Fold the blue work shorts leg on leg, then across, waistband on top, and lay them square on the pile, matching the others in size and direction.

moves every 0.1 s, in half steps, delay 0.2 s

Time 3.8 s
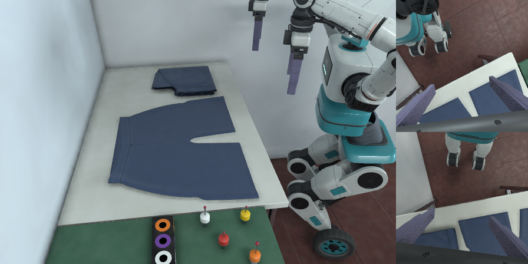C537 R553618557500600500478500402128e616574591 L569620473500600500478500402128e626576430

hold
B500500503
B501500510
B502500520
B502500529
R500500498 L500500498 B502500539
B503500547
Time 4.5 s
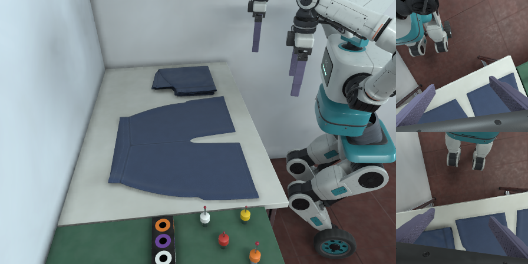C537 R552618552500600500482500402128e614574589 L571620469500600500482500402128e629576429

B504500555
B505500562
R500500498 L502500500 B505501568
B505501572
R500500498 L502500498 B505500576
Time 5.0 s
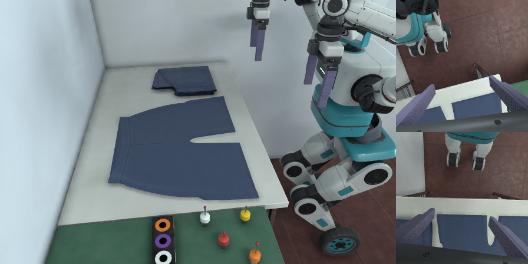C537 R548618530500600500503500400128e602574580 L585619453500600500502500400128e648576425

B506500579
L500500500 B506500580
B506501579
B505501577
B505500575
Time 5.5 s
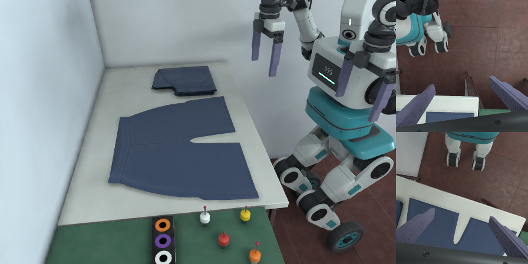C537 R551618500500600500529500404128e589574561 L606620435500600500529500404128e677576426

B505500571
B505500566
B504500560
B504500553
B503500545
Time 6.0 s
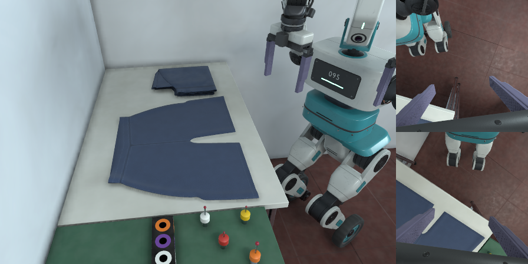C537 R563618469500600500556500417128e581574540 L635620424500600500556500417128e704576435

R498500500 L498500500 B503500537
B502500528
R498500502 B501501518
L498500500 B501501508
L498500500 B506500501
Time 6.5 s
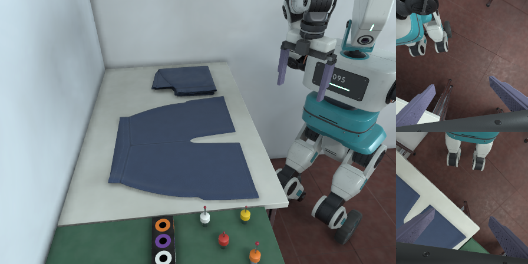C537 R572618456500600500568500427128e580574527 L650620421500600500568500426128e717576444

B518499499
B533500500
B546500500
B555500500
B558500500
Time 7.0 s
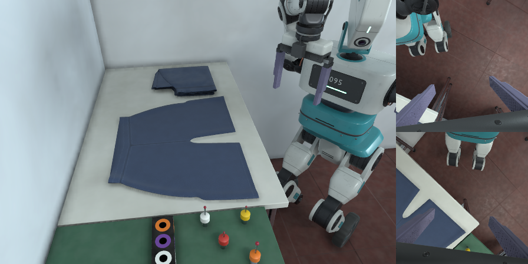C537 R565617449500600500568500427128e574574521 L644619415500600500568500427128e713576439

B556500501
B549500501
B539500500
B525500500
B511500500
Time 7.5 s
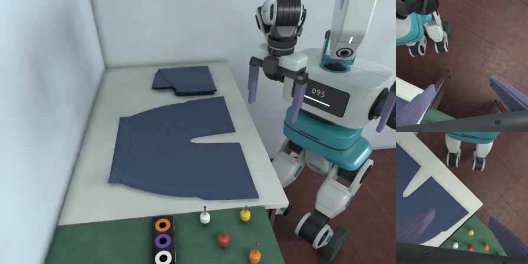C537 R543618428500600500568500427128e552574501 L622620394500600500568500427128e691576419

B501500496
B499500487
B500500477
R496500500 L496500500 B502500468
R498500502 B504500459
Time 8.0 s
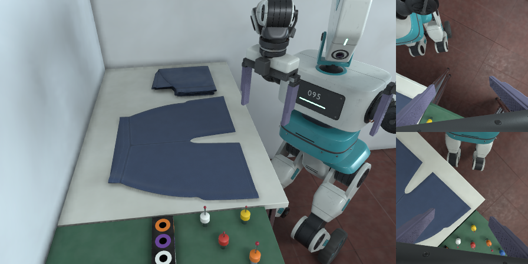C537 R539617427500600500567500425128e547574497 L616619391500600500566500425128e684576413

B505500451
B504500444
B504500437
R500500502 L500500502 B505500432
B506500427
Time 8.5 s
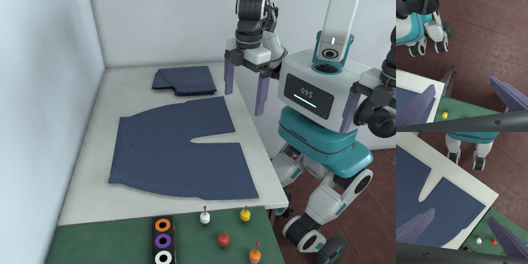C537 R526618440500600500554500416128e546574508 L597620392500600500554500416128e668576403

B506499424
R500500502 B505499421
B505499420
L500500500 B505500421
B506500423
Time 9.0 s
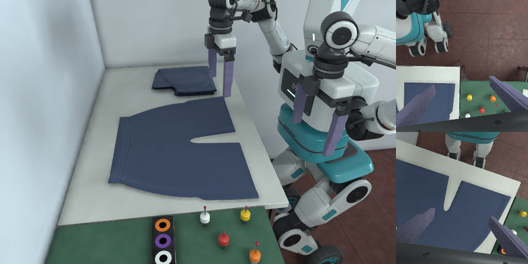C537 R509618470500600500525500403128e549574527 L562620403501600500525500403128e635576392

B506500425
B505500428
B504499433
B504499440
B504500447
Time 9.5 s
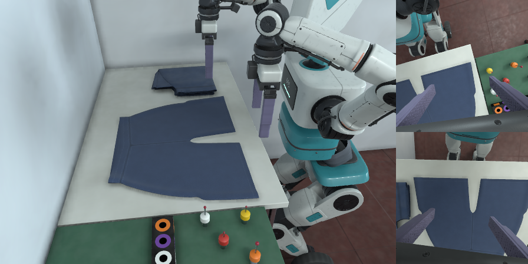C537 R502618502500600500497500400128e557574545 L533620422501600500496500400128e600575390

R500500498 B503500454
L500500498 B503500462
B502500471
L500500498 B501500480
R500500498 B500500490
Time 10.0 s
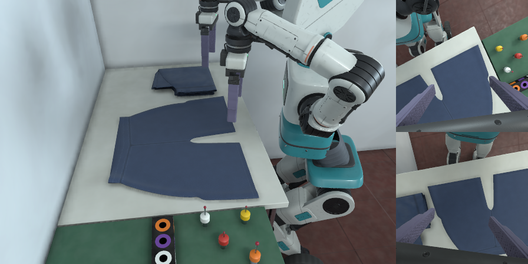C537 R503618522500600500479500402128e565574555 L519619438500600500478500402128e577575395

R500500498 L502500498
hold
hold
hold
R500500504500504500500
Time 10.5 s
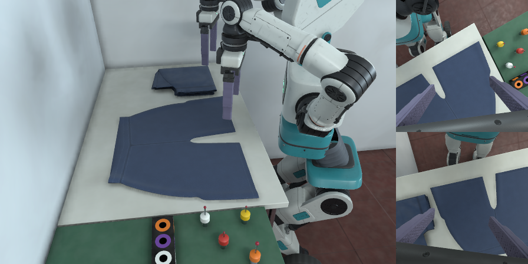C537 R503618524500600500476500403128e567574557 L518620440500600500476500403128e574576396

R499500508498508500500
R499502514498512502500e502498522
R496502518498516502500e501500528
R496502522498522502500e501500532
R496504526498526504500e505498537
R495504532496530504500
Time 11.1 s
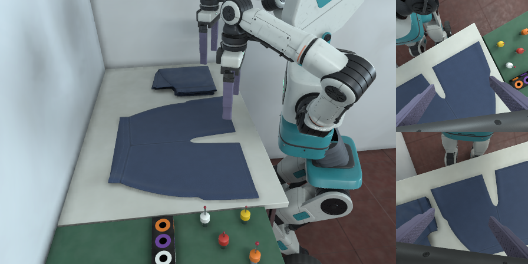C537 R503618527499600499467498405128e567574561 L518620440500600500476500403128e574576396

R495502536496532504500
R494502538496534504500
R494504538496536504500e512496539
R494506538498536504500e510500539
R495506536498534504500e511500535
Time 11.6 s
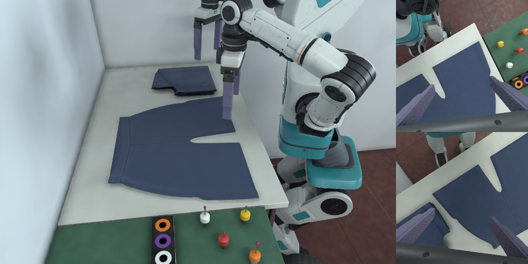C537 R502619536495600496442494419128e570572570 L518620440500600500476500403128e574576396

R495504534495534506500e511502535
R495502536495534506500e509506537
R494504538496536504500e507508535
R494504538496536504500e509504531
R495504536496534504500e509504529
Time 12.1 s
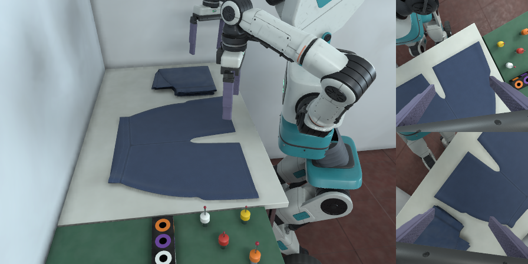C537 R500620546489599495419488443128e573573581 L518620440500600500476500403128e574576396

R495504536498534504500e509506529
R495506536496534504500e509504527
R495504536496534504500e511506529
R495504536496534504500e509508529
R495504536494534503500e509508527
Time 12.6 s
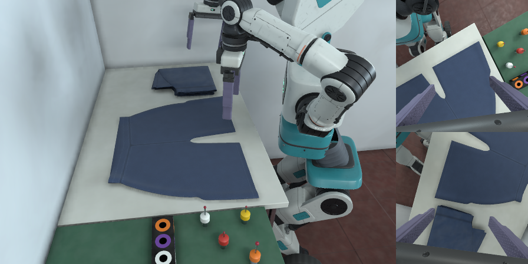C537 R499622556484599495405483474128e576574589 L518620440500600500476500403128e574576396

R495506536493534505500e511508527
R495504536495534506500e509512527
R495504534494534503500e510510525
R495506534494534503500e510510525
R495506536493534505500e509512527
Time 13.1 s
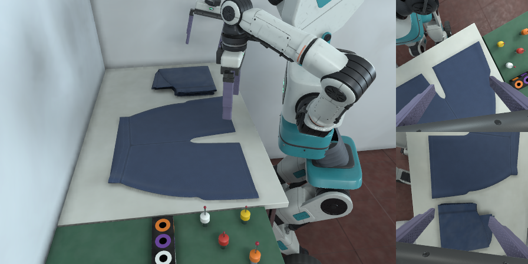C537 R497623566478598496403479507128e579577597 L518620440500600500476500403128e574576396

R495504536491534505500e512510525
R495504534491534505500e514506521
R495506534491534505500e512510521
R497506534491534505500e510516525
R495506534491534505500e510514523
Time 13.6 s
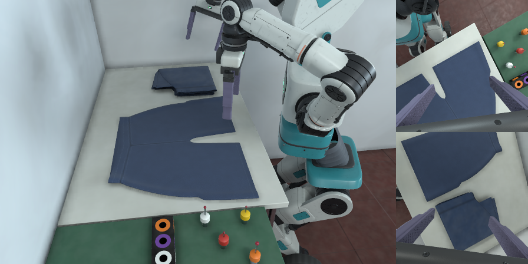C537 R496624575473596497412476540128e582579604 L518620440500600500476500403128e574576396

R495506534491532505500
R497506532491532505500e512512521
R497504534489534505500e510516525
R495506534489534505500e510514521
R495506534489534505500
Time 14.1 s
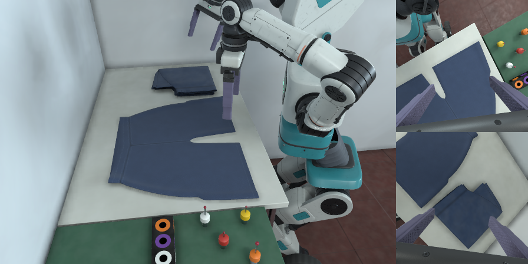C537 R495626584467594499430477568128e585583610 L518620440500600500476500403128e574576396

R495506534491532507500
R497506532491532507500
R497506532489534505500e508518519
R495506532489534505500
R495506534489532507500
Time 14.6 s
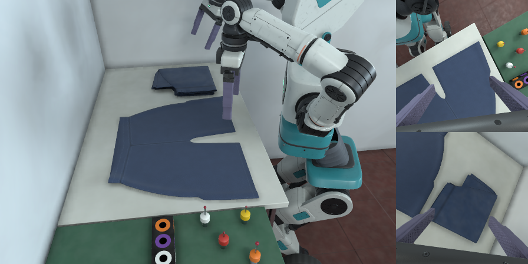C537 R494627594462592501457481588128e589586615 L518620440500600500476500403128e574576396

R497504534489532507500
R497506534489534505500e509512513
R495508532491534505500e502518516
R495508532491532505500
R497504528491528505500
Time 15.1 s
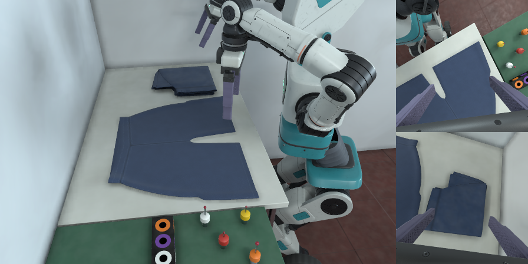C537 R493629603457590504489490599128e591590619 L518620440500600500476500403128e574576396

R498504526491526505500
R498504520493522505500
R498504518496518504500
R499502514496512502500
R497502508498508502500
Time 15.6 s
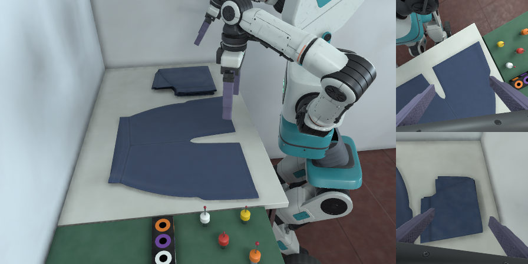C537 R492631610454589509515498599128e593592621 L518620440500600500476500403128e574576396

R500502504500506500500
R500500502500502500500
R500498500
hold
hold
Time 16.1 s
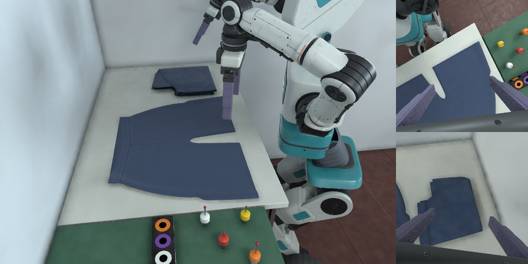C537 R492631612454588511523500597128e593592622 L518620440500600500476500403128e574576396

L500500498500498500500
L501500494502494500500
L503500490504488500500
L503502484504482500500
L504502480506476501500
L504504476508470501500
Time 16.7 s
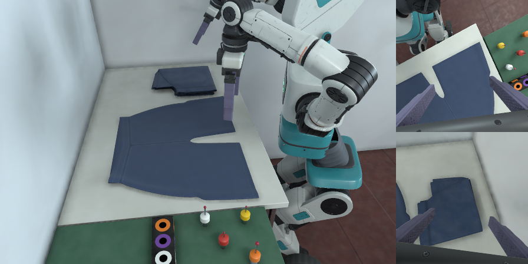C537 R492631612454588511523500597128e593592622 L518620439500600501481501402128e574576395

L507506473510466501500
L507508471510460499500
L509512469512456497500e519532468
L509516469515452495500e518540463
L509518469517448494500e520544464
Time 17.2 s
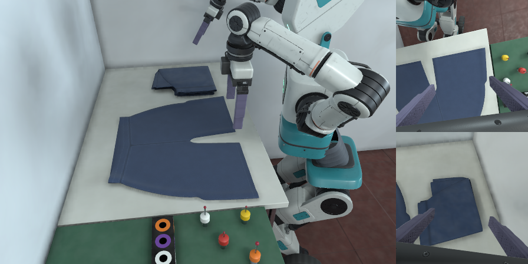C537 R492631612454588510523500597128e593592622 L519621432498600509511509401128e580581389

L509522473519446492500e520548464
L510526477519446488500e516552463
L508530481522444484500e511554465
L507534487522444480500e507558467
L507536495522444478500e501562470
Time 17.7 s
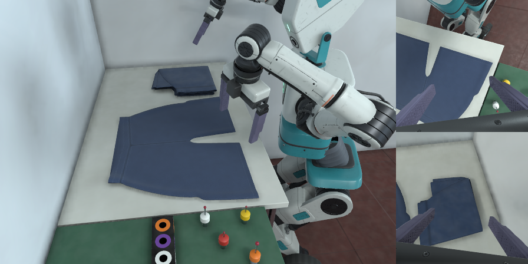C537 R492631612454588510523500597128e593592622 L522627424497597525557522421128e585594378

L504538502521446474500e492564473
L503538512521448470500e484564476
L502538520519450468500e478562480
L501536528515454465500e467564483
L499534536514458463500e459560488
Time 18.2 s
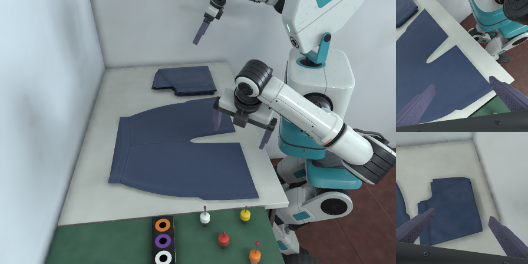C537 R492631612454588510523500597128e593593622 L523637424500590544593516466128e584612370

L498530544512460461500e452556493
L497526550508462461500e448552497
L497522556504464460500e442542502
L496516562500468462500e437532506
L496510566495470463500
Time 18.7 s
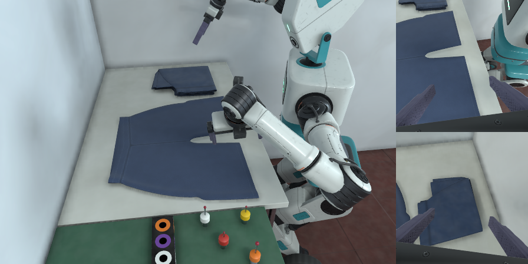C537 R492631612454588511523500597128e593592622 L523645433509583555599487503128e573628367

L493504570493470465500e426518521
Re500498500 L491500573491470469500e425504525
L491496575487472473500e429490531
L493492578484472476500e428478537
L495492574482472480500e436468538
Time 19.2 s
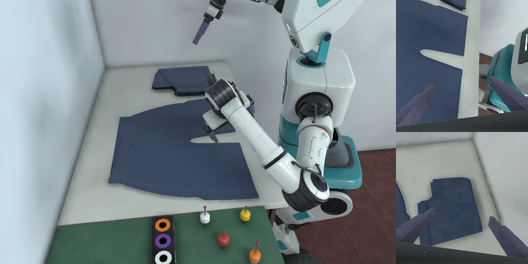C537 R492631612454588511523500597128e593592622 L521648453521580557582454534128e554634372

L496492566479472484500e446460537
L496492562479472488500e452454540
L499494554479470490500e462450539
L499496548480470494500e470450537
L500498540480472496500e477452536
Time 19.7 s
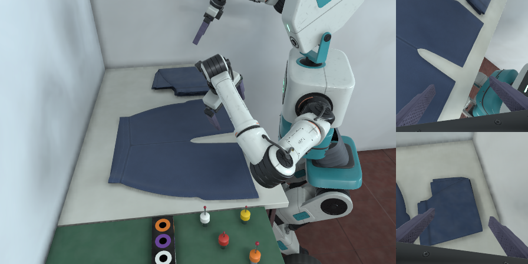C537 R492631612454588511523500597128e593592621 L520646472522586546560451563128e537624383

L499498534482474498500e483452535
L497498530484474500500e491452531
L498500524486474501500e495456528
L498502518486478503500e498462524
L497502514488482503500e500466520
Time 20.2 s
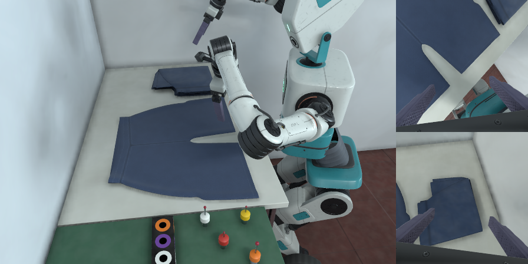C537 R492631612454588511523500597128e593592622 L520645483514593534539463584128e531611393

L497500512492484503500e500474516
L497500508494488501500e501480512
L498500504496492502500e503484508
L498500502498494502500
hold
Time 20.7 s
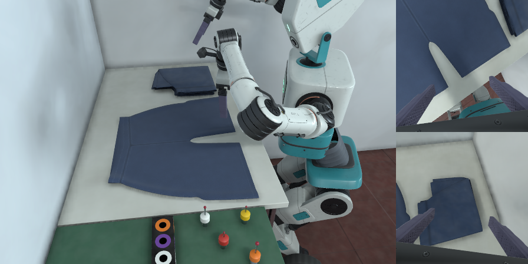C537 R492631612454588511523500597128e593592622 L519646487507596526524473593128e530602399

hold
L501500510498500500497
L500502522498496500492
L501504534496494500500
L500504542494492501483
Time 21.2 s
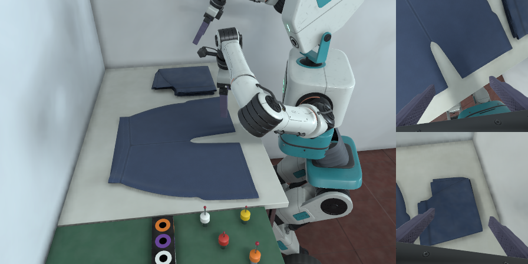C537 R492631612454588511523500597128e593592622 L519646488506597525521475594128e530600400

L499506554492490501500
L498508564492488501489
L499512576490486501500
L498514584490486501489
L498518586490486501500
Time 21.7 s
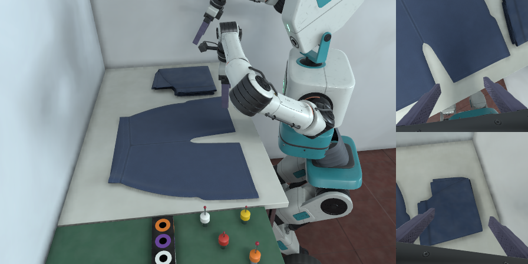C537 R492631612454588511523500597128e593592622 L519647501503598519513481597100e526594415

L498522584492486501488e497480600
L496526582492488501500
L497530578494490501491
L495536574494490501500
L495542572494490501493
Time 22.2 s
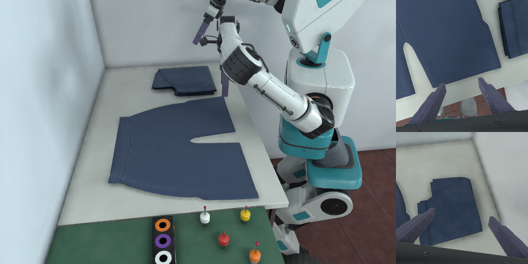C537 R492631612454588511523500597128e593592621 L519653524501600509501491600077e523588443

L496548568496492502500
L494554564496494500494
L493552556498494500500
L493548548498494500497
L494540538
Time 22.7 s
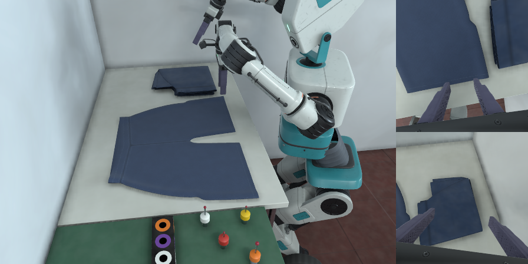C537 R492631612454588511523500597128e593592621 L518665543500600502492498600055e524593467

L497534530500498502500
L498526524500498502500
L498518518
hold
L498502502500500500497
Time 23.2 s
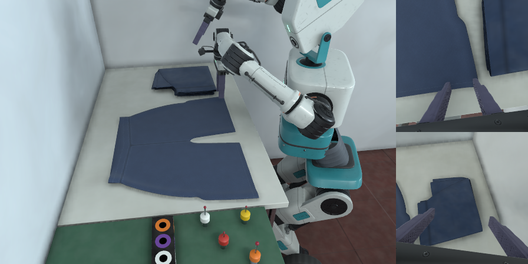C537 R492631612454588511523500597128e593592621 L517676553500600500489500599052e525600479

hold
hold
hold
hold
hold
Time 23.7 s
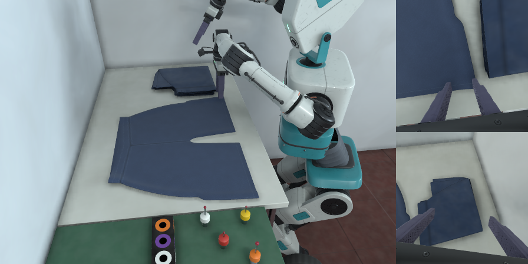C537 R492631612454588511523500597128e593592621 L517677554500600500489500599049e525601480

L500502500
L500506500
L500510500
L500512500
L500512500
L500512500
L500510500
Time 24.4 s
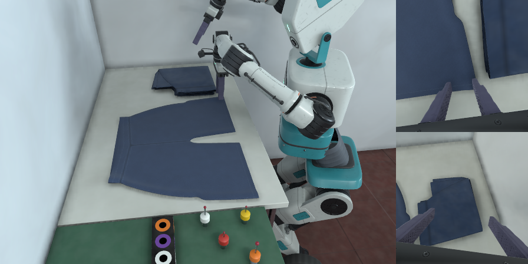C537 R492631612454588511523500597128e593592621 L517679554500600500489500599049e524602480

L500510500500498500500
L500512500
L500512500
L500510500
L498510500
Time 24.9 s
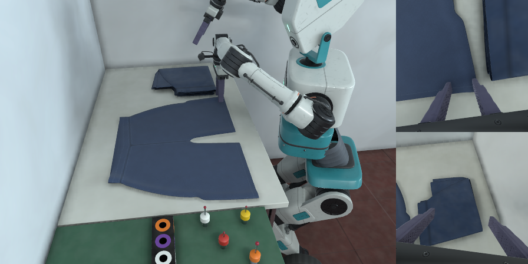C537 R492631612454588511523500597128e593592621 L517682554500600500488500599049e524603480

L498512500
L500512500
L500510500
L500510500
L500512500
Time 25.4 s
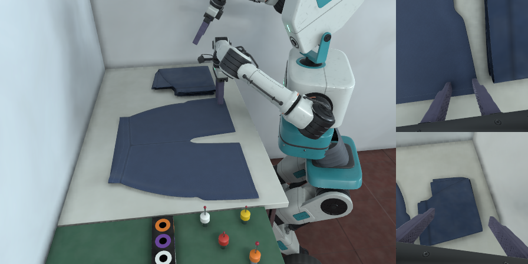C537 R492631612454588511523500597128e593592621 L516685554500600500488500599049e523605481

L500500500
hold
hold
hold
hold
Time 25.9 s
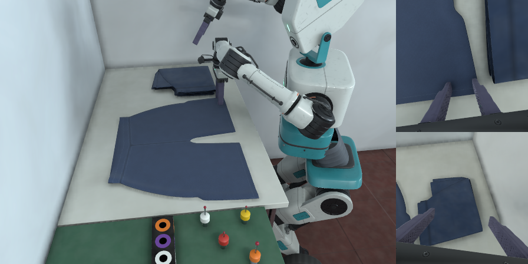C537 R492631612454588511523500597128e593592622 L516685554500600500488500599049e523605481

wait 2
L500502500
L500504500
L500506500
hold
L500506500
L500508500500500500493
L500508498
L500506496500500500490
L501506494
L501506494502500500490
L501508492500500500490
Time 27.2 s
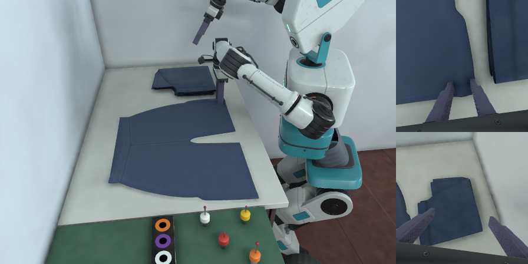C537 R492631612454588511523500597128e593592621 L516685554500600500488500599039e523605480

L501506494500500500494
L501506492
L501506492500500498494
L503506492
L503506492500500500493
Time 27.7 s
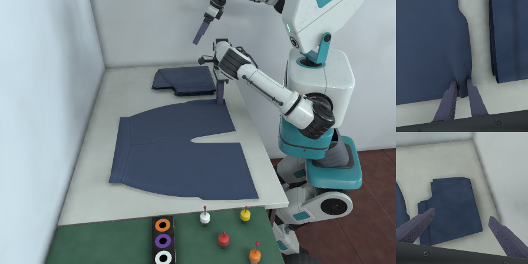C537 R492631612454588511523500597128e593592622 L516685552500600500488500599018e522604478

L503506492
L501506492500500500495
L501506492
L501506492498500500494
L501506492498500500494
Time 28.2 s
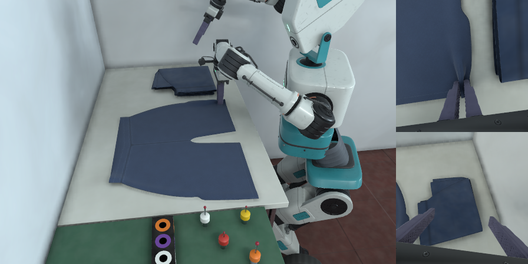C537 R492631612454588511523500597128e593592622 L517685551500600501488499599011e522603476

L501508492500500500495
L501508494500500498495
hold
L500506496498500500500
hold
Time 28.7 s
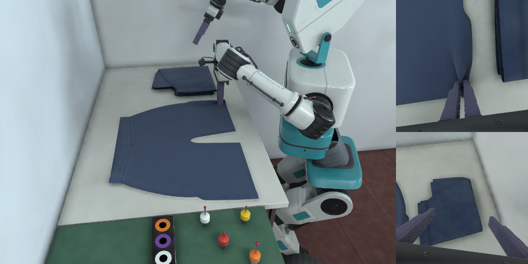C537 R492631612454588511523500597128e593592621 L517685550500600501488499599009e521603475

hold
L501502494500500500500
L499496490504500500500
L497488486508500501500
L498478484510500501500
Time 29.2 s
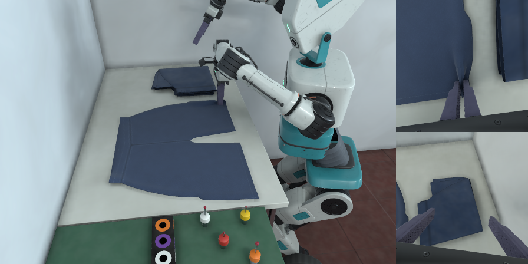C537 R492631612454588511523500597128e593592621 L517685549500600501488499599009e521602475

L496472480512500501500
L494468475516500502500
L493464469518500502500
L491460465520500502500
L491462463520500502500
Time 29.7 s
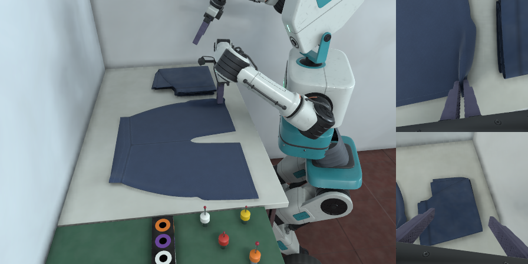C537 R492631612454588510523500597128e593592621 L516678543498599514488486598009e519598462

L490466459520502502500
L488472457520502502500
L486476454520500502500
L486478453520500502500
L485482450520500502500
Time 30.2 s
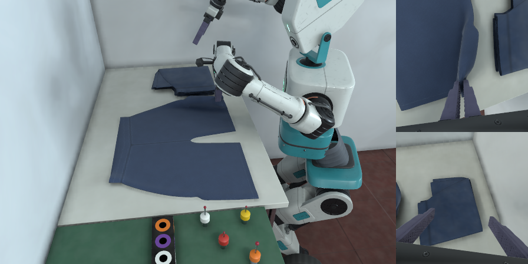C537 R492631612454588510523500597128e593592622 L513669532496594533489467594009e518596437

L483484448518500502500
L485488446518500502500
L487490451518500502500
L486492456516500502500
L487494465512500501500
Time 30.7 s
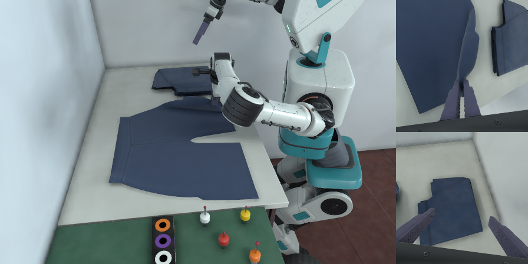C537 R492631612454588510523500597128e593592622 L508664518494586550490449586009e522602412

L491494473508500501500
L492496479506500501500
L496498484504500500500
hold
hold
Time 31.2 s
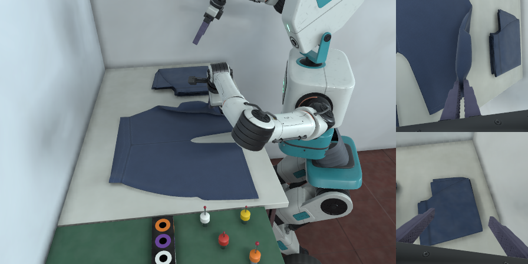C537 R492631612454588510523500597128e593592622 L505663510493581559490441580009e527610398

hold
L498500500
hold
L500500500502500500500
hold
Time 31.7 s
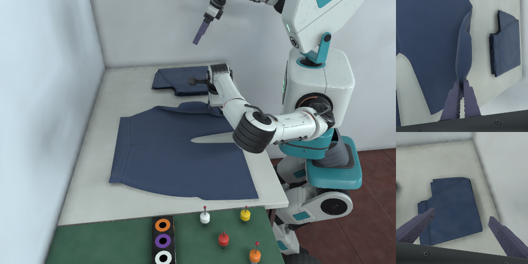C537 R492631612454588511523500597128e593592621 L505663509493581559490441580009e528611396

hold
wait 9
B500500501
R498500498 L500500502 B500500503
R496500496 B500500504
R494500495500498500500 L500500504 B500500504
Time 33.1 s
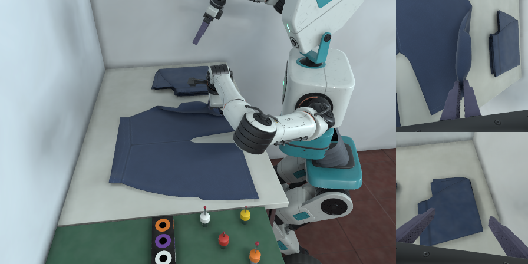C537 R491631612454588510522500597128e593592621 L505663509493580559490440580009e528611396

R496500496 L501500506500502500500 B500500505
R496500496 L501500506 B500500507
R496500496 L499500506500502500500 B500500508
R496500496 L499500508500502500500e497490510 B500500509
R496500496500498500500 L501500512500504500500 B500500509
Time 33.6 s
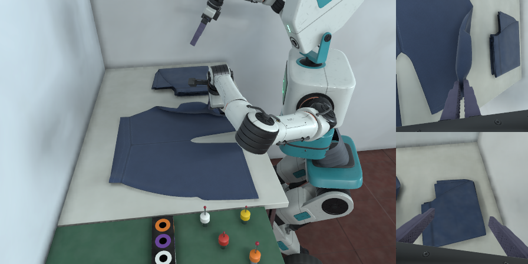C537 R488631608454588509519500598128e589592621 L505663508493580559489440579009e529611395

L503498514 B500500510
R498500498 L501498514500504500500 B500500511
R496502496 L501500514500504500500 B500500513
R496502496 L500500516500504500500 B500500513
R496500496 L500500518500504500500 B500500514
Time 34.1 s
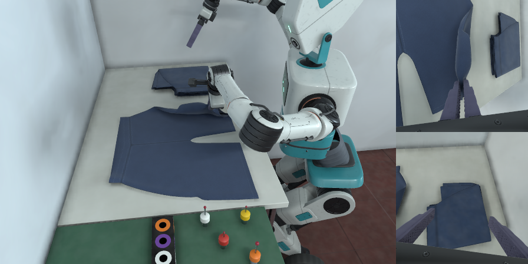C537 R483631602453588507515500599128e584592619 L505663507492580559489440580009e531609395

R498498498500498500500 L502500518500506500500 B500500515
R498500496 L502500518502506500500 B500500516
R498500496 L502500522502506500500 B500500516
R496500496 L502500524500506500500 B500500517
L502500524500506500500 B500500518
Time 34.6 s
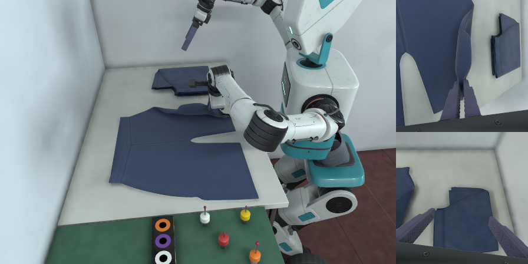C537 R476631594453588504508500600128e577592617 L505663506492580559488440579009e534609395

R498500498 L502500524500506500500 B500500519
R498498496500498500500 L502500524500506500500 B500500520
R496500496 L502500526500508502500 B500500520
L501498528500508502500 B500500520
R498500498 L501498528500508500500 B500500521
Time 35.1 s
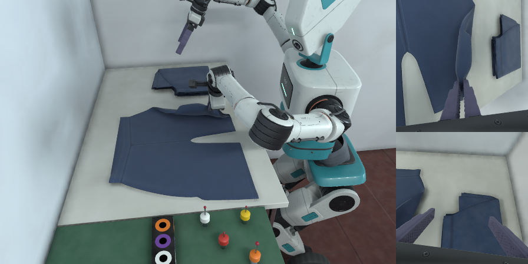C537 R469631583453588500500500600128e568592614 L505663506491580559487440579009e537608395

L503500530500508500500 B500500522
R498500496 L503500530502508500500 B500500522
L503500530502508500500 B500500523
L501500532500508500500 B500500523
R500500498 L501500532500510500500 B500500523
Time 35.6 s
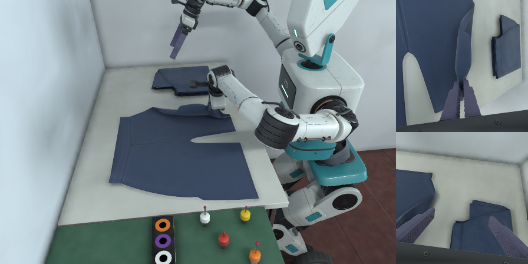C537 R462631570453588496492500600128e558591609 L505663505491580559488440579009e541608396

L503500534500510500500 B500500524
R498500498500498500500 L503500534500508500500 B500500524
R498500498 L503500534500508500500 B500500524
L503500534500510500500 B500500524
R500500498 L503500534500510500500 B500500525
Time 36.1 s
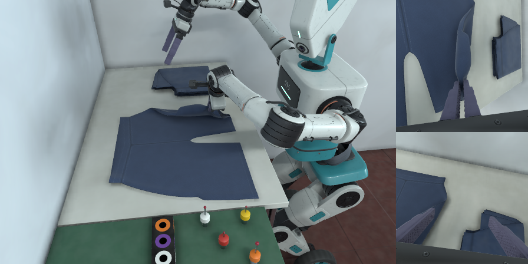C537 R456631556454588492482500598128e548591604 L505663505491580559487440579009e545608398

L501500534500508500500 B500500525
L503500536502510500500 B500500525
L503498536502510500500e483496531 B500500525
L503500536500510500500e483496533 B500500525
L503500536500510502500 B500500525
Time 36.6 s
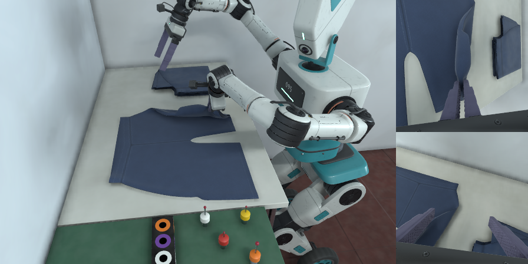C537 R452631541455588487473500596128e538591597 L505663505491580559487440579009e549610400

L503500536500510502500 B500500524
L501498536500508500500 B500500524
L503500536500508500500 B500500524
L503500534500510500500 B500500524
R500500502 L501500534502510500500 B500500524
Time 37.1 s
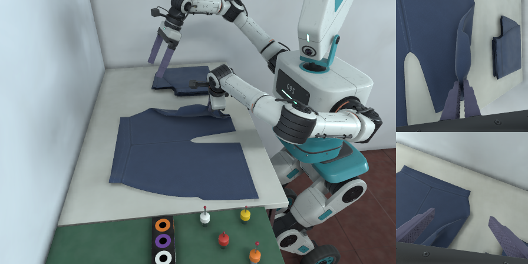C537 R448631525456588483464500593128e529591590 L505663505490580559487441579009e553609402

L501500534502510500500 B500500524
L503500534500508500500 B500500523
R502500502 L503500534500508500500 B500500522
L503498534500510500500 B500500522
R500500502 L503500532500510500500 B500500522
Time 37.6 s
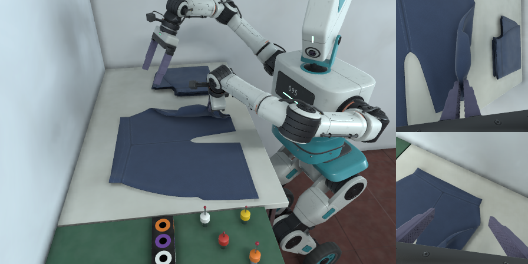C537 R447631511458588479455500589128e521591582 L505663505491580559487440579009e557611405

R500500502 L501500532500508500500 B500500521
R500500504500502500500 L501500532500508500500 B500500520
L501500530500508500500 B500500520
R500500502 L503500530500508502500 B500500520
R500498502 L501500528500508502500 B500500519
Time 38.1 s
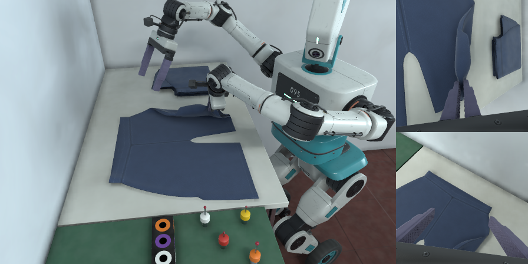C537 R446631498460588476449500586128e515592575 L505663505491580559487440579009e560612409

R500498504 L501500528500508500500 B500500518
R500500504 L501500528500508500500 B500500517
R500500504 L502500526500506500500 B500500516
R500500504 L502500526500506500500 B500500516
R500500504500502500500 L502500524502506500500 B500500515
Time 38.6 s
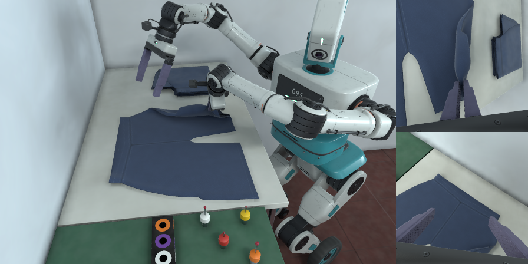C537 R447631488462588473443500582128e510592568 L505663506491580559488441580009e563613412

R500500504 L502500522502506500500 B500500514
R500500504 L502500522500506500500 B500500513
R500500504 L502500520500506500500 B500500512
R500500504 L502498520500506500500 B500500511
R500500504 L500498518500504500500 B500500511
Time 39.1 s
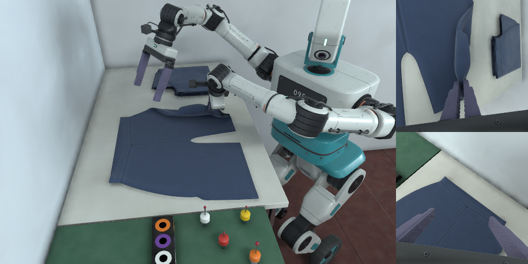C537 R447631480463588472439500579128e506592563 L505663506492580559488440579009e565614415

R499500506500502500500 L500500516500504500500 B500500510
R499500506 L501502514500504500500 B500500508
R500500504 L501500514500504500500 B500500507
R499500506 L501500514500504500500 B500500507
L501500510 B500500506
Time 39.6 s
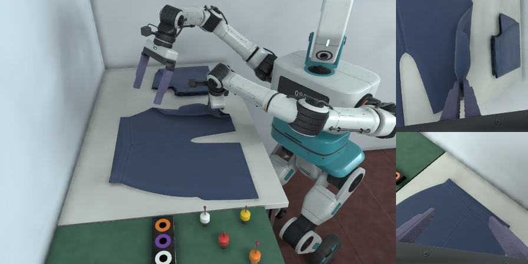C537 R448631475464588471437500578128e504592560 L505663507492580559489440579009e567615417

R500500504500502500500 L501500508500502500500 B500500504
R499500506 L501500508 B500500503
R499500506 L499500508500502500500 B500500502
R500500504 L499500506
R498500504 L502500504
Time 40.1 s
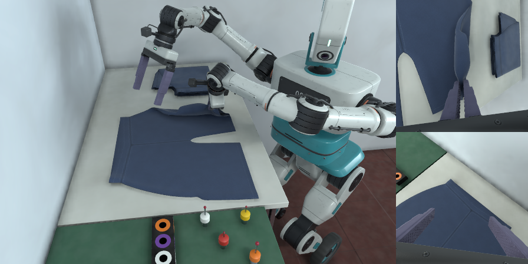C537 R448631474464588470436500577128e503592559 L505663508492580559489440579009e567615419

R498500504
R500500504500502500500
L498500500500502500500
hold
L500500500500500500500
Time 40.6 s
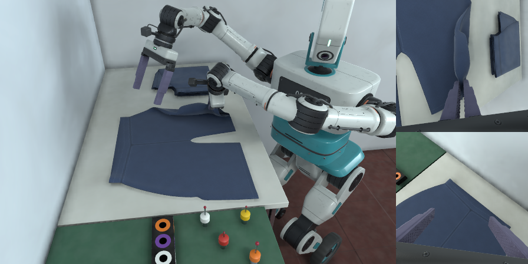C537 R448631475464588471437500578128e503593560 L505663509493580559490440580009e567615420

hold
hold
L500500500
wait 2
R495504506500502500500
R489510511500506500493
R482516518500510500500
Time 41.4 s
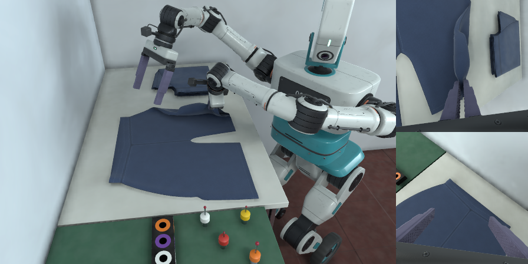C537 R448631475464588471437500578128e503593560 L505663509493580559490440580009e567615420

R478520524500512500485
R473526530500514500500e490524517
R468530537500516502486e488530521
R462536543500518502500
R457540546500520500490
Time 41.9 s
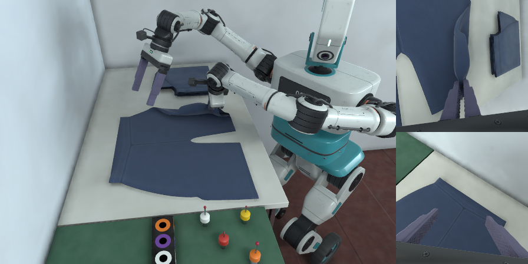C537 R442636481460588475446500584104e501596563 L505663509493580559490440580009e567615420

R455544548500520500500
R455546548500520502490e490538521
R457550546500520502500
R460550542500520502491
R460550540500518502500
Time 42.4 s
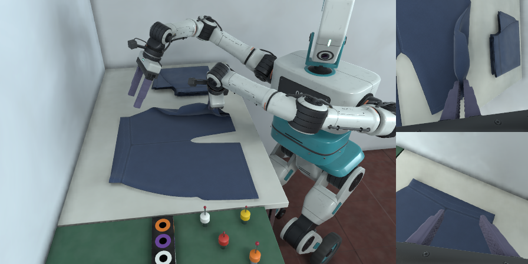C537 R431648494456588482463500593084e499604568 L505663509493580559490440580009e567615420

R462554539500516502490
R462558539500516502500
R463558535500516502493e493530507
R467554531500514502500e491532505
R473548526500512502495e494524503
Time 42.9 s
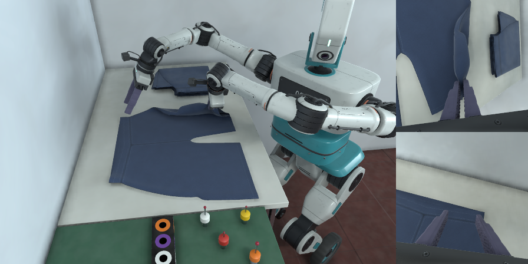C537 R420663505452587490478500598058e497611572 L505663509493580559490440580009e567615420

R478538520500510502500e498512502
R482532516500506500497
R487524513500504500500
R491518509500504500500
R495508506
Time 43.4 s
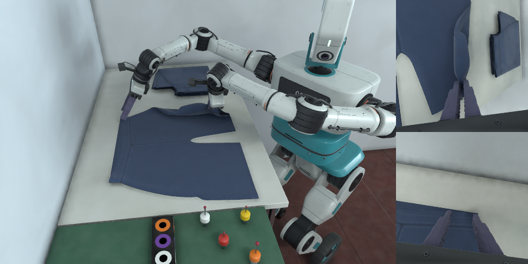C537 R414674511451587494487500599050e496617572 L505663509493580559490440580009e567616420

hold
R500500500
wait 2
R498504500
R496508500
R496512502500500502500
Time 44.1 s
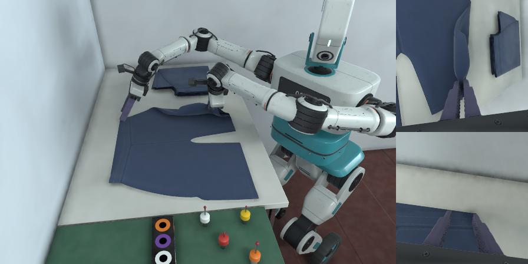C537 R413676512451587495489500599050e496618572 L505663509493580559490440580009e567616420

R496512502
R498510502
R498510502
R498510502
R496512500
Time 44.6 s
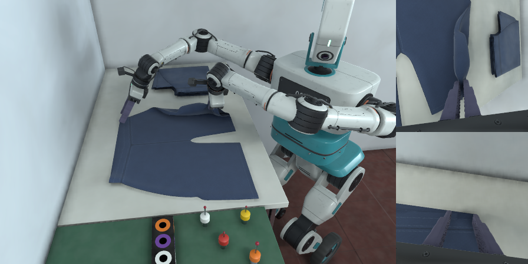C537 R412679513450586495489500599050e495619572 L505663509493580559490440580009e567616420

R498512500
R498510502
R498510502
R498512500
R500512500
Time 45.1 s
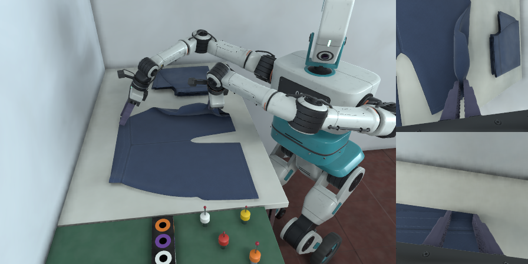C537 R411682513450586495489500599050e495620572 L505663509493580559490440580009e567616420

R500512500
R500500500
hold
hold
hold
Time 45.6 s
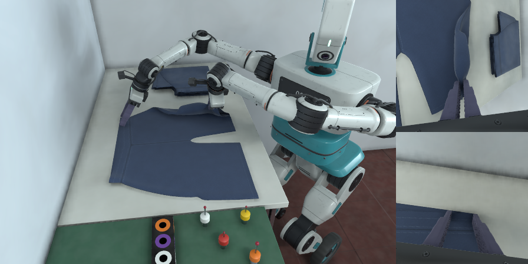C537 R411683513450586494489500599050e495620572 L505663509493580559490440580009e567616420

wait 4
R500504500
R500506500
hold
R500506500
hold
R500508500500500500492
R500508498
R500508496500500498490
R501508492
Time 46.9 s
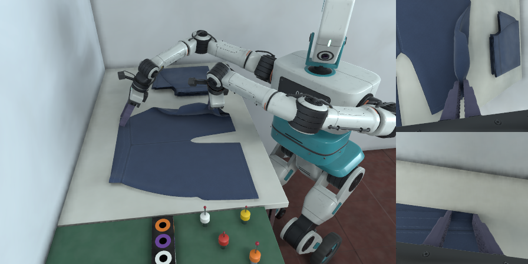C537 R411683513449586494489500599050e495620572 L505663509493580559490440580009e567616420

R501508492
R501508494500500500490
R501508494500500500490
R501508494500502498494
R503510492500500498490
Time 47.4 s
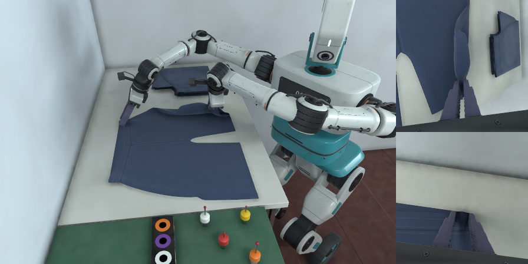C537 R411683511449586494488500599030e495620571 L505663509493580559490440580009e567616420

R503510494500500498493
R501510494500500498490
R501508494
R501508494500500498497
R501508494
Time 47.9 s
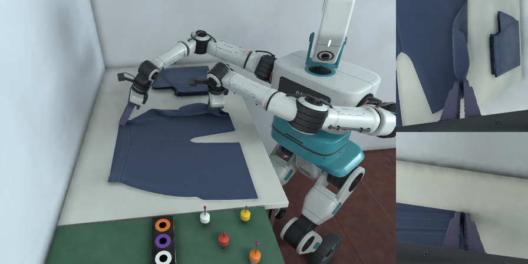C537 R411683509449586494489500599010e494620570 L505663509493580559490440580009e567616420

R501508494
R501508492
R501508492
hold
hold
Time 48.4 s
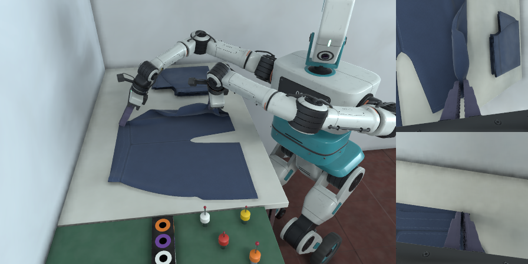C537 R411683507450586494489500599007e494619568 L505663509493580559490440580009e567616420

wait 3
R500502498500500500500 L500496500
R502496496 L502490498
R501488494502500500500 L506484499498500500500
R501480492 L508480499
R501472490 L510476497498502500500
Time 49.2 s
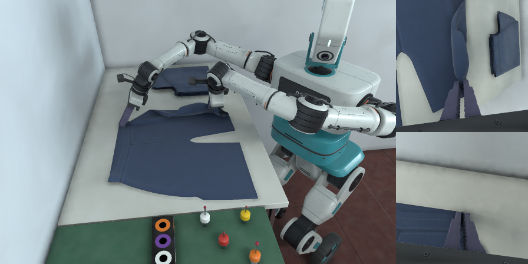C537 R412683506450586494489500599007e493619568 L505662509493580559490440580009e567615420

R501466490502500502500 L511470495498502500500
R501462486 L513464493496500500500
R502460482502500502500 L517462492496500500500
R502460478504500502500 L519462490496502500500
R502462476 L517462486
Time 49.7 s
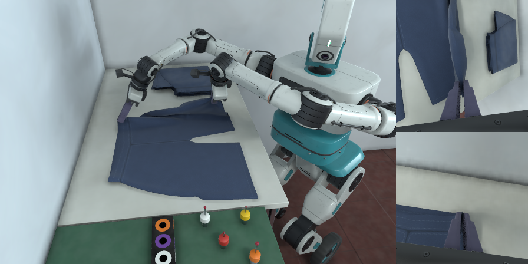C537 R412675504449586496489498599007e493616565 L508654507493582557490442581009e569610420

R503464472504502502500 L518462480496500498500
R503468470504502502500 L518464476
R505470464504500502500 L521468472496500500500
R506474458504498504500 L521468466
R504478454504500504500 L522470460498502500500
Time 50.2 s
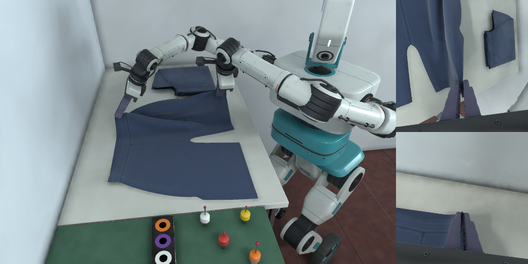C537 R413665497447585499490495599007e492611558 L513644503494584554490445583009e573604418

R505482452506500503500e501478450 L522472456496502498500
R505482448506500505500 L523472452496500498500
R505482446504500504500 L523474450496500500500
R507488448504500504500 L522478454
R506490454504498504500 L518480460
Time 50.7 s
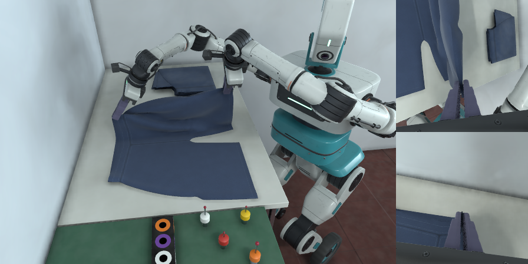C537 R414659484445583502489490599007e492606545 L519636491495585552490448585009e578599411

R504492462 L515484465498500498500
R503494470502500502500 L513486471
R502496476502500502500 L510490477498500500500
R502496482502500502500 L507494485
L505496492
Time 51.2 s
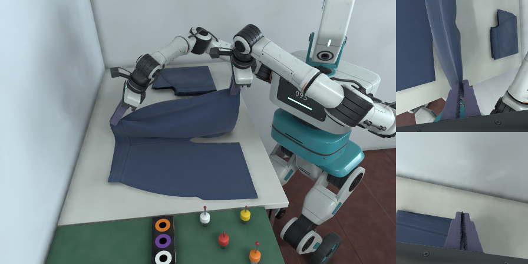C537 R415656472443582504489487599007e492605534 L524631481495586550490449586009e584598404

hold
R498500500
hold
hold
hold
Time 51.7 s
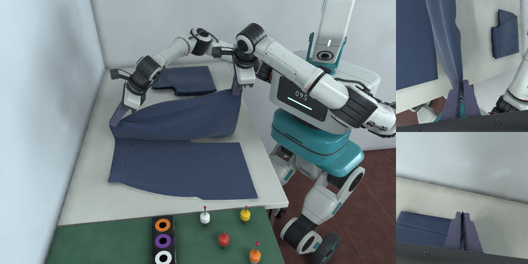C537 R415656470442581505490486598007e493605531 L525630478495586550490450586009e585598403

hold
L500500500
hold
hold
hold
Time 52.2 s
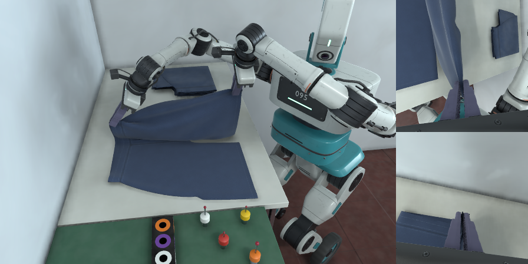C537 R415656470442581505489486598007e493605531 L525630478495586550490450586009e585598403

hold
hold
R500500496 L501502492
R501502492502500502500 L503506484
R501504486 L505508472
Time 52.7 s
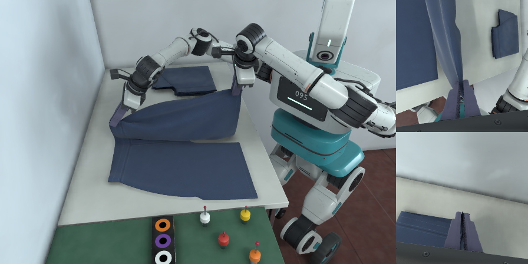C537 R415656470442581505489486598007e493605531 L524630478495586550490450586009e585598403

R502504482504498502500 L505510464
R502504476 L506514456
R503508472504500502500 L509518449
R503510468504500504500 L510520441
R503510464504498504500 L510524435
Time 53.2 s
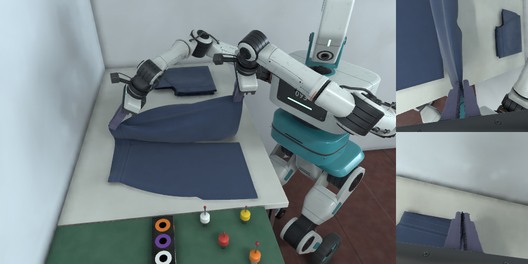C537 R416657466441580506489484598007e493605527 L526632470494586550490450586009e588600397

R503510464504498504500 L510528433
R503512464504500504500 L508530434
R503514468504500504500 L508532438
R503516470504498502500 L509532443498500500500
R503516472504498502500 L509536445
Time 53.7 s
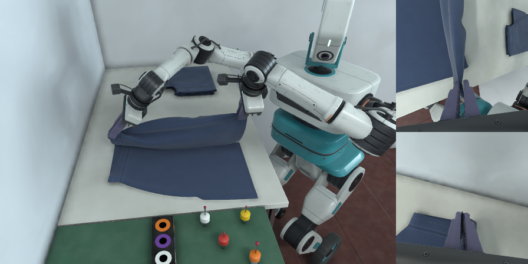C537 R417660456438578509489480597007e495608516 L528639453494586550490449586009e595607387

R503518472504500504500 L507540448
R502522476504500504500 L507544452
R502524478 L506546456
R502524480502498502500 L506550462e520520484
R502526482504498504500 L505552464
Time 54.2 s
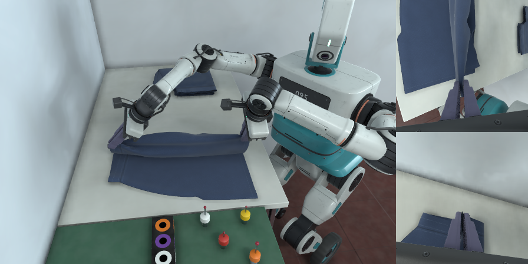C537 R418665449436576512489476596007e497612507 L530650438494587550490450586009e601614380

R499528486 L505552466
R499526486502500502500 L505554468
R501526488502500502500 L503550472
R501524490502498502500 L502544478
R501520492 L502538482
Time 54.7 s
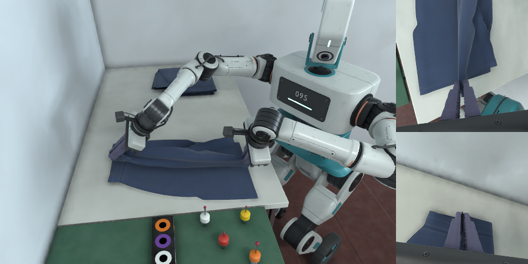C537 R418672444435575513489474596007e498617501 L531664429494587550491450586009e606621375

R499516494 L503532484
R498512496502500502500 L503522488
R500508496 L501516492
R500504498 L500508496
hold
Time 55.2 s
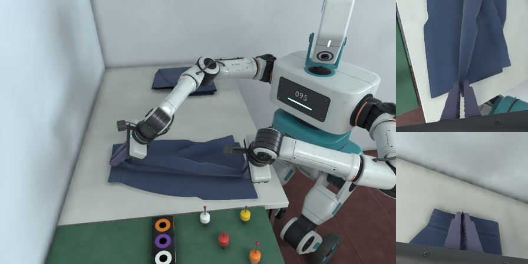C537 R419677442434574514489472595007e499620498 L531674424494587550490450586009e608626373

hold
R498502498 L502502498
L502504496
R500502496 L505506492502500498500
R498502496 L507506493
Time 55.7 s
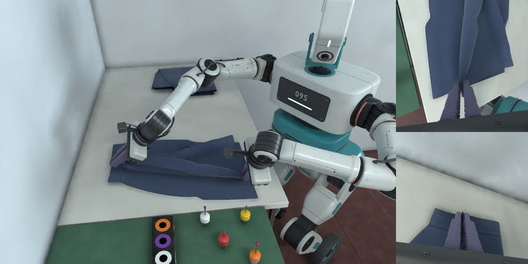C537 R419678441433573514489472595007e499621498 L531676423494587550491450586009e608627373

R499504494 L507508491502500500500
R499504494500500502500 L507508491502500500500
R499504494502500502500 L507508491
R498504496 L507508491502500500500
R498504496 L505506492
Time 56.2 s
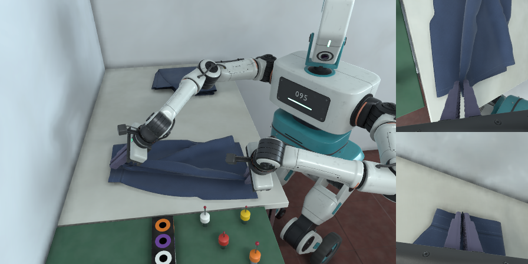C537 R419679440433573514489472595007e500622496 L533677421494586551490448585009e610628372

R498502498 L505504494502500498500
hold
hold
hold
hold
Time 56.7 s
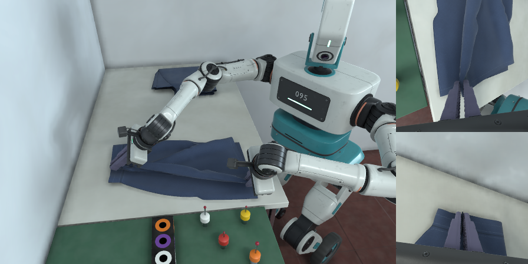C537 R419679439433573515489471595007e501623494 L533679419494585552490447584009e611630372

R498500500500500502505 L502498498500500500510
R498500500500500502516 L500498498500502500514
L500496498
R498498500500498502521 L500496498500500500526
R500496500 L498494500
R502494500500500502514 L498494500500500500513
R502496500 L498492498
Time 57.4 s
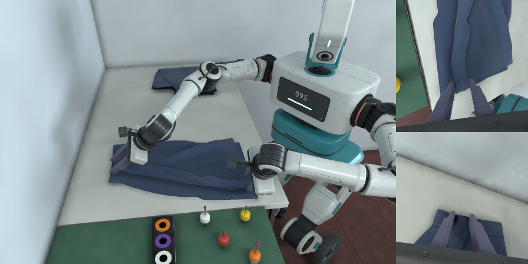C537 R419679439432572514489471595034e501623495 L533678419494585553491447584035e611629372

R502496498500500500514 L500490498500500500514
R500494498 L500490500
R502492498500500500509 L500490500500500500509
R502492500 L500490498
R500494500500500500504 L500492498500500500504
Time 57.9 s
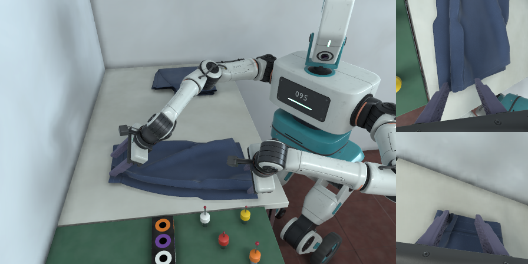C537 R419677439432572514489471595070e501622495 L533676419494585553491447584070e611629372

R500496500 L500494500
R500496500 L500496500
hold
hold
hold
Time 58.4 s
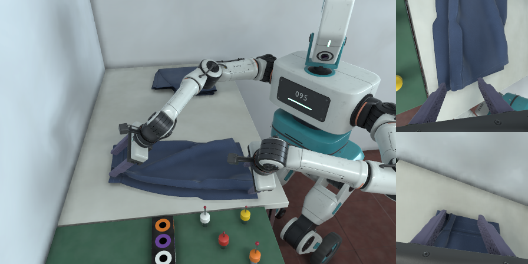C537 R419676439432572514489471595075e501621495 L533674418494585553491447584075e611628372

R502498500500500500497 L498498500500500500497
R502494500 L496494502498500500490
R504488500500500498500 L494492503496500500500
R506486501498500498482 L493490505494500499479
R508484501498502498500 L489488505494500499500
R510484501498502496486 L485488509492500499486
R516484500496500496500 L481490512490500499500
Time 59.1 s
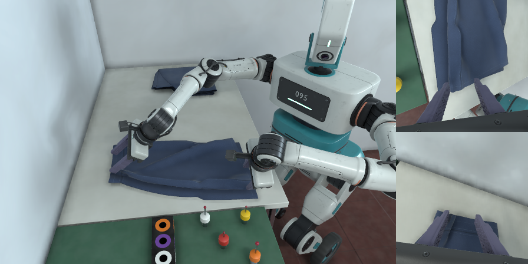C537 R420674439432572514489472595054e501619496 L532672419495586550491449586054e609626373

R520486500494500497485 L476492516488498499485
R526494496492502495500 L470500517484498498500
R529500495490502495485 L468508519482500498485
R531508495488500495500e490480523 L468514521482500498500
R529514495490500495500e494484522 L470520519484500498500
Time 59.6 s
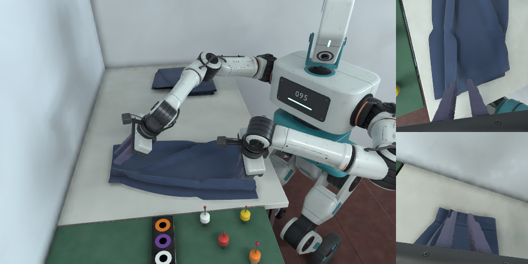C537 R425670438435575511489476597025e500615499 L526670423495591541489459591025e601621377

R527520494492500495500 L474524516488500499500
R520524496 L481526510490500499500
R514522497496502498500 L487526507494500501500
R510520497498502498503 L494522503496500502503
R506518499498500498503 L498520502498500500503
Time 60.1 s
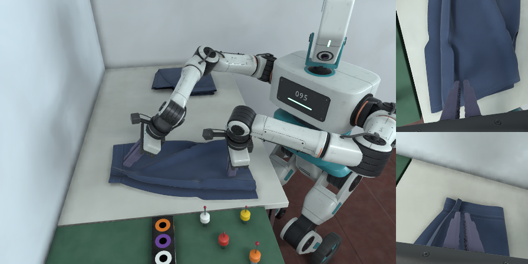C537 R432674437438578506489484598009e498612504 L519676427497596528489472595009e592619384

R504516498498500498503 L498518502498500500503
R502514500500500498503 L498514500498500500503
R502510500500500498503 L500508500500500500495
R502504500500500500495
L500500500
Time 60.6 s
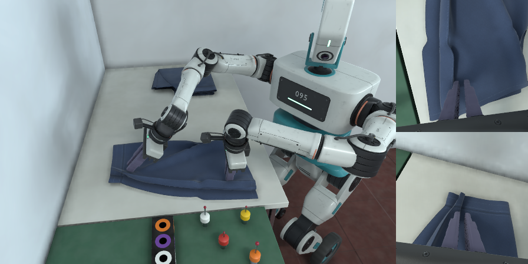C537 R434679437439579505489486598012e497614504 L518681428497597525489474596012e590621385

hold
hold
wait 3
L500502500
hold
L500504500
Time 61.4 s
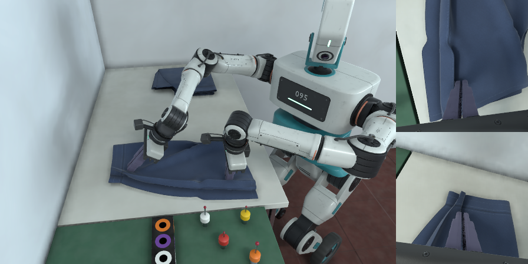C537 R434679437439579505489486598004e497614504 L518681428497597526489474596004e590621385

hold
L500502500
L500502500
L500504500
L500504498
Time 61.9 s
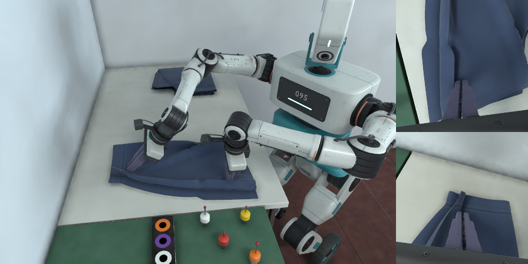C537 R434679437439579505489486598004e497614504 L518682428497597526489474596004e590621385

L501504494
L503502490
L503502486
L503504484
L503504484
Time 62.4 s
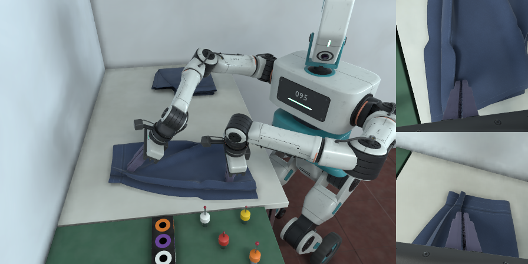C537 R434679437439579505489486598004e497614504 L518683426497597526489474596004e591622384

L503502484
L503502484
L503504486
L503504490
L503502494
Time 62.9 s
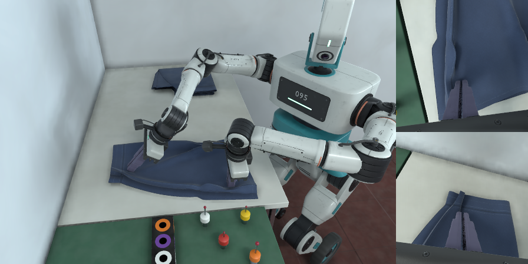C537 R434679437439579505489486598004e497614504 L519684422497597526489474596004e593622382

L502502496
hold
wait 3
R500500498
R499502494 L500502498
R499504490 L503502494
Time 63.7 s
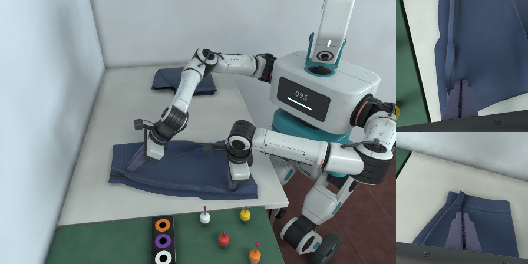C537 R434679437439579505489486598004e497614504 L519684421497597526489474596004e594623382

R501504486500498500500 L503502492
R502504482 L503500492
R500504480 L503502490
R500504480 L503502488
R502502480 L505502490
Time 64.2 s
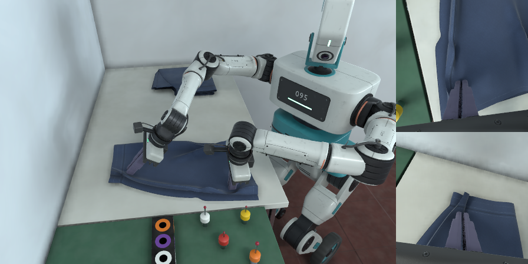C537 R434680433439579504489486598004e499616501 L520684419497597526489474596004e594623381

R500502480 L505502490
R500502478 L503502490
R500502480 L503502488
R502500480 L505502488
R502500482 L505502490
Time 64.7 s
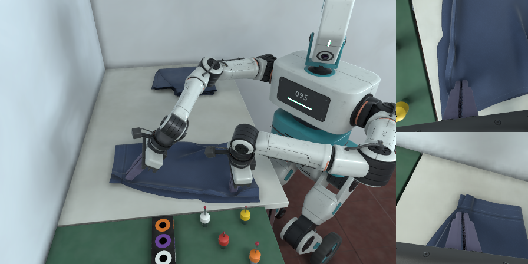C537 R434681427439579504489486598004e502619495 L521684417497596526489474596004e595623380

R499500486 L503502494
R499500488 L502502496
R501500492 L502502496
L500502496
hold
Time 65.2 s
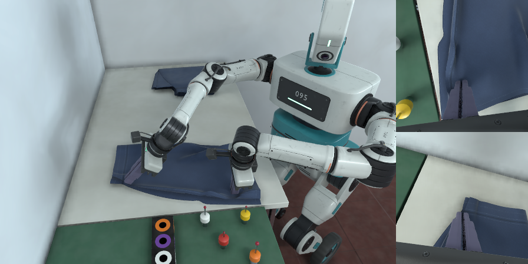C537 R434681423439579504489486598004e505622490 L521684415497596526489474596004e597623380

hold
R498500498 L500500498498500498500
L502498498
L503498494
L503498492
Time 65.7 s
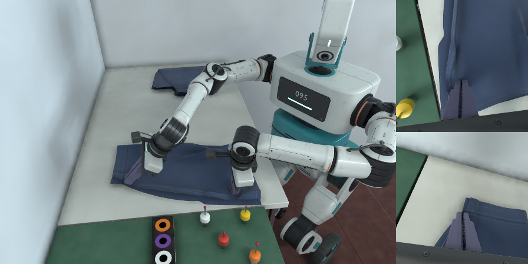C537 R434681423439579504489486598004e505622489 L521684415498597525489474596004e596623380

R500498502 L501498490
R500494502498498500500 L501500488
R500490502498496500500 L503500488
R500486500498494498500 L503500488
R500484502498494498500 L503500488
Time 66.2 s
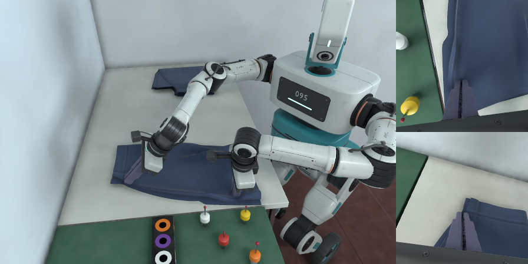C537 R434680423439579503488487598004e505621490 L522684412498597525489475596004e597623379

R498480504496492498504 L501500490
R498480504496488498500 L501500494
R497478506496486498509 L500498496
R497480510496486496500 L502494498498500500500
R497478510496484496508 L500488498
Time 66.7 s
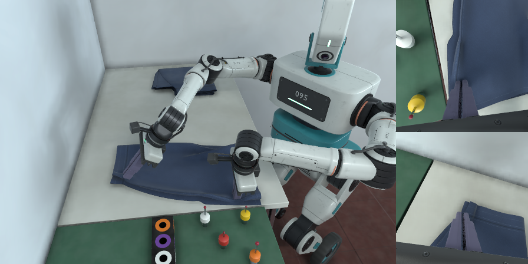C537 R434675424440580496479489597004e501617496 L523684410498597525489475596004e598623379

R497480512498482496500 L500480498498500500500
R497484514499482494508 L502472500496500500500
R497486516499480492500 L502464500494500499500
R494488518501480492507 L504458500494500499500
R494488518501478494500 L506452501494500499500
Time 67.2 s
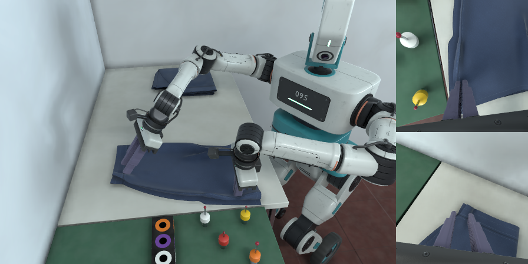C537 R433670427446583484463493593028e497612507 L523678409498597523489477597004e598621379

R494488518501476494507 L508446501492500499500
R494490522503476492500 L510442505490500499500
R494492522503474490507 L511444509488500499500
R494494522503472490500 L513444511488500497500
R494494524503472490506 L513444511488500497500
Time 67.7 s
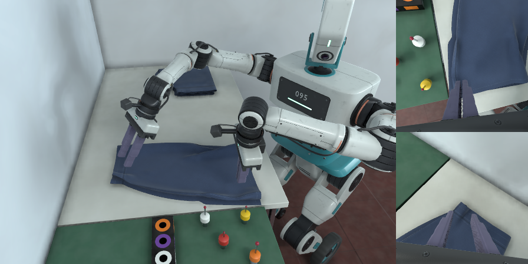C537 R432667433456586475443495582049e493612517 L525664410498599515489485598004e598613382

R494496522503474492500 L513450511488500499500
R496496518503476492503 L513458511488500499500
R497496516503480492500 L511466509490500497500
R497498512503484494500 L509472507492500497500
R497498508502486496500 L505478507494500499500
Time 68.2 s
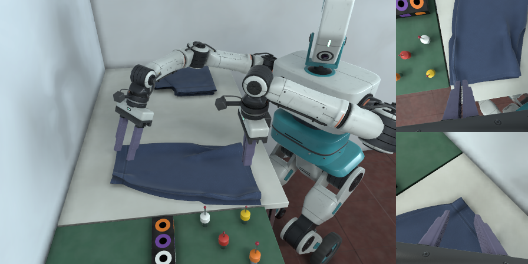C537 R430665438471590468424499565058e491615523 L529650413499600503489497599004e598603386

R497498506502490498500 L504484504496500500500
R500500504 L504492502
R500500500500500500503
R500500500
hold
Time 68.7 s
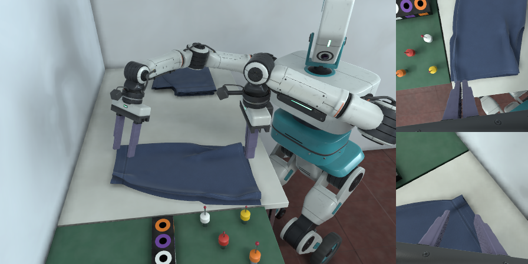C537 R430665440476591467419500558058e490616522 L530646414500600499489501599004e597600389

hold
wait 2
R498500502
R498500504 L500500498 B500500502
R497500506 L502500496 B500500504
R499500506 L504500496 B500500506
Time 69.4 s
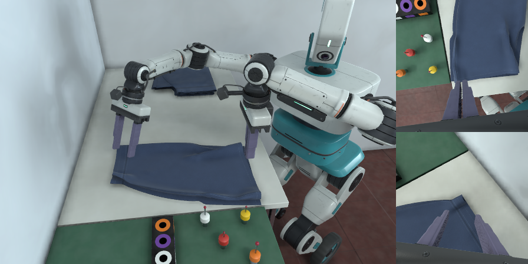C537 R430665440476591467419500558061e490616522 L530646414500600499488501599004e597600389

R497500510500502500500 L504500496500498500500 B500500508
R495500516500504500500 L507500495e508492499 B500500511
R494500520 L507500495500498500500 B500500513
R492500525500504500500 L507500495 B500500514
R489500531500506500500 L504500496 B500500515
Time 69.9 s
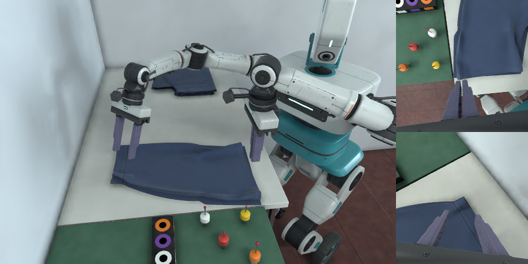C537 R431665438477591466418500557061e489615521 L534646410500600500484501599004e602599388

R487500535500506500500 L504500496500498500500 B500500517
R486498537500506500500 L504498496 B500500519
R486500541500506500500 L504500496 B500500520
R486500547500506500500 L504500496 B500500521
R483500551500508498500 L504500496500498500500 B500500522
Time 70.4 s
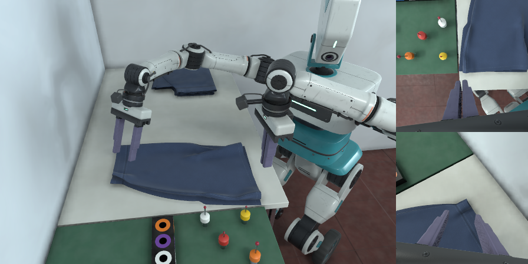C537 R432664435477591466417500556061e486615521 L541646404500600500477500597004e610599387

R481500552502508498500 B500500523
R481500552502508500500e498494542 L502500498 B500500523
R481500554500510500500 B500500523
R480500558500510500500 L502500500 B500500523
R478502558500508500500 B500500524
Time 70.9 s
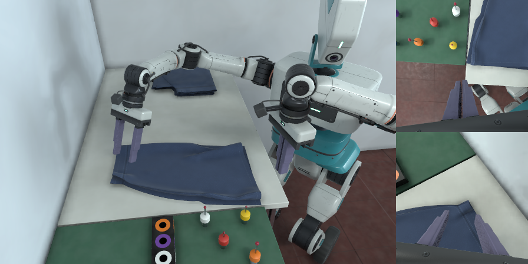C537 R432665434477591466417500555061e483615522 L551646398500600500467500595004e621599387

R481500556500508500500 B500500524
R481500556500510500500 B500500523
R478500558500510500500 B500500522
R478500558500510498500 L498500500 B500500521
R481500556502508500500 L496500502 B500500520
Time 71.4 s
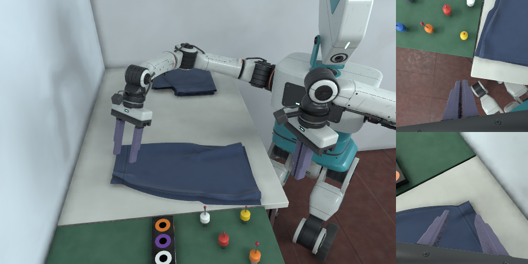C537 R432665433477591465417500555061e480616523 L559646394500600500460500592004e631599388

R481500552502508500500 L496500502 B500500519
R483500549500508500500 L496500502 B500500518
R484500547500508500500 L496500502 B500500516
R484500545500508500500 L496500502498502500500 B500500514
R486500541500506500500 L496500502 B500500513
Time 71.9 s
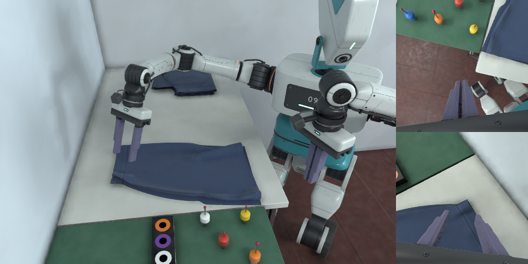C537 R432665435477591466417500556061e477619525 L567646390500600500452500588004e639599390

R489500535500506500500 L494500503500502500500 B500500511
R489500531 L494500503 B500500509
R489502527500504500500 L494500503500502500500 B500500507
R492500523500504500500 L494500501500502500500 B500500505
R494500518 L494500501500502500500
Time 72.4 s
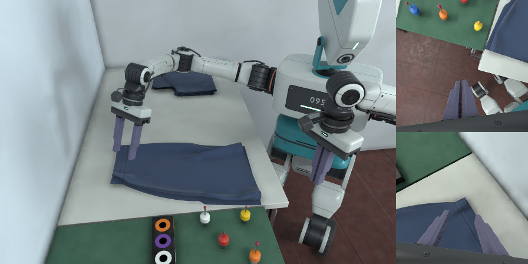C537 R431665437477591466418500557061e476621527 L570646389500600499450501587004e643599392

R495500514502502498500 L492500503500502500500
R497500512 L492500503500502500500
R497500506500502500500
hold
R500500500
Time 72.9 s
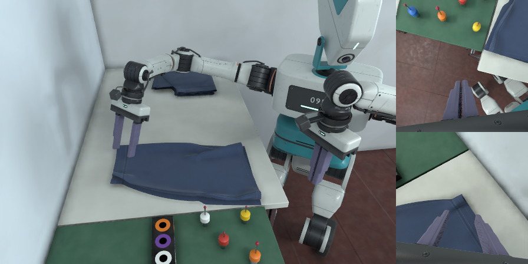C537 R430665441477591467419500558061e476622529 L569646389500600499451501587004e642599393

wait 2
R500502500502496500500
R498504502504494498500
R498508504506490497500
R498510504508486497504
R498512504510482497500
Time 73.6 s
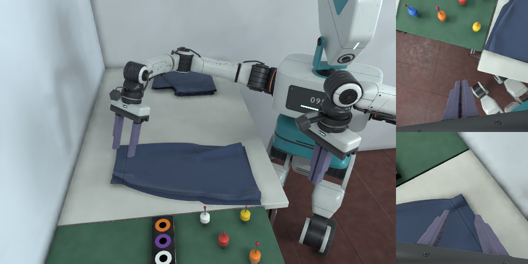C537 R430665441477592468418500557061e476622528 L569646389500600499451501587004e642599393

R497514506512478497507
R495518508516474498500
R495520508518472496511
R495522508518472496500
R493520509516472496503
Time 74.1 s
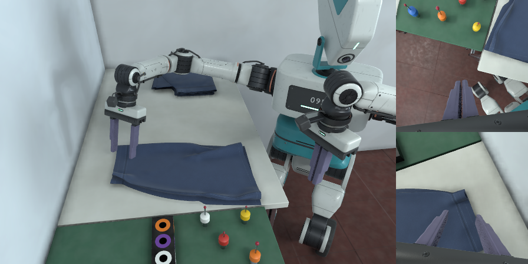C537 R429669442486596475408497540068e476621522 L569646389500600499451501587004e642599393

R493520509516470496500
R495520508518472496500
R495518508516474496500
R495516508514476497504
R495514508512482497500
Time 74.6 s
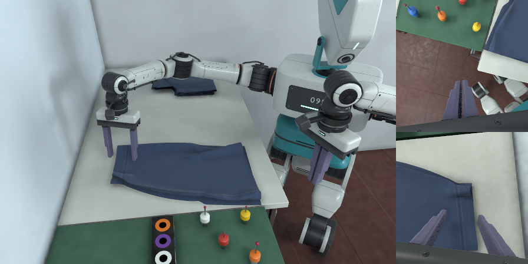C537 R427675445496599489401497513075e476620510 L569646389500600499451501587004e642599393

R496510504510486497500
R498508502508488499500
R498506502506492501500
R498502502502496500500
hold
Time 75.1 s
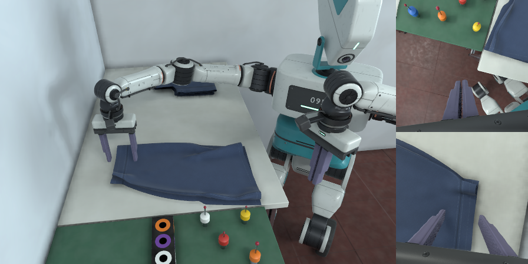C537 R426678446500600499400500495079e477621501 L569646389500600499451501587004e642599393

R500500500
hold
hold
R500504500500500498500
R502508502
R502512502500498498500
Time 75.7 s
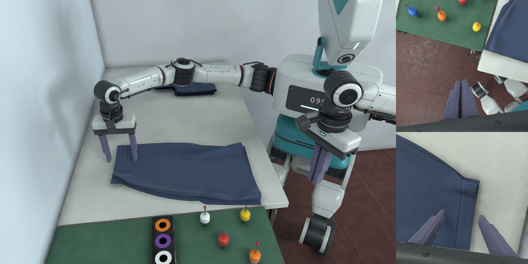C537 R426678446500600500400500494079e478621500 L569646389500600499451501587004e642599393

R500510502500498496500
R500510500
R502510500
R502510502
R500510502500500498500
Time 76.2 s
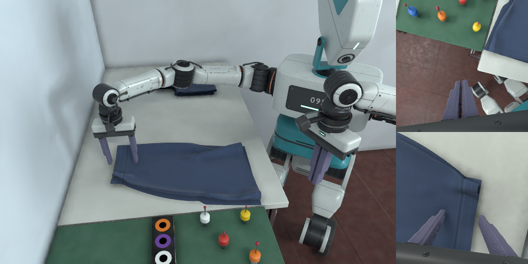C537 R426681447503600500400503493079e478622499 L569646389500600499451501587004e642599393

R500510500
R500510500
R500510500
R500510500
R500510500
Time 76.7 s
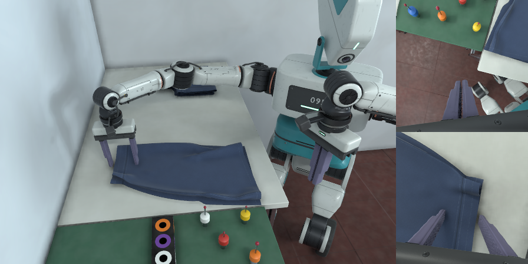C537 R426684447504600500400504493079e477624499 L569646389500600499451501587004e642599393

R500512500
R500514500
R500500500
hold
hold
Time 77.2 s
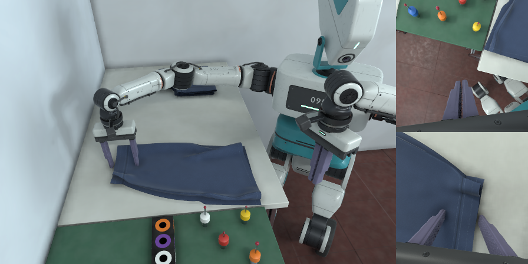C537 R427685447504600500400504493079e477624499 L569646389500600499451501587004e642599393

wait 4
R498504500
R500506500
R500506500
hold
hold
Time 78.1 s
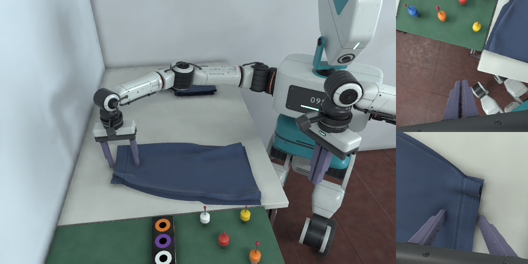C537 R427685447504600500400504493079e477624499 L569646389500600499451501587004e642599393

R498508500500500502493
hold
hold
hold
R496508500502500502490
R496508500502500502490
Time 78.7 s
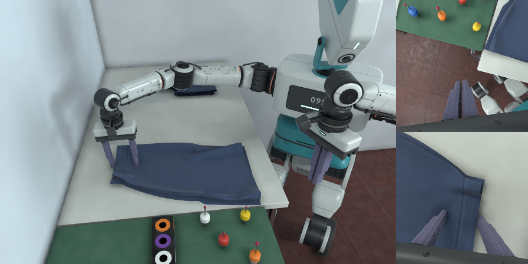C537 R427685447504600500400504492072e477624500 L569646389500600499451501587004e642599393

hold
R496508502500500502500
R496508500500500502491
hold
hold
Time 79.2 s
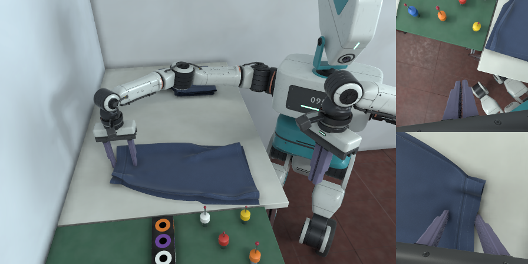C537 R427685447504600500400504492063e477624499 L569646389500600499451501587004e642599393

hold
hold
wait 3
R496508502
hold
R496508502500500502492
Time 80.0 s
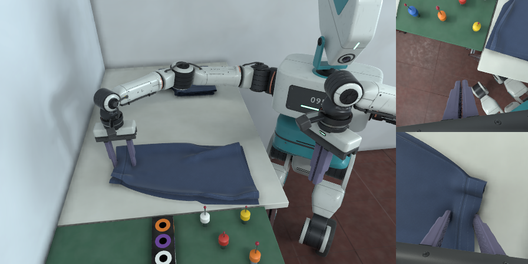C537 R427685447504600500400504492054e477624499 L569646389500600499451501587004e642599393

hold
R494508501
hold
R496508502502500502490
R496508502502500502490
R494508499500500502503
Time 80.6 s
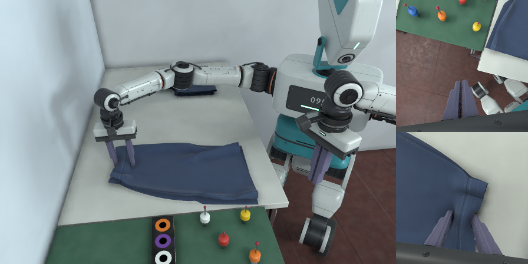C537 R427685447504600500400504492047e477624500 L569646389500600499451501587004e642599393

hold
R496508502500500502493
R498508502502500500490
R498508502502502500490
R498508502500500502490
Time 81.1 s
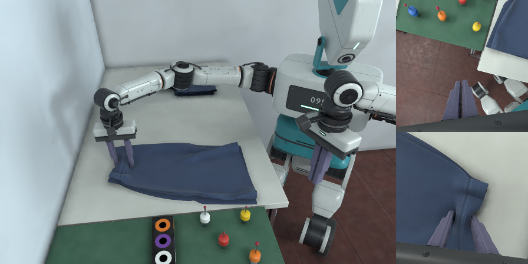C537 R427685447504600500400504492040e477624500 L569646389500600499451501587004e642599393

R498508502500500502500
R496510502
R496510500502500500490
R496510502502500500490
R496508502500500502490
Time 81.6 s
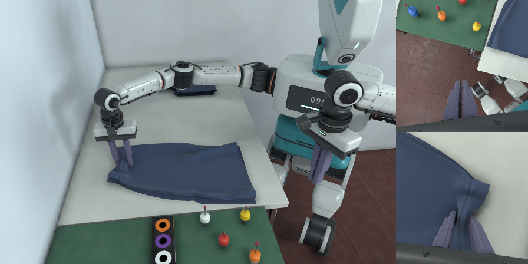C537 R427685447504600500400504492031e477624500 L569646389500600499451501587004e642599393

hold
R496510502500500502493
hold
R496508502
hold
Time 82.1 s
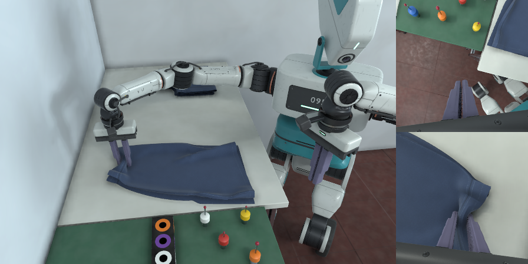C537 R427685447504600500400504492022e477624500 L569646389500600499451501587004e642599393

R496508502502500500491
R496508502502500500491
R496510502500502502493
R496508502500502502493
R496508502500500500493
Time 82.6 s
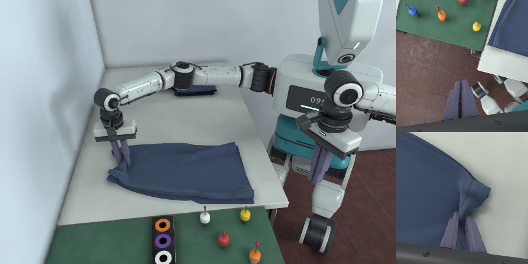C537 R427685447504600500400504492015e477624499 L569646389500600499451501587004e642599393

hold
hold
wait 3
R498500500502500502500 L496500500500502502500
R500492500502500504500 L494500501498504504500
R504480500501500506500 L492500501497504506500
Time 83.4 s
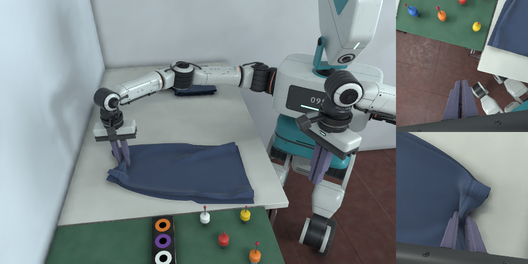C537 R427685447504600500400504492015e477624500 L569646389500600499451501587004e642599393

R506466501499500508500 L490498503497506508500
R510456501499500510500 L489498505497508510500
R514450501499500510500 L487498505495510512500
R518448502499500508500 L486498503495510514500
R522450502499500508500 L484498502495510514500
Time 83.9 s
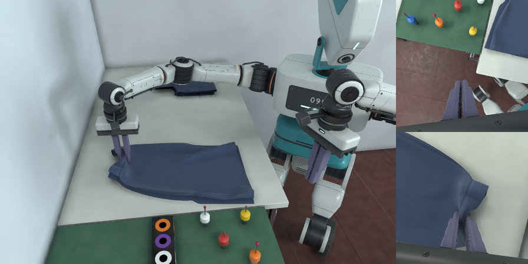C537 R428679447498600500400498492014e477621505 L567646390495600497455500589004e644599392

R526454502499502510500 L484498504495510512500
R532456503499500510500 L485498505495510512500
R536458503499500508500 L485498505495510514500
R536462503501500508500 L485498505495510514500
R532468503501500506500 L488498503497508512500
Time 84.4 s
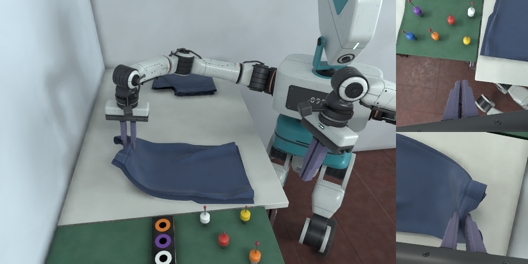C537 R435665447487599499401487492014e477616512 L563645391482598493465500594004e647600391

R530474503500500504500 L490500503497506508500
R524480502500500504500 L492500501497506506500
R516486502 L494498501497504506500
hold
R502498498500500500500
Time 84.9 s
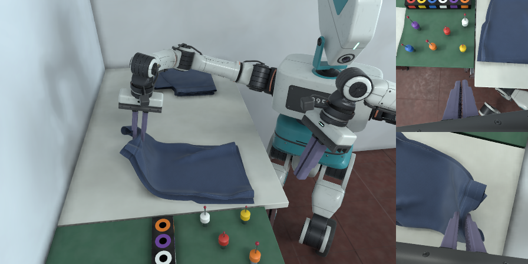C537 R443657448481598499402481492014e477614517 L560645392472596492472500596004e650602390

hold
hold
hold
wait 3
R506496501500500502500
R512492501 L498500500500502502500
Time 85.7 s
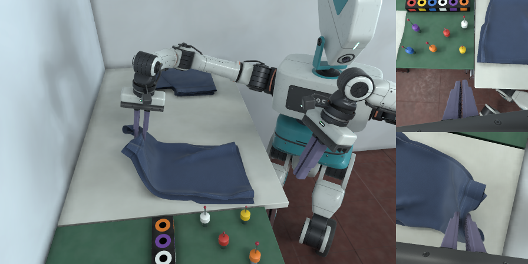C537 R444656448481598499402481492013e477614516 L559645392470595491472500596004e651602390

R518486504500500504500 L496500500
R524482504500500504500 L496500500500502504500
R530478503499500506500 L496500502499502506500
R536476503499500506500 L494500501499504506500
R542472504499500508500e505486513 L492498501499504506500
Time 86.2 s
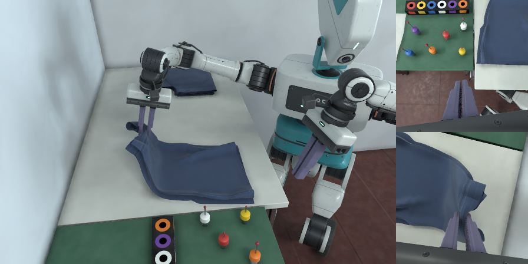C537 R448653449477597499403477492013e477613518 L558644392468594491474500596004e651602389

R548472505499500508500e505486511 L492498501499504506500
R552470505499500508500e507482509 L492498501497504508500
R552474505499500508500e511472509 L492500501497504508500
R552478505499500510500e515464511 L492498501499504508500
R552482505499500510500e517462512 L490498501499506508500
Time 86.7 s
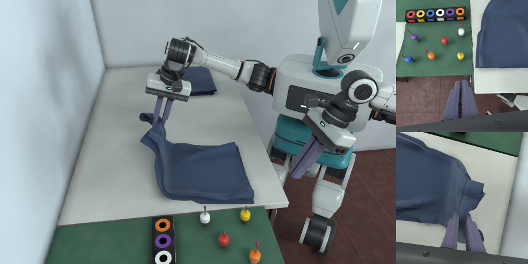C537 R461645449469595498405469492013e479610521 L556644392462592491477500597004e653604389

R552486505499500508500e517464508 L492500501497506508500
R554490505499500508500e514472501 L492500501497504508500
R554496505499500510500 L492498501499504508500
R554500503499500510500 L490498501499504508500
R556506503499500508500 L490500501499504508500
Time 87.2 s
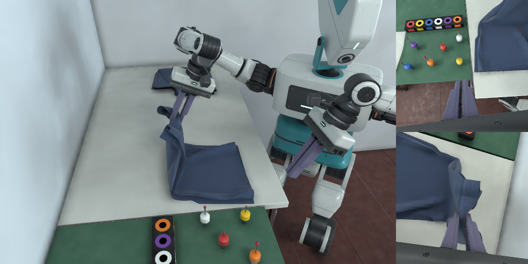C537 R475641451459591497409459493013e483601523 L554644393455589492482500598004e655606388

R556508505499500508500 L492500501499504508500
R556510505499500510500 L492498501499504508500
R556514505499500510500 L492498501497504508500
R550514503499500508500 L492498501497504508500
R544512502499500506500e518474480 L492500501499504506500
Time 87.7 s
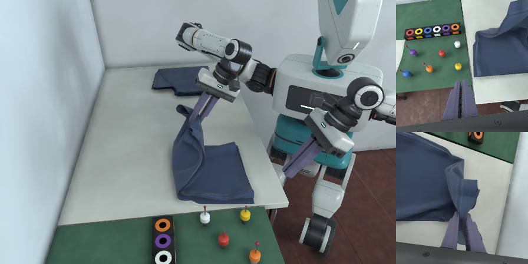C537 R491643452450587496414450493013e485596519 L551644393448585493486499599004e657608387

R538512504499500506500 L494500501500504504500
R532510503499500506500 L496498500500502504500
R524508502 L496498500500502504500
R516504502500500502500
R508502501
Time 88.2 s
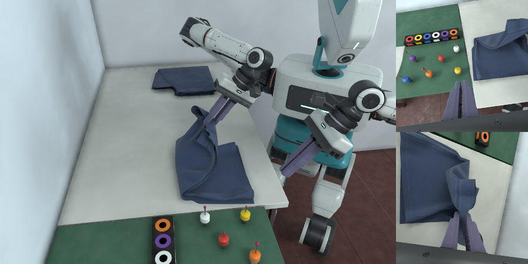C537 R501647453444583495417444493013e490590513 L550643393444582494489500599004e659610386

hold
hold
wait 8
R500500498
R500500496 L500500498 B499500499
R499500492 L501500494 B497500497
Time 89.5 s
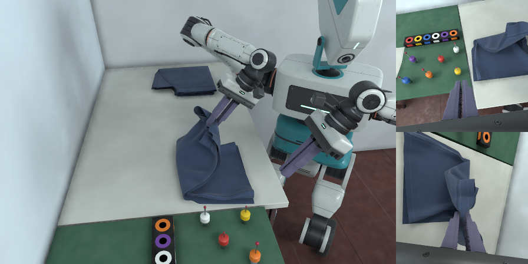C537 R503647453444583495418444494013e491589512 L549643393443582494489500599004e659610386

R497498490 L499500492 B496500495
R497498488500498500500 L499500490500498500500 B495500494
R498500484 L499500486 B494500494
R498500480500498500500 L502500482500498500500 B493500493
R498498476500496500500 L504500480 B492500491
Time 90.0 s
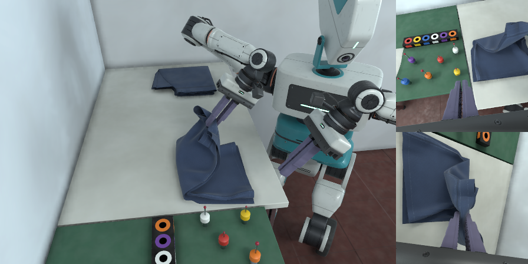C537 R502647453444583496417444494013e492589513 L549643394443582495490499600004e658610387

R496498474 L502500478500496500500 B491500489
R495498471498496500500 L502500476 B490500488
R495500467498496502500 L505500472498496500500 B489500488
R498500462500496502500 L505500468500494500500 B488500487
R496500457500494500500 L507498467500494500500 B487500486
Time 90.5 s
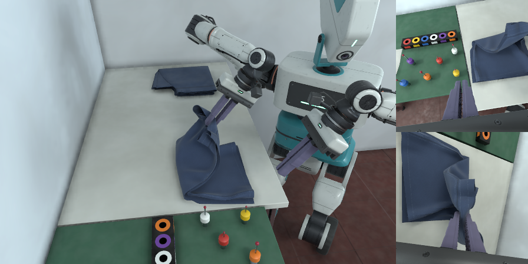C537 R502647454444583496417444495013e495589517 L547643395443582496492499600004e657611389

R496500457500494500500e510496475 L507500467500496500500 B487500485
R496498455500494500500e511494473 L507500465500494502500 B486501484
R497498451498494500500e509496471 L508500461500494500500 B485501483
R497500451498494500500 L508500461500494500500 B485500483
R495500451500492500500 L508500463500494500500 B485500483
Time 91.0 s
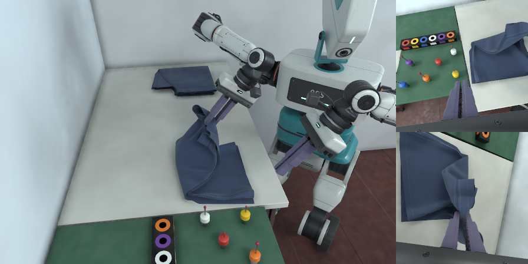C537 R501647455444583497417444495013e502588522 L546643395443582496492499600004e656613392

R493500447500492500500 L508500459498492500500 B484500482
R495498445500492502500 L510500457498492500500 B483500481
R495498445498492502500 L510498457500492500500 B483500481
R495500443498492500500 L510500455500492500500 B483501482
R498500442500492500500 L510500453500492500500 B483501482
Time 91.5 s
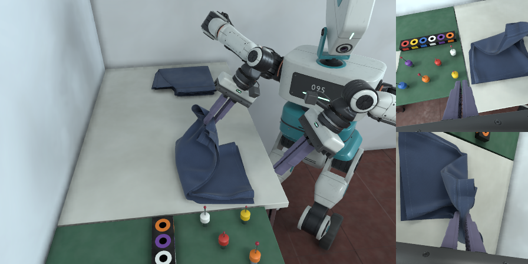C537 R501647456444583497417444496013e510588527 L546643396443582496493500600004e655613396

R498498442500492500500 L512500453500492500500 B483500481
R495498443498494500500 L510500457500492500500 B484500481
R495500445498494500500 L510500457500494500500 B484500481
R497500443500492502500 L512500455500492500500 B484500482
R497498445500492502500 L512500455498492502500 B484500482
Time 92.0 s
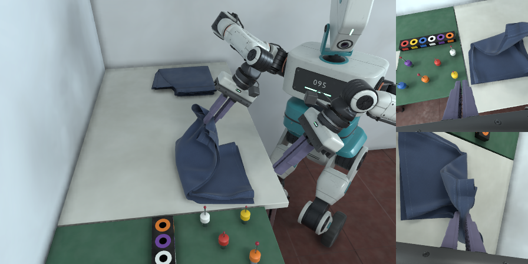C537 R501647457444583497417444496013e519590531 L545643396443582496492499600004e654615400

R497498445498492500500 L512500459498492500500 B484501483
R497500445498492500500 L512500459500492500500 B485501483
R499500448500492502500 L514498459500494500500 B486500484
R499500452500492502500 L512500461500494500500e510494501 B486500484
R498500454500494500500 L511500465500494500500e510494501 B487500485
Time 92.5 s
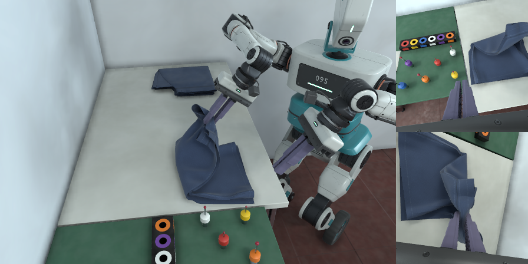C537 R501647456444583497417444496013e529593533 L546643396443582496492500600004e654615404

R500498456498494500500 L511498465500494500500 B488500486
R500498456498494500500 L511500465500494500500 B489500488
R500500460500494500500 L511502469500494500500 B489500488
R502500462500494502500 L513500471500494500500 B490500489
R501498466500494502500 L511500473500494500500 B491500490
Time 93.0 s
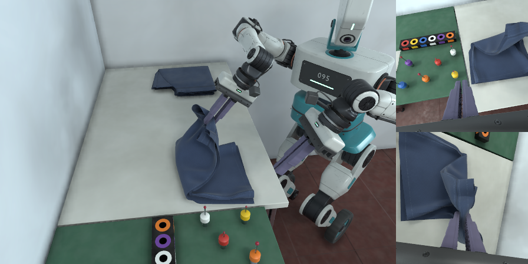C537 R501647456444583497417444496013e539597533 L546643396443582496492499600004e654615408

R501500470500496500500 L510500477 B493500492
R501500472500496500500 L510500481498496500500 B494500493
R502500476 L510500483500496500500 B495500494
R504498482498498500500 L507498487500496500500 B495500495
R503498484500496500500 L507500487 B496500496
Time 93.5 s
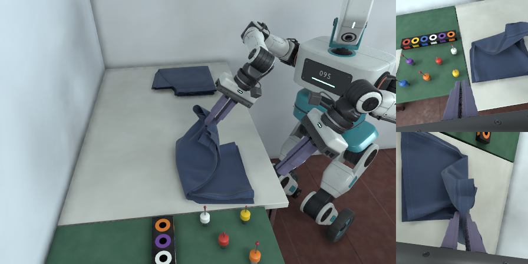C537 R502647455444583496417444495013e547600531 L547644395443582495491500600004e655616410

R501500488 L507500491
R503500490 L507500493500498500500
R503500492 L507500495
hold
R502498498 L502500500
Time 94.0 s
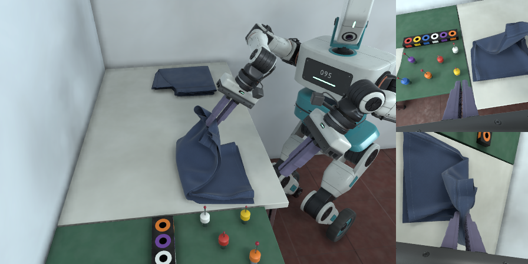C537 R503647453444583496418444494013e551601530 L549643394443582495490500599004e656616410

hold
hold
hold
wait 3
R504502500500500502500
R508504501
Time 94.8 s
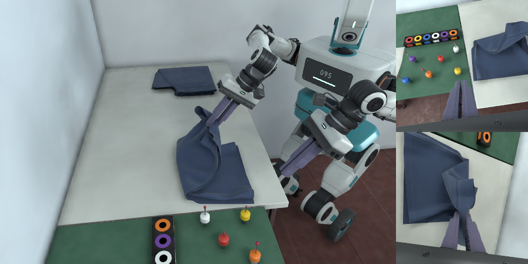C537 R503647452444583496418444494013e551602529 L550643394443582494490500599004e657616410

R514508501500500504500
R518510502499500506500
R524514502499500508500
R528518501499500510500
R532522501499500512500
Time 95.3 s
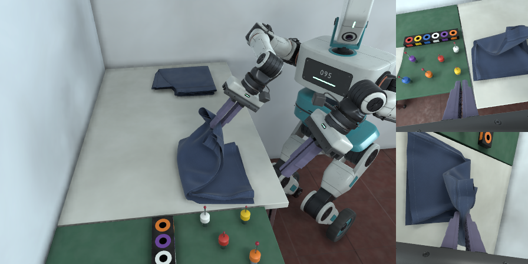C537 R506649453440580496420440494013e551601530 L550643394443582494490500599004e657616410

R534522503499500512500
R534524503499498512500
R536526501499498512500
R534528501499500512500
R532530503501502512500
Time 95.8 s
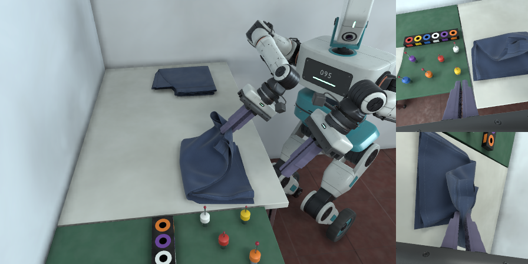C537 R515656453431573494428431494013e551599531 L550643394443582494490500599004e657616410

R530532503499500512500
R528532503499500512500
R526532502499500512500
R526534500499500512500
R524532502499500510500
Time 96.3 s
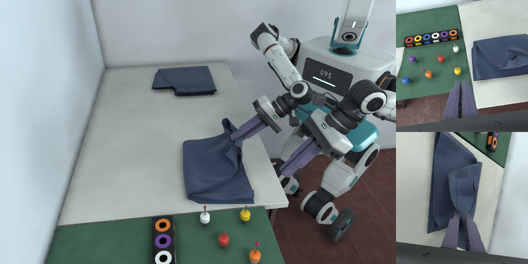C537 R524664454423564494437423495013e554600528 L550643394443582494490500599004e657616410

R520528502499500510500
R516524502499500508500
R514520501499500506500
R510514501500500504500
R506510501
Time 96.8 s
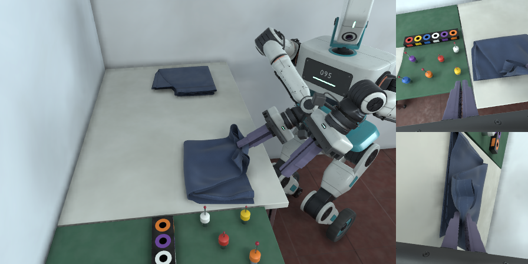C537 R529672454417556493444417495013e558603522 L550643394443582494490500599004e657616410

hold
hold
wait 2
R502500500500500502500
hold
R502502500
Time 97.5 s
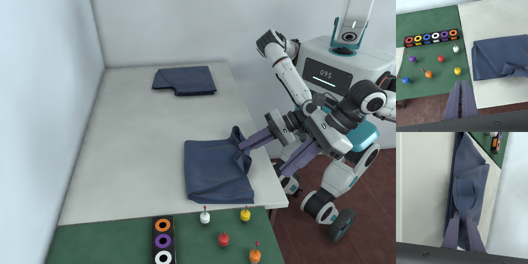C537 R530674454417555493445416496013e559604521 L550643394443582494490500599004e657616410

R502504502
R504504504
R503504506
R503506506
R504506504500498500500
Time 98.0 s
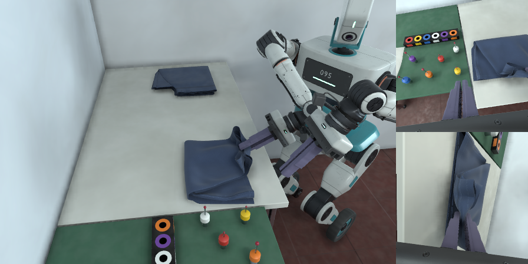C537 R531675455416554493446416496013e559604521 L550643394443582494490500599004e657616410

R504504504
R504500502500500500510
R504498500
R504496500502500500521
R504496500
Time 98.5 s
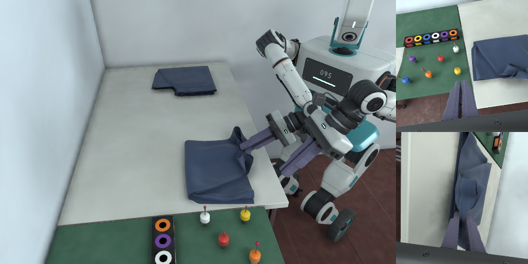C537 R532676456416554492446416495013e559604521 L550643394443582494490500599004e657616410

R506496501500500500526
R506496501
R504496500500500500511
R504496500
R504496500500500500510
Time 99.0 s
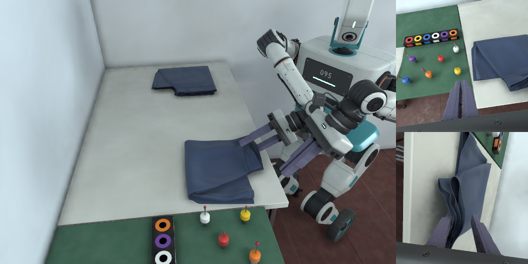C537 R533675456416554492446416495044e560604521 L550643394443582494490500599004e657616410

R506496501
hold
hold
hold
hold
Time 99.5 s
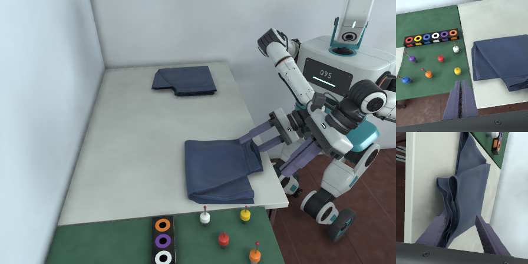C537 R534674456416554492446416495065e560603521 L550643394443582494490500599004e657616410

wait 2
R504500500
R508500501500500498500
R510502501
R512502503500500498500
R518502504500500496500
R522500504499500494500
R526500504499500494500
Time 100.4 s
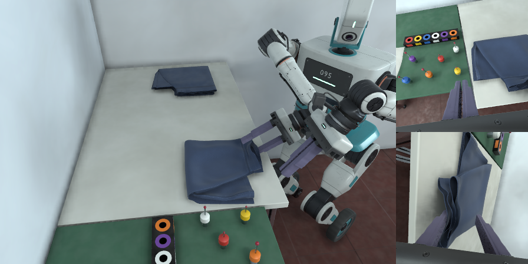C537 R536674456417555492445417494065e561603521 L550643394443582494490500599004e657616410

R530500505501500492500
R532496505501500490500
R532492505501500490500
R532488505501500490500
R530486505501500488500
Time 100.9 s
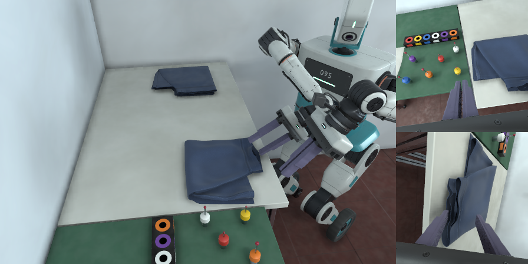C537 R543674457421561492440421495065e561602521 L550643394443582494490500599004e657616410

R525482508503500486500
R519478508503500484503
R513474507502500484500
R505470509502500482506
R497468508502500478500
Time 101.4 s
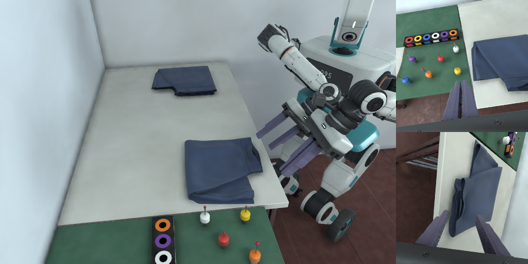C537 R551670459428569493432427493065e560599524 L550643394443582494490500599004e657616410

R491468507502500476508
R485470509502498476500
R479470508502498476500
R475472508502500476500
R471476509504500476504
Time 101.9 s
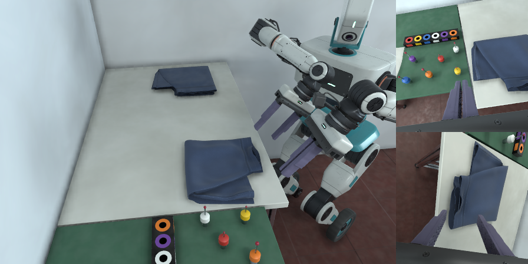C537 R550661461445583494417444491073e552596532 L550643394443582494490500599004e657616410

R467480509504498476500
R465484509502498476500
R461488506502500476500
R459492506504500476500
R457496508504498476500
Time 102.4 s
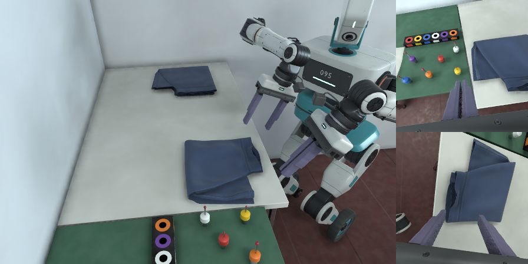C537 R542654464466594495407465489077e545598539 L550643394443582494490500599004e657616410

R457498508502498476503
R459500506502500478500
R463500505504500482500
R472500503503500484500
R478500502501500486500
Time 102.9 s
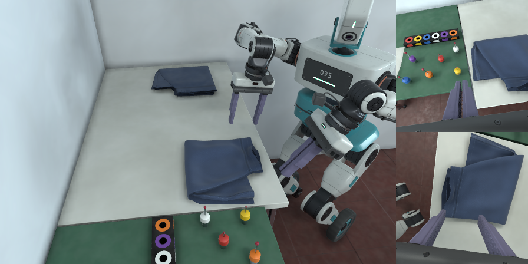C537 R530653466488599498401488488078e540604540 L550643394443582494490500599004e657616410

R482502502501500490500
R488502503501500494500
R494500501
hold
R498500500
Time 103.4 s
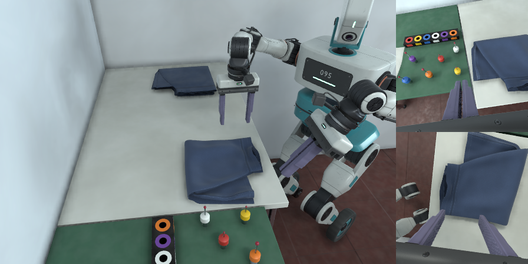C537 R525653467500600500401500487080e541607537 L550643394443582494490500599004e657616410

hold
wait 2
B504500500
B515500500
B530500500
B543500500
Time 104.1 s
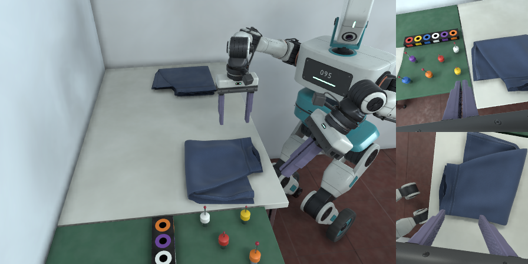C537 R524653467500600499401500488080e540607537 L549643393443582494490500599004e656616410

B552500501
B556500501
B556500500
B550500500
B539500501
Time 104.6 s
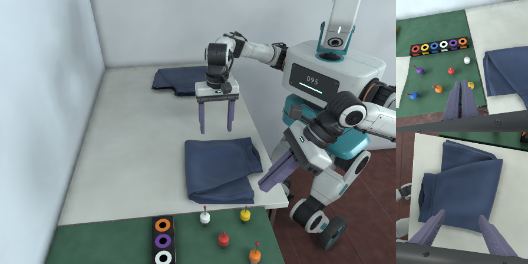C537 R505653452500600499401500487080e521607523 L531643379443582494489500599004e638616396

B525500501
hold
hold
hold
hold
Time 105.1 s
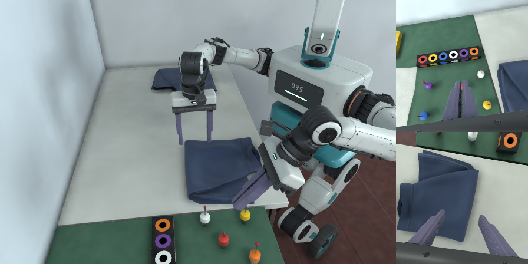C537 R490654440501600500401501487080e507607511 L516644367444582494489500599004e623616384

hold
hold
hold
R500506500
R498514500
R498520500500502498500
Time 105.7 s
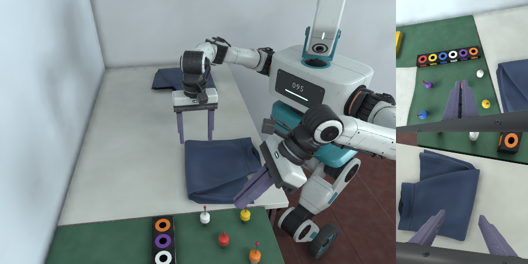C537 R491653441500600500401500487080e507607512 L517643368443582494489500599004e624616385

R498526502
R496534502500502498500
R496540502500502496503
R496542502500502496500
R496542500500502496500
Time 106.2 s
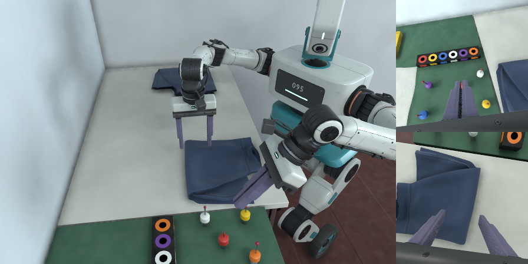C537 R490660441501600500401501489080e505610513 L517643368443582494489500599004e624616385

R496540500500502498500
R496540502502502498500
R494540501500502496500
R496540500500502496500
R498524500
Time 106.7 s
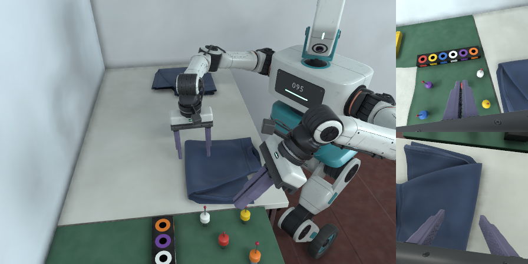C537 R489671442504600500401504491083e502616514 L517643368443582494489500599004e624616385

hold
R500498500
hold
hold
hold
R500502500
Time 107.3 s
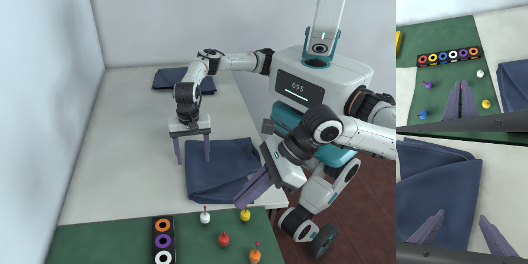C537 R489676442506600501401506491083e501618514 L517643368443582494489500599004e624616385

R500508500500502500500
R500510500
R500510500
R500512500
R500512500
R500512500
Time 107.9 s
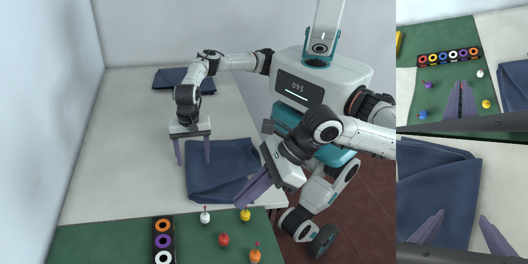C537 R489678442506600501400506492083e501619514 L517643368443582494489500599004e624616385

R500510500
R500510500
R500510500
R500512502
R500512502
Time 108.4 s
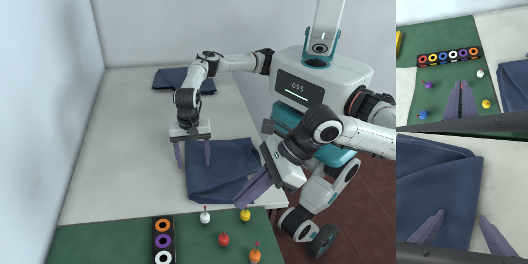C537 R489681442506600501400506492083e500621514 L517643368443582494489500599004e624616385

R500510500
R500510500
R500512500
R500512500
R500514500
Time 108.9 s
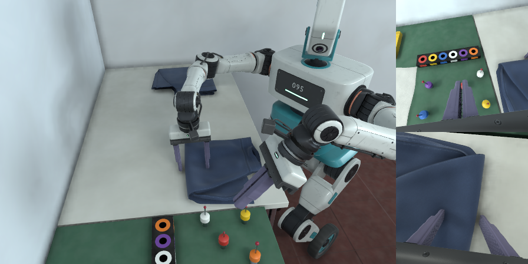C537 R489684442506600500400506492083e500622515 L517643368443582494489500599004e624616385

R500500500
hold
hold
hold
hold
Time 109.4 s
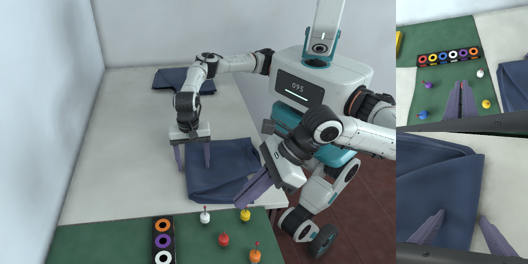C537 R489684442507600501401507492083e500622515 L517644368443582494489500599004e624616385

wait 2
R502504500
R502506500
hold
R500506500
hold
R502506500500500502494
R506506501
R508506501500500500487
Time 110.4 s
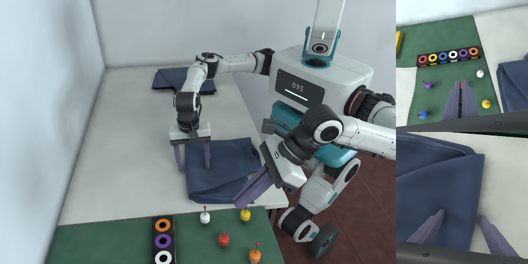C537 R489684442506600500401506492082e500622515 L517643368443582494489500599004e624616385

R508506501
R506508501502500502490
R508508501
R506506501500500502492
R508508501
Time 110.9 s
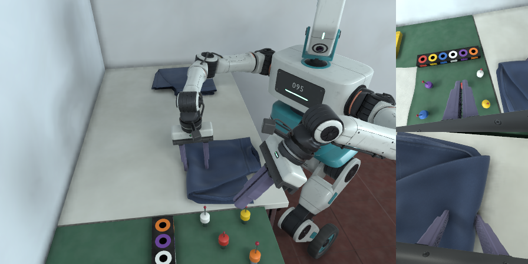C537 R491684442506600500400506492061e499622515 L517643368443582494489500599004e624616385

R506508501500500500493
R508508501
R508508501502500502492
R510508501
R508508501500500502492
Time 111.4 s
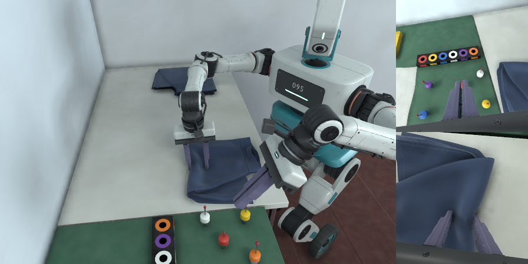C537 R493684442507600500401507492040e499622516 L517643368443582494489500599004e624616385

R508508501500500500500
R508508501502500500492
R510508501502500500500
R508508501500500500491
R510508501500500500500
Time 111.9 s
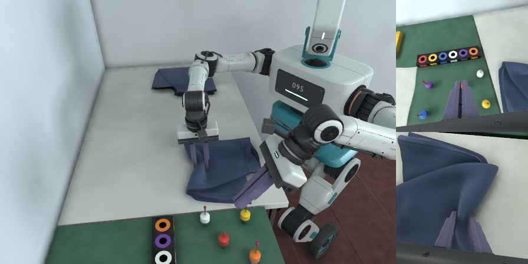C537 R495684442506600500400506492026e499622516 L517643368443582494489500599004e624616385

R508508501500500500490
R506506501502500500490
R504508500502500500492
R502508500500500500492
R502508500500500500493
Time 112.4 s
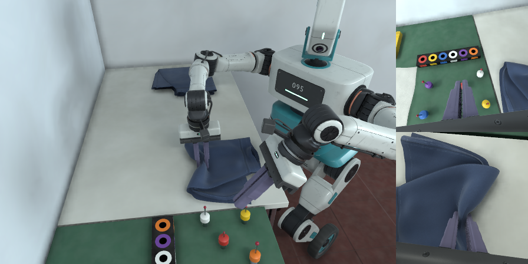C537 R496683442506600500400506492014e499621517 L517643368443582494489500599004e624616385

R502506500502500500493
R502506500502500500493
hold
hold
hold
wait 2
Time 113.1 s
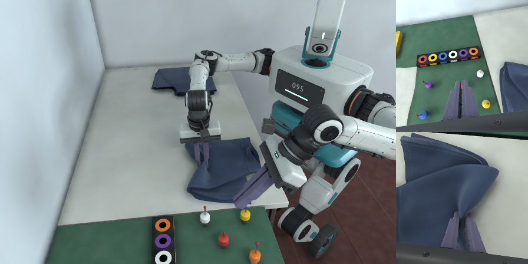C537 R496683442506600500400506493013e499621517 L517643368443582494489500599004e624616385

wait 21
R502502500
R504496500500500502500
R504490500500498504500
R502482500499498506500
R502474500499500508500
R504466500499500508500
R504460500499500510500
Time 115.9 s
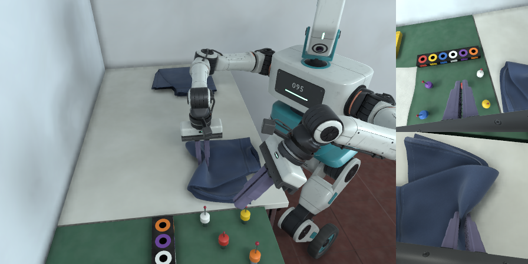C537 R497681442503600500400503492012e499619517 L517643368443582494489500599004e624616385

R506456501499500512500
R506452503499500512500
R506452503499500512500
R506454503499500512500
R506456503501500512500
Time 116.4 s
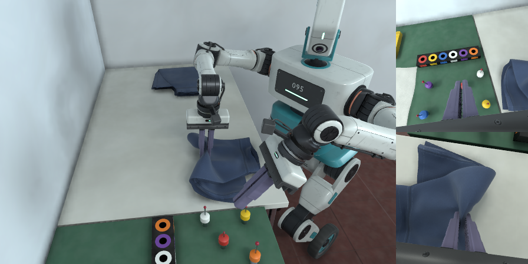C537 R498670443494600499401494492012e501612518 L517643368443582494489500599004e624616385

R506460503501500512500
R506464503499500510500
R504470504499500508500
R502476502499500506500
R502480500500500504500
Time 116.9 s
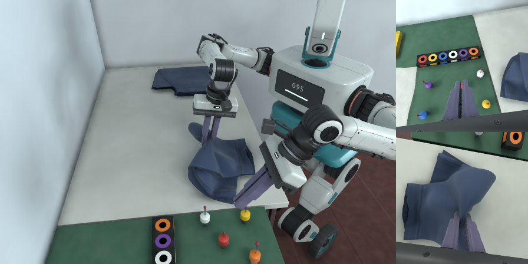C537 R500659443483599499402483492012e504605518 L517643368443582494489500599004e624616385

R502486500500500504500
hold
hold
R500498500
hold
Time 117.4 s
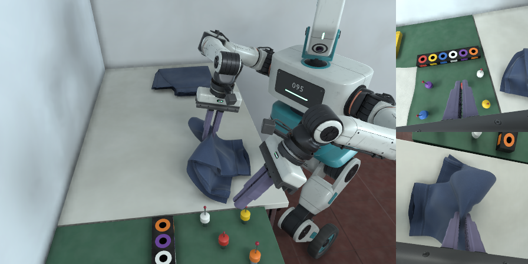C537 R500654444480598498402479492012e505603518 L517643368443582494489500599004e624616385

hold
R500494500500500502500
R498488502
R498482502500500504500
R496476502499500506500
R496470500499502508500
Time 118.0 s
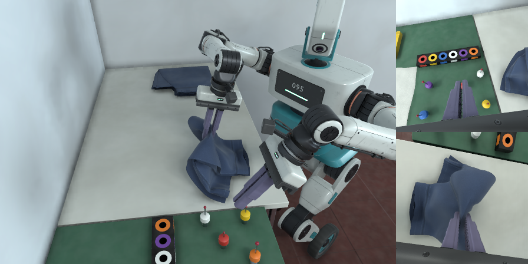C537 R500653444479598498403479492012e506602518 L517643368443582494489500599004e624616385

R494464501499502508500
R492458503499504508500
R489454505499506510500
R489454507499506512500e522466506
R489456511499506510500e525460510
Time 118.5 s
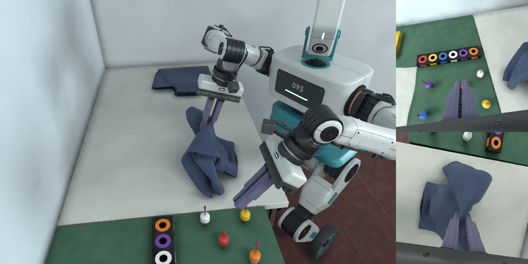C537 R498643444472596498404472495012e508598518 L517643368443582494489500599004e624616385

R487456513499510510500e523466508
R485458515499512510500e524470504
R485462515501512508500e526470504
R487466515501512508500e522476502
R489472513499512506500e516482502
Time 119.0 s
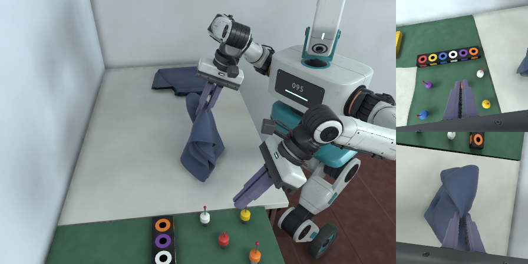C537 R495632448464593501407464503012e514589520 L517644368443582494489500599004e624616385

R491478511499512506500e516486502
R493484507500508504500e514486499
R495488506502506502500e514490499
Re508494499
hold
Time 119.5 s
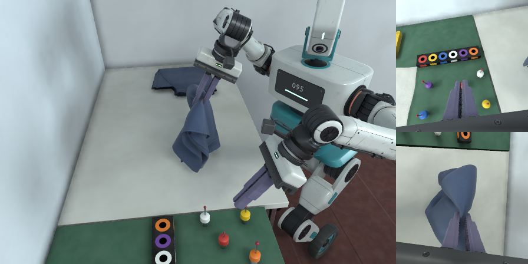C537 R492626451460592505409460511012e519584520 L517643368443582494489500599004e624616385

R500498500500500502500
hold
hold
hold
hold
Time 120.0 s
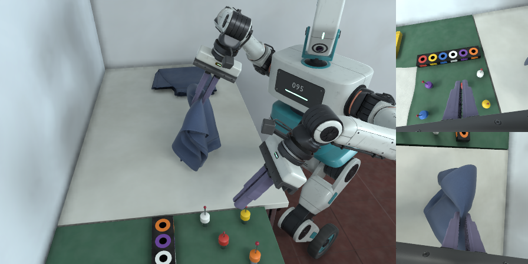C537 R492625451460591506410459512012e520583520 L517643368443582494489500599004e624616385

hold
hold
hold
hold
hold
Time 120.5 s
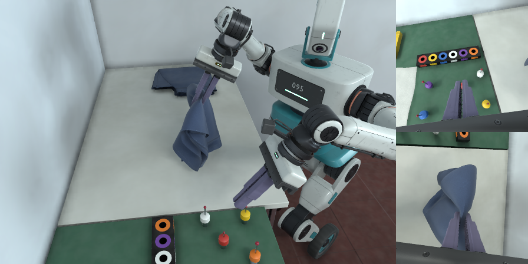C537 R492625451460591505409459512012e520583520 L517643368443582494489500599004e624616385

hold
hold
hold
hold
hold
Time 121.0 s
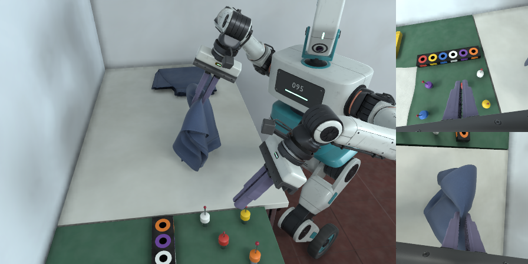C537 R492625451460591505409459512012e520583520 L517643368443582494489500599004e624616385

hold
hold
B500500498
B500500488
B500500474
L498500502 B500500459
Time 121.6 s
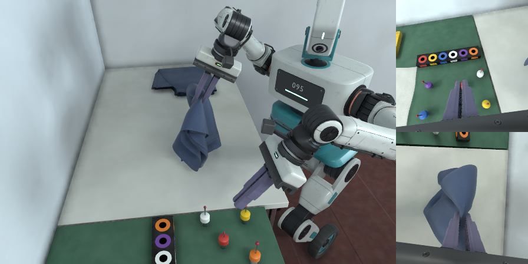C537 R492625451460591506410459512012e520583520 L516643368443582494490500599004e623616385

R498498504 L498500504 B500500447
L498500504 B500500437
B500500432
B500500430
L500498500 B500500431
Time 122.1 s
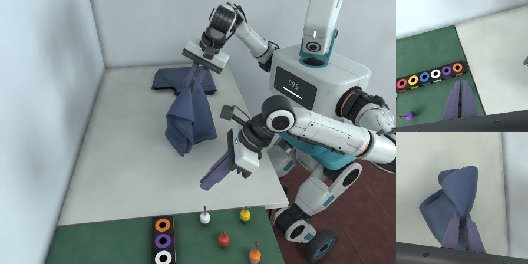C537 R483625472461591512413459527012e522583535 L493644386443582504506500600004e602616385

R502498500500502500500 B500500436
B500500445
B500500457
L502500496 B500500471
R500498498 B500500486
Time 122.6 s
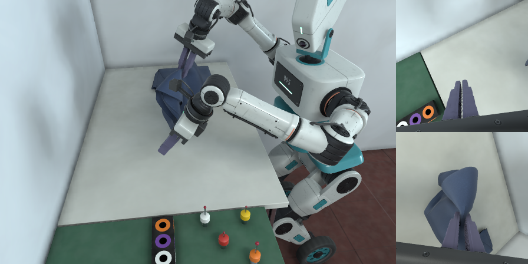C537 R477625506466591521422460548012e530583557 L465643420446582518531500595004e570616391

R500498496 L503500494
hold
L500500500
hold
hold
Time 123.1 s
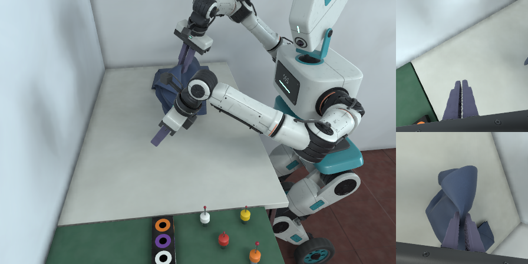C537 R476625512467591523425459552012e533583561 L461643427447582520536500593004e564616393

hold
hold
hold
hold
hold
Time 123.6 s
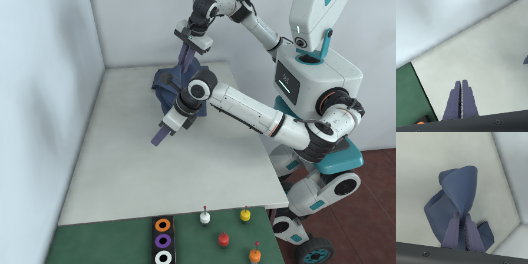C537 R476625512467591523425459552012e533583561 L461643427447582521536500593004e564616393

hold
hold
hold
hold
hold
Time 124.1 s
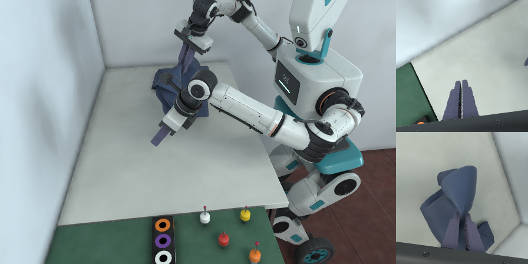C537 R476625512467591523425459552012e533583561 L461643427447582521536500593004e563616393

hold
hold
hold
hold
hold
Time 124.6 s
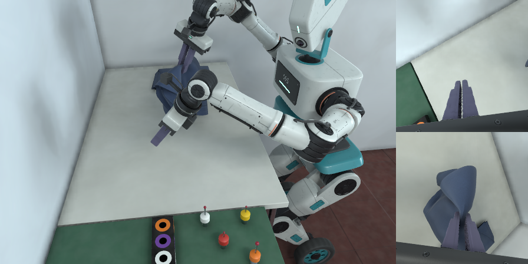C537 R476625512467591523425459552012e533583561 L461643427447582521536500593004e563616393

hold
hold
hold
hold
hold
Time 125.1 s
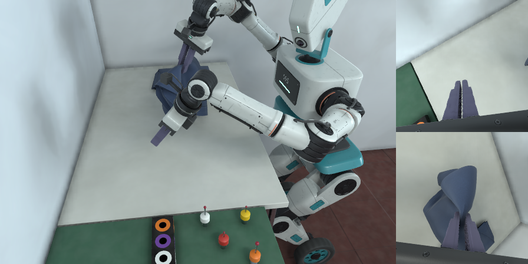C537 R476625512467591523425459552012e533583561 L461643427447582521536500593004e563616393

hold
hold
hold
hold
hold
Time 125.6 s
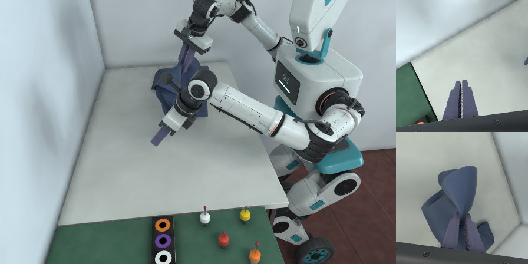C537 R476625512467591523425459552012e533583561 L461643427447582521536500593004e563616393

hold
hold
hold
hold
hold
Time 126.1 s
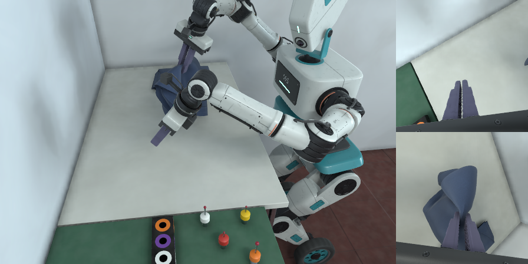C537 R476625512467591523425459552012e533583561 L461643427447582521536500593004e563616393

hold
hold
hold
hold
hold
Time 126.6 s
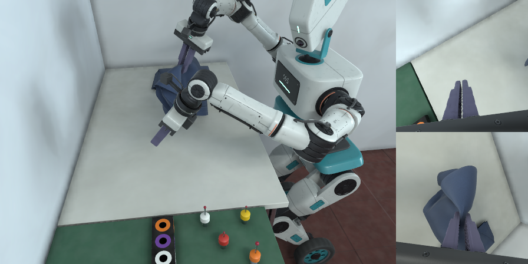C537 R476625512467591523425459552012e533583561 L461643427447582521536500593004e563616393

hold
hold
hold
hold
hold
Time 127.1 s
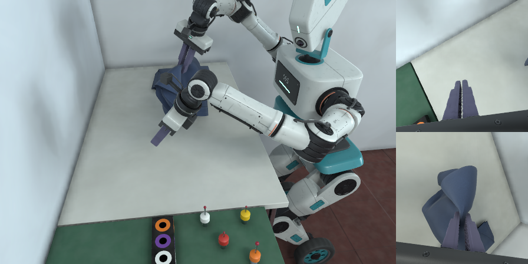C537 R476625512467591523425459552012e533583561 L461643427447582521536500593004e563616393

hold
hold
hold
hold
hold
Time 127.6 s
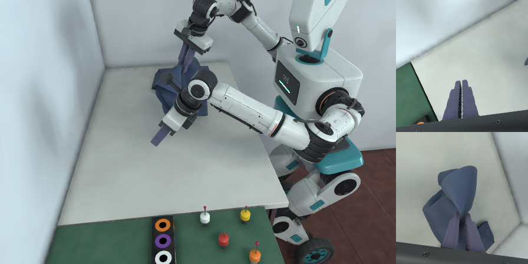C537 R476625512467591523425459552012e533583561 L461643427447582521536500593004e563616393

hold
hold
hold
R502498498498504500500
R503498494498506498500
R505500490496508498500
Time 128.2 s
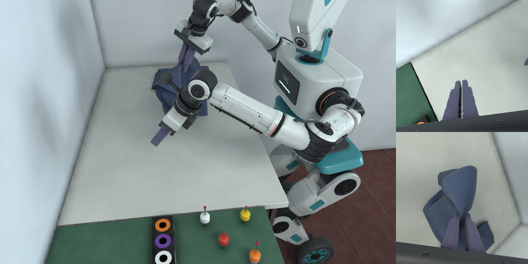C537 R476625512467591523425459552012e533583561 L461643427447582521536500593004e563616393

R505500488494512497500
R505500486494516495500
R507500485492518495500
R510500483490522495500
R512500481488524495500
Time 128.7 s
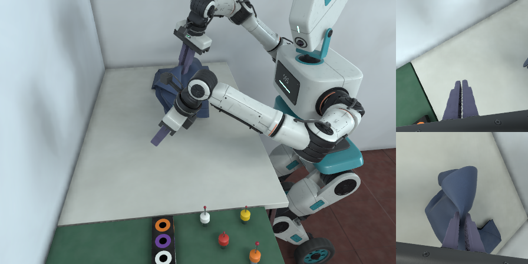C537 R478625510472593523429464561012e533584557 L461643427447582521536500593004e563616393

R512502479488524495500
R512502481490524495500
R514502483490526497500
R514502483488528501500
R513504487486530501500
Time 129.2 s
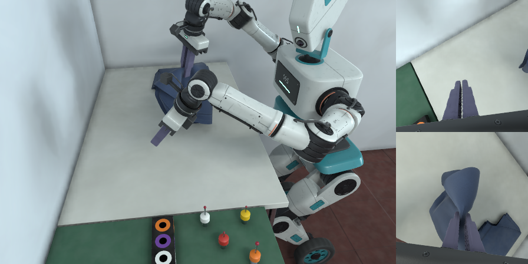C537 R480626505481596519443474578011e532587551 L461643427447582521536500593004e563616393

R513506489486530501500
R511508493488530501500
R511508495488528501500
R510510499490524501500
R508514503492520499500
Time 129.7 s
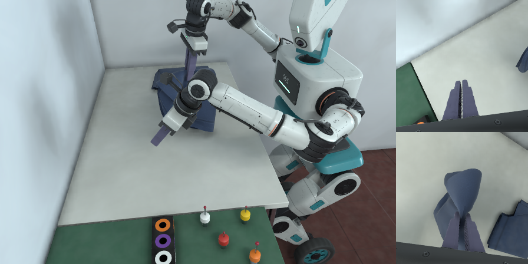C537 R484628501485598512467484593011e532586554 L461643427447582521536500593004e563616393

R508520505494514497500
R505524511496508498500
R502524516498506496500
R500526520499506494500
R498530522501506494500
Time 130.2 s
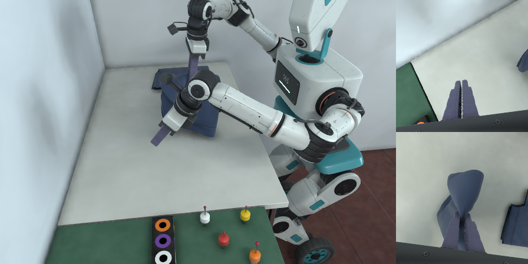C537 R486633502487599507482490598011e530586560 L461643427447582521536500593004e563616393

R498532526501504494500
R497532530500504496500
R497534532500502496500
R495536534500502496500
R495536536499502494500
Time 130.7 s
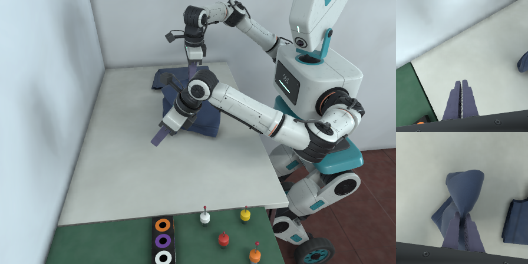C537 R486642509492599508486491599011e527589568 L461643427447582521536500593004e563616393

R494534538e493510535
R494532540500500496500e497508536
R496530540500500496500e497510536
R496530540498502496500
R496526542
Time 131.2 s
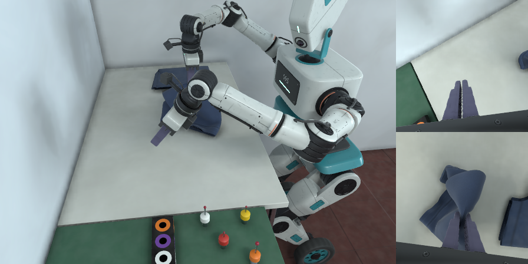C537 R484651519497600508486492599011e525593578 L461643427447582521536500593004e563616393

R494522542
R494518542500500498500
R494514542
R496510542
R496508542498500500500
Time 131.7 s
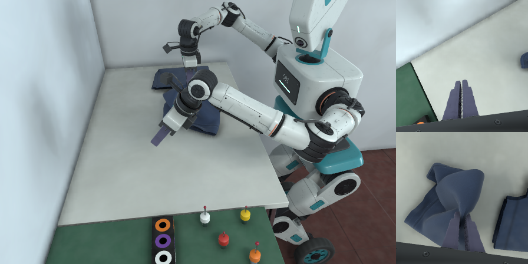C537 R483658530499600507486493599011e525596589 L461643427447582521536500593004e564616393

R494504538
R495502532
R498500526
R498500522
R498500516
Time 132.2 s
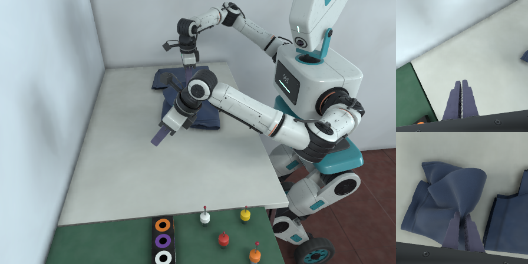C537 R482661541500600505485495599011e526599598 L461643427447582521536500593004e563616393

R499500512
hold
hold
hold
hold
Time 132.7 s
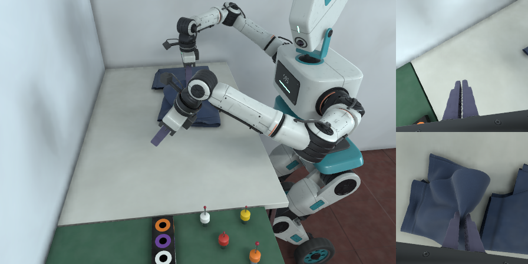C537 R481661545500600506485494599011e527599601 L461643427447582521536500593004e563616393

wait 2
R499498506
R499496512
R498494520
R496494524
R495492530498502500500
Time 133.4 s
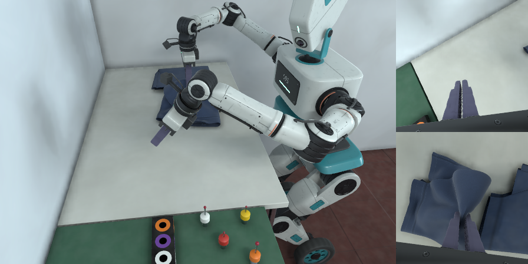C537 R481660546500600506485494599011e528599601 L461643427447582521536500593004e563616393

R496492538
R496490546e517498528
R495490550
R495490550
R493494552
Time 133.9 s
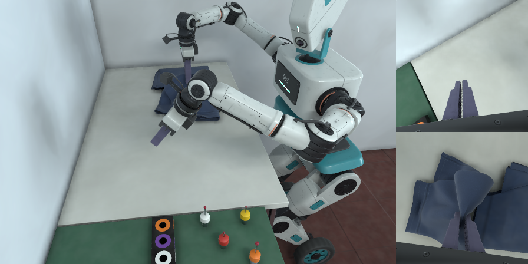C537 R480659555500600505486495599011e531600608 L461643427447582521536500593004e563616393

R493496552
R493498554
R495500552
R495502552
R493506552498500502500
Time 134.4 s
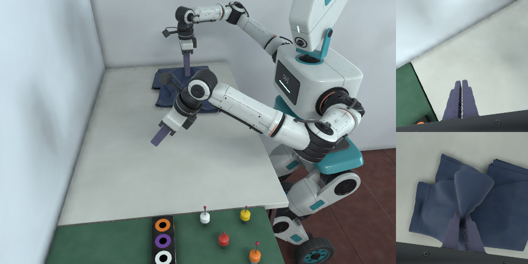C537 R479657570500600505486495599011e535602615 L461643427447582521536500593004e564616393

R493508552
R493510552498502500500
R495510552
R495512552498500500500e516510520
R493514552498500500500
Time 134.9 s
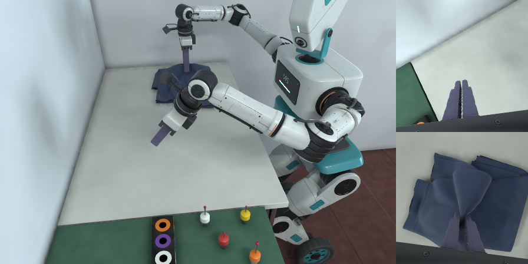C537 R477659584499600503486497599011e539607623 L461643427447582521536500593004e564616393

R493516550498500500500
R493518550498500500500
R495520550498500500500
R495520548498502500500
R494518544498502500500
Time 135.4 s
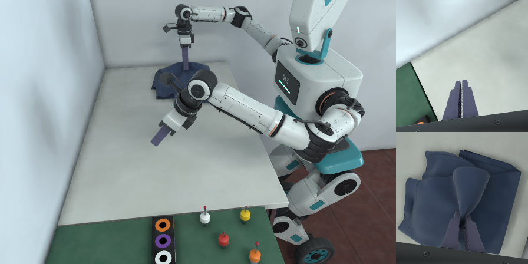C537 R476663598500600500486500599011e543611628 L461643427447582521536500593004e563616393

R494516538498500500500
R495512532498500500500
R498510526
R498508520
R499506514498500500500
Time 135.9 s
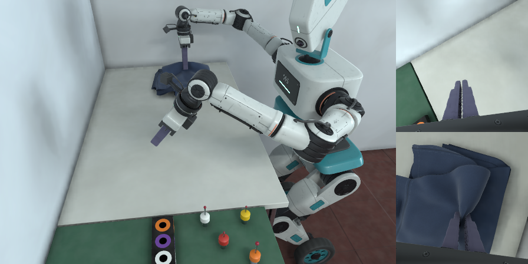C537 R474668609500600497486503599011e545615632 L461643427447582521536500593004e563616393

hold
hold
hold
hold
hold
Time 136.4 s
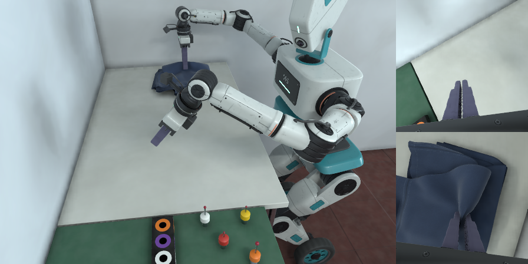C537 R474670612500600496486504599011e546616632 L461643427447582521536500593004e563616393

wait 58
R500502502
R499504508502500500500
R499504512
R499504512502500498500
R501506510
R501506510502498500500
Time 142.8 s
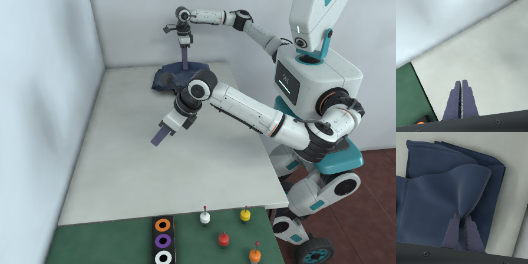C537 R474670613500600497486503599011e546617632 L461643427447582521536500593004e563616393

R499506510
R499508510502500500500
R499510510504500500500
R499510508
R499508508502498500500
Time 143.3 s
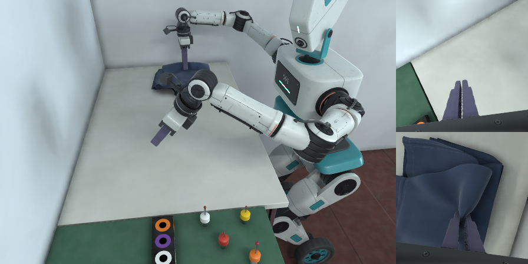C537 R474672616500600498485502599011e546617633 L461643427447582521536500593004e563616393

R499510508
R499512506502500500500
R500514504
R500514504
R500498502
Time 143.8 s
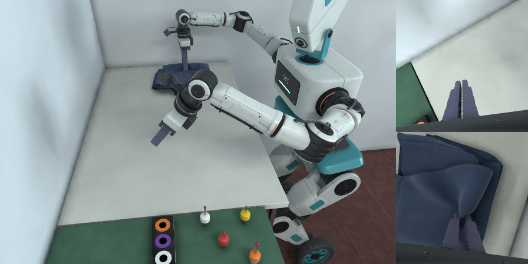C537 R474674617500600500483500599011e546618633 L461643427447582521536500593004e563616393

hold
hold
hold
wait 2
R499502510502500500511
R497502516504500498522
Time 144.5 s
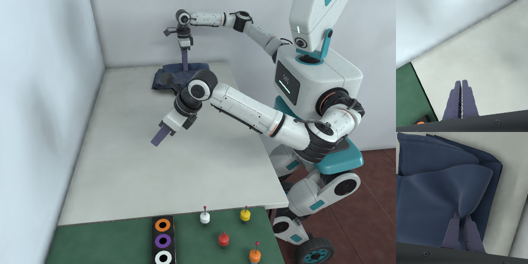C537 R474674617500600500483500599011e546618633 L461643427447582521536500593004e563616393

R497502516
R497500512502500500521
R499498512
R499498512502500500510
R497500512
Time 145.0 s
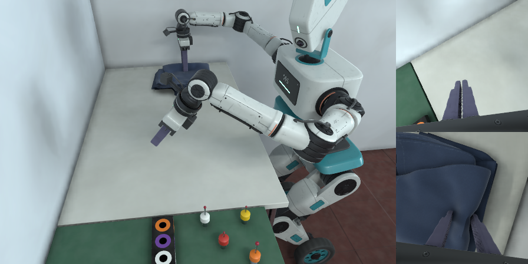C537 R473674621500600502483498599044e546618633 L461643427447582521536500593004e563616394

R497500512502500500511
R499498512504500502500
R499498512504500502510
R499500514502500500500
R497500514502500500511
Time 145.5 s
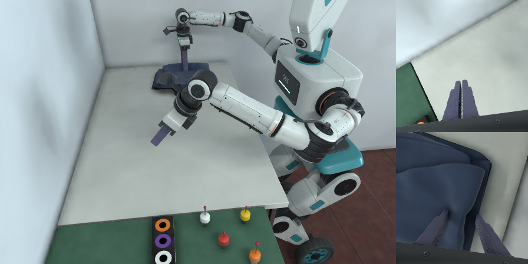C537 R473674624499600504483496599074e546618633 L461643427447582521536500593004e563616393

R497498512
R499498510502500500500
R499500508
R500500504
R500496500
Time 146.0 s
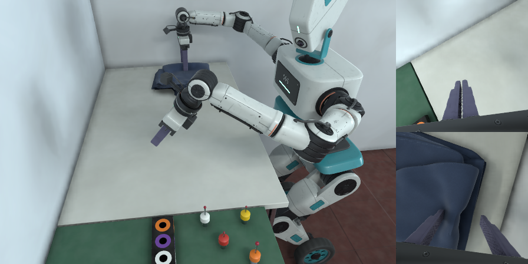C537 R472674627499600505483494598086e546618633 L461643427447582521536500593004e563616393

R500490500
R498484500
R498478498500500500503
R500472496
R500466496500500500508
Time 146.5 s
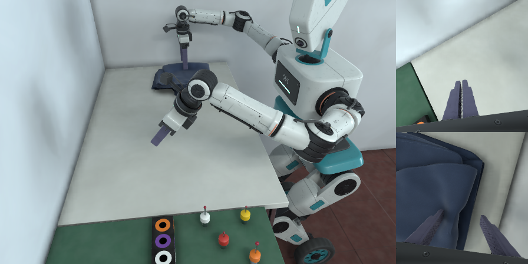C537 R472671627499600506484494598086e546618633 L461643427447582521536500593004e563616393

R501462494
R501458492500500500504
R503456488500500504500
R503456486499500506505
R503458484497500506500
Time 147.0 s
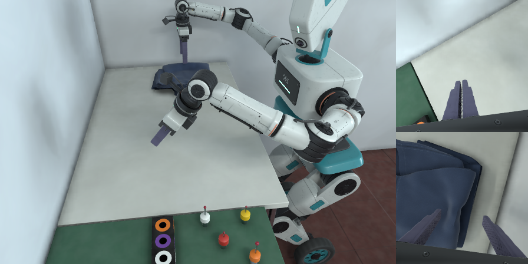C537 R472661626499600505484495599098e545614631 L461643427447582521536500593004e563616393

R504458482497500508504
R504462482497502510500e516488505
R505468484497502508500e516490505
R503474486497500508500e510494505
R503478488497500506503e508494503
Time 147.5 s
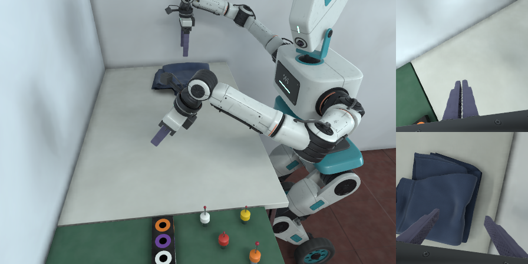C537 R473650621491600504485495599107e547611632 L461643427447582521536500593004e563616393

R503484492498500504500
R501490494498500504500
R500496498
R500498500
hold
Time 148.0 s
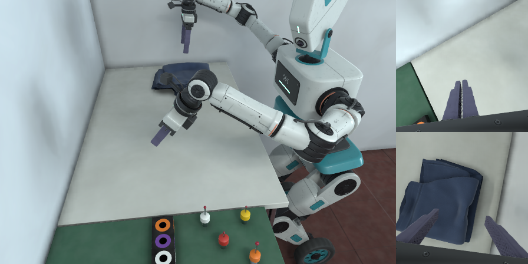C537 R474645619486599501485496599110e550610632 L461643427447582521536500593004e563616393

hold
R500506500500500498493
R502512500500500498479
R502518500500500498500
R502522500500500496460
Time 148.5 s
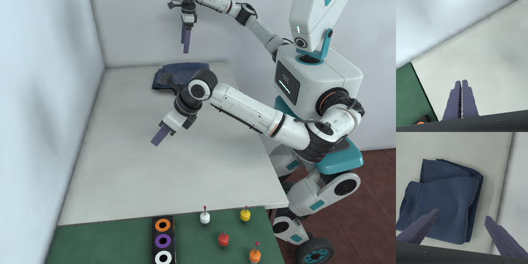C537 R474646619487599501485497599110e550610632 L461643427447582521536500593004e563616393

R502530500501500494460
R504534500499500492460
R506536501499500492475
R504534500499500494472
R504536500499500494500
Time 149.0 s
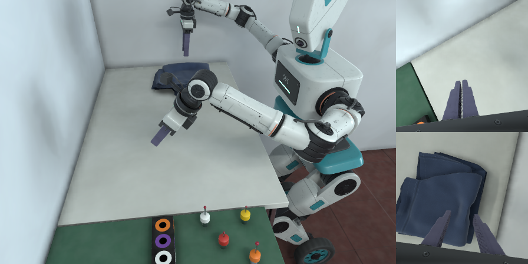C537 R475653619492600501485498599047e549612633 L461643427447582521536500593004e563616393

R504536500499500492481
R504536500501502492500
R504532500501502494500
R502520500
hold
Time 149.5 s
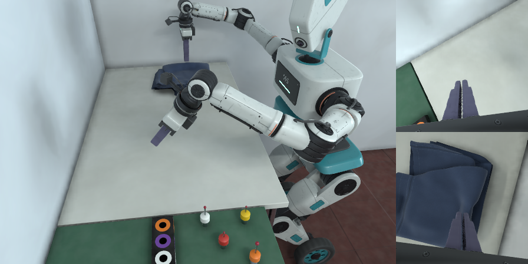C537 R476663619499600501486499599004e548615633 L461643427447582521536500593004e563616393

R500500500
hold
hold
R500504500
R500508502498498498500
R500512502
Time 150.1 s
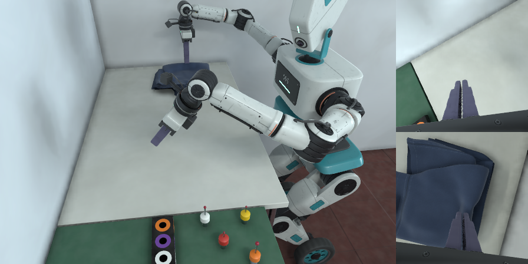C537 R476665619499600501486499599004e548616634 L461643427447582521536500593004e563616393

R500512502
R500512502
R500510502
R500510502
R500512502
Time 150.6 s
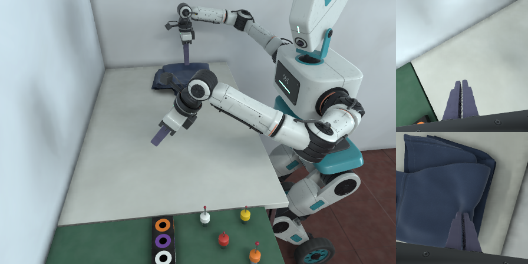C537 R476668619501600500485500599004e548617634 L461643427447582521536500593004e563616393

R500512504
R500510504
R500510504
R500512504
R500512504
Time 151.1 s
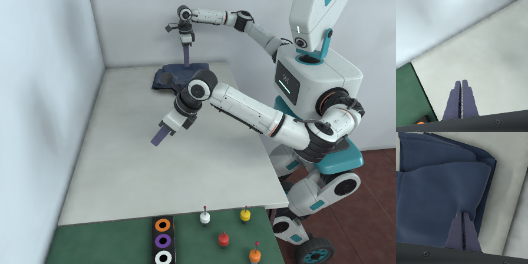C537 R476671620500600500485500599004e548618634 L461643427447582521536500593004e563616393

R500510504
R499510506
R499512506
R499512506
R500514504
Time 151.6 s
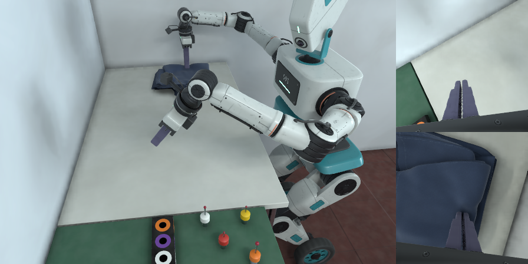C537 R476673621500600500485500599004e548619635 L461643427447582521536500593004e563616393

R500516504
R502518504
R502520504
R500500500
hold
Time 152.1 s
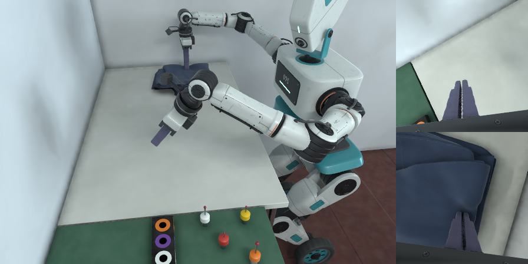C537 R475675622499600500485500599004e549620635 L461643427447582521536500593004e563616393

hold
R502504500
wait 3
R500504502
R500504504
R498504504
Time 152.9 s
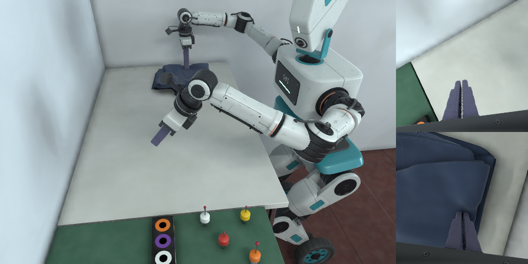C537 R476674622500600500485500599004e548620635 L461643427447582521536500593004e563616393

R495504506
R493504505
R493504505
R493504505
R493504505
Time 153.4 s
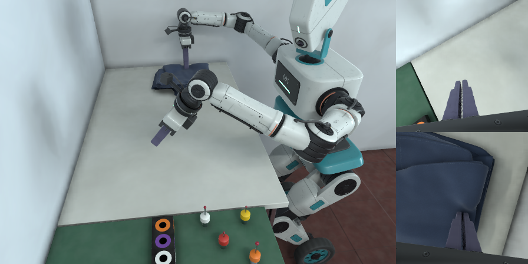C537 R475674623501600500485500599004e548620635 L461643427447582521536500593004e563616393

R493504505
hold
hold
hold
hold
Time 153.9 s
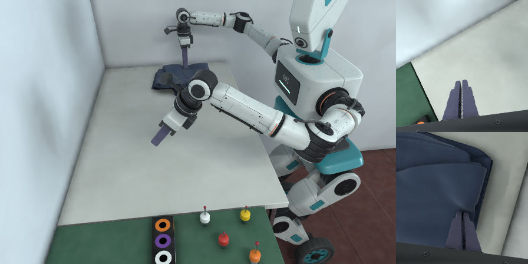C537 R474674624501600500485500599004e547620634 L461643427447582521536500593004e563616393

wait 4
R498500502
R498494502
R498486502
R498480502
R500474500
R500468498502500502507
R498464496
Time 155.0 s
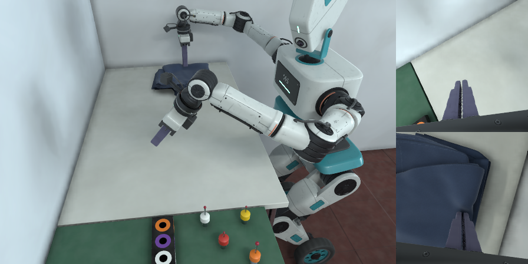C537 R474671624501600500485500599004e546619634 L461643427447582521536500593004e563616393

R501460492500500502523
R501458488500500504500
R501460486499500508530
R500460484497498512500
R500462482497498514516
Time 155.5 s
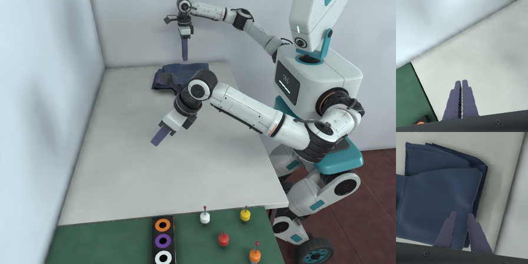C537 R474660622497600500485499599037e546616633 L461643427447582521536500593004e563616393

R502462478497498516500
R502462476497498516516
R502462476497498516500
R504462476496496518515
R506464478497496516500
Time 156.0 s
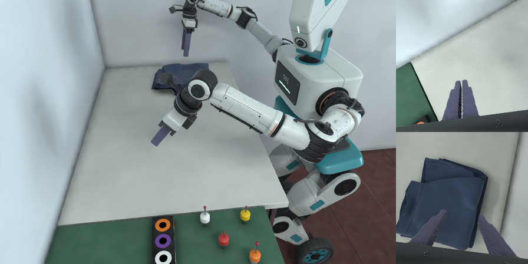C537 R474650616483599497483500599076e551615635 L461643427447582521536500593004e563616393

R506462478497498516515
R508464479497498516500
R510464481497498514511e517496508
R508468483497496514500
R507470485497496512507
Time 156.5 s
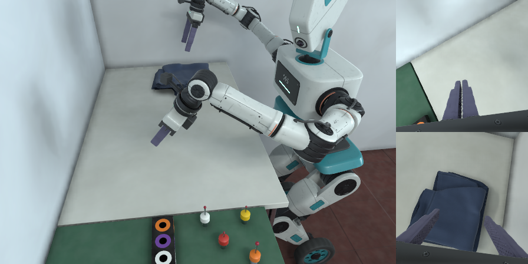C537 R476639610468594494481499598116e556616638 L461643427447582521536500593004e563616393

R507476489497498510500
R505480490497498508503
R505486492497498506500
R503490494500500504500
R500496498500500502500
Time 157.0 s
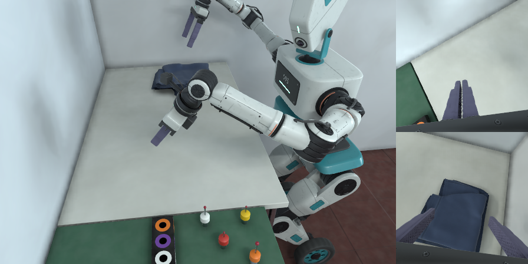C537 R478632607459591491478500598128e559616640 L461643427447582521536500593004e563616393

R500498498
hold
R500500500
L500500500500500500505
R502500498 L506498501
R507498493 L512496501500498500513
R509496489500500502500 L520494502500496498500
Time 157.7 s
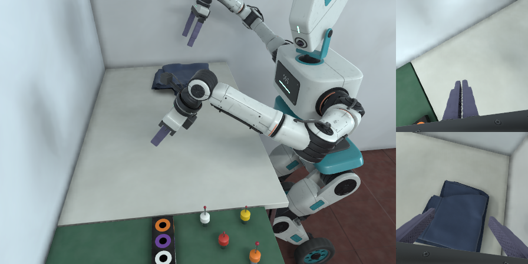C537 R478631606457590491478500598128e559617640 L461643427447582521536500593004e563616393

R511496487 L526494502498496498526
R514496483 L534492503498496498500
R518496478500498500500 L540488502500494496517
R521494474 L548484503500494496500
R523494472498498502500 L554484505499492494518
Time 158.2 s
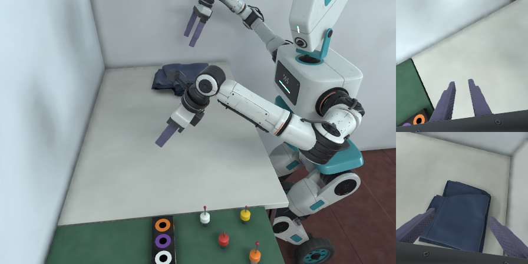C537 R480630603456590491478499598128e560617640 L467642428447583518533500594031e567615391

R523494470 L556484505499492494500
R523494470 L554484505498492496517
R523492470 L554484503500492496500
R523492470500498502500 L556486505501492494518
R525494470 L556484505499494494500
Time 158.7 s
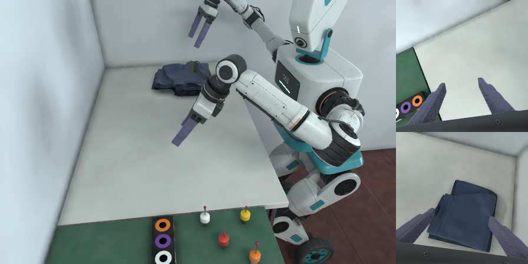C537 R486629595456589489477500597128e560616640 L481637429449585513526500597083e574613387

R523494472 L554484505499494494513
R521492474 L548486505498492496500
R518494476500498500500 L542488504500494496509e520488496
R516496481 L536490503500496496500
R511498485e506492501 L530492503500496496505
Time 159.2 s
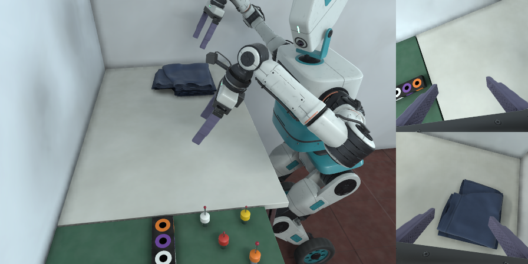C537 R493627587455589489476500597128e560614640 L496633430452587509518500598115e581612385

R509498487498498502500 L522494502
R507496491 L516496502498498498500
R502498496500500500500 L508498501
hold
hold
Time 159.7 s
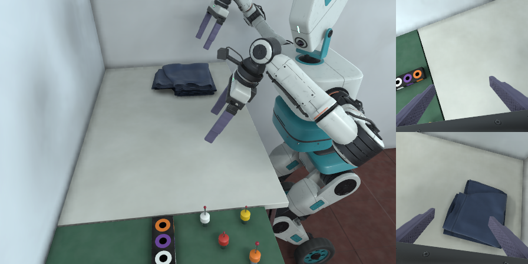C537 R496626583454588488475500597128e561613640 L503631430453588507515500599128e584610384

hold
hold
hold
hold
hold
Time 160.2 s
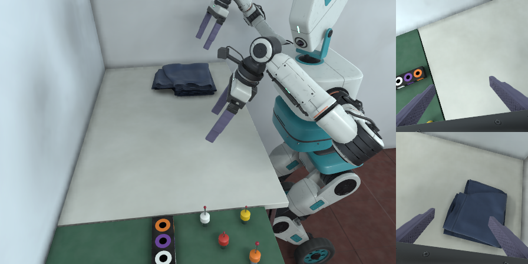C537 R496626583454588488475500597128e561613639 L503631430454588507515500599128e584610384

hold
hold
hold
hold
hold
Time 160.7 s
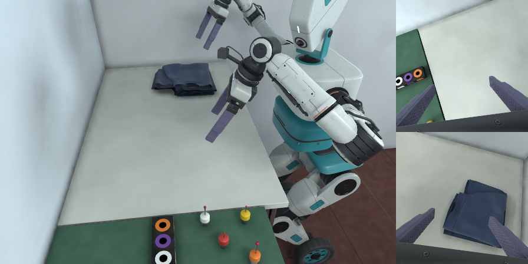C537 R496626583454588488475500597128e561613639 L503631430454588507515500599128e584610384

done
